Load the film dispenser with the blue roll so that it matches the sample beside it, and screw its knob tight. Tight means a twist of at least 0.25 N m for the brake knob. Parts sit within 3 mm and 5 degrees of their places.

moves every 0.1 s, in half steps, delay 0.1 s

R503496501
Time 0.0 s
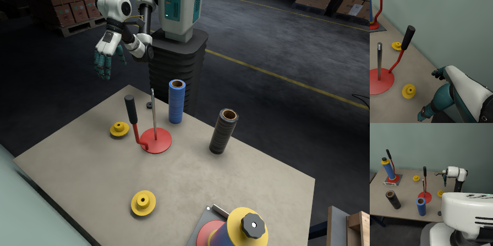C548 R439601417499600500461500408096t515488623i521606624m504606625r487607622l472604602e456617485

hold
Ri501500500r500489501l500498501
Ri502500500m501500500r500458494l502476507
Rm502500500r502436467l506446496
Rr503448447l507438468
Ri501500500r502475456l504461454
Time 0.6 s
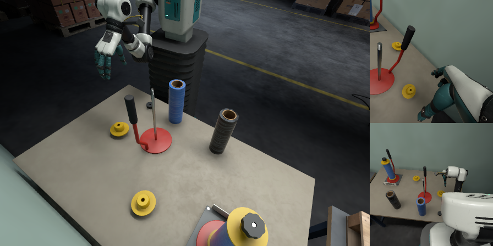C548 R439601417500600500461500408096t515488623i523605624m505606625r488564615l474578609e456616485

Rl502488462
hold
Rr500501495l501501494
R491502500501494511500r500500498l500500498
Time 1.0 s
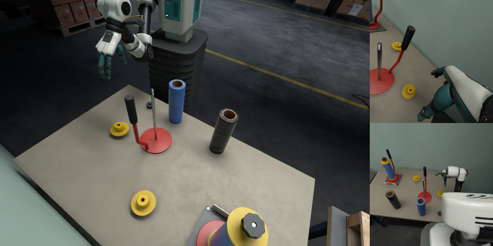C548 R439601417500600500461500408096t515488623i524605624m506606625r490539571l479539562e456616485

R472510498504484525500r500500498
R453518495506476539500r500500498
R440522492507472550500r500500498
R436524492511470557500r500501499
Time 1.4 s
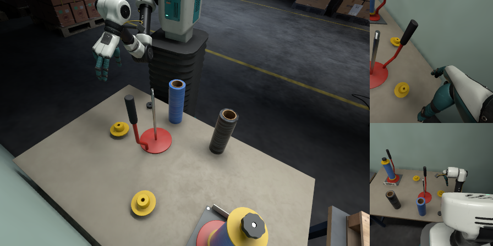C548 R433603416484599501471497404096t515488623i524605624m506606625r490539568l478539560e455618487

R437520491511470559500
R438520488511472559500
R438518488511472559500
R441516489511474559500r500500499
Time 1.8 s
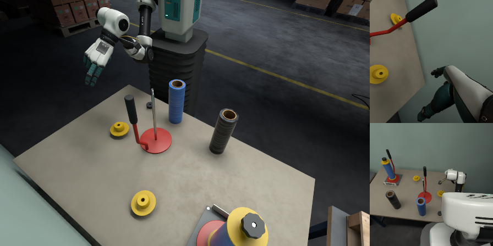C548 R417608413445584501494497400096t515488623i524605624m506606625r490540567l478539560e455622492

R443518488512476561500
R451518486512478561500
R454516487512478561500
R461516488512480561500
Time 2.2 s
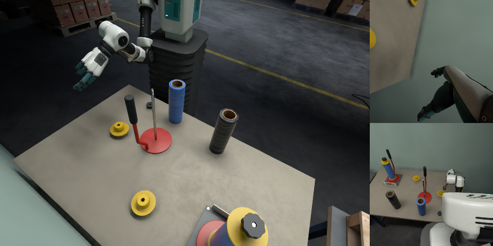C548 R404611410415553495510508401096t515488623i524605624m506606625r490540566l478539560e455627499

R467520492511480564500
R475520495511480562500
R479522499511480564500
R487522500511482564500
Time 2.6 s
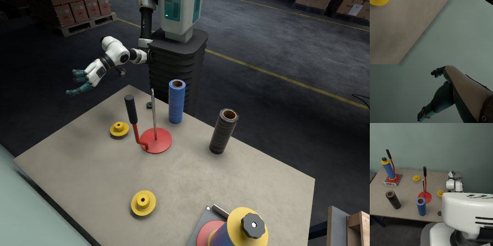C548 R396614408402513485518523404096t515488623i524605624m506606625r490540566l478539560e455632508

R495522503513482563500
R501522506515482562500
R506522508515480562500
R509522509515480562500
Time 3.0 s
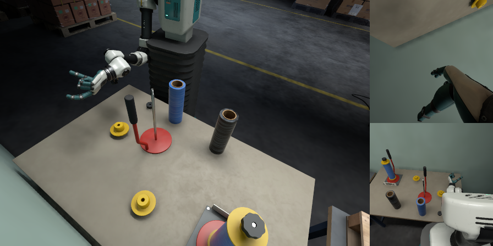C548 R394617407408472472516540410096t515488623i524605624m506606625r490540566l478539560e454635518

R511522508514480560500
R514520506514482560500
R516518505515482562500
R514512502513484549500
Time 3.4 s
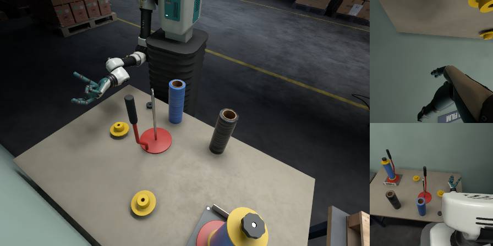C548 R397621408433440456507554416096t515488623i524605624m506606625r490540566l478539560e450637527

R508506503508490530500
R505502502504494516500
R504502500501496511500
R504500500503496510500
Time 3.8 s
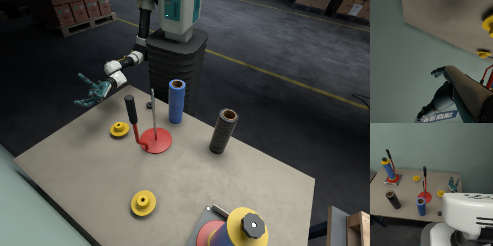C548 R399623409455429447499560420096t515488623i524605624m506606625r490540566l478539560e446637530

R506500499504496512500
R504500500504496512500
R504498500502496513500
R506500499502496513500e504500500
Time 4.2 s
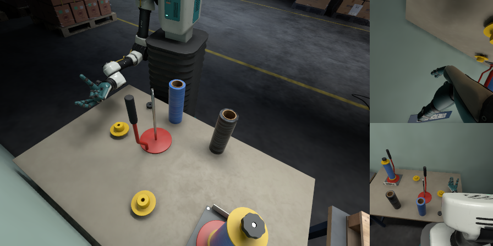C548 R400624408462426444496562421096t515488623i524605624m506606625r490540566l478539560e444637531

R506502499502496513500e519502497
R506500499504496518500
R509504500508490534500
R512508496512484550500
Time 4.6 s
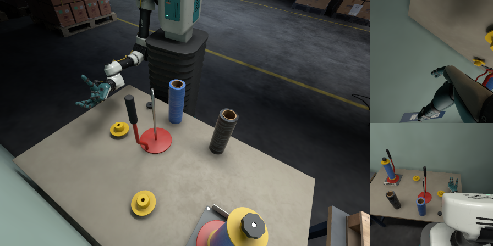C548 R401624408472424442492562422096t515488623i524605624m506606625r490540566l478539560e446637531

R513512496511480557500
R513512494511478562500
R514514493511478562500
R514512493510478560500
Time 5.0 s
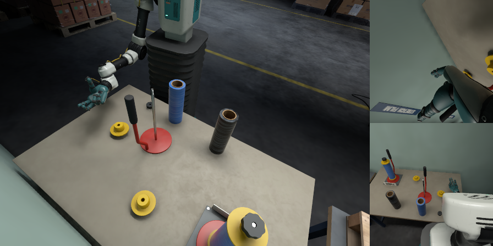C548 R405627407510425435478562425096t515488623i524605624m506606625r490540566l478539560e437636531

R514514493508478561500
R513514494506476562500
R513516494506476562500
R513518494505476560500
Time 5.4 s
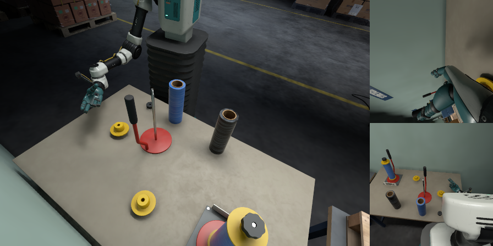C548 R409632405551442436464553423096t515488623i524605624m506606625r490540566l478539560e429633527

R515520495505476560500
R516522496503474561500
R519524497502472562500
R519526497501472560500
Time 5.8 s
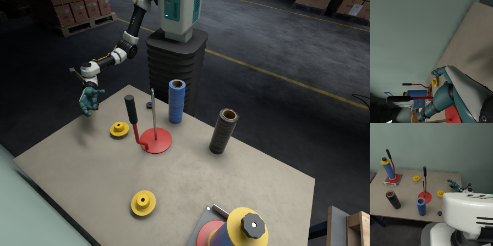C548 R413638405580473447458538418096t515488623i524605624m506606625r490540566l478539560e424629521

R521528496501472560500
R522530496501472560500
R524530495498472559500
R524530495498472559500
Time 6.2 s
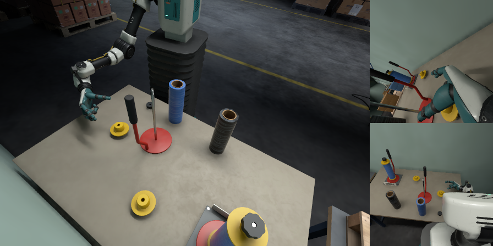C548 R417646405593511465463521409096t515488623i524605624m506606625r490540566l478539560e423626513

R521528494498470559500
R521526492497470557500
R519522493496470555500
R517518494497472553500
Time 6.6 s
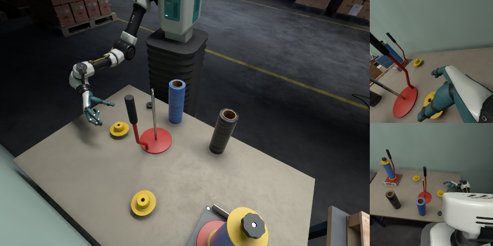C548 R421655404584553486480505402096t515488623i524605624m506606625r490540566l478539560e428623502

R514514493498478541500
R513516496499484530500
R515522499499490516500
R520524499499496507500
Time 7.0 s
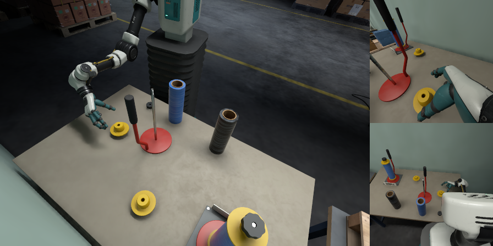C548 R423660403569572496493500400096t515488623i524605624m506606625r490540566l478539560e431621498

R513516500
hold
hold
hold
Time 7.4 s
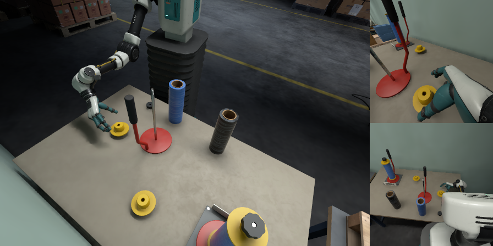C548 R425664403567574497495500400096t515488623i524605624m506606625r490540566l478539560e433622497

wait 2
R504494503
R505492502
hold
R503496501
hold
R503500501t500505501i500493501m500494500
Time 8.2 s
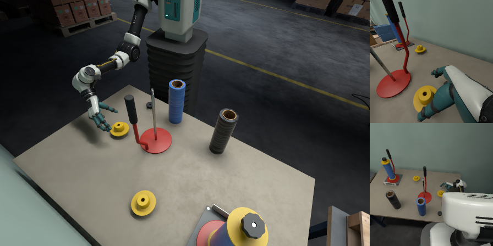C548 R425663403567574497495500400096t515488623i524605624m506606625r490540566l478539560e433622498

R509514500t500512501i500485501m500488500
R518528500t500512501i500486501m500488500
R524536499t500512500i500495500m500488500
R524536499t500505500i500497500m500495500
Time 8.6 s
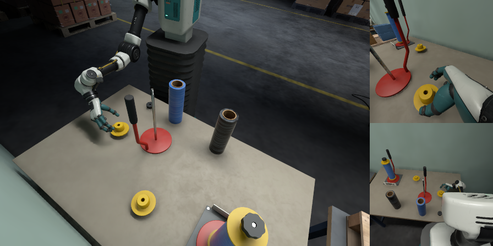C548 R427667403567574497495500400078t515499624i524591626m506594625r490540566l478539560e434622497

R521532501t500501500i500501500m501500500
R518526500t500509501i500494500m500496500r500500499l501500499
R512512501t500502500i500498500m500498500r500501500l501500500
Rt500510500i500496500m500495500r500500499l500500499
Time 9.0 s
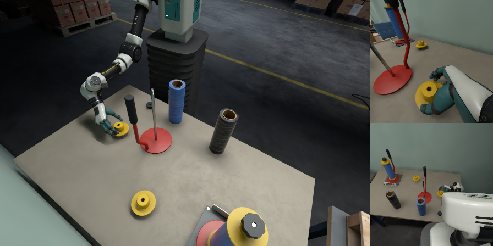C548 R431674403567574497495500400068t515506625i524588626m506590625r490540566l479539559e437623497

Rt500497500i500501500m501500500r500500501l500500501
Rt500497500m500501500
Rt500504500i500495500m500494500
Rt500509500i500489500m500488500
Rt500510500m500488500
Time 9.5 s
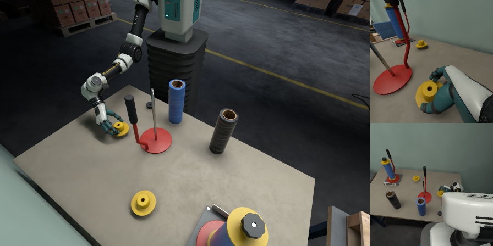C548 R431674403567574497495500400065t515507625i524587626m506587625r490540566l479539560e437623497

Rt500510500i500489500m500488500
Rt500509500i500494500m500495500
Rt500497500i500494500m500500499
Rt500507498i500496499m500495498r500500499l500500499
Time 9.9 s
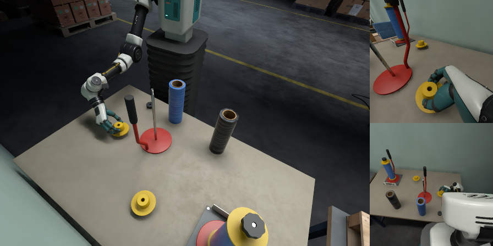C548 R431674403567574496495500400044t515516625i524574626m507576626r490540566l479539560e437623497

R503498501t502525494i499488497m499486496r500500497l500500497
Rt504542486i498482495m499480494l501500497
Rt504544483i497480494m499478492r500500497
R501492502t504545483i497478494m499476492r500500497l501501497
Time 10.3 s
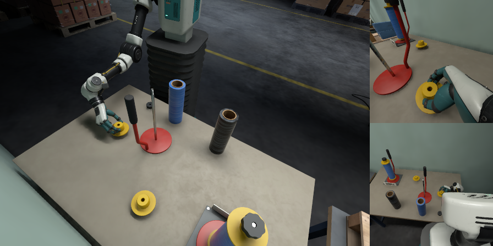C548 R431674403567574496495500400040t516518624i524572625m506575625r490540564l479539558e437623497

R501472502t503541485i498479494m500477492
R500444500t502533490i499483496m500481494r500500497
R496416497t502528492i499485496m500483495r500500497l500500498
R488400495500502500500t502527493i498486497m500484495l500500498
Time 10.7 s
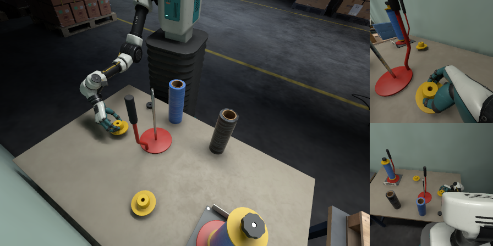C548 R431669403567574496495500400040t515519624i524572625m506575625r490540561l479540555e437624498

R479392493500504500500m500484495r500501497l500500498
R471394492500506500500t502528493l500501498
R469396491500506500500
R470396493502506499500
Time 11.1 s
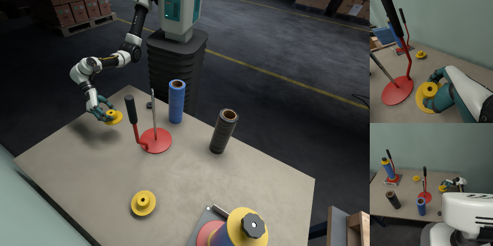C548 R427649401566574494492500400040t515518624i524572626m507575626r490541558l479540552e435622497

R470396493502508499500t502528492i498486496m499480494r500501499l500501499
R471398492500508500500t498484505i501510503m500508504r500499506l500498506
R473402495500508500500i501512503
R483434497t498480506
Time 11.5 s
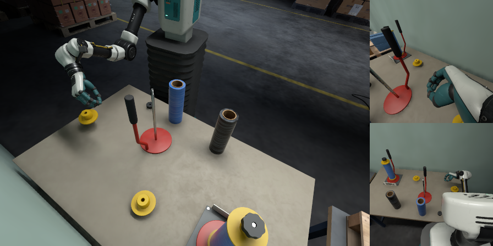C548 R419625399566574490486500401010t516537621i523562624m506562623r490540560l478540554e428616492

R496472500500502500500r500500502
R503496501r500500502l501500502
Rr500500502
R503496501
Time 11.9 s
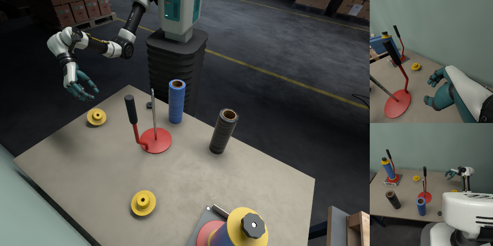C548 R417620399566574489484500401031t515524625i524570625m506570626r490540564l478539558e427615491

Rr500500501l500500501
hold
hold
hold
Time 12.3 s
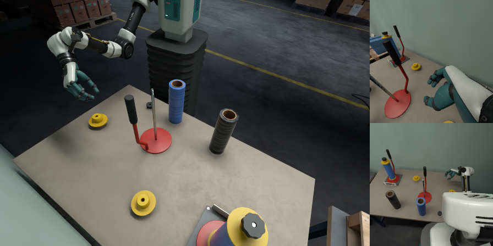C548 R417620398566574489484500401031t515523625i524570625m506570626r490540565l479539560e427615491

R490516512500504500500t500499500i500502500m500502500
R477536521500506500500t500487500i500514500m500514500
R464556531501508502500t500475500i500525500m500526500
R458566537501510502500t501468499i500533499m500533500
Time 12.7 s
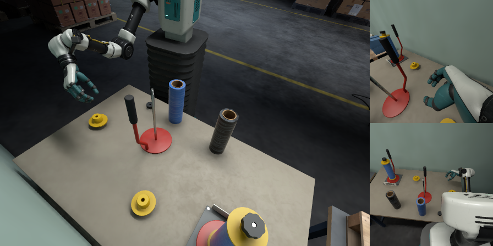C548 R415623400566574488482500402037t515521625i524573625m506573626r490540566l479539560e426616494

R453572541500512500500t500475498
R454574543500514500500
R454574543500514500500t500496499
R454572543498514501500
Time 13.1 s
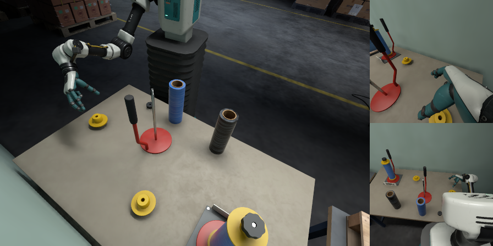C548 R404639408564575483474501404096t515489623i524605624m506605626r490540566l479539560e421622506

R456568542498514501500
R462564541500512500500
R473554531500510500500
R486544521498508501500
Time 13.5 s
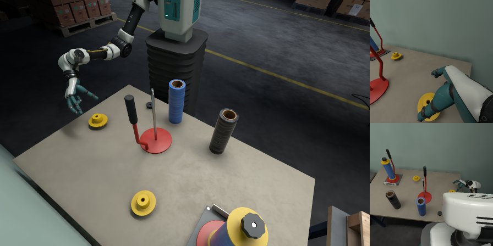C548 R394655417562574476464500407096t515488623i524605625m506606626r490540566l479539560e418625519

R502534508
R512528501
R512514496
hold
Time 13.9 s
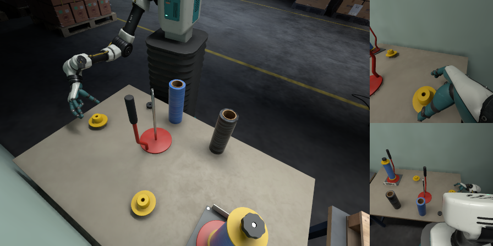C548 R394662419562574474462499408096t515488623i524605625m506606626r490540566l479539560e419626520

hold
hold
R512512496t500512502i500488501m500489500
R520528490m500488500
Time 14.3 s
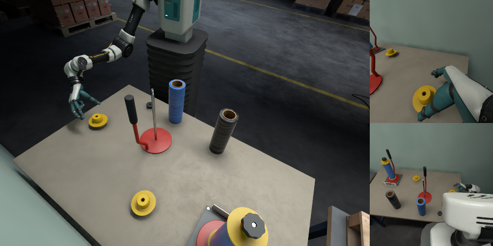C548 R394663418561575474461499408096t515488623i524605625m506606626r490540566l479539560e419626520

R523538488502500499500t500514501i500488500m500489500
R522534491i500497500
R520530495i500496500m500496500
R516524496m500496500
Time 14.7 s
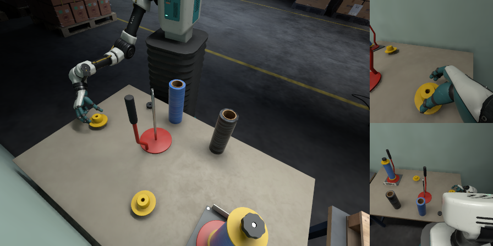C548 R398671416562574475462500408073t515504627i523592626m506593626r490540566l479539560e423627517

R510512497t500500498m500496500
Rt500505500i500494500m500493499l500500499
Rt500501500i500499500m500499500l501500500
Rt500512500i500494500m500494499r500501499l500500499
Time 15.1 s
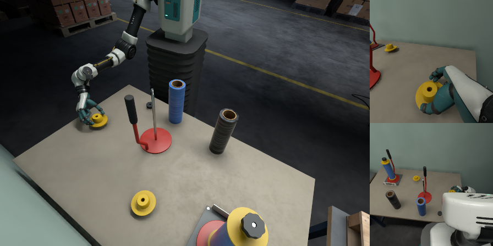C548 R400674416562574474462500408065t515507625i523586626m506587625r490540566l479539559e425628516

Rt500503499i500495500m500494500r500500501l500500501
Rt500509500i500489500m500488500
Rt500510500i500489500m500488501
Ri500489500m500490500
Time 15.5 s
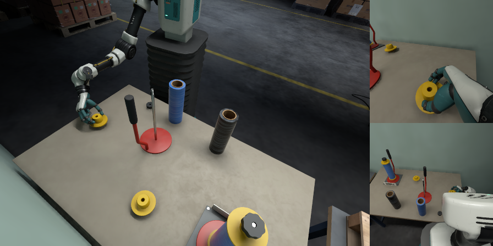C548 R400674416562574474461500408049t515514625i523578626m506578625r490540566l479539560e425628516

Rt500497500i500494500m500499500
Rt500508498i500496499m500495498r500501499l500500499
Rt502526494i499489497m500487496r500500497l501500497
Rt504543486i498482495m500481493
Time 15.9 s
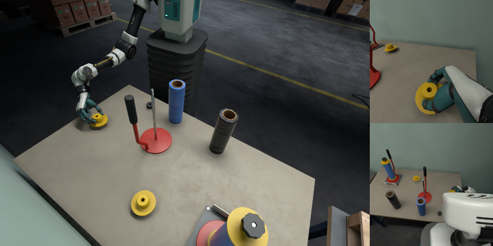C548 R400674416562574474461500408043t515515625i524572626m506575625r490540566l478539560e425628516

R503492501t504545483i498480494m499479492r500500497
R503470501t504545482i497478493m499476491r500500497l501500497
R500444500t504544483i497477493
R496416497498502501500i497478493r500500497
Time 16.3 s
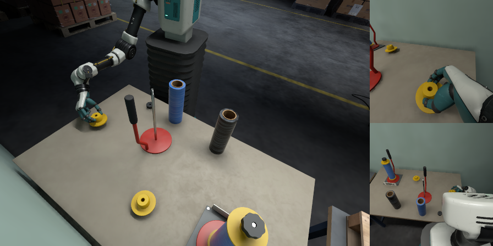C548 R400671416562574474461500408040t516519624i524572625m505575625r491540562l479539556e425628516

R494402496500502500500t503540486i498480494m500478492r500500497l500500498
R487394495500502500500t502535489i498482496m500481494l500500498
R480392492500504500500t501531491i498484496m500483495r499501497l500500498
R478394491500504500500t501528493i498486497m500484496l500501498
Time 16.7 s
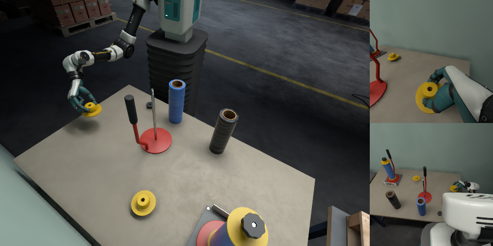C548 R397651415561575473460500409040t516518624i524572625m505575625r491540559l479539553e422627517

R478394491500504500500t500525494i499487497m500485496
R479396493500504500500t500523495i499488498m501486496r500501499l500501499
R479396495500504500500t500523495i499489498l500501499
R482404495500504500500t501525494r500501499
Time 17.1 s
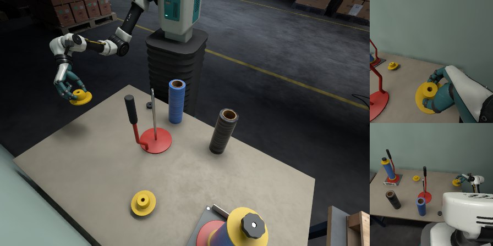C548 R392630413560575471456500410041t515517625i524571626m506574626r490541557l479540552e415622514

R485416496500504500500t502528493i498488497m499485495r500501499l500501499
R489434496498504501500t502531491i498486496m499483494r500502499
R495454498t503534490i498485496m499482494l500501500
R498474501t503536489i498484495
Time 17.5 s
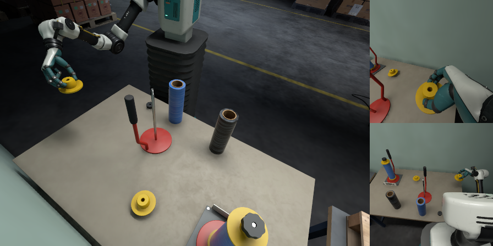C548 R389615411559575469454500411040t515517624i524571625m506574626r490542556l478541551e410616510

Rt503537488m500481493
Rt503536489
Rt503534490
Rt502533490i498485496m500482494
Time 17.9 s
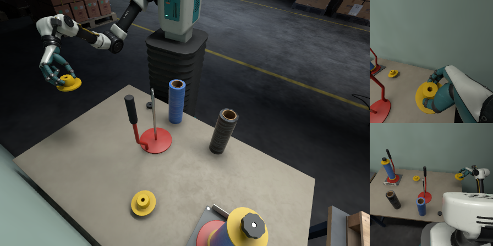C548 R388613412559575469454500411040t515517624i524571625m506574625r490543556l478542551e409615509

Rt502532491i498486497m500483495 B498504500
Rt502531492i498487497m500484495 B495512500
Rt502530492 B491520500
Rt502529493 B487528500
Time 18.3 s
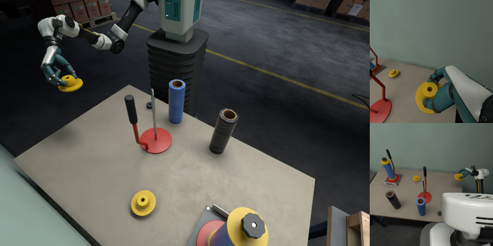C548 R390613412559574469454500411040t515517625i524571625m506574626r490543556l478542551e412615509

Rt502528493i498487497m500485495 B483535500
B481541500
B479546500
B477550500
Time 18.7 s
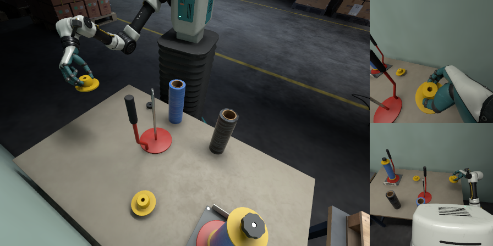C548 R412613412559575469454500411040t515517624i524571625m506574626r490543556l478542551e433615510

Rt502531492i498486497m499484495 B475553500
B474555500
B475553500
B476552500
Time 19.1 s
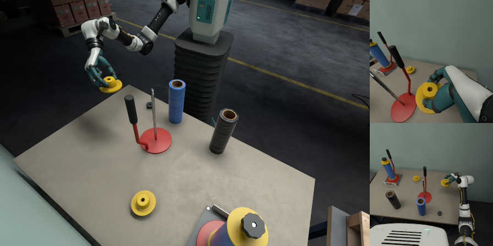C548 R434613413559575469454499411040t515517624i524571626m506574626r490543556l478542551e452615511

Rt502529492 B477550500
B479546500
B482539500
B484533500
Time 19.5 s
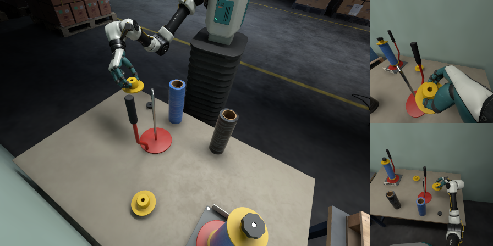C548 R457613414559575469454499411040t515517624i524571626m505574626r490543556l478542551e475615512

B488526501
B492518500
B496510500
hold
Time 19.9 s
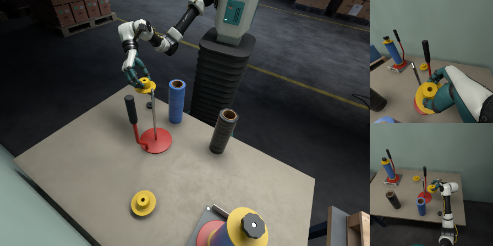C548 R468613415559575469454499411040t515517624i524571626m505574626r490543556l478542551e487615512

hold
hold
hold
R509492500500500500500
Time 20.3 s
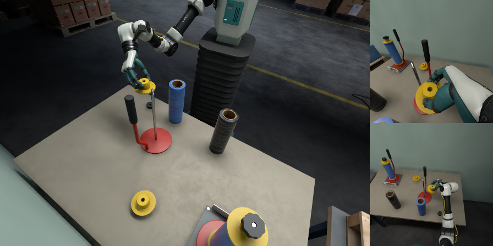C548 R467613414559574469454500411040t515517624i524571626m505574626r490543556l478542551e488615512

R507494501
hold
hold
R501468493501500502500
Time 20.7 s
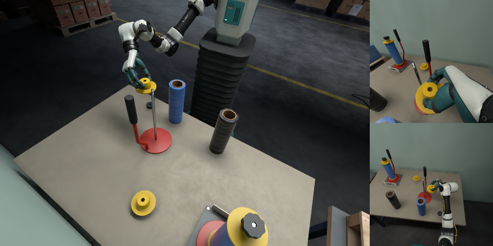C548 R468613414559574469454500411040t515517624i524571626m505574626r490543556l478542551e489615512

R501436484500502504500
R503406474501504506500
R506398468503504505500
R518396455502506504500
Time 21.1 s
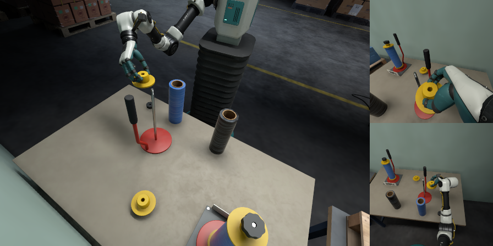C548 R467597409556576468452499412040t515517624i524571626m505574626r490543556l478542551e489608501

R532410444501508502500
R545434433498508501500
R550456430498506501500
R544484445498506501500
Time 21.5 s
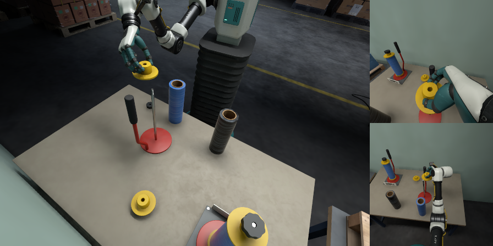C548 R474584398554577466448499415040t515517624i524571626m505574626r490543556l478542551e495600488

R532500462
R517520480
R506528495
R503522501
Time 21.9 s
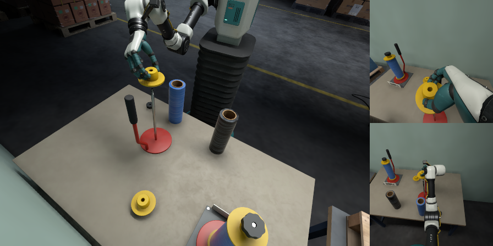C548 R479586390553577464446498416040t515517624i524571626m505574626r490543556l478542551e503597481

R504506503
hold
hold
hold
hold
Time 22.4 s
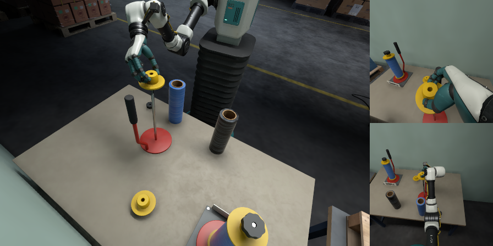C548 R479588390553577464446498416040t515517624i524571626m505574626r490543556l478542551e504599482

R501498502
R501500502503502501500
R502504504
R504504503
R504506503
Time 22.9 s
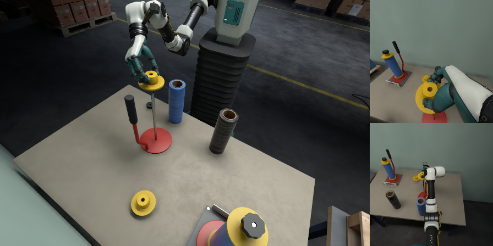C548 R479589390553577465445499416040t515517624i524571626m505574626r490543556l478542551e504600482

R503504501
R503504501
R503506501
R504506503
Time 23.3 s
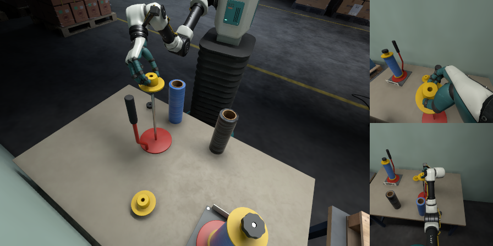C548 R479591390553577465445499416040t515517624i524571626m505574626r490543556l478542551e504600483

R504506503
R503502501
hold
hold
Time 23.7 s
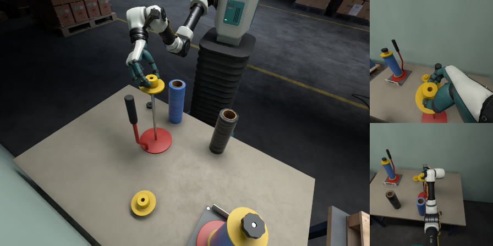C548 R479593390553577465445499416040t515517624i524571626m505574626r490543556l478542551e504602483

hold
R504524503
R504554503
R503584501
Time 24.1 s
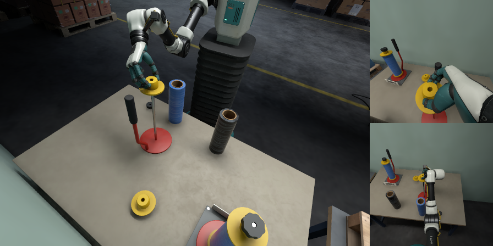C548 R479596391553577465446499416040t515517624i524571626m505574626r490543556l478542551e504602484

R503596501
R503604501
R503602501500500500500
R504604503
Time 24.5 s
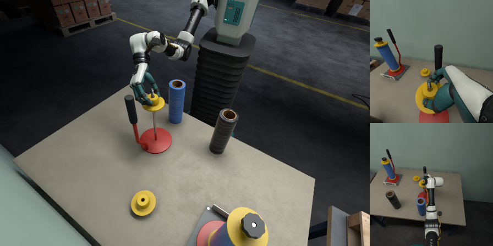C548 R479617390553577465446499416040t515517624i524571626m505574626r490543556l478542551e507611490

R504604503
R503604501
R503606501
R503606501
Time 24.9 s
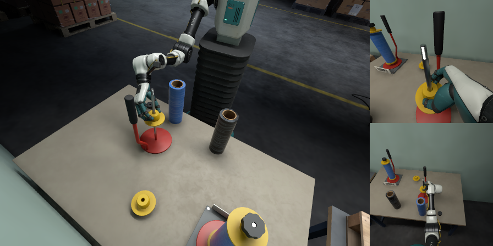C548 R479640390553577465446499416040t515517624i524571626m505574626r490543556l478542551e509616495

R503602501
R504594503
R504580503
R503560501
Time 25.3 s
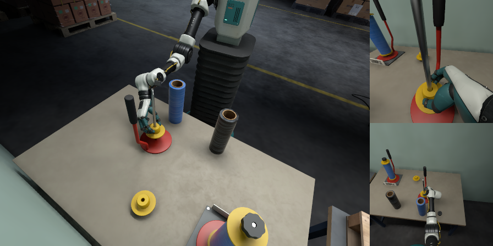C548 R479664390553577465446499416040t515517624i524571626m505574626r490543556l478542551e510617495

R503542501
R501526502i497486496m501484495
R501516502
R503508501
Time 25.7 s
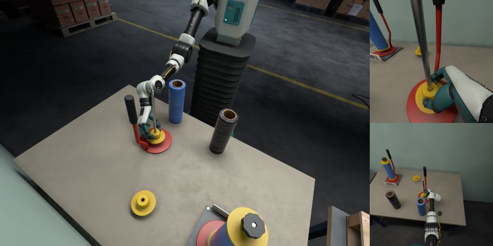C548 R479671390553577465446499416040t515517624i523571626m506574626r490543556l478542551e509616494

R503500501
Rt502532491i498484496m500483494
hold
Rt501525494i498488497m500487496
Rt500509499i499496499m500496499
Rt500499500i500501500m500501500
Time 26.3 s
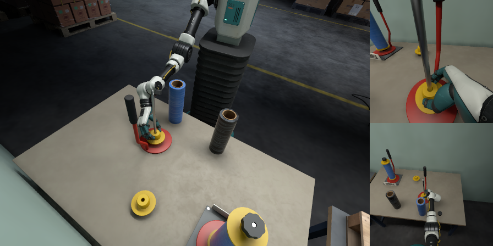C548 R479671390553577465446499416040t516517624i523571625m507574625r490543556l478542551e509615493

R503494501t500497500i500503500m500503500
R500490504t500495500i500505500m500505500
R485480514t500486499i500518499m500517499r500498504l501498502
R465468524t500477499i500528499m500526499r500499503l500499503
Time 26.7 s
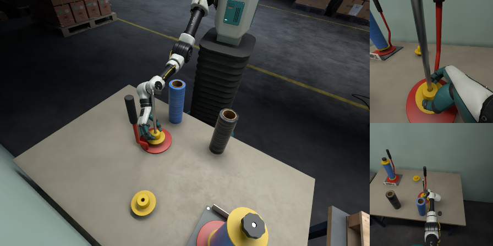C548 R479671391553577465446499416049t515513625i523576625m507578626r490543556l478542551e508616495

R447454537t500477498i500525499m500525499r500498507l501498506
R442446545499498498500i500514500m499515500
R459442547499494494500t500494499i500505500r500500504l500499502
R484444548497486490500i500502500r500500502l500500502
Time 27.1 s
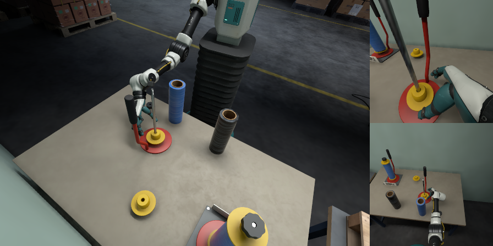C548 R469663397553577465446499416096t515489623i524603625m507605625r490541562l479539556e503617500

R511438553497478486500r500500502
R529432559496472482500
R540428563495470480500r500500502l500500502
R543428564494468479500
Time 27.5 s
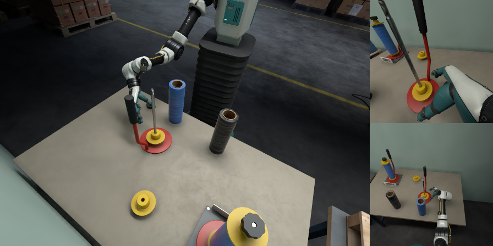C548 R469651408564571471458502409096t515488623i524605624m506606625r490541565l478539558e496619509

R543430564494468479500
R544432561494468479500
R543436555495470480500
R537444548494474483500
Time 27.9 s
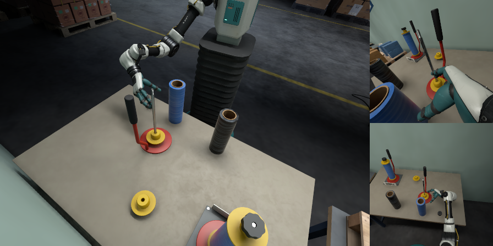C548 R478637422578560484479502402096t515488623i524605624m506606625r490541566l478539560e489619520

R529456537495480485500
R522468527496484488500
R513482513
hold
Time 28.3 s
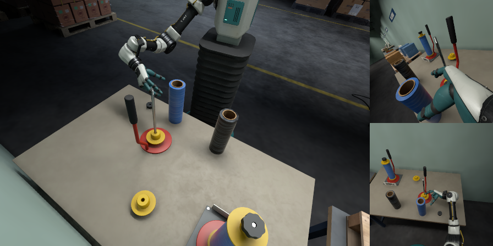C548 R484627430586551495494500400096t515488623i524605624m506606625r490541566l478539560e485618525

hold
hold
R522502500
R541508497499500498500
R550512497
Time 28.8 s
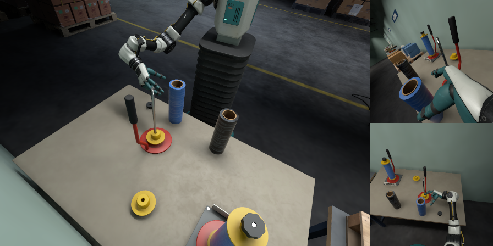C548 R487628431586550496495500400096t515488623i524605624m506606625r490541566l478539560e487620526

R550512497
R548512498
R546512497
R539510498
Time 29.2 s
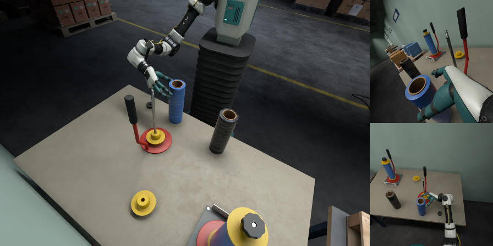C548 R497631430587550496495500400096t515488623i524605624m506606625r490541566l478539560e493624527

R533508499
R521504501
hold
hold
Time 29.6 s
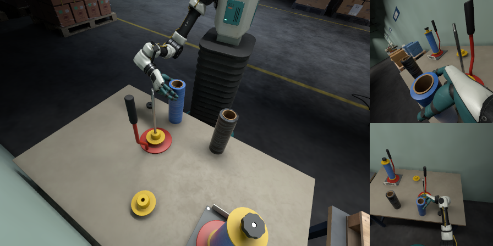C548 R502633430587550496495500400096t515488623i524605624m506606625r490541566l478539560e497626527

Rr500499500
Rt500511501i500495501m500494500
Rt500517501i500488501m500488500
Ri500487501m500488500
Rt500511500i500489500m500488500
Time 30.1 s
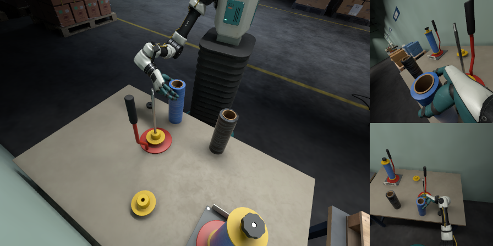C548 R502633430587550496495500400088t515497624i523599626m506600625r490540566l478539560e497627527

Rt500503501i500502500m501500500
Rt500519500i500495501m500495500r500501498l501500498
Rt502537496i499486501m500487499r500500497
Rt503547490i499477500m500478497l501500497
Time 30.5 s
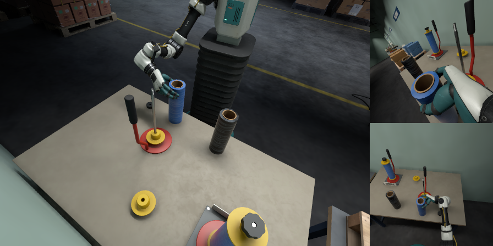C548 R502633430587550496495500400074t516504625i524594626m506594625r490540566l478539559e497627527

R502492499i499476500m500478497r500500497
R502470499t503546488i499475499m500476496r500500497l501500497
R501440497
R499410489498504501500r500500497l500500498
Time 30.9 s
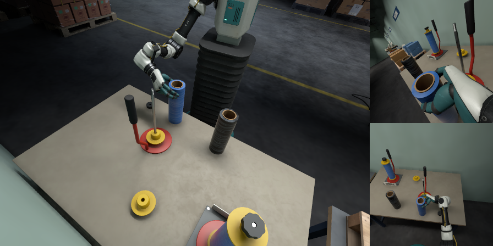C548 R502631430587550496495501400071t513507625i524593626m506593625r491540562l479539556e496626527

R493394481498510501500t507543490i498478499m499477496l500500498
R488388472500516500500t507538493i499482500m499482498r499500497l500500498
R487390469500518500500t506530496i499486500m499486499l500501498
R488392468500520500500t505521498i500490500m500490499r500501498l500501498
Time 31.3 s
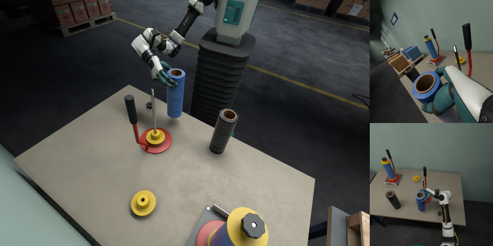C548 R500612426586550490488500401071t513507624i523592626m506593625r491540559l479539554e492622522

R489392470498520501500t504516499i500493500m501493499
R488392470498522501500t504514500i500493501m501493500r500501499l500501499
R486392471500522500500t504517499i500491501m500491499r499501499
R487394473500522500500t505527497i500486501m500486499r499502499
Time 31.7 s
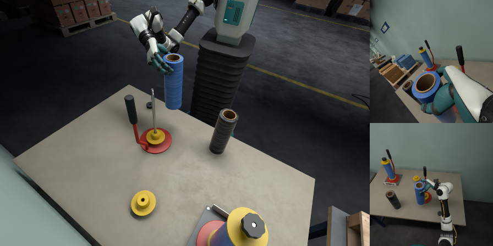C548 R497591418583550477474500403072t514506624i523593625m506593625r491541557l479541552e490616512

R488392475500522500500t506542492i499479500m500479497
R488390475500524500500t506546489i499476499m500477496
R486390476500524500500t506548488i499474499m500475496
R486390476500524500500
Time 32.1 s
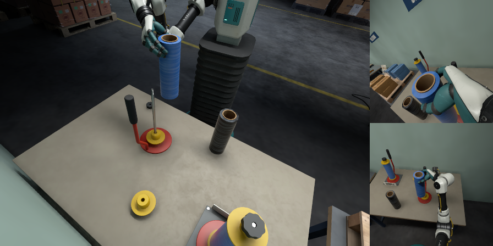C548 R493570412579550465458501409071t515506624i523593626m505592625r490542556l478541551e490608499

R482394473502524499500t506546488i499476499m500476496
R476400465499526498500t506541491i499479499m500480497r500501499
R470410457499528498500t505533494i500483500m500484498l500501499
R465430448498530501500t504525497i500488500m501488499
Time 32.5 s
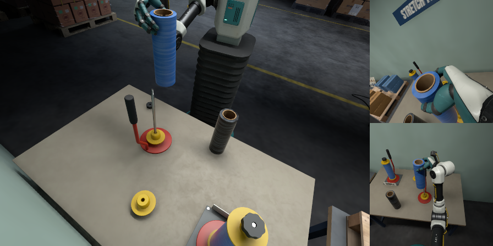C548 R488549405572550451443502418071t515507624i523593625m505592625r490543556l478541551e493593485

R463454443497528504500t504519499i500491501m501491500
R469484451497522504500t503515500i500493501m501493500
R479506466497516504500t503513500i500494501m500494500
R490522485t504519499i500490501m500490500r500500501l501499501
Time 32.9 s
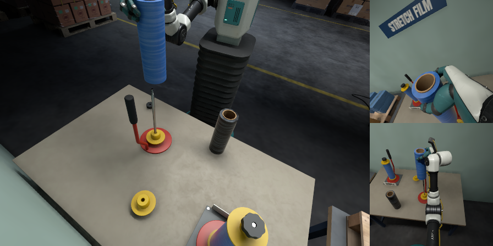C548 R480539393561550439429501430072t515506624i523593625m506593625r490543555l478542550e498582476

R499528498t504533495i500483500m500483498
R502516504t506548488i499475499m500475496
R504502503t506549488i499475499
hold
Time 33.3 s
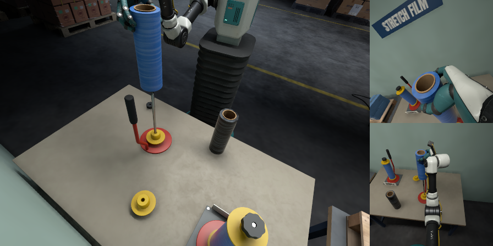C548 R478545391559550436426500432071t514506624i523592626m505592625r490543556l478541551e500586477

Ri499475499r500500499
Rt506546489i499476499m500477496
Rt506539492i499481499m501481497l500501499
Rt505530495i500485500m501486498
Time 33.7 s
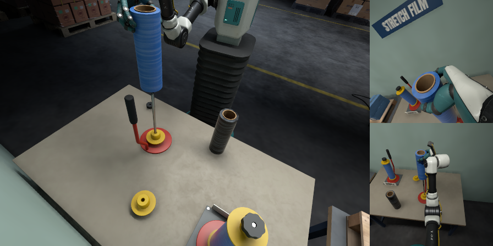C548 R479545391559550436426500432071t514506625i523592626m505592625r490543556l478541551e500586477

R504492504t505524497i500488500m501489499
Rt504519499i500491501m500491500
Rt504516500i500493501m500493500
Rt503518499i500491501m500491499
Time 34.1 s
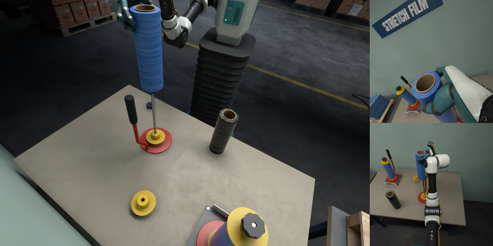C548 R479545391558550436426500432072t515505624i523593625m505593626r490543556l478542550e500586477

Rt504526498i500487501m501487499l500499501
R504508503501500502500t505541492i499479500m500480497r500500501
R505534502504502503500t506548488i499475499m500476496
R505566502504502503500t506549488i499475499
R504590500r500500499
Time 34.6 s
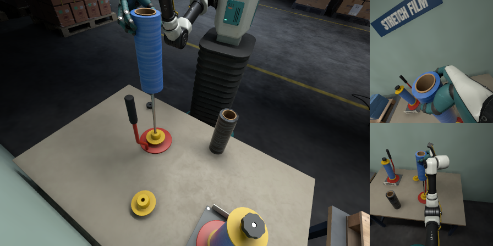C548 R479549391558551436426500433071t515506624i522592626m505592625r490543556l478541551e501589477

R503604501m501476496
R502606504t505543491i499478500m501479497
R502604504t504535494i500482500m501483498l501501499
R504606503t503527496i500486500m500487498
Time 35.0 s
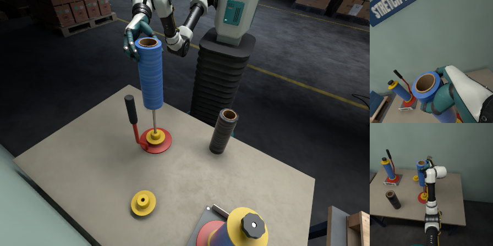C548 R479570391557552437426500433071t515506625i523592626m506592625r490543556l478541551e504603485

R504604503t503523498i500489500m500489499
R504604503t503520498i500490500m500491499
R504600503t504522498m501489499
R504592503t504527497i500487501m501487499
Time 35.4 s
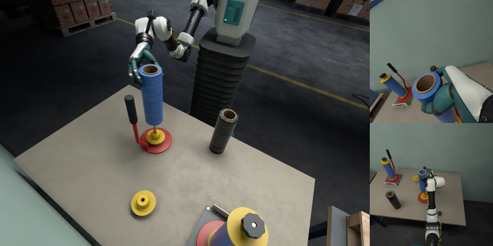C548 R479593391557552437426500433072t514506624i523593625m505593625r490543556l478542551e508615494

R504576503t505536494i499482500m500482498
R504554503t505542492i499478500m500479497
R503530501t506543491i499477500m500478497
R503510501t506542491i499478500
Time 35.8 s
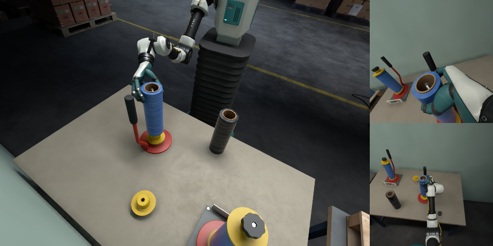C548 R479611391557552437426500433071t514506624i523592625m505592625r490543556l478542550e510621500

Rt506541492i499480500m500480497
Rt506538493i499481500m500481497
R502492504t505534495i500483500m500483498
R502494504t504529496i500486500m501486498
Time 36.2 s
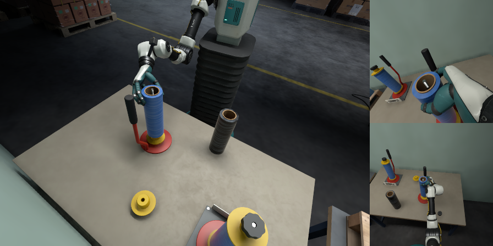C548 R479613391557552437426500433071t515506624i522592626m505592625r490543556l478542550e511621501

R502496504503500501500t504527497m501487499
R504498503t504526498i500487501m501488499
R504498503t504525498i500488501
R504502503t504527497i500487501m500487499
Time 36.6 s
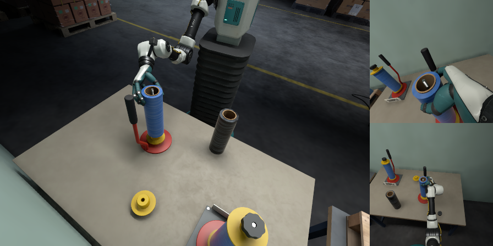C548 R479614391557553437426500433072t515505624i523592626m506592625r490543556l478542550e511621501

R501504502t504536494i499482500m500483498
R501504502t505547489i499476499m500477496
R501504502t506548488i499475499m500476496
R504504503t506549487i499474498m500475495
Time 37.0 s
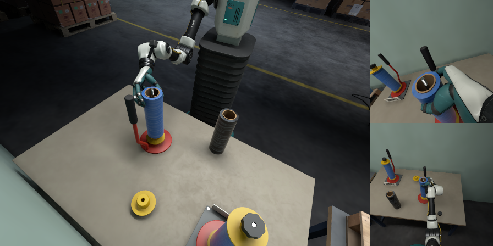C548 R479616391557553437426501433071t514506624i523592626m505592625r490543556l478542550e511622501

R504502503t506547489i499475499m500476496
R504504503t506541491i500479499m500480497
R503504501t505534494i500483500m501484498
R503506501t505526497i500488500m501488499
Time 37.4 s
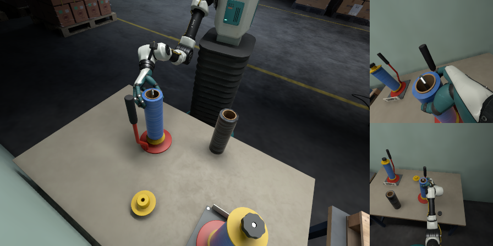C548 R479618391557553437426500433071t514506625i523592626m505592625r490543556l478542550e511622502

R504504503t504520498i500491500m501491499
R504504503t504516499i500493500m500493499
R504504503500502500500t503514500m500494500
R501504502t504518499i500490501m500490499
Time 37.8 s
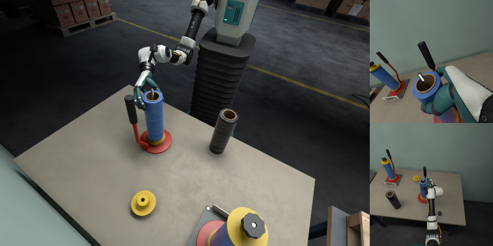C548 R479620391557553437426500433072t515506624i523593625m506593625r490543556l478542550e512623502

R501504502t504528497i500485501m500486499r500500501l500499501
R501502502t506541492i499479500m500479497
R504504503t506548488i499475499m500476496
R504502503t506549488i499475499m500476496
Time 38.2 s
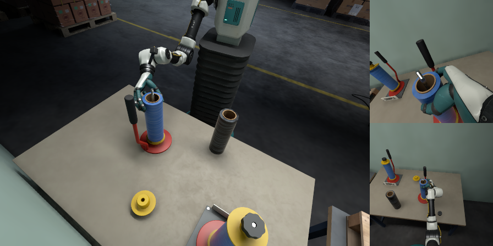C548 R479622391557553437425501433071t514506624i523592625m505592625r490543556l478541551e512623503

Rr499501499
Rt506544490i499477499m500478496l500501499
Rt505537493i499481500m500482498
Rt504528497i499486501m500487499
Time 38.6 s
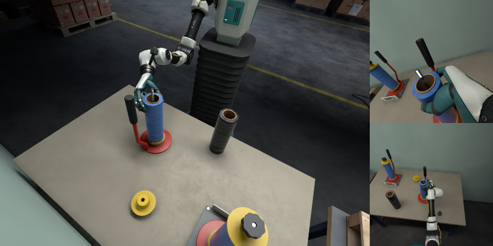C548 R479623391557553437425500433071t515506624i523592625m506592625r489543556l478542551e512624503

R503494501t503521498i500489500m500490499
hold
hold
Ri499489501
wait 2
Rt502511500i500494500m500495500
Rt501500500i501500500m500499500
R503494501t500498500i500502500m500502500
R503492501t500496500i500504500m500504500
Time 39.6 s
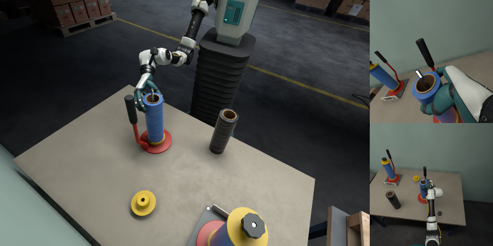C548 R479623391557553437425500433075t515503624i523594625m506593625r489543556l478542551e512624503

R503492501t501488500i500510500m500511500r500499502l500499501
R498494505t501482498i500511499m500513500r501496504l501497503
R482488522t500487498m501509500r500499504l501498506
R464480545t500495499r500499507l501499504
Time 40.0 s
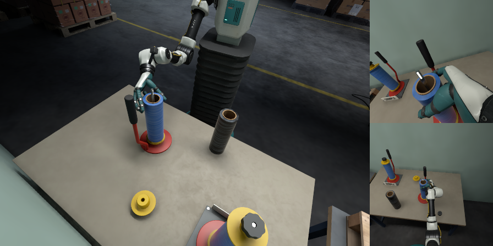C548 R479622392557553437425500433096t516489623i523605625m506605625r490541558l478540553e512623503

R447474564501498502500r500500505l500500502
R441472574502496504500i501500500r500499505l500500502
R455474571504486512500r500500502
R477482565505474520500r500500502
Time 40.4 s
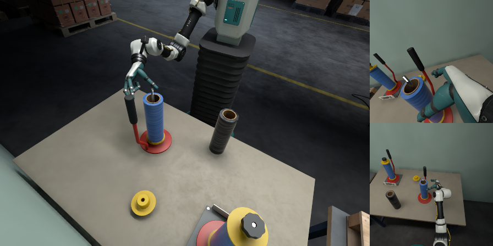C548 R467617405557555438427499432096t515487623i524606624m506606625r490540565l478540557e501624513

R494486561506462530500l501500502
R503490565507452537500
R509490567507448541500
R508490570507448541500l500499501
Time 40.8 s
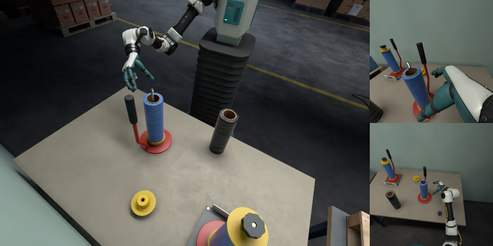C548 R465616419557570458450489414096t515487623i524606624m506606625r490541566l479540559e488620524

R508490570507446541500
R508492570506446539500
R508490570506446539500
R509492572506446539500
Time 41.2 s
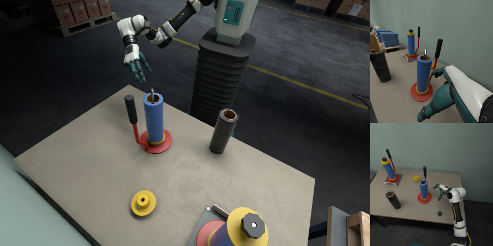C548 R466616435546587481490484402096t515487623i524606624m507606625r490541566l478539559e478613532

R509492572506444539500
R511494571507444537500
R511494572507444537500
R510494573505444538500
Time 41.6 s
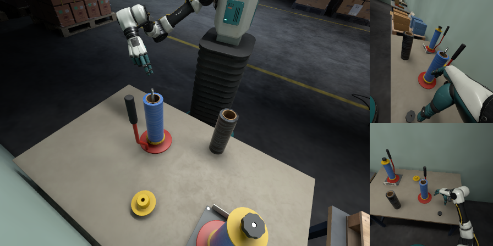C548 R467615450523597499533491406096t515487623i524606624m507606625r490541566l478539560e472607538

R508494574505446538500
R509496572506446535500
R509496567508448534500
R507496559508454530500
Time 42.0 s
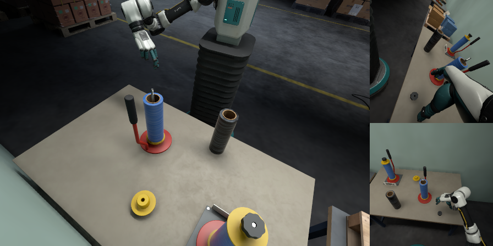C548 R467615466495600506567508426096t515487623i524606624m507606625r490541566l478539560e467601546

R505496547507464523500
R504498531505474515500
R504498516504486507500
hold
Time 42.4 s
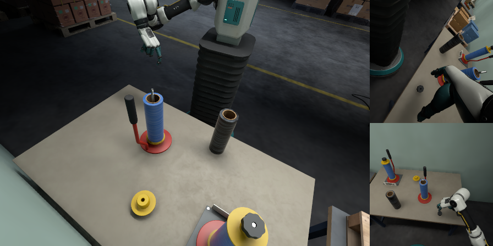C548 R467615474479597507580522444096t515487623i524606624m507606625r490541566l478539560e465597552

hold
hold
hold
hold
R503498496
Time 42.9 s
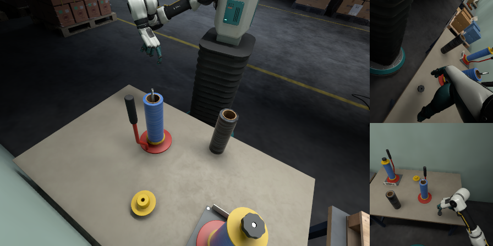C548 R467615475478597507580522445096t515487623i524606624m507606625r490541566l478539560e464597552

hold
hold
R502496499
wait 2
B503502504
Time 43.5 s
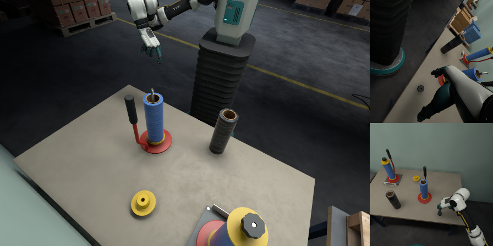C548 R466615474478597507580522445096t515487623i524606624m507606625r490541566l478539560e465597551

B508504511
B514508519
B521511527
B526515535
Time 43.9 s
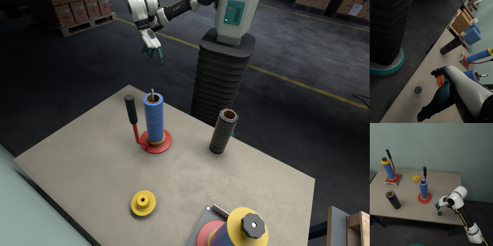C548 R469614469478597506582522447096t515487623i524606624m507606625r490541566l478539560e465597544

B531518542
B535521548
B540523554
B543525559
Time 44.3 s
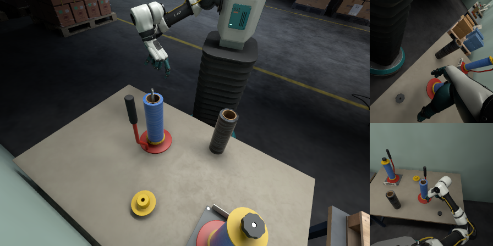C548 R479614440478597504588522457096t515487623i524606624m507606625r490541566l478539560e466598515

B546527563
B547529566
B550530569
B550530569
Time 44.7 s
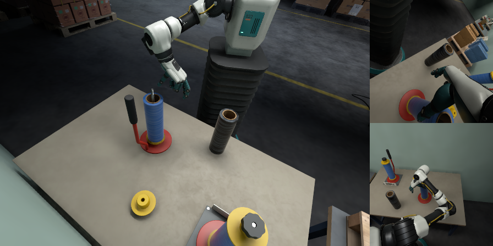C548 R501615401477597500594522474096t515487623i524606624m507606625r490541566l478539560e475598473

B550531569
B549531568
B549530568
B547528565
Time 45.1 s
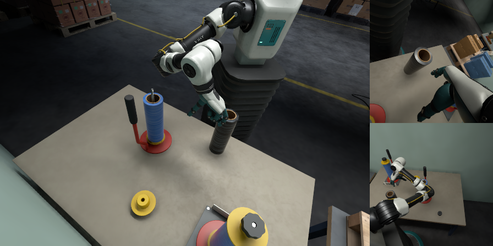C548 R535615363478597496597522494096t515487623i524606624m507606625r490541566l478539560e494598428

B544526561
B541524556
B537522551
B533519545
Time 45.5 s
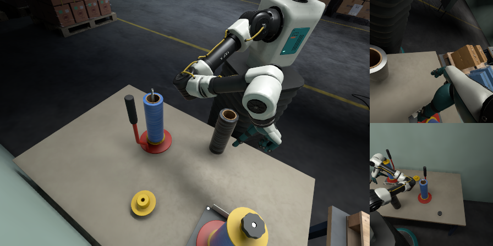C548 R570615336479597492597522512096t515487623i524606624m507606625r490541566l478539560e518597393

B529516539
B523513530
B517510523
B511506515
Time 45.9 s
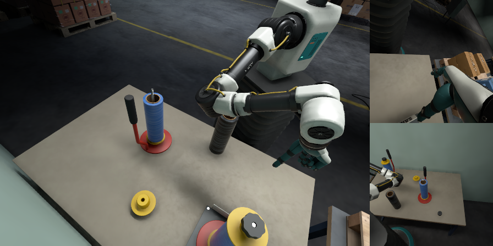C548 R597615321480597489594522524096t515487623i524606624m507606625r490541566l478539560e539597370

B505502507
hold
hold
hold
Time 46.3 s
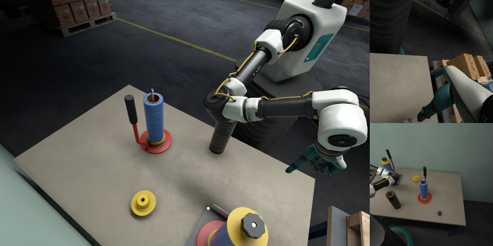C548 R601615319480597488594522526096t515487623i524606624m507606625r490541566l478539560e541596368

hold
hold
hold
hold
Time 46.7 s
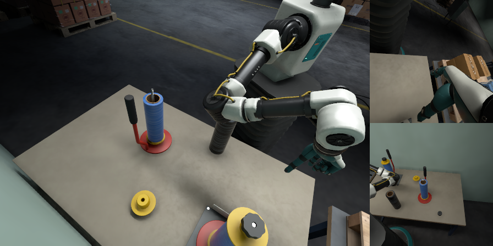C548 R601615319480597488594522526096t515487623i524606624m507606625r490541566l478539560e541597368

hold
Ri500501500
Rt500495498i499507497m500503498r500500503
Rt499487494i498515492m499511494r499505523l501498509
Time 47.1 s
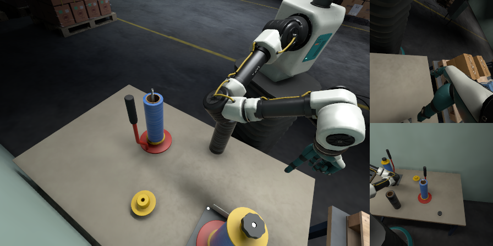C548 R601615319480597488594522526096t515487623i524606624m507607625r490540566l478539560e541597368

Rt498481488i498522485m498517489r496535546l498515537
Rt500482486i498518487m498517488r496575540l493555543
Rt501488489i499511488m498511491r497580518l488582518
Rt499494494i499505494m499508493r501558493l492569492
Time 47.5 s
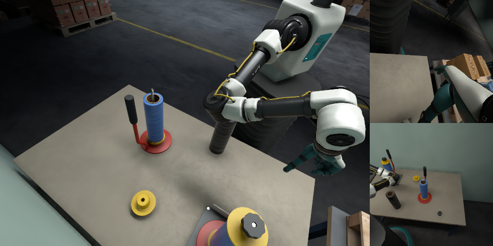C548 R601615319480597488594522526096t514469613i522625613m505622615r486571612l477552597e541597368

Rt499498498r502524490l498534482
Rt500499499r501509494l502510491
R494502501499496503500t500500499l500506493
R470514502498488510500
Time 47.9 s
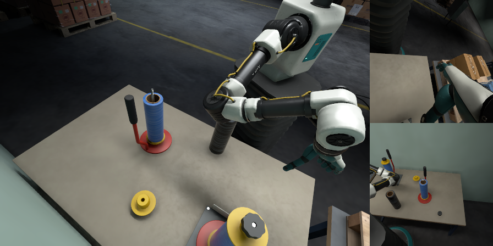C548 R601615319480597488594522526096t514464607i521629607m504630609r487629605l470621588e541597368

R443530502497476517500t501500500
R421542503496466524500t501500500
R410548502498460528500
R405550502500458531500
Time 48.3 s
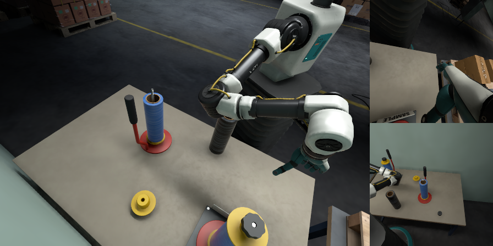C548 R590621319472595483586532539096t515464606i521629607m504630608r487630605l469625584e535593371

R404550501500456531500
R404552501500454531500
R404552501502454530500
R404552501503456532500
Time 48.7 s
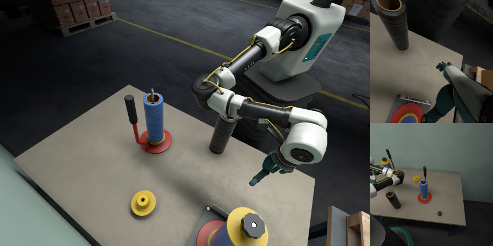C548 R569632318459587472561549563096t515464606i521629607m504630608r487630605l469625583e529589376

R404548501505456533500
R402546500506454535500
R399544499506454535500
R399540499506452535500
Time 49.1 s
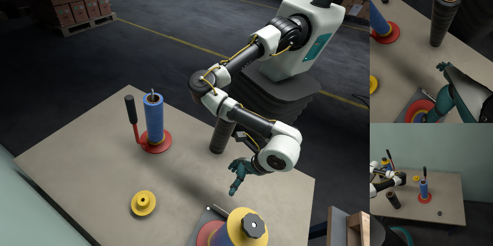C548 R545643317451576458519556580096t515464606i521630607m504630608r487630605l469625583e525590383

R396536498505452538500
R394534499506450539500
R394534502509450540500
R395534505509450540500
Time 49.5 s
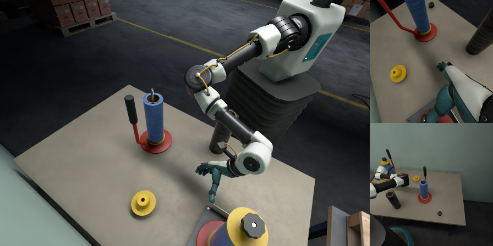C548 R526650316449567446481553583096t515464606i521630607m504630608r487630605l469625583e522589388

R397534509509448540500
R401530511511448539500
R407526511510448538500
R412522508509448536500
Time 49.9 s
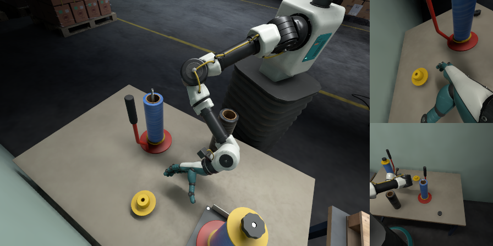C548 R504657317454557432439535571096t515464606i521630607m504630608r487630605l469625583e518586396

R419516503509446536500
R423510494508444534500
R433506486508446530500
R443506484511448526500
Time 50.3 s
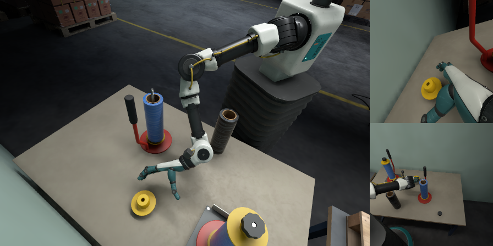C548 R487661316469552421410511542096t515464606i521630607m504630608r487630605l469625583e516585404

R456504484512456521500
R468504489513468513500
R479502495511480508500
R493500499504490504500
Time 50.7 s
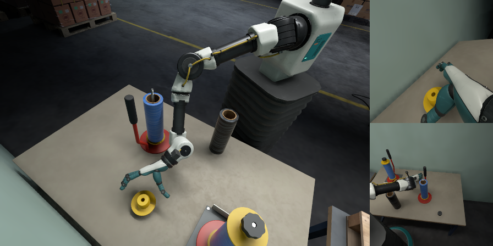C548 R476664312488557419401493510096t515464606i521630607m504630608r487630605l469625583e516585406

hold
hold
hold
hold
hold
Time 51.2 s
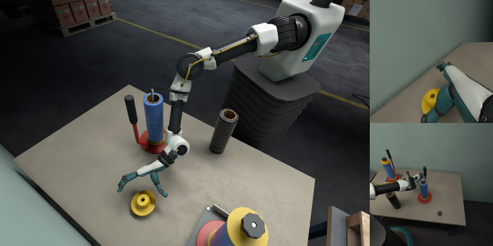C548 R476664312489558419401492508096t515464606i521630607m504630608r487630605l469625583e516586406

R502494499
R504492498
hold
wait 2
R502504499t500506506i500490508m500491508r500491508l503493508
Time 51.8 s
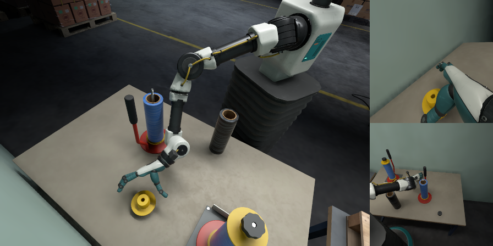C548 R476664312489558419401492508096t515464606i521630607m504630608r487630605l469625583e516585406

R502514499t500512510i500488510m500488510r500489510l503491510
R500524500i500488510m500488510r500488509l502491510
R501526497t500509506i500495504m500494504r500494504l501496504
R502526499t500504503m500499500r500495503l500496504
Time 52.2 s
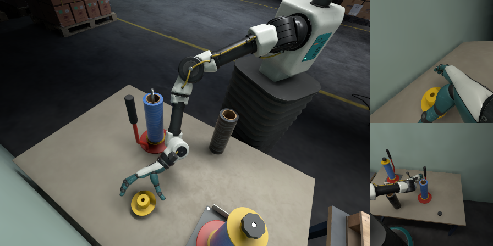C548 R475667312489558419401492508096t515473615i521619616m504619618r487620614l472617593e518591408

R503524501t500503501i500494502m500497500
R503526501t500495496i500497501m500498501
R504528500t500498499m500498502
R504524500t500502501i500502499m500501500
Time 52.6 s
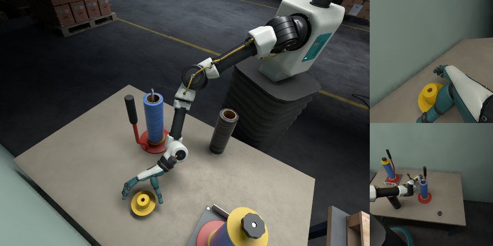C548 R475674312489558419401492508096t515476616i521613619m504616619r487615616l471613596e524602408

R504520500t500516506i500494502m500497500
Rt500501500i500501500m500499500
Rt500501500i500502499m500500501
R503496501t500510503i500497501m500497501
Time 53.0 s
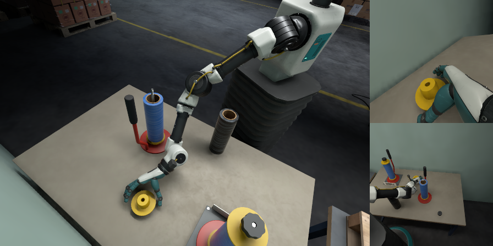C548 R475678312489557419401492508096t515483619i521612619m504614620r487615617l471613596e527606407

Rt500498499i500501500m500501500
Rt500504501i500498501m500498500
Rt500495499i500500501m500497503r500495503l500495504
Rt500506504i500491505m500490505r500489505l501490507
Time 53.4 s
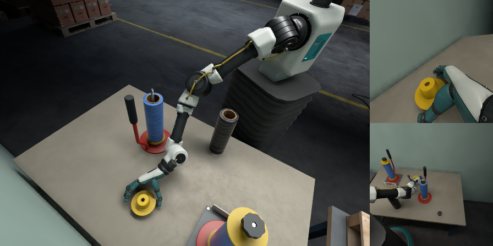C548 R475679312489558419401492508096t515485620i521613620m504614620r487615617l471613596e527606407

Ri500491505m500490505r500489504
Rt500508504i500490505m500489503r500489502l501488507
Rt500508502i500490502m500489501r500487501
Rt500508501i500490501m500488500r500487501l500491504
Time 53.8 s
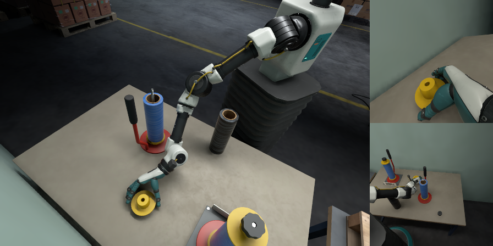C548 R475679312489558419401492508096t515490624i521603625m504601626r487602621l472600605e527606407

Rt500508500i500489500m500489500r500494500l500496502
Rt500509502i500499501m500499500l500499500
Rt501528503i500493502m500495500r500502500l499501500
Rt502546500i500484502m500490500
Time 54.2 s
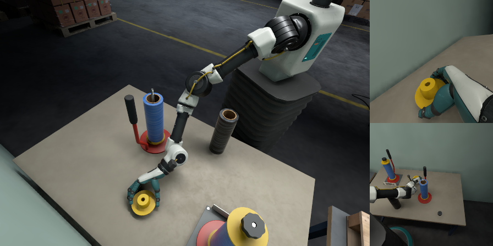C548 R475679312489558419401492508086t515493624i520592626m504597626r487593621l473595607e527606407

Rt502547497i500479501m501482500
Rm501477499l499500500
Rt500541496
Ri499480500m501476499
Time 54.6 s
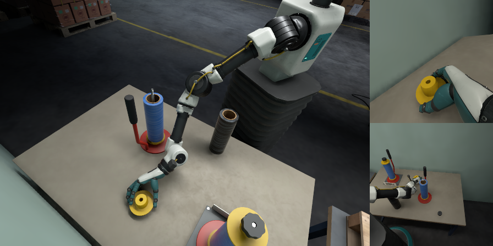C548 R475679312489558419401492508080t516502626i521592627m503603625r487594622l473594607e527606407

Rl499501500
hold
hold
Rt499541496i500505499
Ri501518495
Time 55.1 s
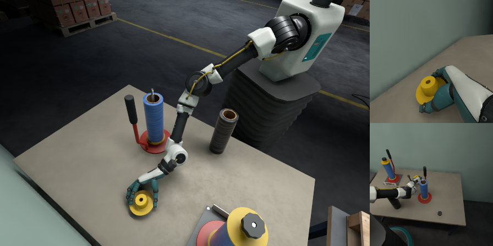C548 R475679312489558419401492508080t516502626i521592627m503602625r487594622l473595607e527606407

Ri502518495
Rt499535496i502518494m502470500
hold
hold
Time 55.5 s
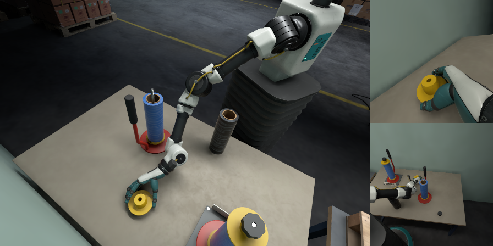C548 R475679312489558419401492508087t516507627i522611622m503607624r487594622l473595607e527606407

Ri500502498r500501500
hold
hold
R502472499
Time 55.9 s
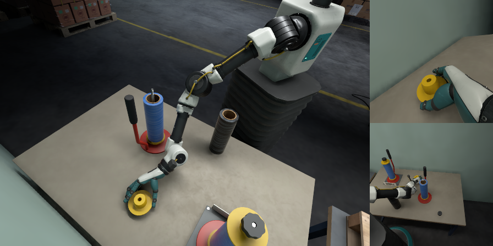C548 R475679312489558419401492508088t517507627i522614621m503607624r487596622l473595607e527606407

R502452499498500501500
R504438498
R508438498497502499500
R520440490489502496500
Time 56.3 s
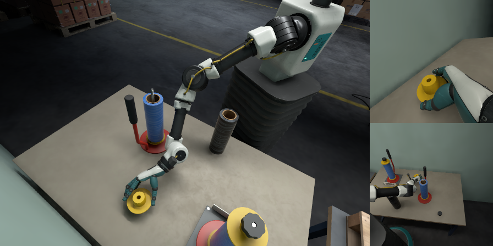C548 R475671312489557419401492508087t517508627i522613621m503607624r487596622l472595607e522598409

R532446484480504496500
R546444480470506495500
R554440478465508493500
R555440480464508491500
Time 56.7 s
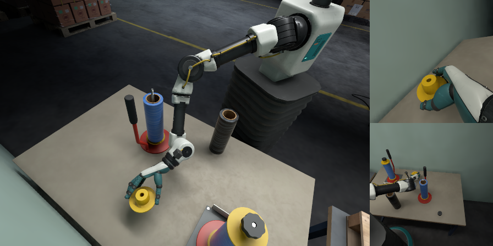C548 R481660309488547412401496512087t517508627i522613621m503607624r487596622l472595607e517588406

R556440479463508489500
R556438479462506487500
R555436480462506487500
R555436480462506487500
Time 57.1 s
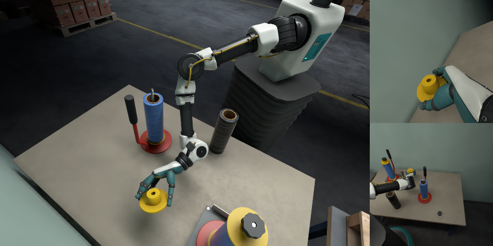C548 R492647304485523404402508517087t517508627i522613621m503608624r487596622l472595607e516585404

R556434479464506487500
R559430480466506486500
R560428481466506486500
R564424484463504485500
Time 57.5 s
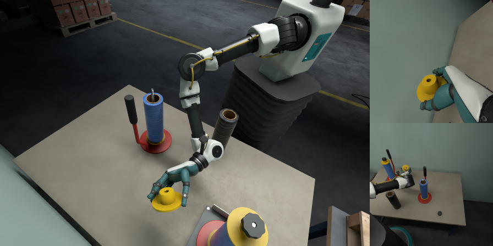C548 R503633300482500402404522518087t517508627i522613621m503608624r487596622l472595607e516583400

R566422485463504485500
R569416490465504484500
R572416496467502483500
R575412498466500481500
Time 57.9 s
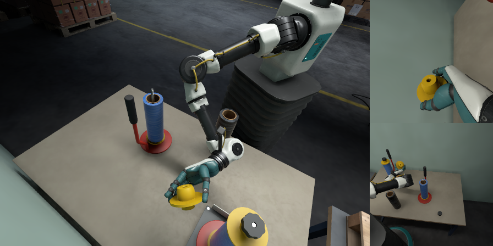C548 R516617297477478405408538514087t517508627i522613621m503608624r487596622l472595607e517584396

R572414505467500478500
R572414509469500478500
R570420510471496477500
R565428510472494476500
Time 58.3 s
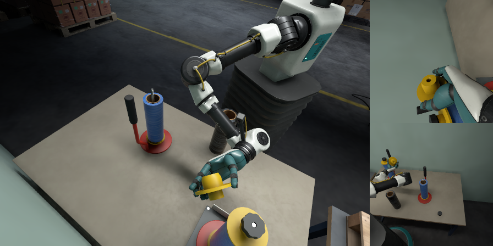C548 R531599298472461412416554503087t517508627i522613621m503608624r487596622l472595607e519584392

R563432509474490475500
R563436509475486472500
R559438506478484473500
R554446505480484474500
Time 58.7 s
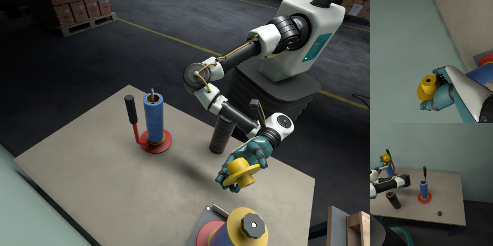C548 R545583301468450419430570484087t517508627i522613621m503608624r487596622l472595607e522589390

R548452503482486478500e518532496
R537464502486488485500e518536500
R528474502490492489500e508514498
R519484502496494496500e500496496
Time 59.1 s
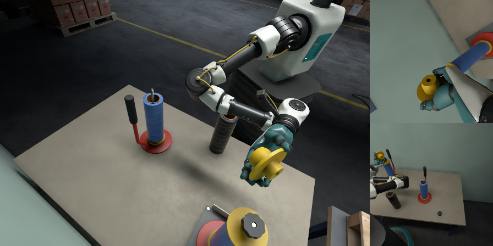C548 R552575302468446422442576471087t517508627i522613621m503608624r487596622l472595607e524594389

Re499496498
hold
hold
hold
hold
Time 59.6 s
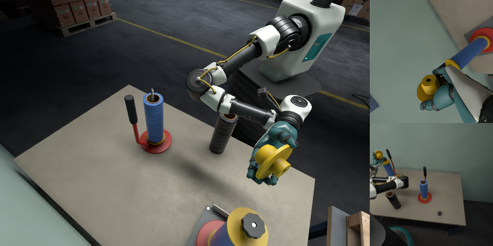C548 R554573302469446422445577468088t517508627i522613621m503608624r487596622l472595607e525594389

B499500498
B498501490
B495502480
B492503469
B489504459
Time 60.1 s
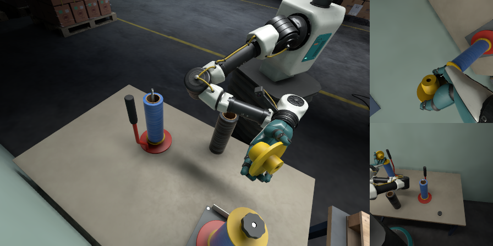C548 R549573306466446423443577471088t517508627i522613621m503608624r487596622l472595607e522594396

B487505449
B485506441
B484507433
B482507428
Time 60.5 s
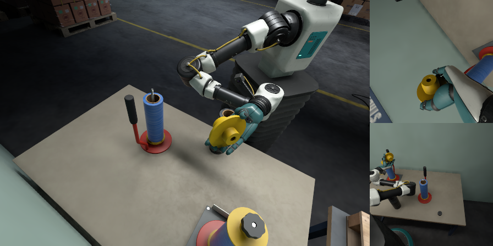C548 R530573324456446429440577478088t517508627i522613621m503608624r487596622l472595607e516594415

B481508423
B480508421
B480509419
B480509420
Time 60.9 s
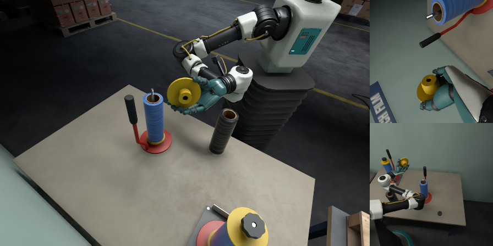C548 R506573358441446440437577492088t517508627i522613621m503608624r487596622l472595607e513594449

B481509422
B481508424
B482507429
B484506435
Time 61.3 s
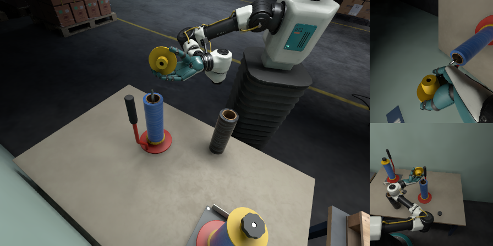C548 R490573399429445456437577507088t517508627i522613621m503608624r487596622l472595607e517594486

B486506442
B488505451
B490504460
B492503470
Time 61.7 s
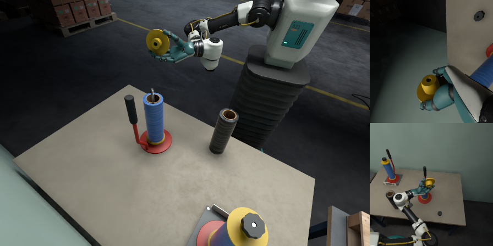C548 R484573431422446469439577518088t517508627i522613621m503608624r487596622l472595607e526593512

B495502480
hold
hold
hold
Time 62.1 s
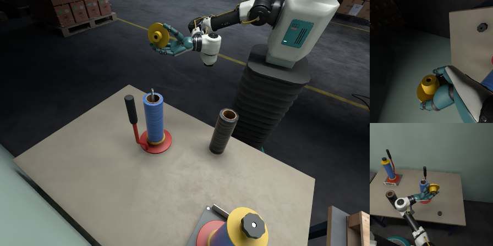C548 R484573443420445474440577522088t517508627i522613621m503608624r487596622l472595607e531593521

hold
hold
hold
R504498489491496500500
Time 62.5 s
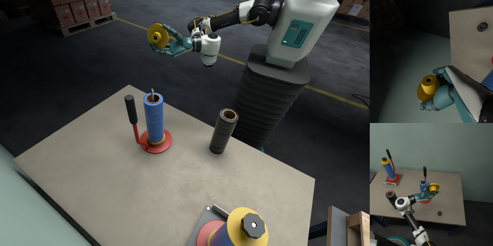C548 R483573442420446474440577522088t517508627i522613621m503608624r487596622l472595607e531594521

R501502479482490500500
R498506470473484500500
R498506465469482500500
R500506464466480499500
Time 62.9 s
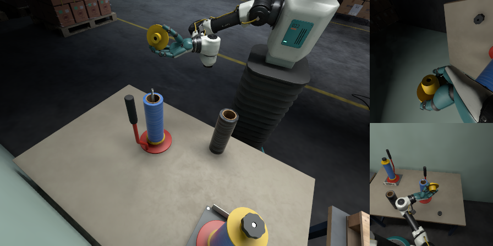C548 R483574439422443475439579509088t517508627i522614621m503608624r487596622l472595607e532597520

R502504463467480501500
R502506463469480500500
R502506463467480501500
R502504463467480501500
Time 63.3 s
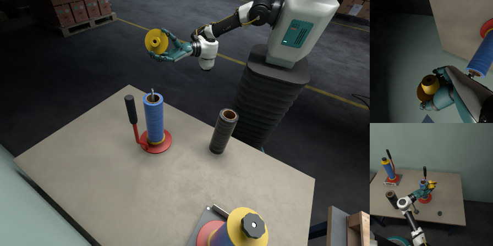C548 R482575433425438479440578481088t517508627i522614621m503608624r487596622l472595607e537605518

R502504463466480499500
R501504462466480499500
R502504463469480500500
R502504463469480500500
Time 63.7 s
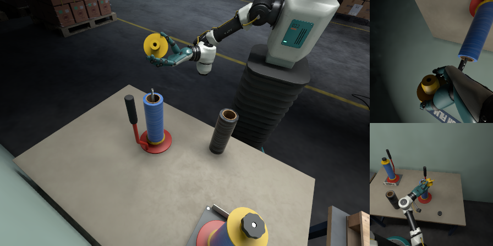C548 R482577426427433485445570454088t517508627i522614621m503608624r487596622l472595607e541612514

R501502462468480498500
R503502461467480496500
R503500461467482496500
R504500458467482496500
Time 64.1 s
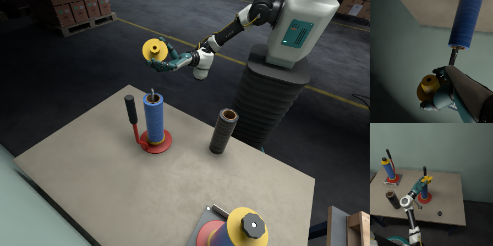C548 R482578418427432492454557432088t517508627i522614621m503608624r487596622l472595607e545617509

R503500456467480496500
R505504455467480496500
R504506453466482495500
R500508451468482494500
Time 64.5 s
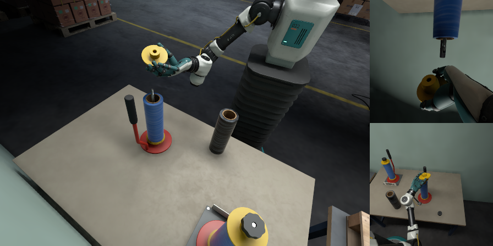C548 R482579410426433499466539415088t517508627i522614621m503608624r487596622l472595607e549622501

R497510450470480493500
R496518451469480491500
R492524453471482490500
R492528462476484492500
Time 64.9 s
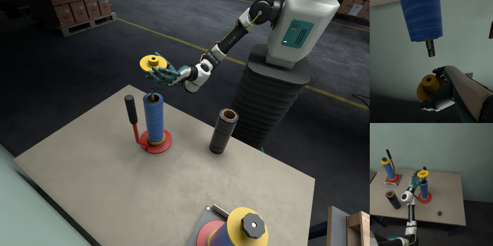C548 R482582399422437504479519404088t517508627i522614621m503608624r487596622l472595607e551625491

R495530471484488495500
R499534485492492497500
R501534497
R502522504
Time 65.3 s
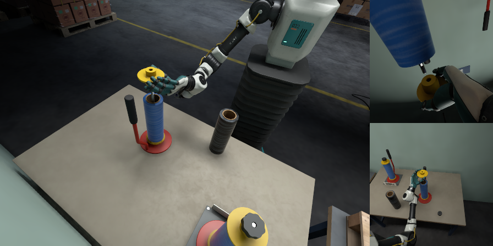C548 R480590393419441505488507401088t517508627i522614621m503608624r487596622l472595607e552625486

hold
hold
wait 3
R504496503
hold
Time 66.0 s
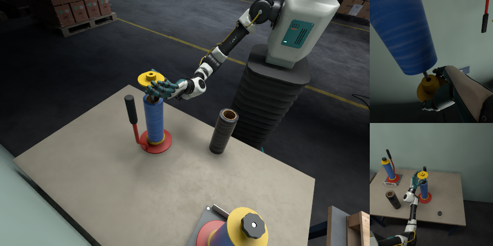C548 R480593393419441505489507401088t517508627i522614620m503608624r487596622l472595607e552626487

hold
hold
R503498501
R504502503502500499500
R502506504
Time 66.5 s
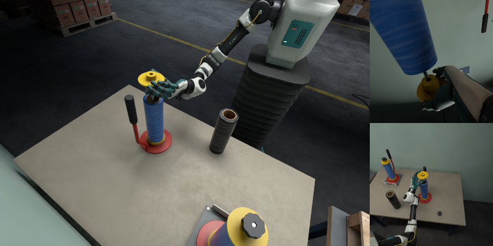C548 R480593393419441505489508401088t517508627i522615620m503608624r487596622l472595607e552626487

R502506504502500499500
R501506502
R503506501
R503506501
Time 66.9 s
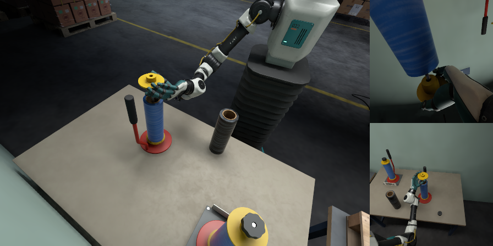C548 R480596394419442504489509401088t517508627i522615620m503608624r487596622l472595607e552626488

R503506501
R503506501
R504504500
R503502501
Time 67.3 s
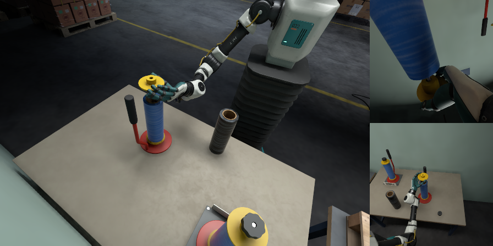C548 R480598394419442504489509401088t517508627i522615620m503608624r487596622l472595607e552626488

hold
hold
hold
R503518501
R503540501
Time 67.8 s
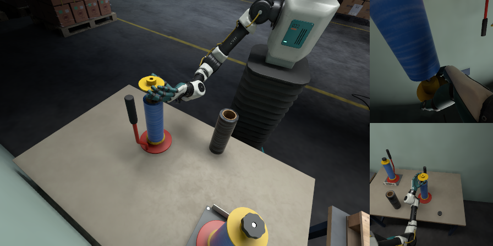C548 R480598394419442504489509401089t517508627i522615620m503608624r487596622l472595607e553626488

R503554501
R503554501
R503548501
R502542499
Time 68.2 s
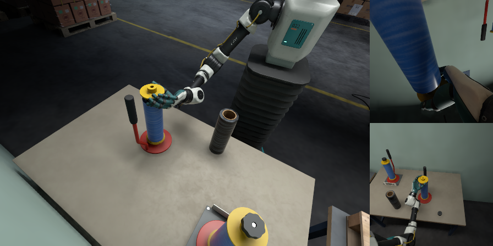C548 R480608394419441505489507401089t516508627i522616620m502608624r486596622l472595607e554627487

R503544501505500497500t502532496
R501524502t500533496i502498501
R501512502i503496502
Ri505494503
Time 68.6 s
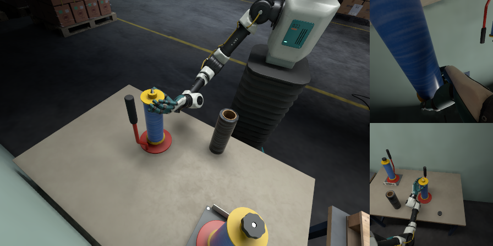C548 R480615394419442504489508401089t517508627i521617619m503608625r487596622l472595607e556628486

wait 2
Rt498529497i500502499m501474500
R501498502t499512500i500501499m500489501
R501496502t500499500m500501499r500501500
Rt500497500i501502498m500503498r500503500l500502499
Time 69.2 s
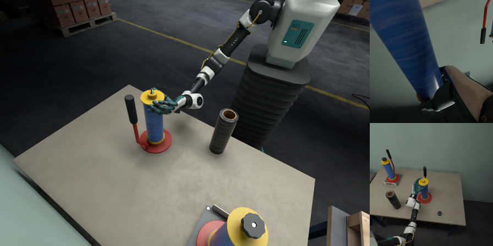C548 R480615394418442504489508401090t517506627i521616620m504607625r487596622l472595607e556628486

R501494502t500496500i501505497m500505497r500505500l500504498
R505494502t499485496i501511491m500509493r500517495l500516491
R531494500t499473489i500508492m500511493r500521492l499519487
R561494497t499476490i500509491m500507496
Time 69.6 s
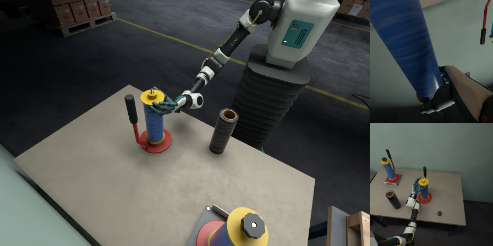C548 R480615394419442504489509401096t517496625i522621616m504614620r487607620l472605602e556628487

R579494497500500500500t498485493i500498501
R578490495499500498500i500495504l500504497
R555480493496500491500t499498499
R523468493490500480500l500503497
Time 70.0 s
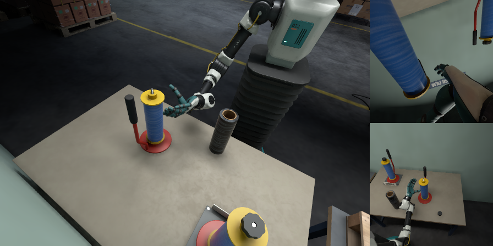C548 R495614393418444504489509401096t515476617i521621615m504619617r487619614l472614595e565632488

R496452496484498472500t500499499
R477442498480494465500
R464436504477490462500
R457440512477490462500
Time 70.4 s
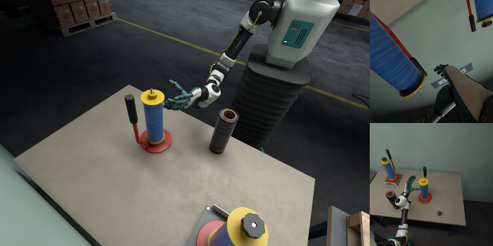C548 R493605392407464507493499400096t515475616i521619616m504619617r487619614l473613596e568634486

R449446523478492464500
R443454528480492465500
R440464532483492466500
R437472531487492464500
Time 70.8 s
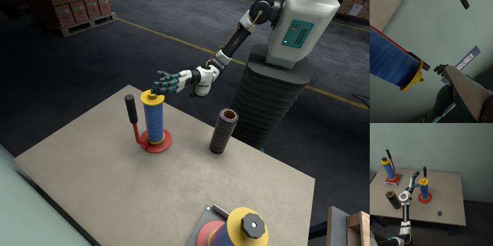C548 R481596397401490504498486401096t515475616i521619616m504619617r487619614l473613596e559630486

R439482530492492462500
R440492528498492461500
R441504529503494456500
R442516531505496453500
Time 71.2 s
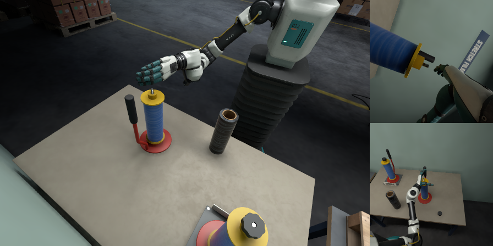C548 R467595403402517498499482402096t515475616i521619616m504619617r487619614l473613596e544620494

R447530533509496451500
R451542536511496450500
R456556542512498447500
R464570545513498445500
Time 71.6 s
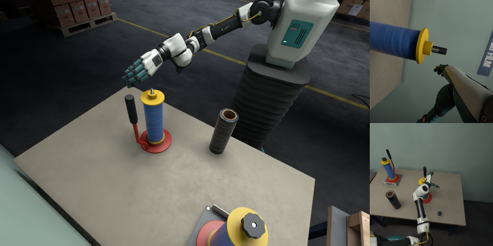C548 R456604410414550498497490401096t515475616i521619616m504619617r487619614l473613596e530602504

R473580549511498445500
R483584551510496448500
R494590555508494449500
R503590556506494450500
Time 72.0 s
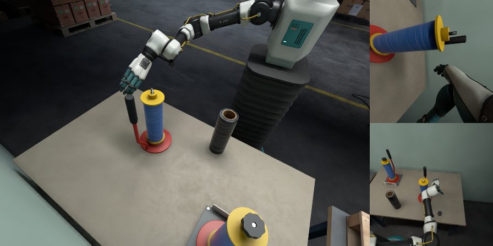C548 R451623421438579502497500400096t515475616i521619616m504619617r487619614l473613596e524588511

R512590561505494453500
R519588564503494456500
R523586569502494459500
R526582570501496462500
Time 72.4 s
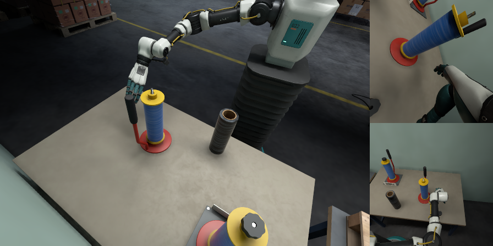C548 R454645435470595502503503400096t515475616i521619616m504619617r487619614l473613596e523582513

R532580569500498464500
R535578570499498467500
R534568564497498472500
R530558552496500478500
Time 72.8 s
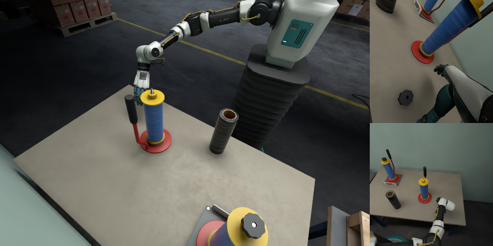C548 R460661448491600502505502400096t515475616i521619616m504619617r487619614l473613596e524585514

R520548532497500486500
R511538513
R507520501
hold
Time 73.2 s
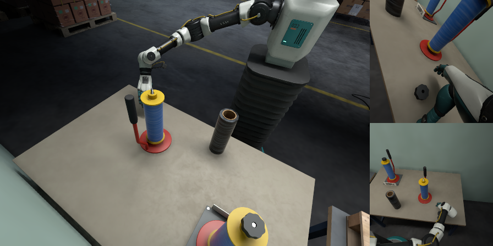C548 R464671454499600499505499400096t515475616i521619616m504619617r487619614l473613596e526591512

hold
R503496501
hold
hold
Rt500501501i499498502m500493502r500498501
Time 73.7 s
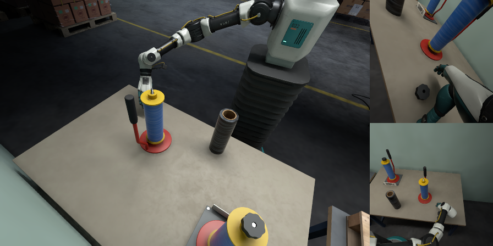C548 R464671454499600500505500400096t515475616i521619616m504619617r487619614l473613596e526592511

Rt501504503i497494504m500470501r500481504l499495504
Rt500509506i495490506m501435481r501438493l502462511
Rt501511506i495489506m502435460r502426466l505433493
Rt502509505r503445450l506435462
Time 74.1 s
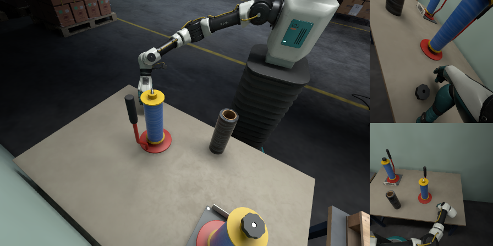C548 R464671454499600500505500400095t515481620i517612621m504570611r487577615l474590607e526592511

Rt500505502m502486474r501479463l504465455
Rt499502501r501497485l501492470
Rm500499495l500500490
R504498498t499505501i500490502r501500495l501500496
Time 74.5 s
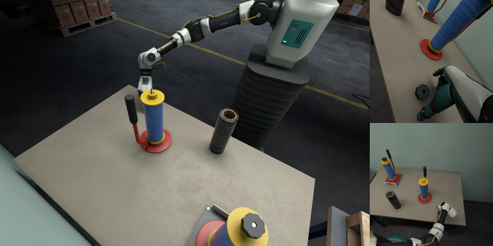C548 R464671454499600500505500400072t516488623i515606624m506544576r490540571l478539562e526592511

R505512497t500512502i500483502
R504526496499502498500t500512501i500484501
R504534496t500513500i500495500
R504534496t500506500i499500500
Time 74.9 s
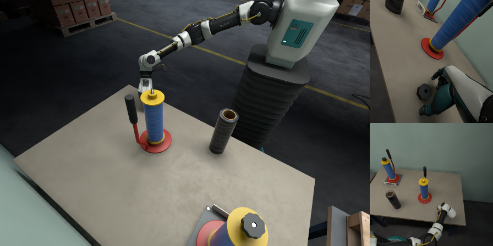C548 R464676453500600499504499400052t515499625i515589625m506544575r490540566l479539559e527595509

R504528498t500510501i500487500m500500498r500501499l500500499
R504520500t500502500i500497500m500500499r499500500l500500501
R504510500t500514499i501488500m500500499r500500499l500500499
Rt500498499i500505500m500500501r500500501l500500501
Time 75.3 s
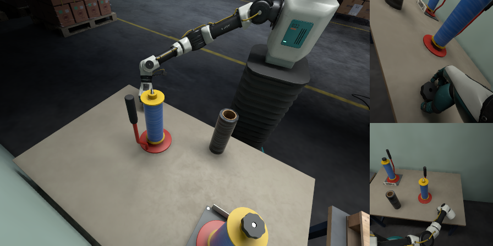C548 R464682453500600499505499400041t515508625i515583626m506544573r490540566l479539559e528600503

Ri500504500
R504494500
hold
Rt500507500i500495500
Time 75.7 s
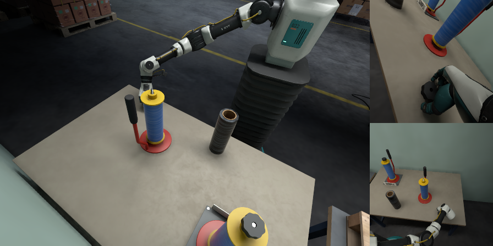C548 R464682453500600499505499400044t515506624i515587626m506544574r490540567l479539560e529601503

Rt500513500i500490500
Ri500489500
Rt500510500i500489500
Rt500502500i500495499r500500499
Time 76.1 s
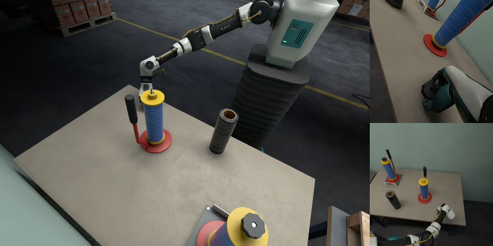C548 R464682453500600499505499400028t515517624i515577626m506544574r490540567l479539560e529601503

Rt501517497i502480496m500500498r500500497l500500498
Rt503534489i505466488m500500497
Rt504543484i506459483m500500497r500500497l501500497
R503490501t504541484m500500497r500500497l501501497
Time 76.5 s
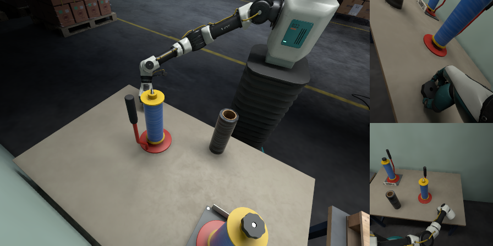C548 R464682453500600500505500400024t515520624i518574625m506544572r490540564l479539558e529601503

R503470501t504543482i503457481m500500497r500500497
R502446499t505543483m500500497r500500497l500500498
R502422490t504541484i506458483m500500497r500500497l500500498
R500408478t504538486i505460484m500500497l500500498
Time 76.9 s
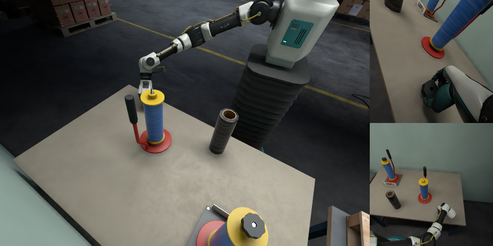C548 R464675453500600500504500400023t515521624i516575625m506544568r490540561l479540555e528597507

R497402462t504535487i504462486m500500497r500501497l500501498
R494404447501500497500t503533489i504465488m501500497l500501498
R493406441t502531490i504468489m501500497l500501498
R494404438502500499500t502529491i506470491m500501498r499501499
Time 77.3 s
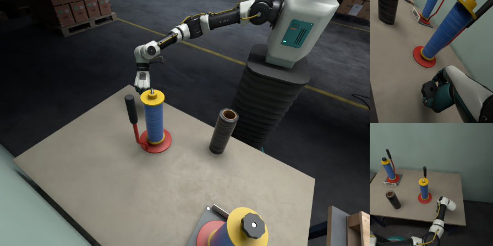C548 R462656444501600500505500400024t517520624i514574625m506544565r491541557l479541552e524587511

R497404441t501527492i505471492r499501499l500501499
R501406444t500526493i505472493m500501499
R505404446500502500500t500528492i503470491r500501499
R507402447t501530491i505468490r500502499
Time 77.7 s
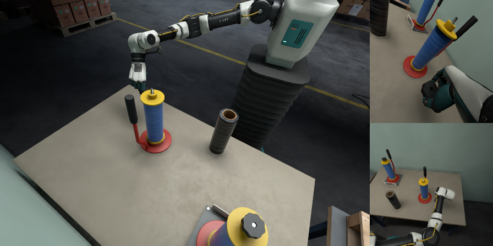C548 R461637432501600501504501400024t516520624i515574625m506545563r490542556l478542551e521586505

R510402448500502500500t501530491i504469490
R514404448498504501500t501529492i504470491
R517404449t502532490i503467489
R521404447499504503500i505467488
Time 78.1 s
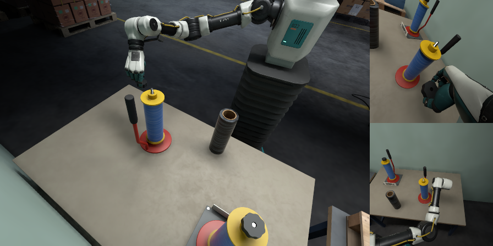C548 R463617421500600500502500400025t515520624i514574625m507545563r490543556l478542551e520585497

R525406443i504468489
R530412443500504500500t503534488i501465487
R537420435500504500500t504536487i503464486
R542430428501506502500t504536488i505464487
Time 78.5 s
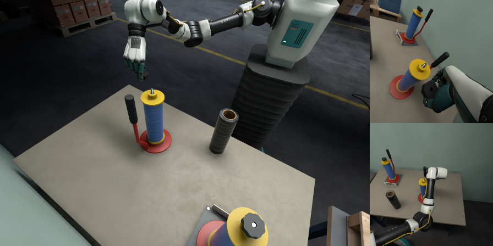C548 R468599409500600500499500400024t515520624i514574625m507545563r490543556l478542551e520586482

R545450424t503534489i506466488
R545470429500504500500
R536494446t504536487i501464486
R527510464498502501500
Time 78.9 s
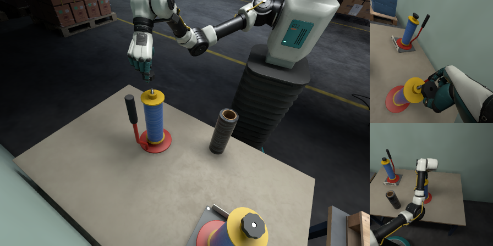C548 R477591394500600500496500400024t515520624i517574625m507545563r490543556l478542551e524587463

R514524484t504534489i505466488
R507528496t502532490i505468490
R503518501t501530491i504470491
R503504501t503534489i501466488
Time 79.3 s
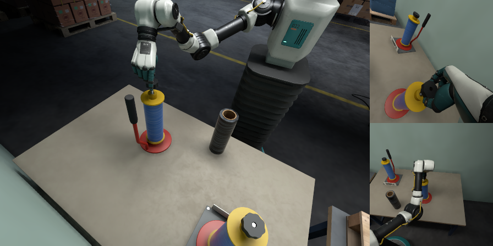C548 R479596390499600500495500400024t516520624i514574625m507545563r490543556l478542551e526591461

Rt503533490i506467489
Rt502530491i502469490
Rt506539485i498460483
R504500504t506540484
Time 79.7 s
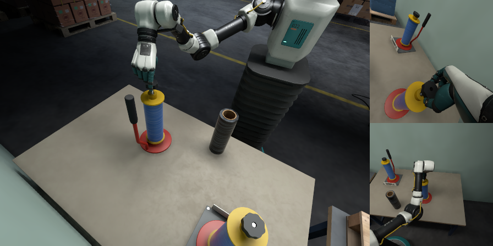C548 R479597390499600500495500400024t515520624i516574626m507545563r490543556l478542551e526591461

R504502504499500498500t505537487i505463486
R504504507t503534489i504466488
R503504505t503532490i504467489
R504504504t502530491i503469490
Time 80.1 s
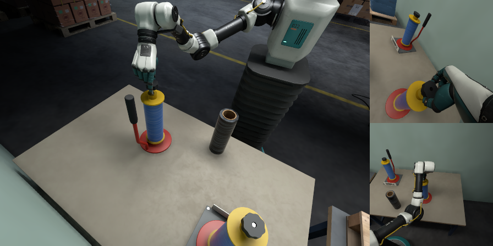C548 R479598391500600499496499400024t517520624i515574625m507545563r490543556l478542551e526591462

R504504503t502528492i503471491
R503506501t502530491i501469490
R503506501t502529491i504471491
R503506501t502528492
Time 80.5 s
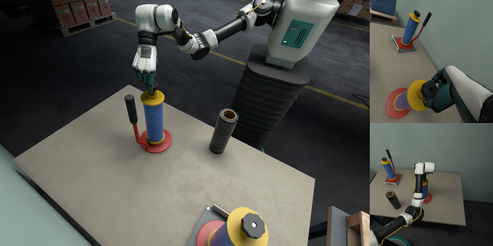C548 R479600391500600499495499400024t517520624i515574625m507545563r490543556l478542551e526592463

R503496501
Rt501529491i503470490
hold
hold
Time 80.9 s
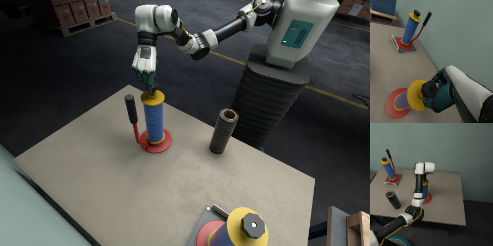C548 R479600391500600499495499400024t517520624i514574625m507545563r490543556l478542551e526592463

hold
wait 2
R504498503
R504502503
R503504501
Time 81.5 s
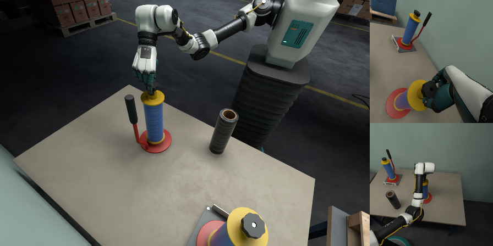C548 R479600391500600499496499400024t517520624i514574625m507545563r490543556l478542551e526592464

R504504500t500530491i505470491
R504504500
R503502501
R503504501
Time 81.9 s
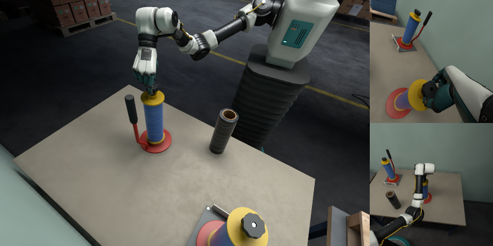C548 R479601391500600499495499400024t516520624i514574625m507545563r490543556l478542551e526593464

R504504503t500529492
R504504503
R504502500
R504506500t500528492i505471491
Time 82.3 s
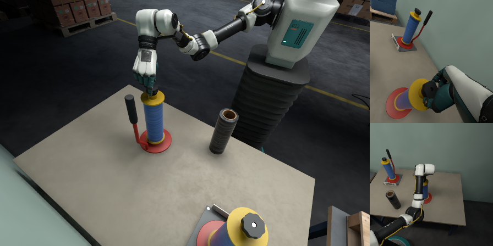C548 R479603391500600499495499400024t516520624i514574625m507545563r490543556l478542551e527594465

hold
R503504501501500497500t500530491i505470490
Rt502533489i506466488
R504500500t502534489i506465488
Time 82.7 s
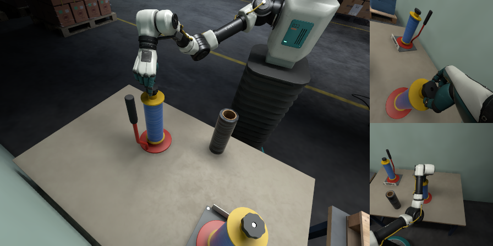C548 R479603391500600499495499400024t515520624i514574625m507545563r490543556l478542551e527594464

R503500501t502536488i505464487
Rt503540485i501460483
R507498501t503542483i500459482
R505498502t505540484i504460483
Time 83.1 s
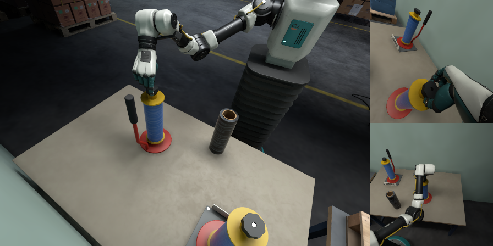C548 R479603391501600500495500400024t514520624i516573625m507545563r490543556l478542551e527594464

Rt505537487i505463486
R500496500t505534489i504466488
R502496499t505532490i503468489
R504500500t504530491i502470490
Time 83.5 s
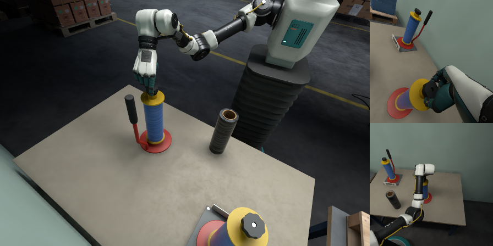C548 R479603391501600500495500400024t514521624i517573626m507545563r490543556l478542551e527593464

R506502499t504529492i501471491
hold
Rt505528492i502472491
R504502498t505530491i501471491
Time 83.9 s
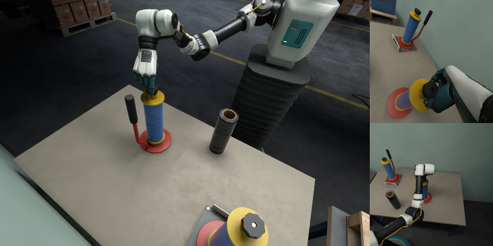C548 R479603391501600500495500400024t514520624i518573626m507545563r490543556l478542551e527594464

R503500496t506532490i502469489
Rt506534488i503467488
R501498497t505534489i504468489
R500496496t504535488i503467488
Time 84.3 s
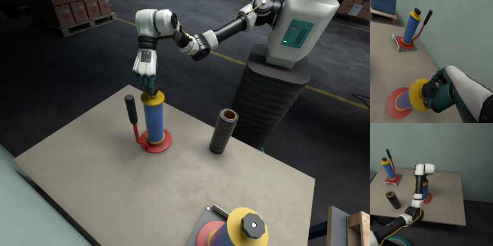C548 R479603391501600500495500400024t516520624i517573625m507545563r490543556l478542551e527593464

Rt504536488i503466488
R504496498
R505496497t504539486i497464485
R506498499t505544482i488462482
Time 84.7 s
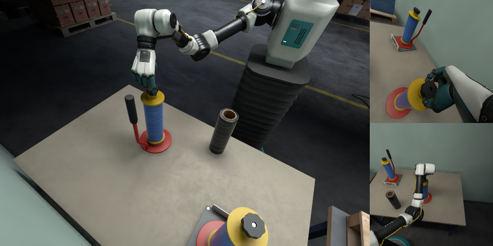C548 R478603391501600500494500400023t517519624i534569625m507545563r490543556l478542551e527593463

R504500500t507545481i491461481
R499504503t509542483i501461483
Rt506538486i503465486
R496504502t501534489i504469489
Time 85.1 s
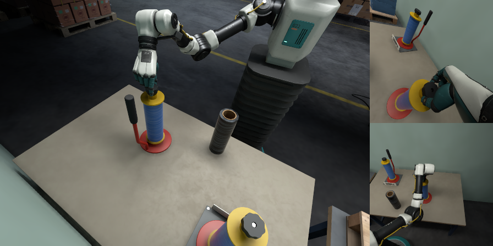C548 R479603391501600500495500400023t522520624i516572625m507545563r490543556l478542551e527593463

R496504502t497529492i503474492
R496502504t494524494i503478494
R500500504t494523494i501478494
R500500504t494522495i503479495
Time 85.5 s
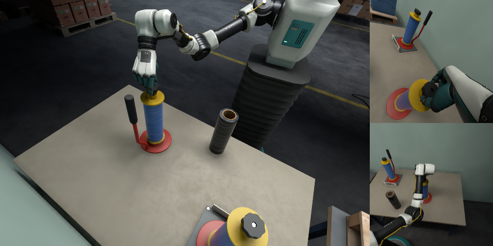C548 R479603391501600499496499400023t523520624i515573625m507545563r490543556l478542551e527593464

R502502504t494525493i503476493
R500504504t494530491i504471491
R500504504t495532490i505470490
Rt495532489i506468489
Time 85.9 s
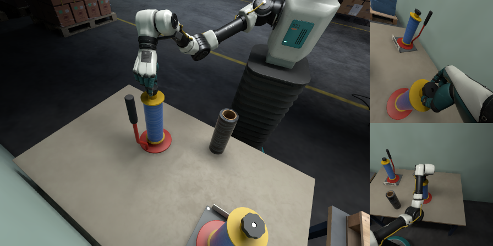C548 R479603391501600499495499400023t522521624i514573625m507545563r490543556l478542551e527593464

R498502505
Rt496534488i503466487
R502502504t500539485i502461483
Rt502540484i502460482
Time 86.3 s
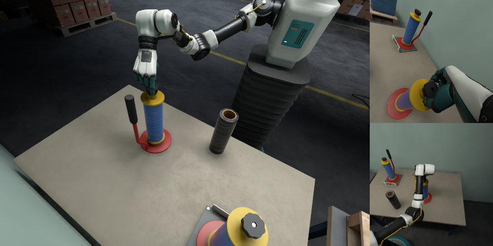C548 R479603391501600499496499400023t516521624i517573626m507545563r490543556l478542551e526594465

R499504503t503538486i505462485
R499504503t502534488i505466487
Rt501531490i503469489
R500502504t501529491i502470490
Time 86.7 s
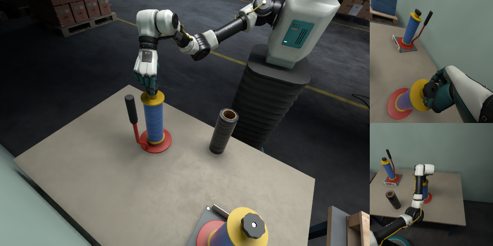C548 R480603391501600499495499400023t515521624i519573626m507545563r490543556l478542551e527594465

Rt503531490i500469489
R499502503t503529491i504470490
R501502502i503471491
R501504502t501527492i504472491
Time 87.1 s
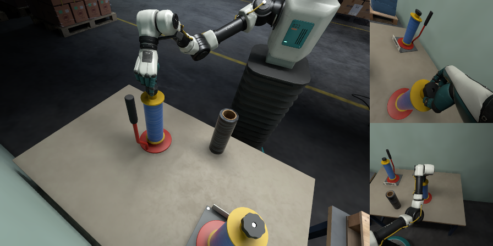C548 R480603391501600499496499400023t516521624i515573625m507545563r490543556l478542551e527594465

Ri504473492
Rt501526493
R499502503t500527492i504472491
R501502502t501530491i504469490
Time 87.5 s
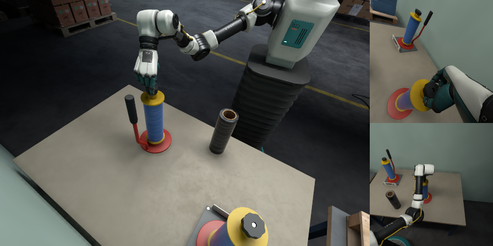C548 R480603391501600499495499400023t516521624i516574625m507545563r490543556l478542551e527594465

Rt501532490i503467489
R503502501t502534489i504466488
R503504501t502534488
Rt502532490i506467489
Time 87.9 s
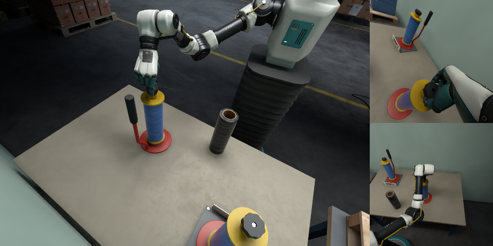C548 R480603391501600499495499400023t516521624i515573625m507545563r490543556l478542551e527594465

R500502500t502533489i502466488
R502500499t505537487i501463485
hold
R501502502t503534488i506466488
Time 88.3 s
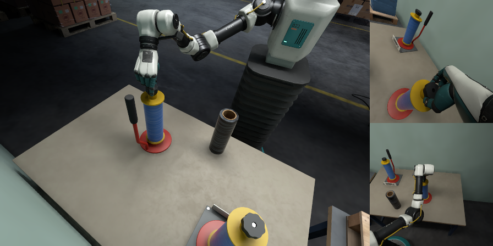C548 R480603391501600500495500400023t516521624i515573625m507545563r490543556l478542551e527594465

R503504501t502532490i504468489
Rt502531490i504469490
R501504502t502530491i505470491
R497502499t501528491i505471491
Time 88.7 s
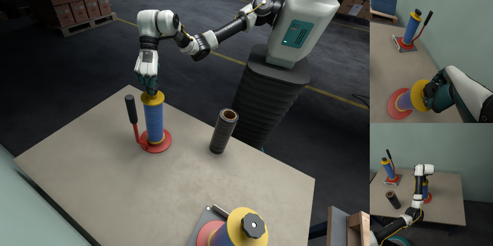C548 R480603391501600499495499400023t516521624i515573625m507545563r490543556l478542551e527594465

R498502496t501529491
R498500496t502532490i502469489
R496498497t502533489i503469489
R498500501t502533490
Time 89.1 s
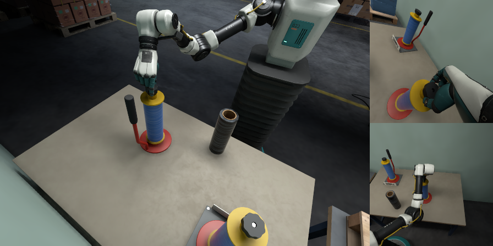C548 R480603391501600500495500400024t516520624i515573625m507545563r490543556l478542551e527594464

R501502502t502532490i505470490
R504502503t501531491i505471491
R501504502
Rt500530491
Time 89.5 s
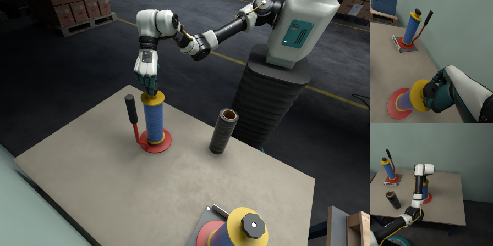C548 R480603391501600500495500400024t517520624i515573625m507545563r490543556l478542551e527594464

R497502499
R496500500
R498502501t500531490
R502504504
hold
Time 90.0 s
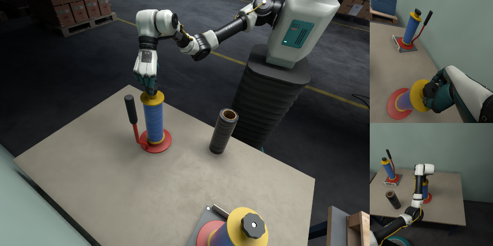C548 R480603391501600500495500400024t517520624i515573625m507545563r490543556l478542551e527594464

R501504502t500532490i505469490
hold
R498502501
R496502500t502535488i502466487
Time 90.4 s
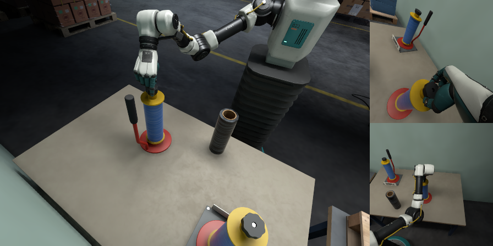C548 R480603391501600499495499400023t515520624i518573625m507545563r490543556l478542551e527594465

R493502499t503537487i502463486
R491500500501500502500t503539486i501462485
R501500502t504539485i503462484
R505502502t503536487i505464486
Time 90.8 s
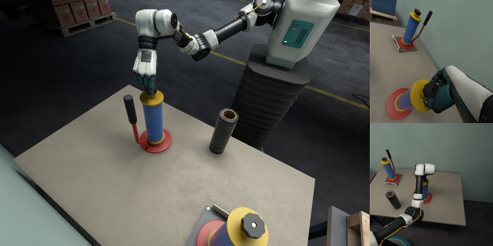C548 R479603391501600499495499400023t515521624i515573625m507545563r490543556l478542551e527593464

R504504503t502534489i504467488
Rt501532490i504469489
R501504502
Rt501530491i505471491
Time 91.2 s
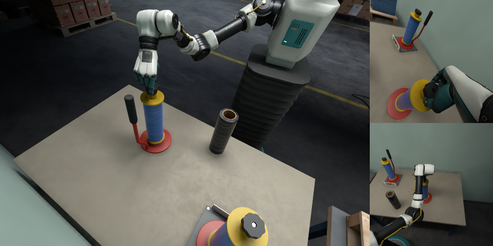C548 R480603391501600499496499400024t516520624i514573625m507545563r490543556l478542551e527594464

R497500504t500529491i503472491
R499500503t501532490i502470490
R501502502i503469490
R502504504t501533489i503468489
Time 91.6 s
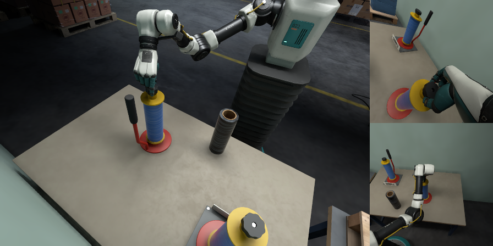C548 R480603391501600499496500400024t516520624i516573625m507545563r490543556l478542551e527594465

hold
R499506503t501531490i504469489
R497504504
R498502505t501530491i504470490
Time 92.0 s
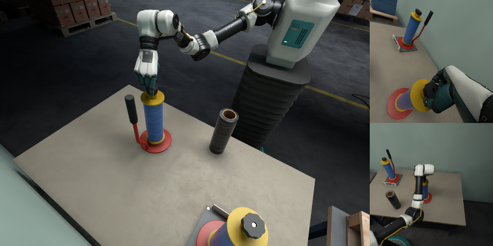C548 R480603391501600499496499400023t516520624i515573625m507545563r490543556l478542551e527594465

R500502504
R502502504
R502504504
Rt501529492i505471491
hold
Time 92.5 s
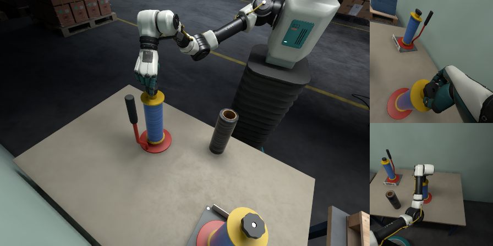C548 R480603391501600499496499400023t515521624i514573625m507545563r490543556l478542551e527594465

R500502504
hold
R502502504t501530491i505469490
R504502503t501531490
Rt501532490i504467489
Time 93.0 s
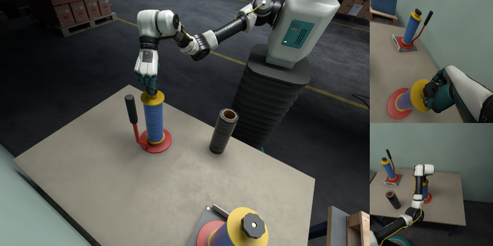C548 R480603391501600499495499400023t515521624i515573625m507545563r490543556l478542551e527594465

R504504503t503535488i503465487
Rt504535488
R500500504t504534489i505466488
R500502504t506534488i502465487
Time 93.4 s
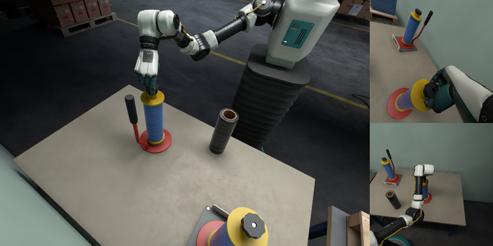C548 R480603391500600499495499400023t513521624i518573626m507545563r490543556l478542551e527594465

R498500505t507536487i503464486
R498498505t505533489i506467488
R502498504t503531490i505468489
R504502503t502530491i505470490
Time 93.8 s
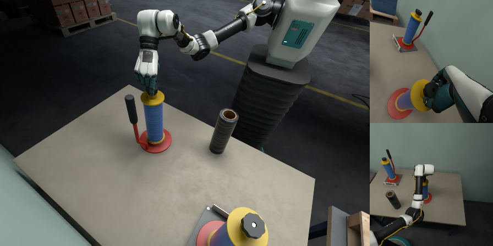C548 R480603391501600499496499400023t515521624i514573625m507545563r490543556l478542551e527594465

Rt502529491i505471491
R502504504t502528492
Rt502527492
R502502504t502528492
R502500504t502529492i505470491
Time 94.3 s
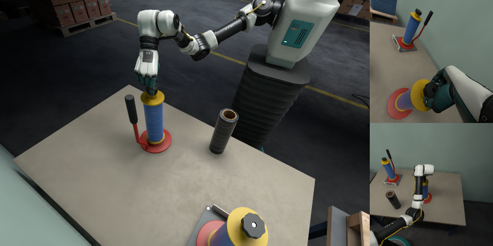C548 R480603391501600499495499400023t515521624i514574625m507545563r490543556l478542551e527594466

R500500504t502530491i505469490
R498498505
Rt502531490i504468489
R499498503i505467489
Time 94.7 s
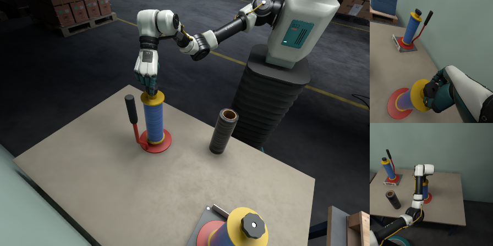C548 R480603391501600499495499400023t515521624i515574625m507545563r490543556l478542551e527594465

R499496503
hold
R502500504t503534489i502465488
R504502503t504537486i501462485
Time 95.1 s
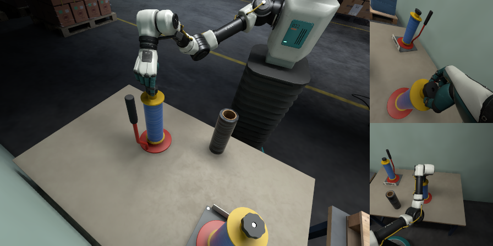C548 R480603392501600499495500400023t514521624i519574626m507545563r490543556l478542551e527594465

Rt505538486i502461484
R503504501
R502502499t506537486i503462485
R496500497t505535488i505465487
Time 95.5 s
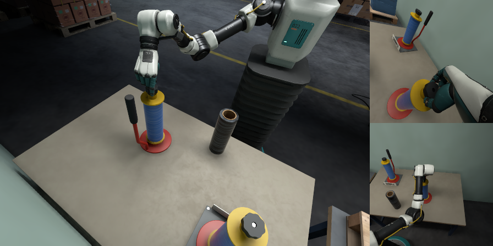C548 R480603391501600499495499400023t514521624i515573625m507545563r490543556l478542551e527594465

R496500497t504532489i505467489
R496498497t502530491i505470491
R499498498t500528492i505472492
R502500499t499527492i504474492
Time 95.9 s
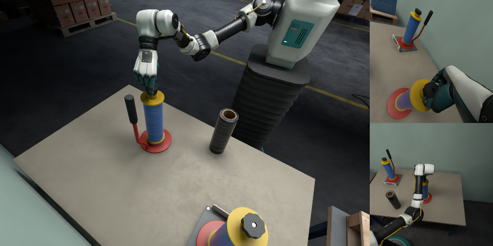C548 R480603391501600500495500400024t518520624i514573625m507545563r490543556l478542551e527594464

R504502500t499525493i504475493
hold
R502504499t499527492i505474492
Rt499530491i504471491
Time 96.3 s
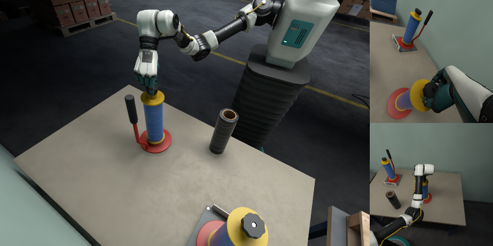C548 R480603391501600500495500400024t517520624i515573625m507545563r490543556l478542551e527594464

R500500496t499533489i504468489
R497500495t501537487i505465487
R495500494t500536488
R495498494t500535488i506467488
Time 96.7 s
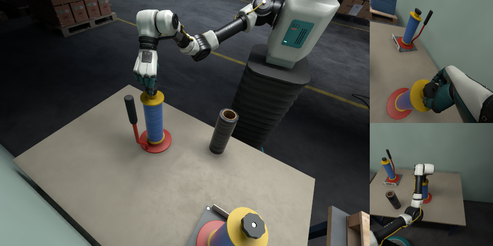C548 R479603391501600500495500400024t517520624i514573625m507545563r490543556l478542551e527594463

R502500499t500533489i506468489
Rt499532490i505470490
R503502501
R502504499t501535488i501468488
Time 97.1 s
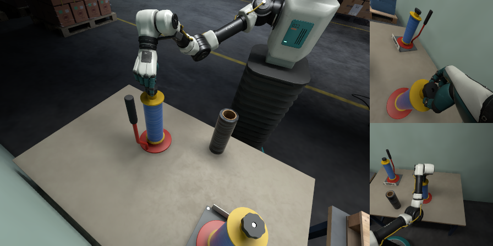C548 R479603391501600500495500400024t515520624i517572625m507545563r490543556l478542551e527594463

R502504499t503533490i504469490
R499502498t502531491i505471491
R495500498t502529492i505473492
R498502501t501528492i504475492
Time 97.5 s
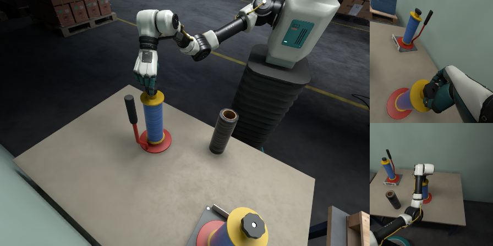C548 R480603391501600500495500400024t515520624i515572625m507545563r490543556l478542551e527594463

R503504501t500527493i503475493
Rt500530492i503473492
R500504500t501533490i504470490
R500506500i504471490
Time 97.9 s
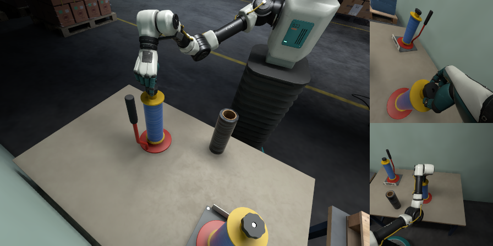C548 R480603391501600500495500400024t515519624i516572625m507545563r490543556l478542551e527594464

R497504499t501534489i502470490
R499502498t503538486i502465486
R500502500t504539486i503464486
R501504502t503537487i506466487
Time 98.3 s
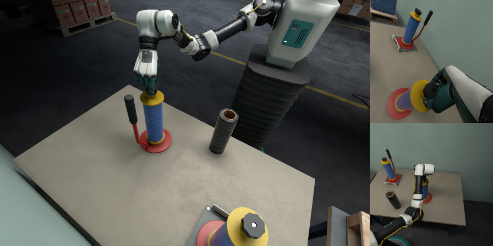C548 R480603391501600500495500400024t515520624i514572625m507545563r490543556l478542551e527594464

R501504502t502535489i506468489
R501504502t501533490i505470490
Rt501532490
Rt504534489i499468489
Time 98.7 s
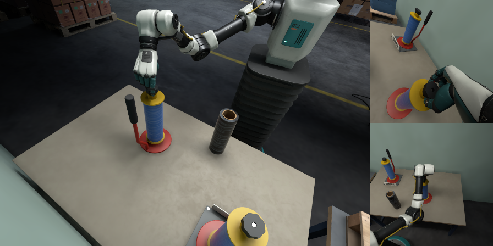C548 R480603391500600499495499400023t513520624i521572626m507545563r490543556l478542551e527594465

R502504499t505536488i499467488
Rt506535488
Ri501468488
Rt504531491i505471491
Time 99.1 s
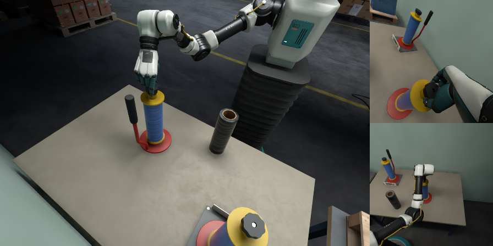C548 R480603391500600500495500400024t515520624i514572625m507545563r490543556l478542551e527594465

R500498500t503529491i505473492
hold
hold
hold
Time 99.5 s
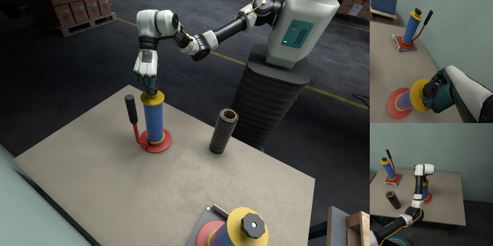C548 R480603391501600500495500400024t517520624i516573625m507545563r490543556l478542551e527594464

R504498500
R503496501
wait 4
Rt500529491
hold
hold
R503500501t500524494i502477494
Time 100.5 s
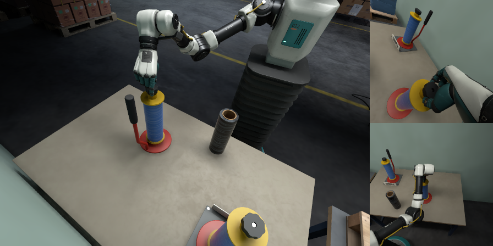C548 R480603391501600500495500400024t517520624i516573625m507545563r490543556l478542551e527594464

R500504500501498502500t500509499i500491499
R500504500501496502500t500499500i500501500
R497502499500492500500t500497500i500503500
R495502498500484500500t500496500i501505500
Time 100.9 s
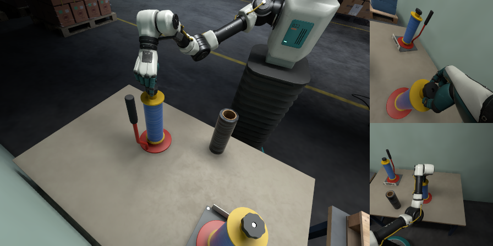C548 R480603391500600500496500400026t517519624i516574626m507545563r490543556l478542551e527594464

R495496498500472500500t499491500i500510500m500499505r500500503l500500502
R499494498501452502500t498492500i499507500m500498507r500498506l501498505
R504494500501436502500t498496500i499504500m500499508r500496505l500499503
R505494502500434500500t499500500i499500500m499500506r500498505l501498505
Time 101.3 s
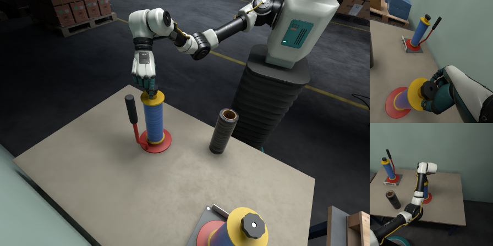C548 R478604391500600500523500403038t516510624i516583626m507543568r490542560l478541554e526587457

R505494502500440500500m499500505r500501503l500499504
R505496502500464500500r500501503l501499503
Rm500500502r500500502l500500502
hold
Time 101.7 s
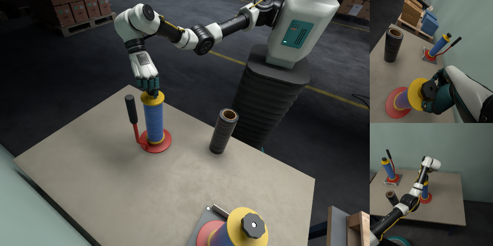C548 R478604390501600500554500416037t515510624i515583626m506543574r490541564l478539558e527578449

Rr500499501l500500501
Rr500499501
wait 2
R505496502
hold
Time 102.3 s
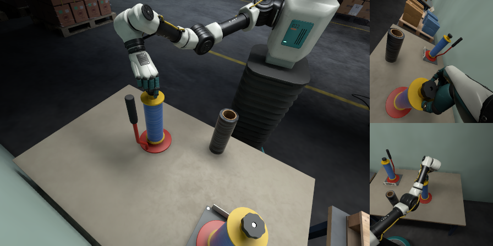C548 R478604391500600500554500416037t515511624i515583626m506543574r490540566l478539560e527577449

hold
hold
R508492503498502501500t500511500i500490500
R511488504498506501500t500511499i501490499m500500499r500500499l501500499
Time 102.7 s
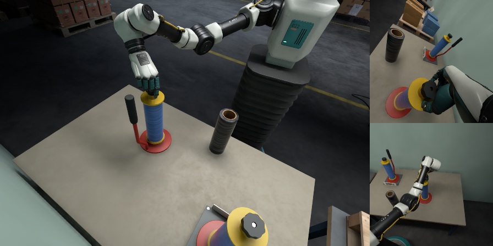C548 R479603391500600500554500416035t515512624i515581626m506543574r490540566l478539560e527578450

R509490504498512501500t500503500i500497500m501500500r500501500l501500500
R505494502500522500500t500505499i500493499m501500500
R504496500500548500500t502522496i502477495m500500498r500501498l500500498
R505496502500572500500t504538488i505462486m500500497r500500497
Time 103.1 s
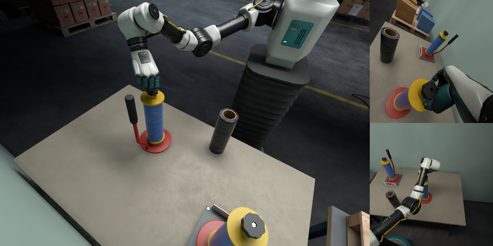C548 R479603391500600500537500407026t514517624i515573625m507543574r490541565l479539559e526585455

R504496503500588500500t505543485i506461483
R504496503500596500500t506540486i506463485m500500497r500500497l501500498
R504496500500606500500t506534490i504467488m500500497r500500497l501501498
R503496501500610500500t504528493i504473492m500500497l501501498
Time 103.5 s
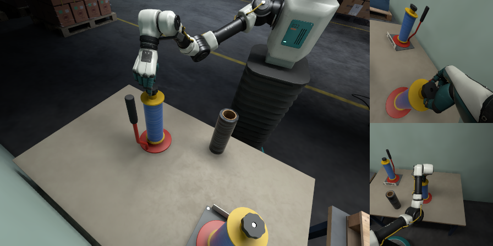C548 R479603391499600500480500402024t514519624i514572625m507544570r490541562l479539556e527595464

R503496501500610500500t503520496i503480495m500500497r500500497l500500498
R503496501500610500500t502515498i502485497m500500497l500500498
R503496501500610500500t502511498i502488498m500500497r500501497l500500498
R504496503502612499500t502509499i502492499m500500497l500501498
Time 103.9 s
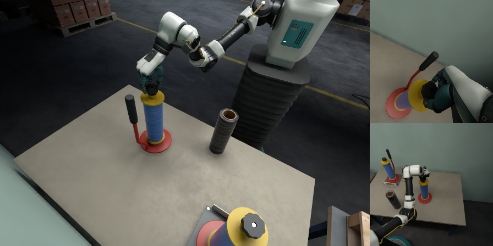C548 R478603391500600499416500446025t514518624i514573625m507544566r490540559l479540554e537604456

R505496502503612501500t502507499i502494499m500501498
R504496500504612500500i501492499r499501499
R504496500504610498500t502512499i501488498
R504496500502602499500t502517497i501484496r499501499
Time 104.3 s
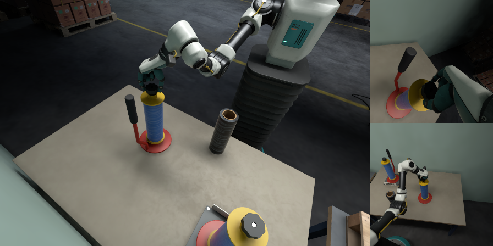C548 R479603391500600500403501523026t514517624i515573626m507544564r490542557l479541552e547600438

R504496500503566501500t503519497i502482496r500501499l500501499
R504496500503526501500t503517497i502483496m500500499
Rt504515497i502485497
Rt504514498i502486497
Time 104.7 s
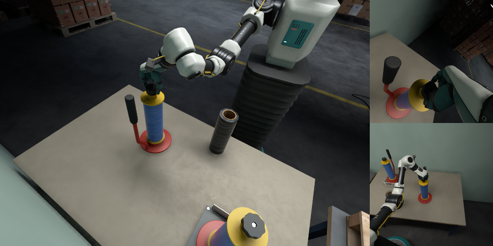C548 R479603391500600500419500559025t513518624i515573625m507545563r490543556l478542551e549590429

Rt503510498i501490498
R504496498502494499500t500504500i500496500
R504496498499482498500t499499500i500501500
R504496498499450498500t499497500i500503500
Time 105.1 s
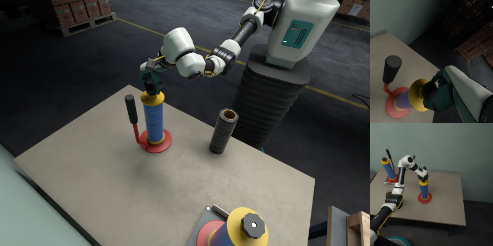C548 R479603391500600501417500556026t514518624i515574626m507544563r490543556l478542551e549590429

R503496501500418500500t500494500i501504500
R504496503500400500500t500493500i500508500m500499505r500499502l501498502
R504496503500394500500t501495500m500498507r500498506l500499503
R503496501500394500500i500504500m500498507r500500505l501498505
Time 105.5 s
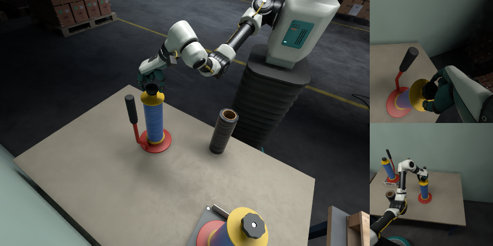C548 R479603391501600501400501500035t513512624i515581626m507544565r490542557l479541552e547600437

R504496500498394501500m500500506r500499503l500499503
R504496500498396501500t501500500m500501504r500500502
R504496500499396498500m499501503r500500502l500500502
R504496500499396498500r500500502
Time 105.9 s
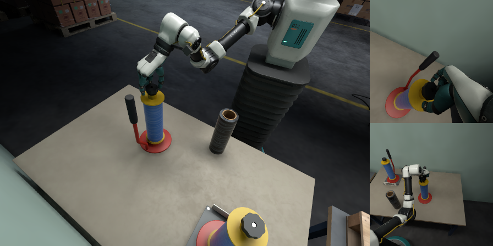C548 R479603391499600502427500431037t514511624i515583626m507543573r490541562l478540556e538604454

R504496500499396498500m500500501r500500502
R503494501499400498500r500500502l500500502
R501494502499402498500r500500502
R503496501497406499500
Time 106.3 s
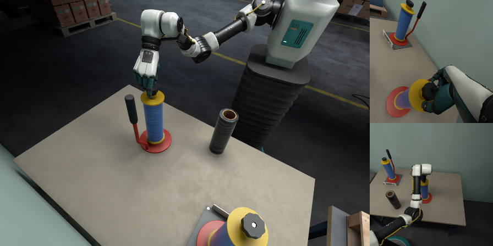C548 R479603391499600502492502400037t515511624i515583626m506543574r490541565l478540558e528596463

R503496501497414499500r500499501
R504494503499426498500l501499501
R504494503500438500500
R505496502500462500500
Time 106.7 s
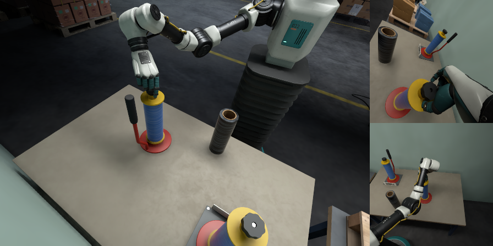C548 R479603391500600500549500413037t515511624i515583626m506543574r490540566l479539560e526583453

hold
R504496504501498502500
hold
R504496503
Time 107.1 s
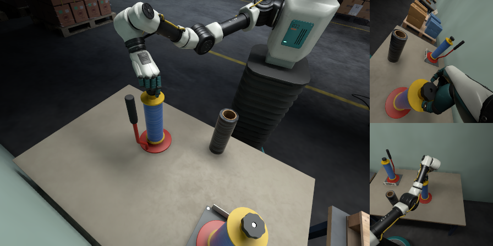C548 R479603391499600500559500419037t515511624i515583626m506543574r490540566l479539560e527577448

Rt500506500i499495500
R504496500499504498500t501504500i500497500
R504496503499506498500t501518498i501483498m500500498r500500498l500501498
R504496503500512500500t500499500i500494500m500500501r499500500l500501500
R504496503500522500500t500501500i500497500m500500501r500500501
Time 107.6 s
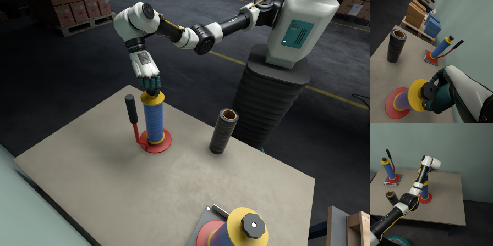C548 R479603391500600500557500418030t515515624i515577626m506543574r490540566l479539560e527577449

R505496502500542500500t501517497i501484496m500500499r500500499l500500499
R504496503500560500500t503535491i504468489m500500497r500500497l500500497
R504496503500574500500t505544484i506460482
R503494501500584500500t505539487i506464486m500500497r500500497l501500497
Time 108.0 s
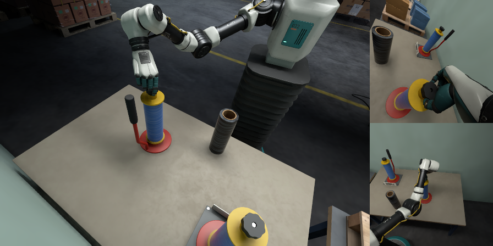C548 R479603391500600501526501403024t514518624i514571625m507543572r490540564l479540557e526589460

R503494501500592500500t505533490i505469489m500500497r500500497l501501498
R504496500498594501500t504524494i503477493m500500497l501501498
R504496500498598501500t503516497i502485497m500500497r500500497l500500498
R504494500500600500500t502512498i502488498m500500497l500500498
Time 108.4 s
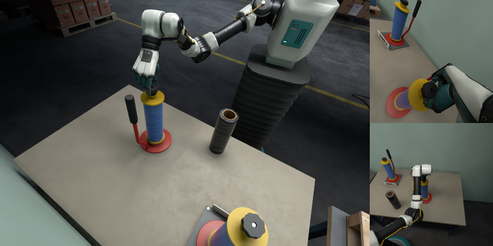C548 R479603391500600501470500405024t514519624i514572625m507543569r490540561l479540555e529597464

R504496500499600498500t503510499i501490499m500500497r500501497l500500498
R502496499500600500500t503508499i501491499m500500497l500501498
R503496501502600499500t503507499i501493499m500501498
R504496500502602499500t503507499i501495499r500502499
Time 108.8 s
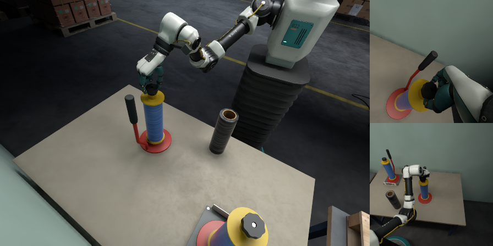C548 R478603391500600499414500448025t514517624i515572626m507543565r490541558l478541553e539604453

R504496500502602499500t503505499i501496499m500501501r500501501l500500501
R504496500502600499500t503507500i501494499m500500502
R504496500504600498500t503512499i501489498
R504496500504594498500t503518497i501483496m499500500
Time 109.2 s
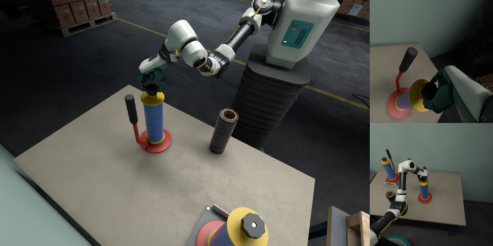C548 R478603391500600499402500518026t514517624i515573625m507544565r490542558l478541553e548599437

R504496500503560501500t504521496i502480495m500501498r500501499l501500499
Rt504518497i502483496r500501498
R505496502502504499500t504514497i502486497m500500498l500501498
Rt504512498i502488498r499501498
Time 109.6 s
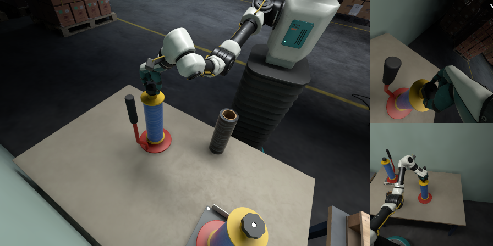C548 R478603391499600500419499559025t514519624i515572625m506545564r490542558l479541552e549590429

R504496500t502508499i501492499m500500499
R504496498499494498500t500503500i500497500m500501500r500500501l500499501
R504498498499482498500t499499500i500501500m500500501l501499501
R504498498501450497500t499497500i500502500m500500501
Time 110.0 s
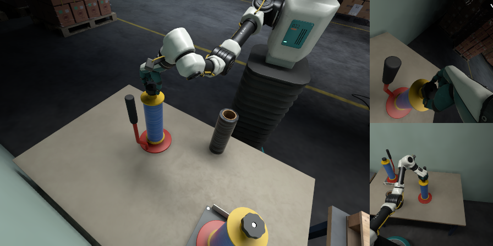C548 R479603391500600500418500557026t515518624i514574626m506545563r490543557l478541552e549591429

R504498500502416499500t499495500i500504500
R503496501500400500500t500492500i501508499m500499505r500500502l500500502
R503496501498394501500i501508499m500499507r500498506l501497503
R503494501498394501500t501497500i501505500m500499507l500498505
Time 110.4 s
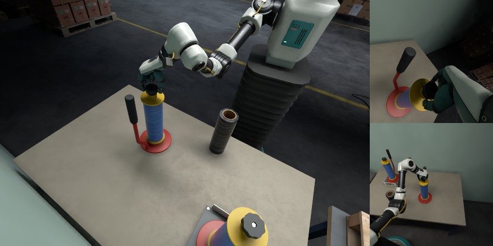C548 R479603391501600501401501511033t514513624i514579626m506545565r490543558l479541552e547600437

R504496503500396500500t501500500i500501500m500500505r500500503l500499503
R504496500500396500500i500498500m500500503r500500502l500500503
R504496500499396498500m500500502r500500502l500500503
R504496500499394498500l500500502
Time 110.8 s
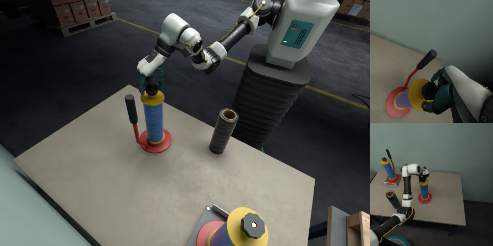C548 R479603391500600502420501439038t515511624i515583625m506544573r490541563l478539557e538604454

R503494501497396499500m500500501l500500502
R503494501497400499500r500499501
R504494503499402498500
R504496503499408498500
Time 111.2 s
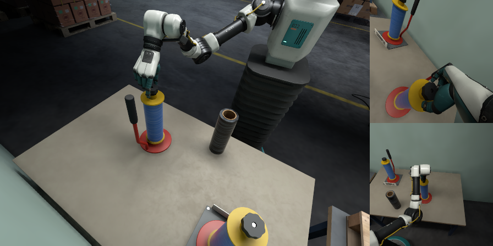C548 R479603391498600502484501401037t515511624i515582625m506544574r490541565l478539560e528596463

R503496501499414498500
R503496501499424498500
R505494502500436500500
R505494502498462501500
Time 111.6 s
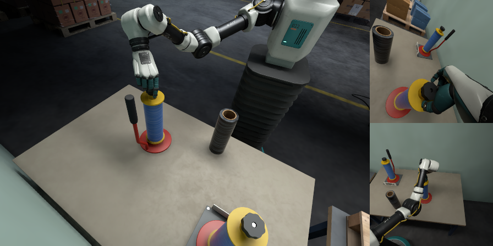C548 R479603391500600500544501410037t515511624i515582625m506544574r490540566l478539560e526583453

hold
hold
hold
hold
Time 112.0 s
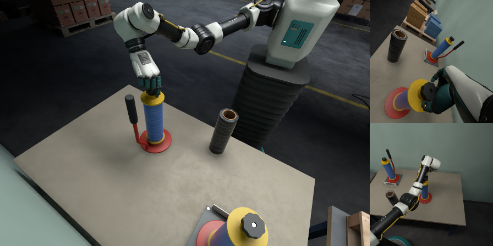C548 R479603390499600499559500419037t515511624i515582625m506544574r490540566l478539560e527577448

hold
R504498503502504499500t500510500i500495500
R504498504502508499500
R504496504500512500500t500505500i500495500
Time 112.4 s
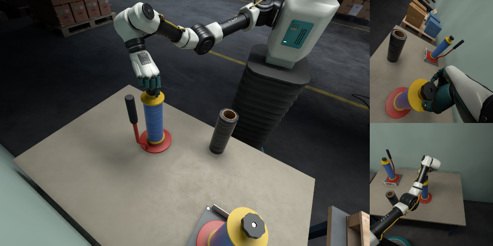C548 R479603391500600500557500418032t515515625i515580625m506544574r490540566l478539560e527577448

R505496502500520500500t500497500i500495500
R505496502500542500500
R504496500500562500500t501500500i500500501
R504496503500576500500t502519497i502485497m500500499r500500499l501501498
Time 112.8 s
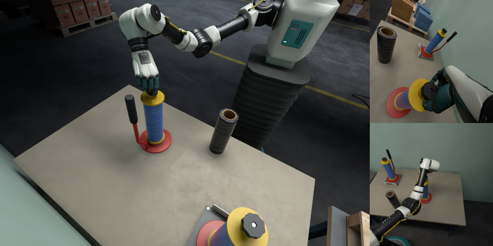C548 R479603391500600501537501407031t514513625i515575625m506544574r490540566l478539560e526583453

R504496503500584500500t503536490i504469490m500500497r500500497l501500497
R503496501500590500500t505546483i506459482l501500497
R503496501500594500500t505539486i505463485m500500497r500500497l501500497
R503496501498598501500t505536488i504466487m500500497r500500497
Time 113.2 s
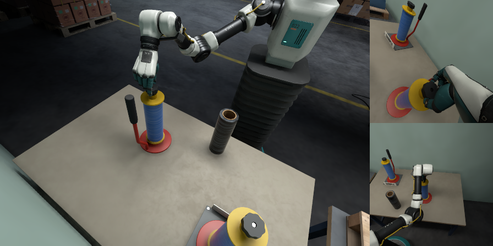C548 R479603391500600501469501405023t514520624i515572625m506544571r490540563l479539557e529598464

R503496501498600501500t504529492i503472491m500500497l500500498
R503496501500598500500t504521495i501479494m500500497r500500497l500500498
R502496499502598499500t507515497i497485496m500500497l500500498
R501496502502602499500t504511498i500489498m500500497r500500497l500501498
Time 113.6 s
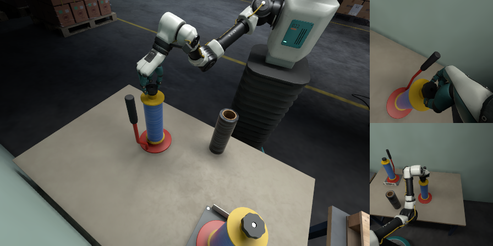C548 R479603391501600500419500441024t514519624i515573625m506544568r491540560l479539554e536603457

R503496501502602499500t503509499i501492499m500500497l500501498
R503496501503600501500t501508499i500494499m500500497r499501498
R504496500503602501500t502511499i501491499m500501498l500501499
R505496502502600499500t502515497i501487497r499502499l500501499
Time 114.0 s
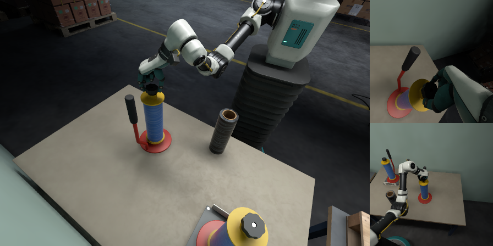C548 R478603391501600499400501510025t515518624i515573625m506544564r490540557l479540552e546601440

R505496502502592499500t503517497i502485497m500501499
R504496503502558499500t503515497i502485497l500501499
R503494501502524499500t502514497i502487497r500502499
hold
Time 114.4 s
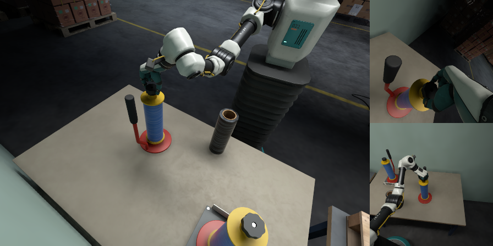C548 R479603391501600499419501559025t515519624i515573625m506545563r490542557l478542551e549591429

hold
Rt502516497i501485497
Rt503519496i502482496
Rt503520496i502481495
Rt503519496
Ri502483496
Rt503518496
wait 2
R502494499499494503500t501509499i501492499
R504494498499482503500t499500500i500499500
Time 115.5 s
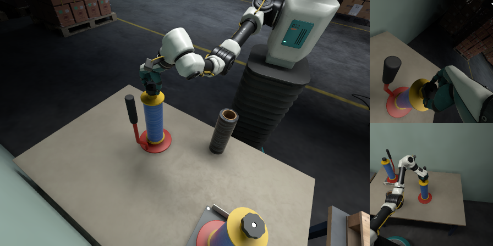C548 R479603391501600500419501559025t515519624i515573625m506545563r490543556l478542551e549590429

R502494499499450503500t500498500i500502500
R502494499500416500500t500496500i500503500
R503496501500398500500t500492500i500508500m500499503r500499502l500499501
R504496503500396500500t500492500i501508500m500499507r500500504l501497503
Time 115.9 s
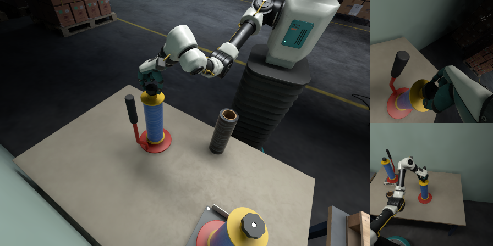C548 R478603391500600500404500529029t515516624i515576625m506545563r490543556l478542551e548597434

R504496503500394500500i500506500m500498507r500499504l500499504
R503496501498394501500t500499500i500501500m500499507r500497504l500499503
R504496500498394501500t500502500m500500505r500497504l500501504
R504496500499398498500r500498504l501499505
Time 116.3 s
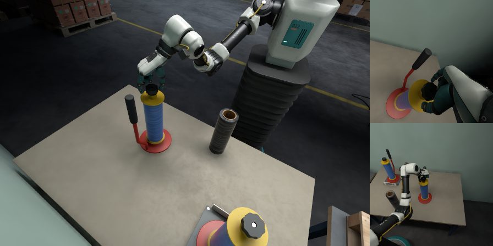C548 R478603391500600500411500454039t515509624i515583625m506543570r490542560l478540554e540604451

R504496500499398498500r500500502
R504496500499396498500m500500501r500500502
R503496501497398499500r500500502
R503496501497402499500
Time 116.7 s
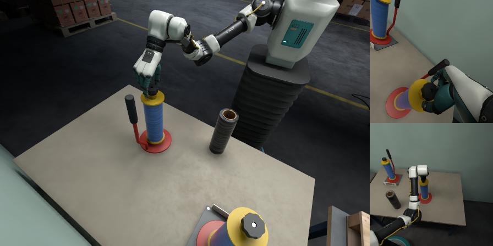C548 R479603391500600501466501406037t515511624i515582626m506543574r490540564l479539559e530598463

R504496503499406498500r500501501
R503496501499414498500
R503496501499424498500
R505494502500438500500
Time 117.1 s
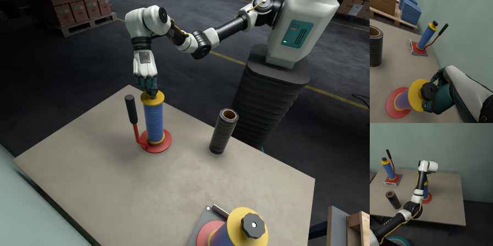C548 R479603391500600500532500405037t515511624i515582626m506543574r490540566l479539559e526586456

R506494504500462500500
hold
R504496504
hold
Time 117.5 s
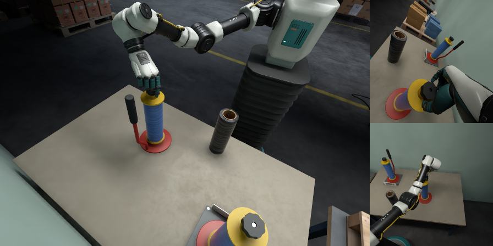C548 R479603391501600500559499419036t515511624i515582626m506543574r490540566l479539559e527575448

Rt500506500i500494500
R505498502499502503500t500504500i500496500
R505498502500506504500t502519498i502482498m500500498r500500498l500500498
R506498504501514502500t500499500i500494500m500500501r500500501l501500500
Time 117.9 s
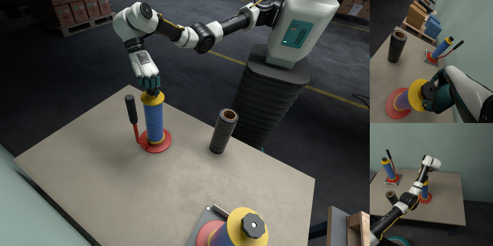C548 R479603391501600500558500419032t515514624i515578626m506543574r490540566l479539559e527576448

R505498502500522500500t501505499i501495499m500500501r500500501l501500500
R504498503500542500500t503522496i502479495m500500499r500500499l500500499
R504496503500562500500t505540488i505465487m500500497r500500497l500500497
R505496502500576500500t506544484i505461483
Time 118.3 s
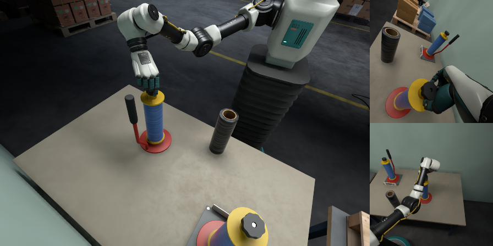C548 R479603391499600500543501410027t513516624i516573625m506543574r490540566l479539559e526583453

R505496502500584500500t508544484i504460483m500500497r500500497l501501497
R507496501500590500500t511541486i500461484m500500497r500500497
R506496499500594500500t513537488i502464486m500500497l501501498
R504496500500598500500t513531491i502470490m500500497r500500497l500500498
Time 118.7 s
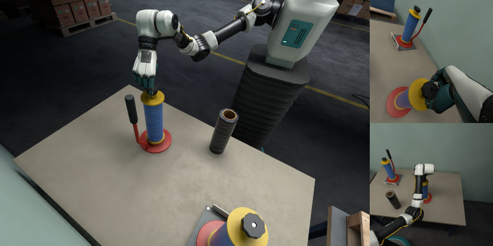C548 R479603391500600501485501401024t509519624i518573625m506543570r490540562l479540555e528595464

R504496500498596501500t511523495i502478494m500500497l500500498
R506496499498574501500t507517497i503484497m500500497r500501497l500500498
R507496496501550502500t505512498i501488498m500500497l500501498
R505496497503536501500t504509499i501491499m500500497r500501498
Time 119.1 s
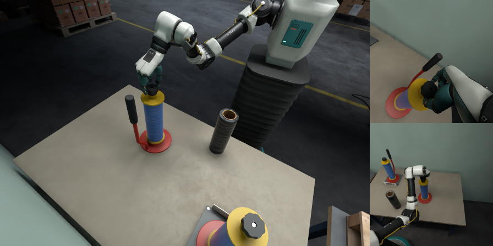C548 R478603392500600500429500429025t515518624i515574625m506543566r490540559l479540553e535603459

R505496497502532499500t504508499i501492499m500501498r499501499
R504496498500532500500t503513498i501487497
R504496498500538500500t504520496i503481495m500501500r499502499
R504496498500560500500t504525495i503476494m500501500l500501500
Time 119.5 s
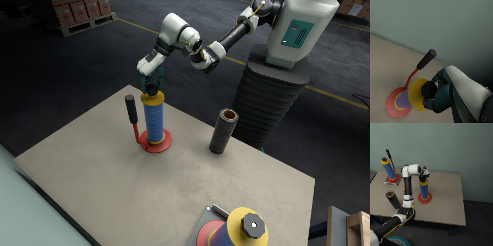C548 R478603391500600500414500449027t515517624i514574625m506544563r490541557l479541551e539604453

R504496498500584500500t505527494i504475494
R505496497502598499500t505529493i504474493
R505496497503602501500t504527493i504476493
R504496498503602501500t504523495i504478494m500500499
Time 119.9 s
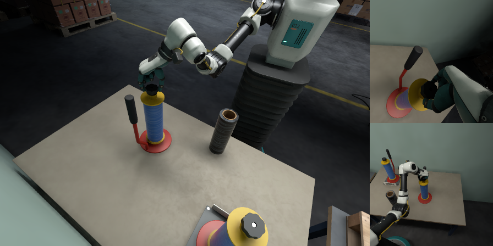C548 R479603392501600500400501500026t515518624i514573625m506545563r490543556l478542551e546602440

R504496498502594499500t503520496i503481496
R504496498502558499500t504518496i503483496
R503496501503522501500t504517497i502484497
R503496501t504515497i502486497
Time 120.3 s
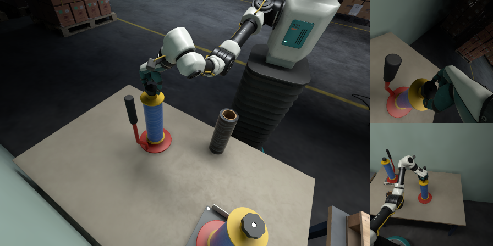C548 R479603391501600500418501557026t514518624i514573625m506545562r490543556l478542551e549590429

R503496501500500500500
hold
R502496499t503517497i502484496
Rt503515498i502487498
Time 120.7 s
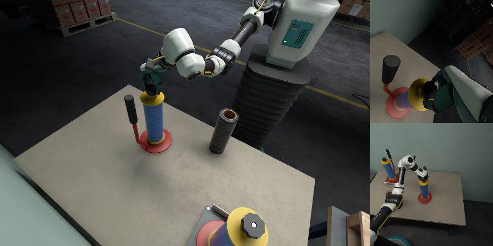C548 R479603392500600500419500559027t514517624i514573625m506545562r490543556l478542551e549590429

R503496496500494500500t501505500i501496500
R501496497500482500500t500499500i500501500
R501498497499450498500t500497500i500503500
R501498497502416499500t500495500i500505500
R503496501502398499500t501493500i501508500m500499505r500498503l500498503
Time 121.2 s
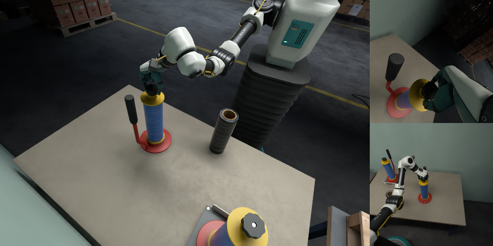C548 R478603391501600500411501545030t514515624i514576625m506545562r490543556l478542551e549593431

R505494502500394500500t501496500i501506500m500498507r500499503l500499503
R505494502498394501500t501499500m500499509r500498507l500499504
R504494500498394501500m500500506
R504494498500394500500m500500505r500500504l501498504
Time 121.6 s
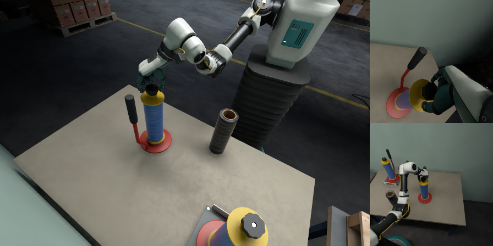C548 R478603391500600501404501473038t515510624i515583625m506543569r490541560l478541554e543604446

R504496498500396500500r500500502
R504496500499396498500r500500502l501499503
R504496503499394498500
R503494501497398499500
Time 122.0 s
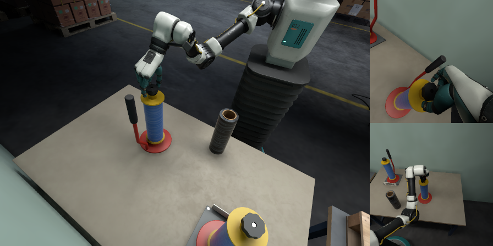C548 R479604390499600502449501414037t515511624i515583625m506543574r490541565l478539558e532601461

R503494501497402499500r500500501
R503494501499408498500
R503494501499414498500
R503496501499424498500
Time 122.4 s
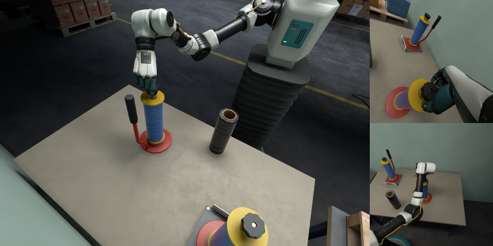C548 R479603391499600501518501402037t515511624i515583625m506543574r490541566l479539559e527590459

R504496503500438500500
R506494504500464500500
R505494502500486500500
hold
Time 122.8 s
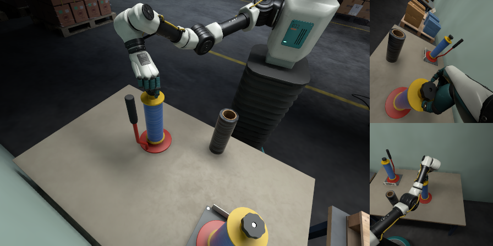C548 R479603390500600500558500418037t515511624i515583625m506543574r490541566l479539559e527577448

hold
R506496504499504503500t500506500i500494500
R507496505499508503500t500504500i500496500
R507496505500512500500t501519498i502482498m500500498r500500498l500500499
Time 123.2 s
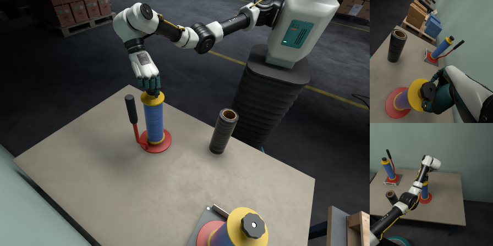C548 R479603391499600500557500418033t515513624i515580625m506543574r490541566l479539559e527578449

R504496504500522500500t500504500i500495500m500501500r500499500l500500501
R504498503500542500500
R504496500500560500500t502518496i501483496m500500499r500500499l501500499
R504496500500574500500t504534489i504467488m500500497r500500497l501500497
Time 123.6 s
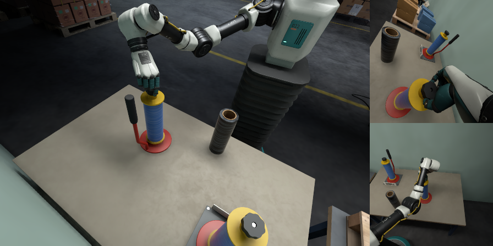C548 R479603391499600500543501410027t514517624i515575625m506544574r490540566l478539560e526584454

R503496501500584500500t505541485i505461484
R503496501500592500500t505536488i506466487m500500497r500500497l501500497
R504496500498596501500t504534489i505467488m500500497r500500497
R504496500498596501500t504529492i505472491m500500497l501501498
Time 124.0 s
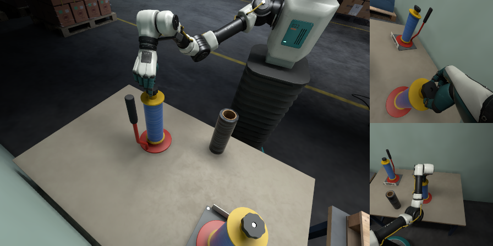C548 R479603391499600501485501401023t514520624i514572625m506544570r490540563l479539557e528595464

R503496501500598500500t502522495i504479495m500500497r500500497l500500498
R503496501500600500500t502515497i503484497m500500497l500500498
R504496498500600500500t502511498i501488498m500500497r500501497l500500498
R503496501500600500500t502508499i501491499m500500497l500501498
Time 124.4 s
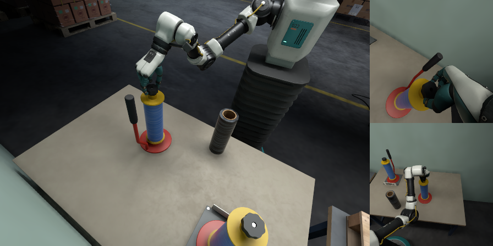C548 R479603391500600500425500434024t514519624i516573625m506544567r490540560l479539554e536604457

R503496501502600499500t502508499i500492499m500501498
R503496501502602499500t503512498i501489498r500501499l500501499
R504496500502602499500t503517497i501485496m500501499r500501499l500501499
R504496500502602499500i502485497
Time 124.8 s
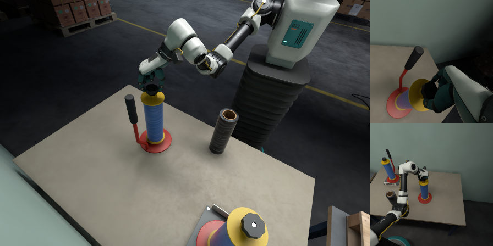C548 R479603391501600499400501500026t514518624i515573625m506545564r490541557l478540552e546602440

R504496500504594498500r500501499l500501499
R504496500504558500500t504519496i502483496
R504494500503522501500r499501499
Rt504518497r499501499
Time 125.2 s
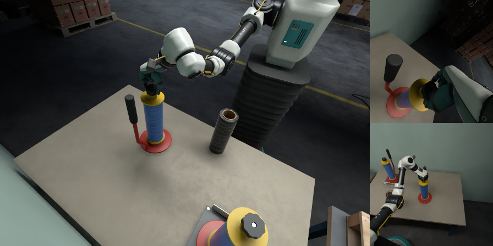C548 R479603391500600500418500558025t513519624i515573625m506545563r490542556l478542551e549590429

Rt504517497i502483496
Rt503513498i501488498
R503496501499494498500t501504499i500496499
R502496499499484498500t500499500i500501500
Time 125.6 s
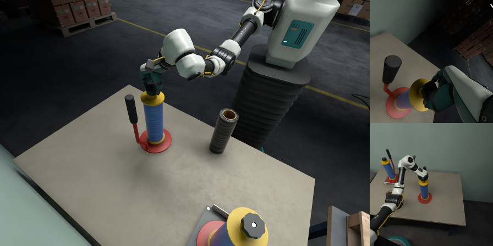C548 R479603391500600500419500559026t514519624i515573625m506545563r490543556l478542551e549590429

R502496499499450498500t500497500i501503500
R502496499500416500500t500495500i501505500
R504498503500398500500t500492500i500509500m500499505r500500503l501498504
R504496503500396500500t501494500i500506500m500500506r500499504l500499503
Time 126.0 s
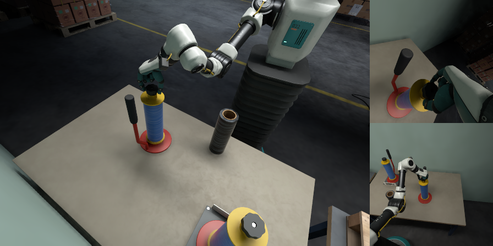C548 R478603391501600500402501520032t514515624i516577625m506545563r490543556l478542551e548597434

R503496501500394500500t501498500m500500506r500498507l501498506
R504496500500394500500m500500506r500499504l500499503
R504496500500396500500m500499505r500501504l500500503
R504496500497398499500m500499504r500500502l500500502
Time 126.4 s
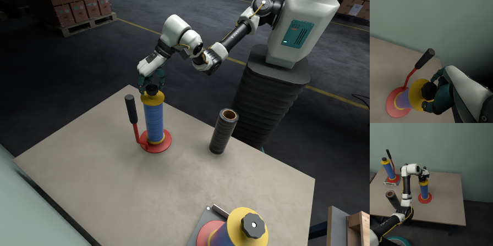C548 R479603391500600502421501439037t515511624i515582625m506544572r490541563l478540557e538604454

R504496500497396499500r500500502
R504496500499396498500
R503494501499398498500r500500502l501500501
R503494501499402498500
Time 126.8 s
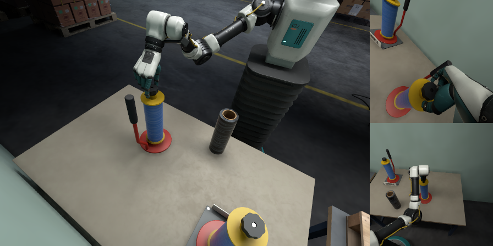C548 R479604391499600502475501403037t515511624i515582625m506543574r490541564l478539558e530598463

R503496501499408498500r500499501l501500501
R504496500499414498500r500499501
R504496503499424498500
R505494502500436500500
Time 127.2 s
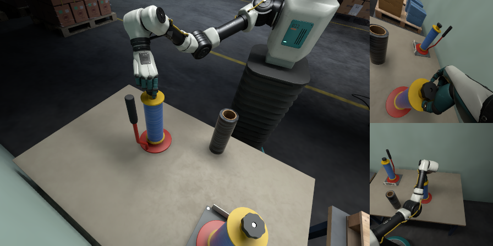C548 R479604391499600501538501408037t515511624i515582625m506543574r490540566l479539559e526587456

R505494502500462500500
hold
hold
hold
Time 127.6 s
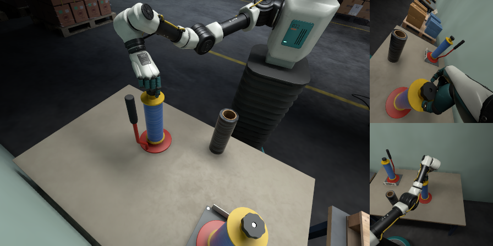C548 R479603390500600500558501419037t515511624i515582625m506543574r490540566l479539559e527577448

hold
hold
R505498502
R506498504
hold
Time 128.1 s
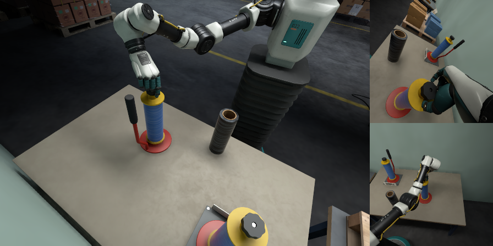C548 R479603391500600501558501419037t515511624i515582625m506543574r490540566l479539559e527577448

hold
hold
R503496501498502501500t500505500i499495500
R503496501498506501500
R504496503498512501500i500495500
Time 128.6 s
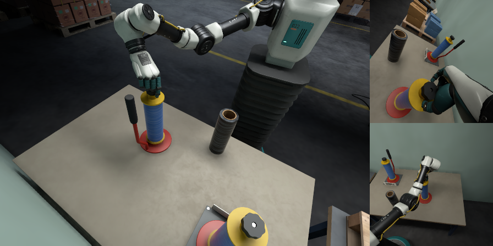C548 R479604391500600500558500418036t515512624i515582625m506543574r490540566l479539559e527578449

R504496503500522500500t500499500i500495500
R504496503500546500500t500501500i500498500
R504496503500570500500t501512499i501488498m500500499r500500498l500500499
R504496503499588498500t502528494i503474493m500500497r500500497l500500497
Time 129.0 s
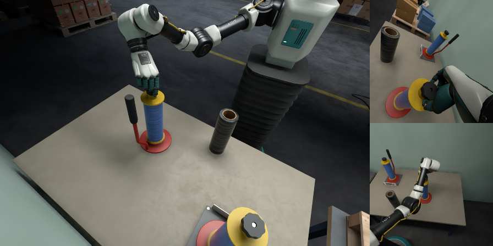C548 R479604391499600500535501406029t515515624i515575625m506543574r490540566l479539559e526588458

R503496501499598498500t500499500i500501500m500500501r501500500l500500501
R504496500500606500500t502513498i502486497m499500500r500501500l501500500
R504496500500612500500t503527493i504472491m500500498r500501498l500500499
R503496501498612501500t504535489i505465487r500500497l501500497
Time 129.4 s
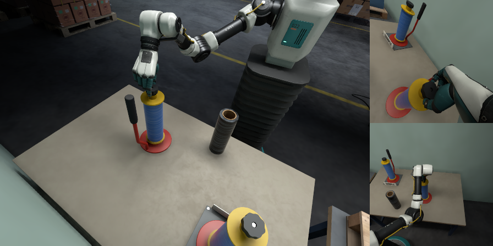C548 R479604391500600501465501406025t514518624i515573625m506543573r490541565l479539559e531600463

R503496501500614500500t504533490i504468488m500500497r500500497
R503496501500614500500t504531491i504470490m500500497r500500497l501501498
R503496501502614499500t503526494i504475493m500500497l500500498
R503496501503614501500t503520496i503480496m500500497r500500497l500500498
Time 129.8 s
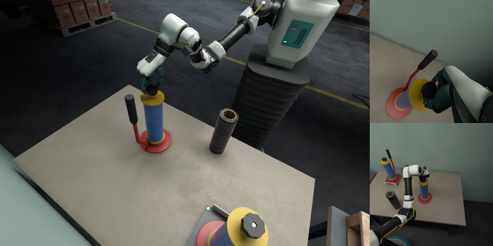C548 R479604391500600500412500452024t514519624i514572625m506543569r490541562l479540556e540604452

R503496501503614501500t503515497i503485497m500500497l500500498
R503496501502612499500t502511498i502489498m500500497r500501497l500501498
R504496500502606499500t502507499i501494499m500500497l500501498
R504496500503570501500t502506499i500495499m500501498
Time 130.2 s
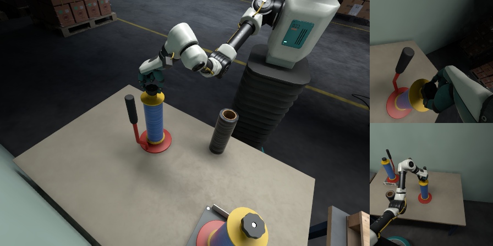C548 R478604392500600499405501531025t514518624i515572625m506544566r490541559l479540553e548597434

Rm500501500r499501500
Rt503510499i501491498
R504496500501500497500t504515498i502487497
Rt504519497i503483496m500500499r500501499l500501500
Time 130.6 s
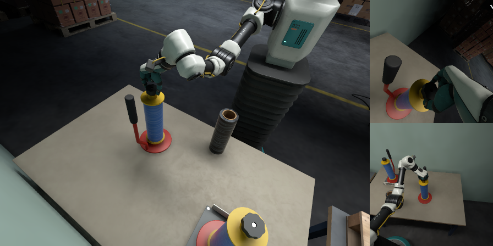C548 R479604392499600500419499558026t514517624i514572625m506544564r490542558l478541552e549591429

Rt504520497i503482496l500501499
Rt503515498i502485497
R502496499500494500500t501505499i500494499m500500501
R502496499498484501500t500498500i500501500r500499501l500499501
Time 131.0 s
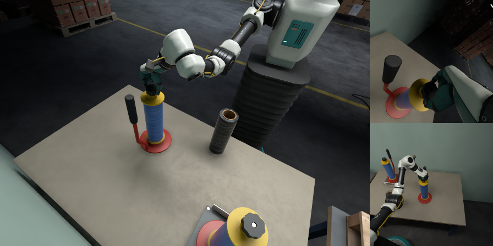C548 R479604392500600501419500559025t514519624i515572625m506544563r490543557l478542551e549590429

R502496499497454499500t500496500i500503500
R504496498499420498500t500495500i500505500
R503496501500400500500t500492500i500509500m500499504r500500502l501499502
R504496503500394500500t501496500m500500506r500500502l501498503
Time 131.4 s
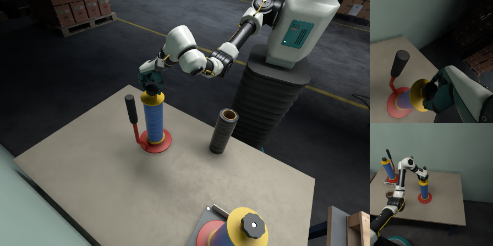C548 R478604391501600500405501530030t514515624i514576625m506545565r490542558l478541552e548597434

R504496503500394500500i501504500m500499507r500499506l501499505
R504496500500396500500m500500505
R504496498498396501500m500500504r500499505l500500503
R504496498497396499500r500500502l500500502
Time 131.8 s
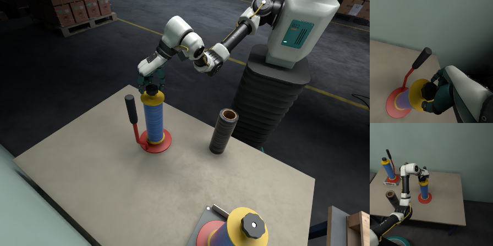C548 R479604391500600501410501456037t515511624i515583625m506543572r490541563l479539557e541604450

R504496500499396498500r500500502l500500502
R505496502499398498500
R503494501499398498500
R503494501499400498500
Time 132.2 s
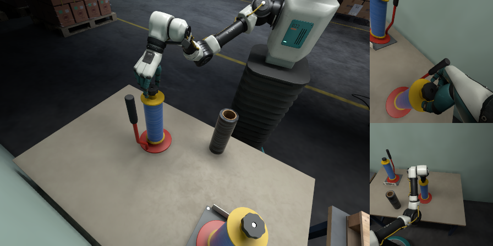C548 R479604391499600502464501407037t515511624i515583625m506544574r490541566l478539559e530599463

R503494501497408499500
R503496501497414499500
R504496503499424498500
R505494502500434500500
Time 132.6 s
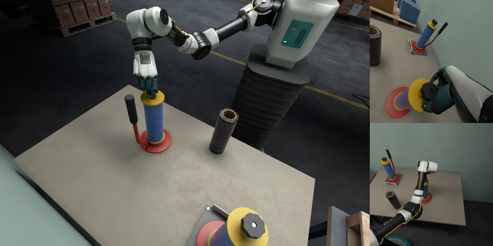C548 R479604391500600501530501405037t515511624i515583625m506544574r490541566l478539559e526587457

R505494502500458500500
hold
hold
hold
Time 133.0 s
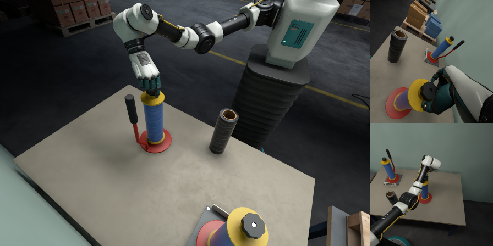C548 R479603390501600500559500419037t515511624i515583625m506544574r490541566l478539559e527576448

hold
R505498502499504503500t500505500i500495500
R505498502499506503500t500504500i500496500
R506498504500512500500t501518498i501482498m500500498r500500498l501500499
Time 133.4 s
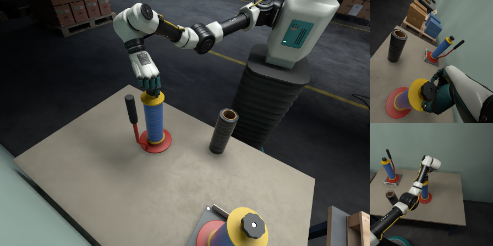C548 R479604391499600500557500418034t515513624i515580625m506544574r490541566l478539559e527578449

R504496504500522500500t500499500i500495500m500499500r500499500l501500500
R504496503500542500500t500501500m500500501
R504496500500560500500t502517497i501484496m500500499r500500499l500500499
R504496503500576500500t503536490i504467489m500500497r500500497l500500497
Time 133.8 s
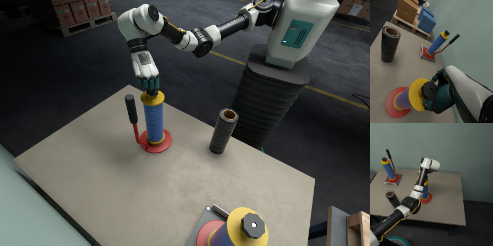C548 R479604391499600500543501410029t514514624i515575625m506543574r490540566l479539559e526584454

R504496503500584500500t505544484i506459482
R503496501498592501500t506541485i506462484m500500497r500500497l501500497
R503496501498596501500t506538487i506464486m500500497r500500497
R504496500500598500500t505533490i504469489m500500497l501501498
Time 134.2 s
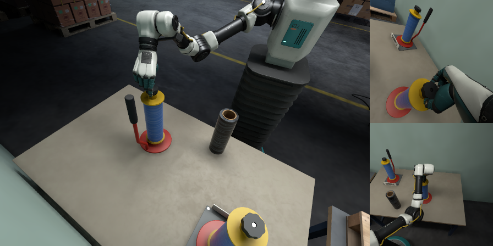C548 R479604391499600501486501401023t513519624i516572625m506543571r490540562l479539556e528596464

R504496498499598498500t504526494i503474493m500500497r500500497l500500498
R502496499500598500500t503518497i503481496m500500497l500500498
R503496501500598500500t504513498i501486497m500500497r500501497l500500498
R503496501502600499500t504510498i501490498m500500497l500501498
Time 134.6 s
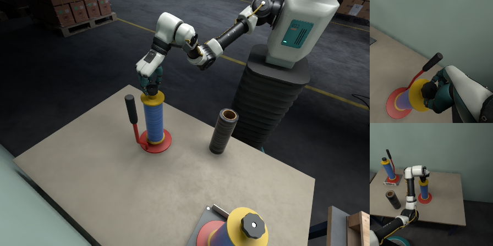C548 R479604391500600500425500434024t513518624i515572625m506544567r490540559l479540554e536604457

R503496501502602499500t504508499i501493499
R504496500502602499500t503507499i500494499m500501499r499501499l500501499
R504496500503602501500t503511499i501491499r499502499l500501500
R504496500504600498500t503516498i502486497
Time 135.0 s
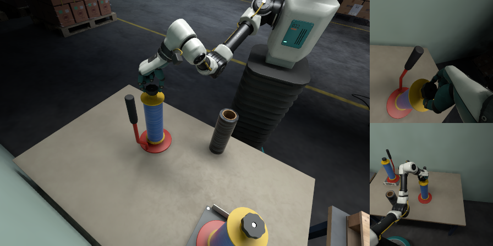C548 R478604391501600499401501510026t514517624i515572625m506544564r490541557l478541552e548599437

R504496500502592499500t503518497i502485496m500501499l500501500
R504496500502558499500i502484496
R504496500502522499500t504515498i501486497r500501499l500500499
R504496500502504499500
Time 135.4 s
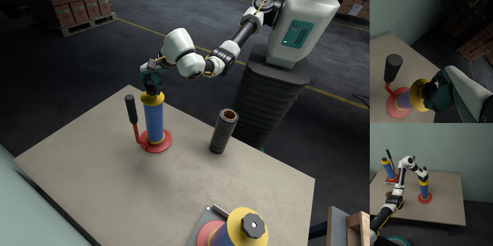C548 R479604391500600500418500557025t513518624i515572625m506545563r490542557l478542552e549591429

hold
Ri502487498
Rt503510498i502490498
R504496498500494500500t501503500i501496500
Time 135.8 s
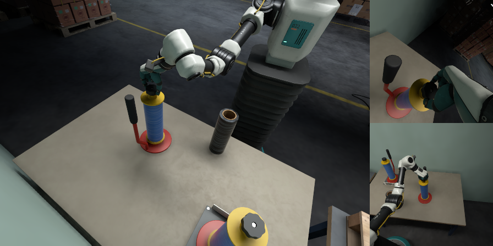C548 R479604391500600500419500559026t514518624i515573625m506545563r490543556l478542551e549590429

R504496498500482500500t500499500i500501500
R502496499499450498500t500496500i500503500
R502498499499416498500t500495500i500504500
R503498501500398500500t500491500i500508500m500499505r500498504l501499504
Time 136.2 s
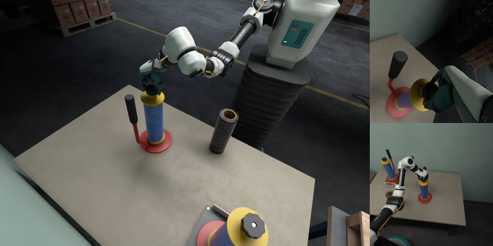C548 R479604391501600500407501537030t514516624i515576626m506545563r490543556l478542551e549594431

R505496502499396503500t501493500m500500506r500499503l500499503
R504494500498394501500t501498500i500504500m500500506r500498507l501498506
R504496500500394500500m500500506r500500504l500499503
R503496501500394500500m500499505r500500504l500500503
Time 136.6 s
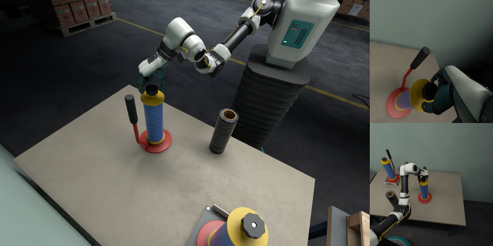C548 R479604391500600501407500464039t515509624i515583626m506545569r490541561l478540555e543604446

R503496501499396498500m500499504r500500502l500500502
R504494500499396498500t500501500r500500502
R504496500499396498500
R504494500497398499500r500500502l501500501
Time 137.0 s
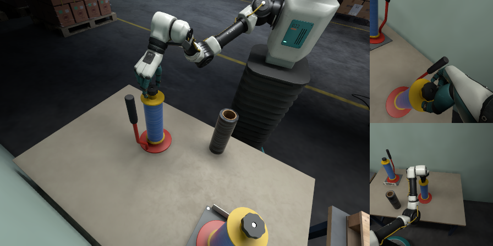C548 R479604391499600502457501410037t515511624i515583626m506544574r490541564l478539558e532601461

R503494501497402499500r500499501l501500501
R503494501499406498500r500499501
R503496501499414498500
R504496503499424498500l500500501
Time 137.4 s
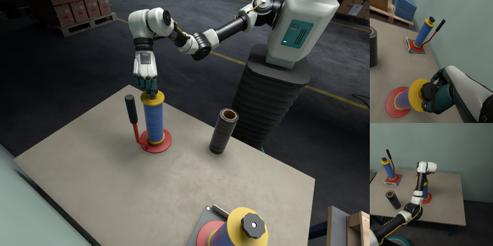C548 R479604390499600501525501403037t515511624i515583626m506544574r490540566l479539559e527590459

R504496503500436500500
R505494502500462500500
hold
R504496504
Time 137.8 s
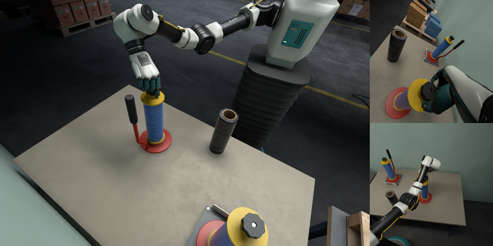C548 R479604390500600500559500419037t515511624i515583626m506544574r490540566l479539560e527577448

hold
hold
hold
R505496502498504501500t500510500i500490500
R506496504498506501500t501510499i501490499m500500499r500500499l500500499
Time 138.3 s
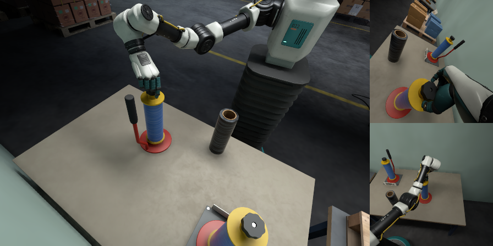C548 R479604391500600500559500419037t515511624i515583626m506544574r490540566l479539560e527576448

R504496504500512500500t500503500i500497500m500500501r500500501l500499500
R504496503500522500500t501505499i501493499m499500500r500500501
R504496503500542500500t503522496i503476494m500500498r500500498l501500498
R505496502500560500500t504538488i505461485m500500497
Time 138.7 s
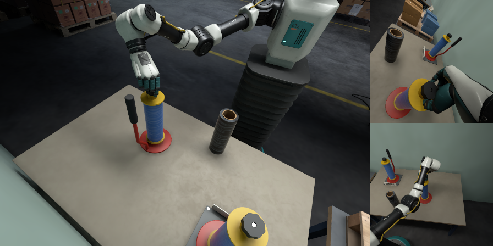C548 R479604391500600500551500414029t514516624i515576626m506544574r490540566l478539560e527581451

R506496504500576500500t506543484i506459482m500500497r500500497
R506494504500586500500t508542485i505461483m500500497r500500497l501500497
R505494502500592500500t511538488i503464486m500500497r500500497
R504494500500596500500t511532491i504468489m500500497r500500497
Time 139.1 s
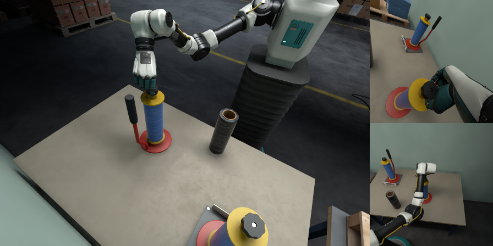C548 R479604391500600501502501400024t509519624i516572625m506544570r490540563l479539557e527593463

R504494500500598500500t508525494i504475493m500500497r500500497l500500498
R506496499498600501500t507518497i502482496m500500497l500500498
R506496499500600500500t508513498i496486497m500500497r500501497l500500498
R505496497501600502500t508510499i500491498m500500497l500501498
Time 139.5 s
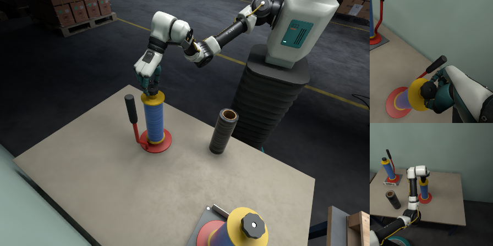C548 R478604391500600500438500422025t512518624i516572625m506544567r490540560l479539554e533602461

R504496498501600502500t506507499i501493499r500501498
R504496498503600501500t504507499i501494499m500501499r500501499
R504496498502602499500t503511498i501490498r499502499l500501500
R504496498502602499500t503519497i502484497
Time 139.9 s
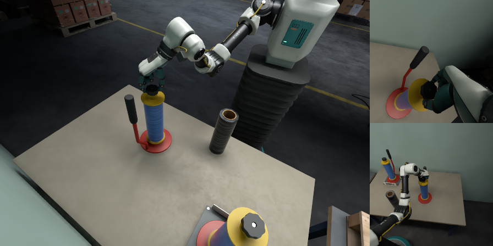C548 R479604392501600500400501491027t515516624i514573625m506544564r490541557l479540552e546602440

R504496498503602501500t504526495i504476494l500501500
R504496498503594501500t504527494i504475493l500501499
R504496498501560502500t505525494i504477493m500500499
R503496501t504521496i503480495r500501499
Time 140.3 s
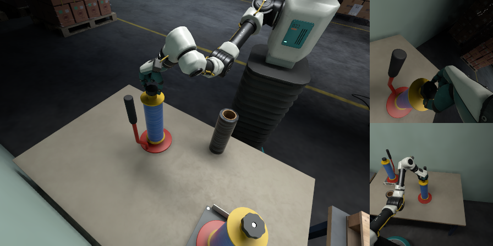C548 R479604391501600500414501551026t514518624i514572625m506545564r490543557l478541552e549592430

Rt504518497i503482496
Rt504516497i502484496
Rt504515497i502486497
R504496498502498499500t502509499i501492499
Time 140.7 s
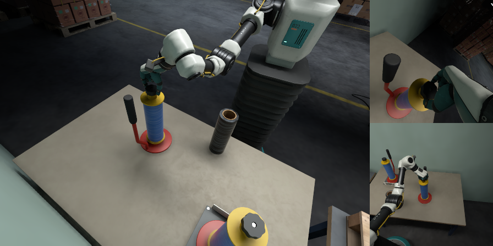C548 R479604392500600500419500559026t514517624i514572625m506545563r490543556l478542551e549590429

R501496497500492500500t500502500i500499500
R501496497500474500500t500498500i500502500
R501496497500438500500t500497500i500503500
R502498499500408500500t501493500i501508500m500500502r500499501l500499501
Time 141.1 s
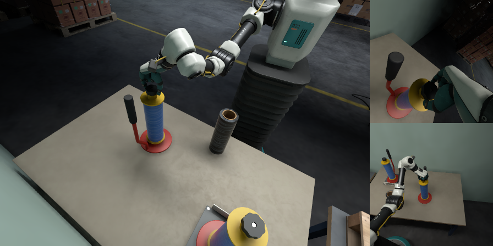C548 R479604391501600500412501548029t513515624i514575625m506545563r490543556l478542551e549592430

R502496504501396502500t502493500m500499506r500500503l500500503
R504494503501394502500t502497500r500499504l501498505
R504494500500394500500t501500500m500500506r500497505l501499503
R504494500500394500500m500500506r500498506l501498505
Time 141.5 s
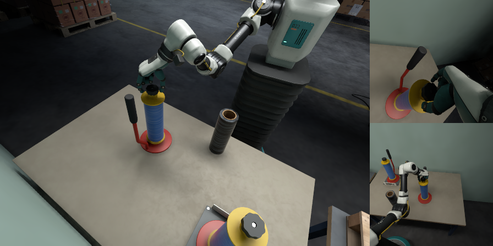C548 R478604391500600501403500477038t515510624i515582625m506544568r490542560l478540555e545603443

R504496500498394501500t500501500
R504496500497396499500l500499504
R504496500499394498500m500500501r500500502
R503494501499396498500m500500501
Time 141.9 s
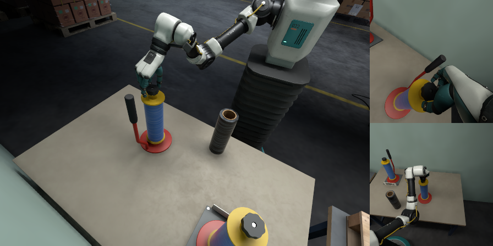C548 R479604391499600501446500416037t515511624i515582625m506544573r490541565l478539559e534603460

R503494501499400498500
R503494501499404498500
R503496501499410498500
R503496501497418499500
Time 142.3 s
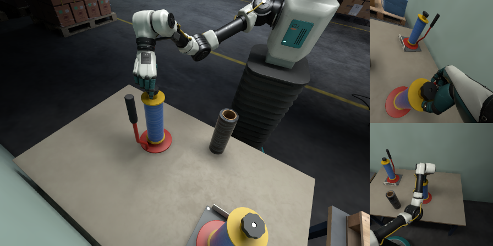C548 R479604391499600501514501401037t515511624i515583625m506544574r490540566l478539560e527592461

R503494501497426499500
R505494502500442500500
R506494504501470502500
R505496502501490502500
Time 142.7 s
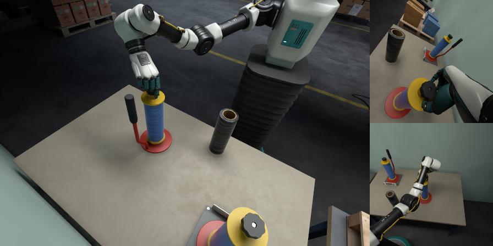C548 R479604390500600500558500418037t515511624i515583625m506544574r490540566l478539560e527578449

hold
R504496503
R504496503500502500500t500510500i500491500
R506496504500504500500t501508500i501492500m500500499l501500499
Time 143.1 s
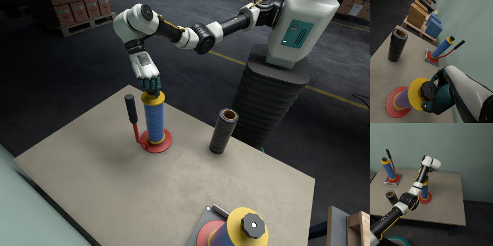C548 R479604391500600500559500419037t515511624i515582625m506544574r490540566l478539560e527576448

R506496504500508500500t500501500i500498500m500499500l501500500
R506496504500516500500t500502500i500496500m500500501
R504496503500528500500t501519496i502480495m500500498r500500498l500501499
R504496503500548500500t503536490i505464488m500500497r500500497l500500497
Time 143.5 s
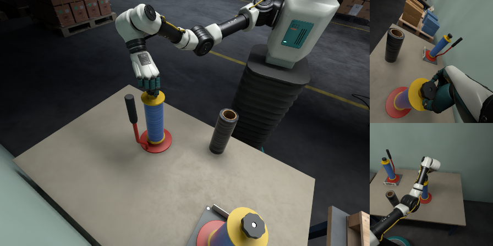C548 R479604391500600500552500414028t515516624i515575626m506543574r490540566l479539560e527580450

R504496503498564501500t504542485i506460483l501500497
R504496503498578501500t504533490i503468489m500500497r500500497l501501497
R504496503499586498500t506529492i501472491m500500497r500500497l501501497
R503496501499592498500t506526493i502475492m500500497
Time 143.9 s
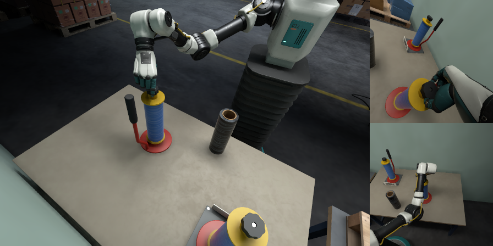C548 R479604391499600500506500400023t513519624i515572625m506543570r490541562l479540556e526591462

R502496499500596500500t504519496i503481495m500500497r500500497l500500498
R504496498500598500500t504513498i501487497m500500497l500500498
R504496498500602500500t502509499i501492499m500500497r500501497l500500498
R504496498500600500500t502507499i500494499m500500497l500501498
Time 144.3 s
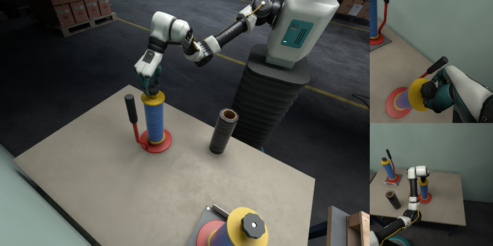C548 R479604391500600500433500425025t515518624i516572625m506543566r490541559l479540553e534603460

R504496498501600502500r500501498
R504496498501600502500t503512498i500491498m500501498r500501498
R504496498502600499500t504517497i502488497l500501499
R502496499502602499500t504520496i502485496m500501499r500501499
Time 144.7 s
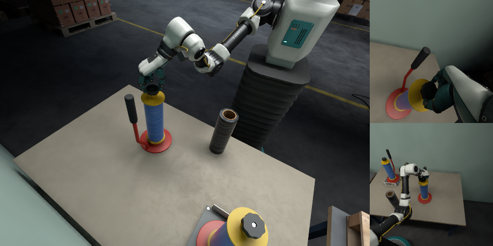C548 R479604392500600499402500479026t514517624i515572625m506544564r490542557l478541552e543605448

R503496501502600499500t504521496i502484496m500501499
R504496500503600501500t505523495i502482496r499501500
R504496500503586501500
R504496498503548501500t505522495i503483496
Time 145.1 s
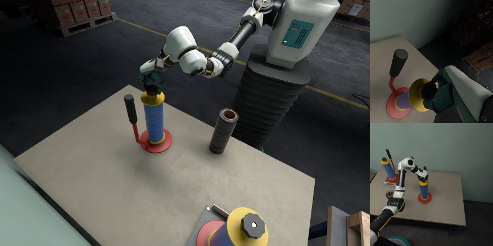C548 R479604391500600500415500553025t514518624i515572625m506545563r490543556l478542551e549593430

R503496501t505519496i503484496
Rt505517497i502485497
R503496501t504516497i501486497
R502496499501498497500t502510499i500492499
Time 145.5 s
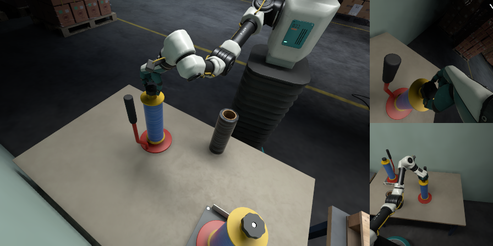C548 R479604392499600500419499559025t515518624i515572625m506545563r489543556l478542551e549591429

R501498497501492497500t500502500i500499500
R501498497501474497500t500498500i501502500
R501498497499438498500t500497500i501504500
R502498499499410498500t501493500i501509500m500499502r500499501l500499501
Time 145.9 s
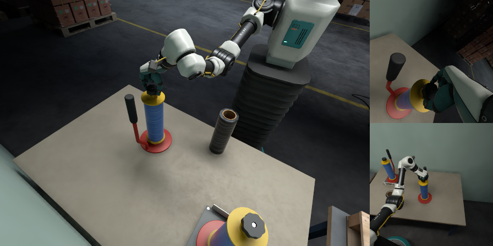C548 R478604391500600500412500548028t514516624i515574625m506545563r489543556l478542551e549592430

R504496503500396500500t501493500i500508500m500499506r500498504
R505494502502392499500r500499503l501498505
R505494502500394500500t501498500m500500506r500499507l501499504
R506496499500392500500t500501500m500500506l501498504
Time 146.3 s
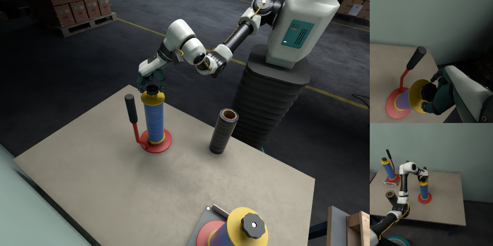C548 R478604391500600501403501477039t515509624i515582625m506544568r490541559l478540554e545603443

R506498499500392500500t500502500l501499503
R506496499499394498500m500500503r500500502
R504496500499394498500r500500502l500500502
R504496500499396498500t500501500m500500501
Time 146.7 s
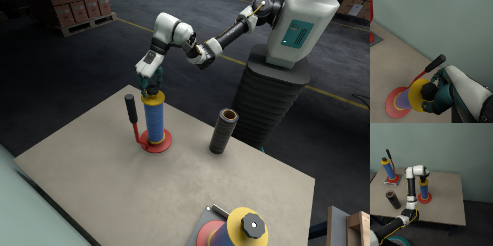C548 R479604391499600502445501416037t515510624i515582625m506544573r490540565l479539558e534602460

R504496500499398498500
R504494500499402498500l500500501
R503494501499408498500
R503494501497416499500
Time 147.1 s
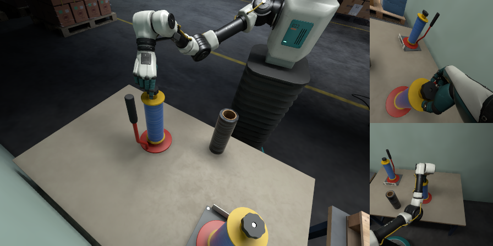C548 R479604391499600502514502401037t515511624i515582625m506544574r490540566l478539559e527592461

R504496503498426501500
R505496502500444500500
R507494501500470500500
R505494502
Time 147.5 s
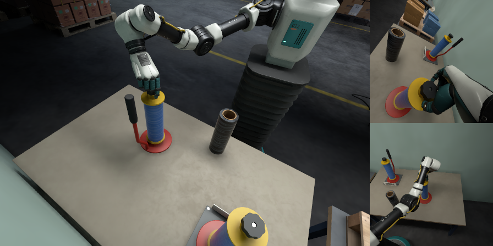C548 R479604390500600500557500418037t515511624i515582625m506544574r490540566l478539559e527579449

hold
hold
hold
R505496502500502500500t500503500i500496500
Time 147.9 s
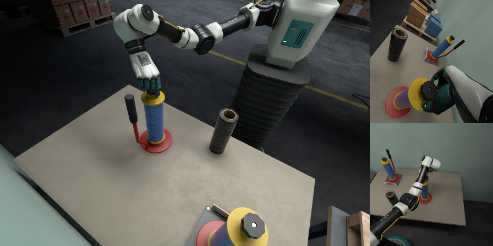C548 R479604391499600500558500419037t515511624i515582625m506544574r490540566l478539559e527577448

R508494503500506500500t500512500i500488500
R506496504500514500500i500488500
R504496503500522500500t500507500i500489500
R504498503500540500500t502510498i501491498m500500499r500500499
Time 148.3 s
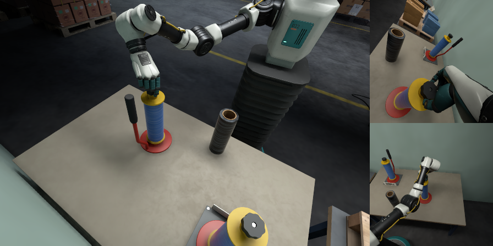C548 R479604391499600500553501415027t514517625i515574626m506544574r490540566l478539559e527580450

R504502500500558500500t504526493i503475492m500500497r500500497l501501498
R505502502500572500500t506542485i506462484l501501497
R505504502499580498500t506542484i506462483m500500497r500500497
R505504502499586498500t507545483i507459482m500500497r500500497l501501498
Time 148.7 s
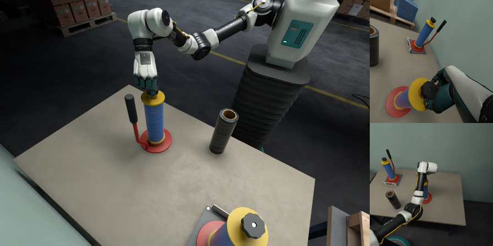C548 R479604391499600501512501401024t513519624i514572625m506544571r490541563l479539557e526590460

R506506499499590498500m500500497l501501498
R505506497500596500500t508544483m500500497r500500497l500500498
R505506497500596500500m500500497l500500498
R504506496500594500500t511544483m500500497r500501497l500500498
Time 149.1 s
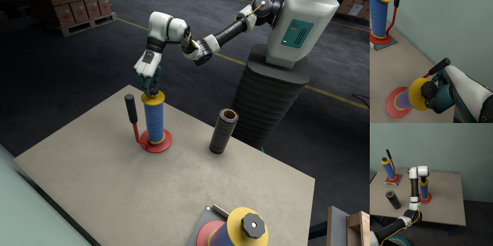C548 R479604392500600500449500414023t510520624i515572625m506544568r490541560l479540555e530600464

R503506496500594500500
R503506496502596499500m500500497r500501497l500501498
R503506496502596499500
R502506495503580501500
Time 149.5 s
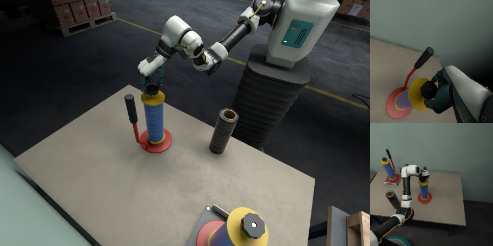C548 R479604392501600499406501465024t511519624i515572625m506544564r490541557l478541552e541605451

R502506495503566501500m500501499r500501499l500501499
R503506496502558499500
R503506496502556499500t512544482r500502499
R503506496503556501500
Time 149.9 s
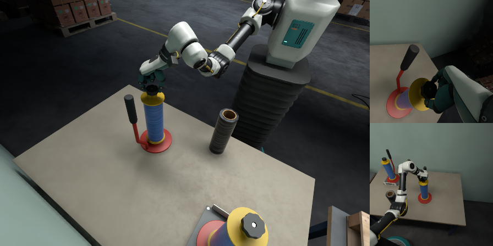C548 R479604392501600499401501512024t511519624i515572625m506545563r490542556l478542551e547601439

R503506496503556501500
R503506496500556500500
R501506497500554500500
R501506497502534499500
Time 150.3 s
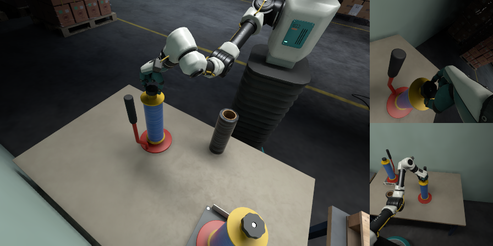C548 R479604392500600499413501550024t512520624i515572625m506545563r490543556l478542551e549595432

R501506497502514499500
hold
hold
R501502497502498499500t510534489i504467488
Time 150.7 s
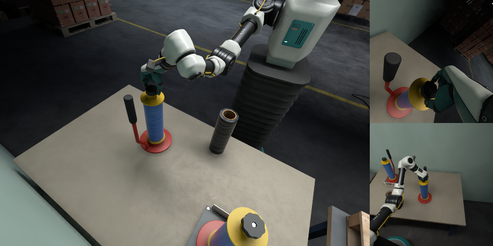C548 R479604392500600499419501559024t511520624i516572625m506545563r490543556l478542551e549591429

R499498498502496499500t504512498i501488498
R499496498500494500500t500499500i501501500
R502496499501486502500t500498500i502504500
R503498501501458502500t500497500i501505500
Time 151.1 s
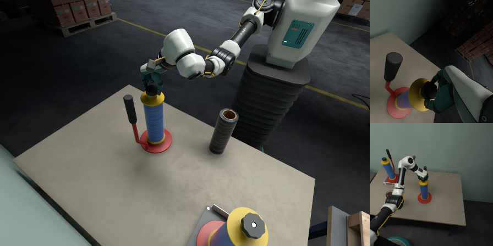C548 R479604391500600499416501554029t510516624i515574625m506545563r490543556l478542551e549592430

R503496501500428500500t503492500i500511500m500499505r500498504l501498502
R504496503502412499500t505493500i499509500m500499506r500499503l500499502
R504494503500408500500t504496500i499504500m500500506r500498507l501498506
R504496500500408500500t502500500i500499500m500500506r500499504l500499503
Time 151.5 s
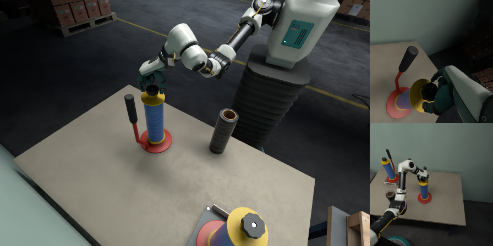C548 R479604391501600500400501508040t513509624i515584625m506544568r490542559l478541553e548600437

R504494500500414500500t501502500m500500505l501498504
R504496500500446500500m500499504r500500502l501499503
R503496501498478501500
Rm500500501r500500502
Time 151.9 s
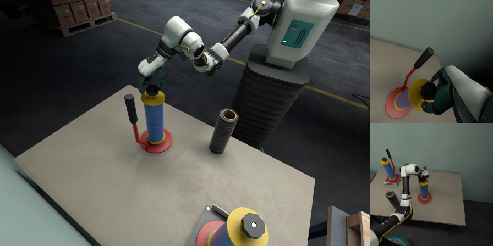C548 R479604391500600501409500459037t515511624i515582625m506543574r490541564l479538558e541605450

Rr500500502l500500501
hold
R503496501r500499501
Rt500512500i500488500r500499501
R503494501500502500500
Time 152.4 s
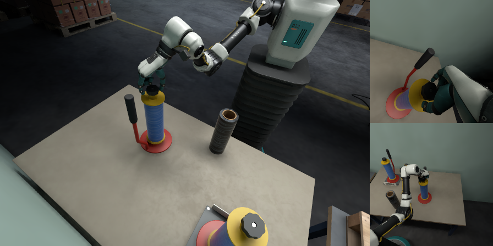C548 R479604391500600500409500459037t515511624i515582625m506544574r490541565l479538559e541605450

R504492503500504500500t500511500i500488500
R503494501500506500500t500503500i500499500l500501500
R503496501500510500500t502520496i502482495m500500498r500501498l500501499
R503498501500514500500t504536489i505467488m500500497r500500497l501500497
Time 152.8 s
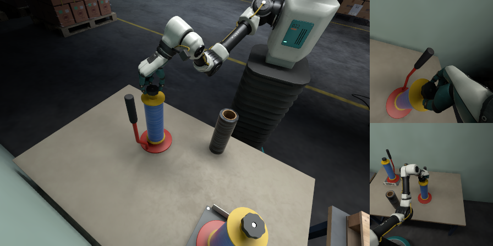C548 R479604391500600500408500461028t514516625i515574626m506544574r490540566l479539559e542605449

R503500501500520500500t506544484i506461483m500500497l501500497
R503502501500524500500m500500497r500500497
R503504501500526500500t508545483i503459482m500500497r500500497l500500497
R501506502500528500500m500500497
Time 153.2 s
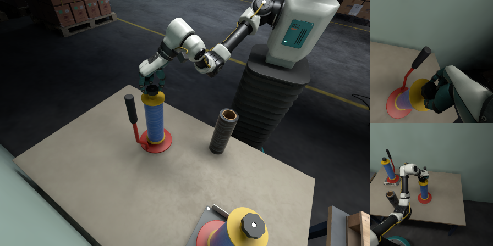C548 R479604391500600500404500474025t511518624i517572625m506544571r490540563l479539556e544604446

R501506502500528500500t510544483m500500497r500500497l500501498
R502506504500528500500m500500497r500500497l500501498
R502506504502524499500t512545483m500500497
R501506502502518499500t513544483m500500497r499501498l500501498
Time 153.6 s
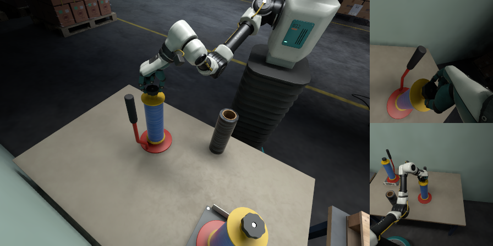C548 R479604391500600499400500492024t510519624i517572625m506544567r491540559l479540553e546603443

R501506502503514501500
R502506504501512502500
R502506504500510500500t514545482i505459482m500501498r500501499l500501499
R501506502500510500500
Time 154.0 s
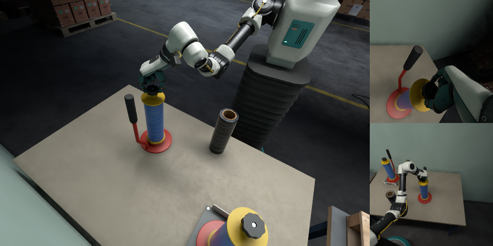C548 R479604391500600499400500502025t510518624i517572625m506544564r490541557l479541552e547602440

R501506502502512499500
R501506502502512499500t515545482r500501499
R503496501500496500500
hold
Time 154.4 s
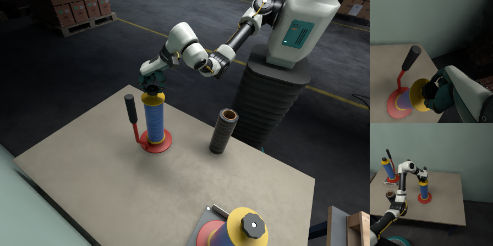C548 R479604391500600499400500507025t510518624i517572625m506545562r490542557l478542551e547601439

R501498502
hold
hold
R502496499t509527493i502476493
Rt501502500i500498500
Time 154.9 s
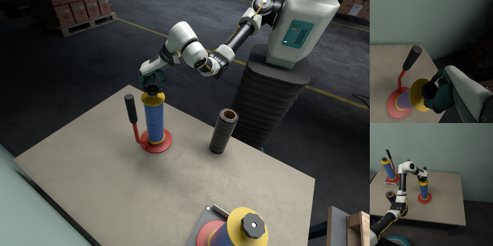C548 R479604391500600499400501503025t512518624i516572625m506545562r490542556l478542551e547602440

R503494501t500498500i500502500
R503490501t500497500i500504500
R503472501498500501500t502491499i500509500m500499502r500499502l500499501
R504454500498496501500t503485499i499517500m500499506r500499504l500499504
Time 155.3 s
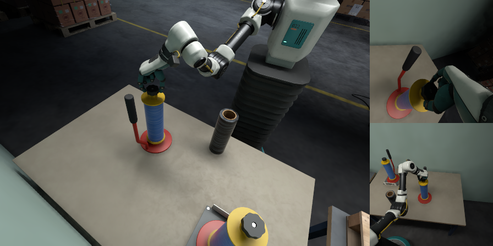C548 R479603391500600499400500504031t511514624i517575625m506545562r490542556l478542551e547602440

R511448499501494502500t503489500i499511500m500500507l500499503
R518454496501494502500t502496500m500501507r500499506l501499505
R538466488500492500500t501502501m500500506r500499505l500500503
R558476478500492500500r500499505l500500503
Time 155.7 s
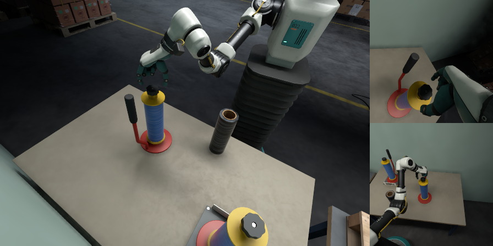C548 R481594390500600499400500500048t515503624i516588625m506544570r490541562l478540556e546598437

R579486470500490500500t500502500m500499503r500500502l500500502
R587492468500490500500r500500502
R583496470502492499500
R570494474500492500500l500500501
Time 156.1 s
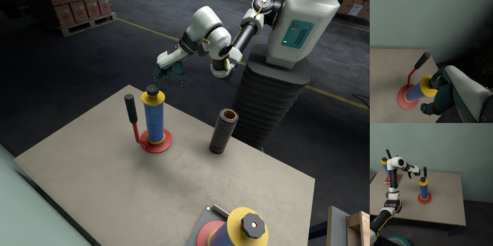C548 R497592384500600499400500493045t515505624i516588625m506543574r490540566l478540558e555600431

R554494482500494500500
R537496488500496500500
R521496494l501499501
hold
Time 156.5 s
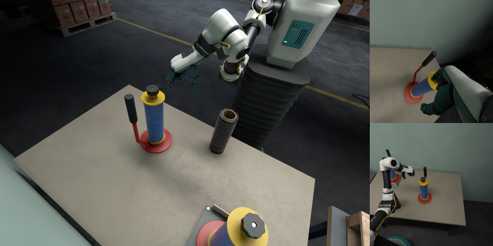C548 R507592380500600499401499489045t515505624i516588625m506543574r490540566l478540559e564601427

hold
hold
hold
hold
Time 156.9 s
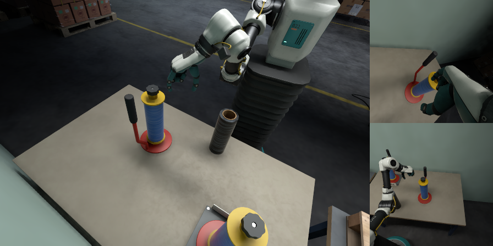C548 R507592380500600499401500489045t515505624i516588625m506543574r490540566l479539560e564601426

hold
hold
hold
hold
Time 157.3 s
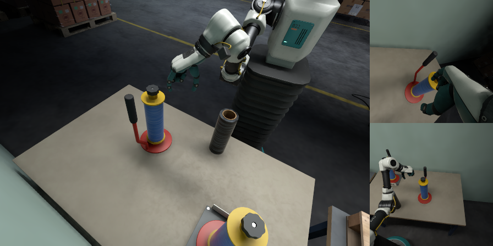C548 R507592380500600499401500489045t515505624i516588625m506543574r490540566l479539560e564601426

done
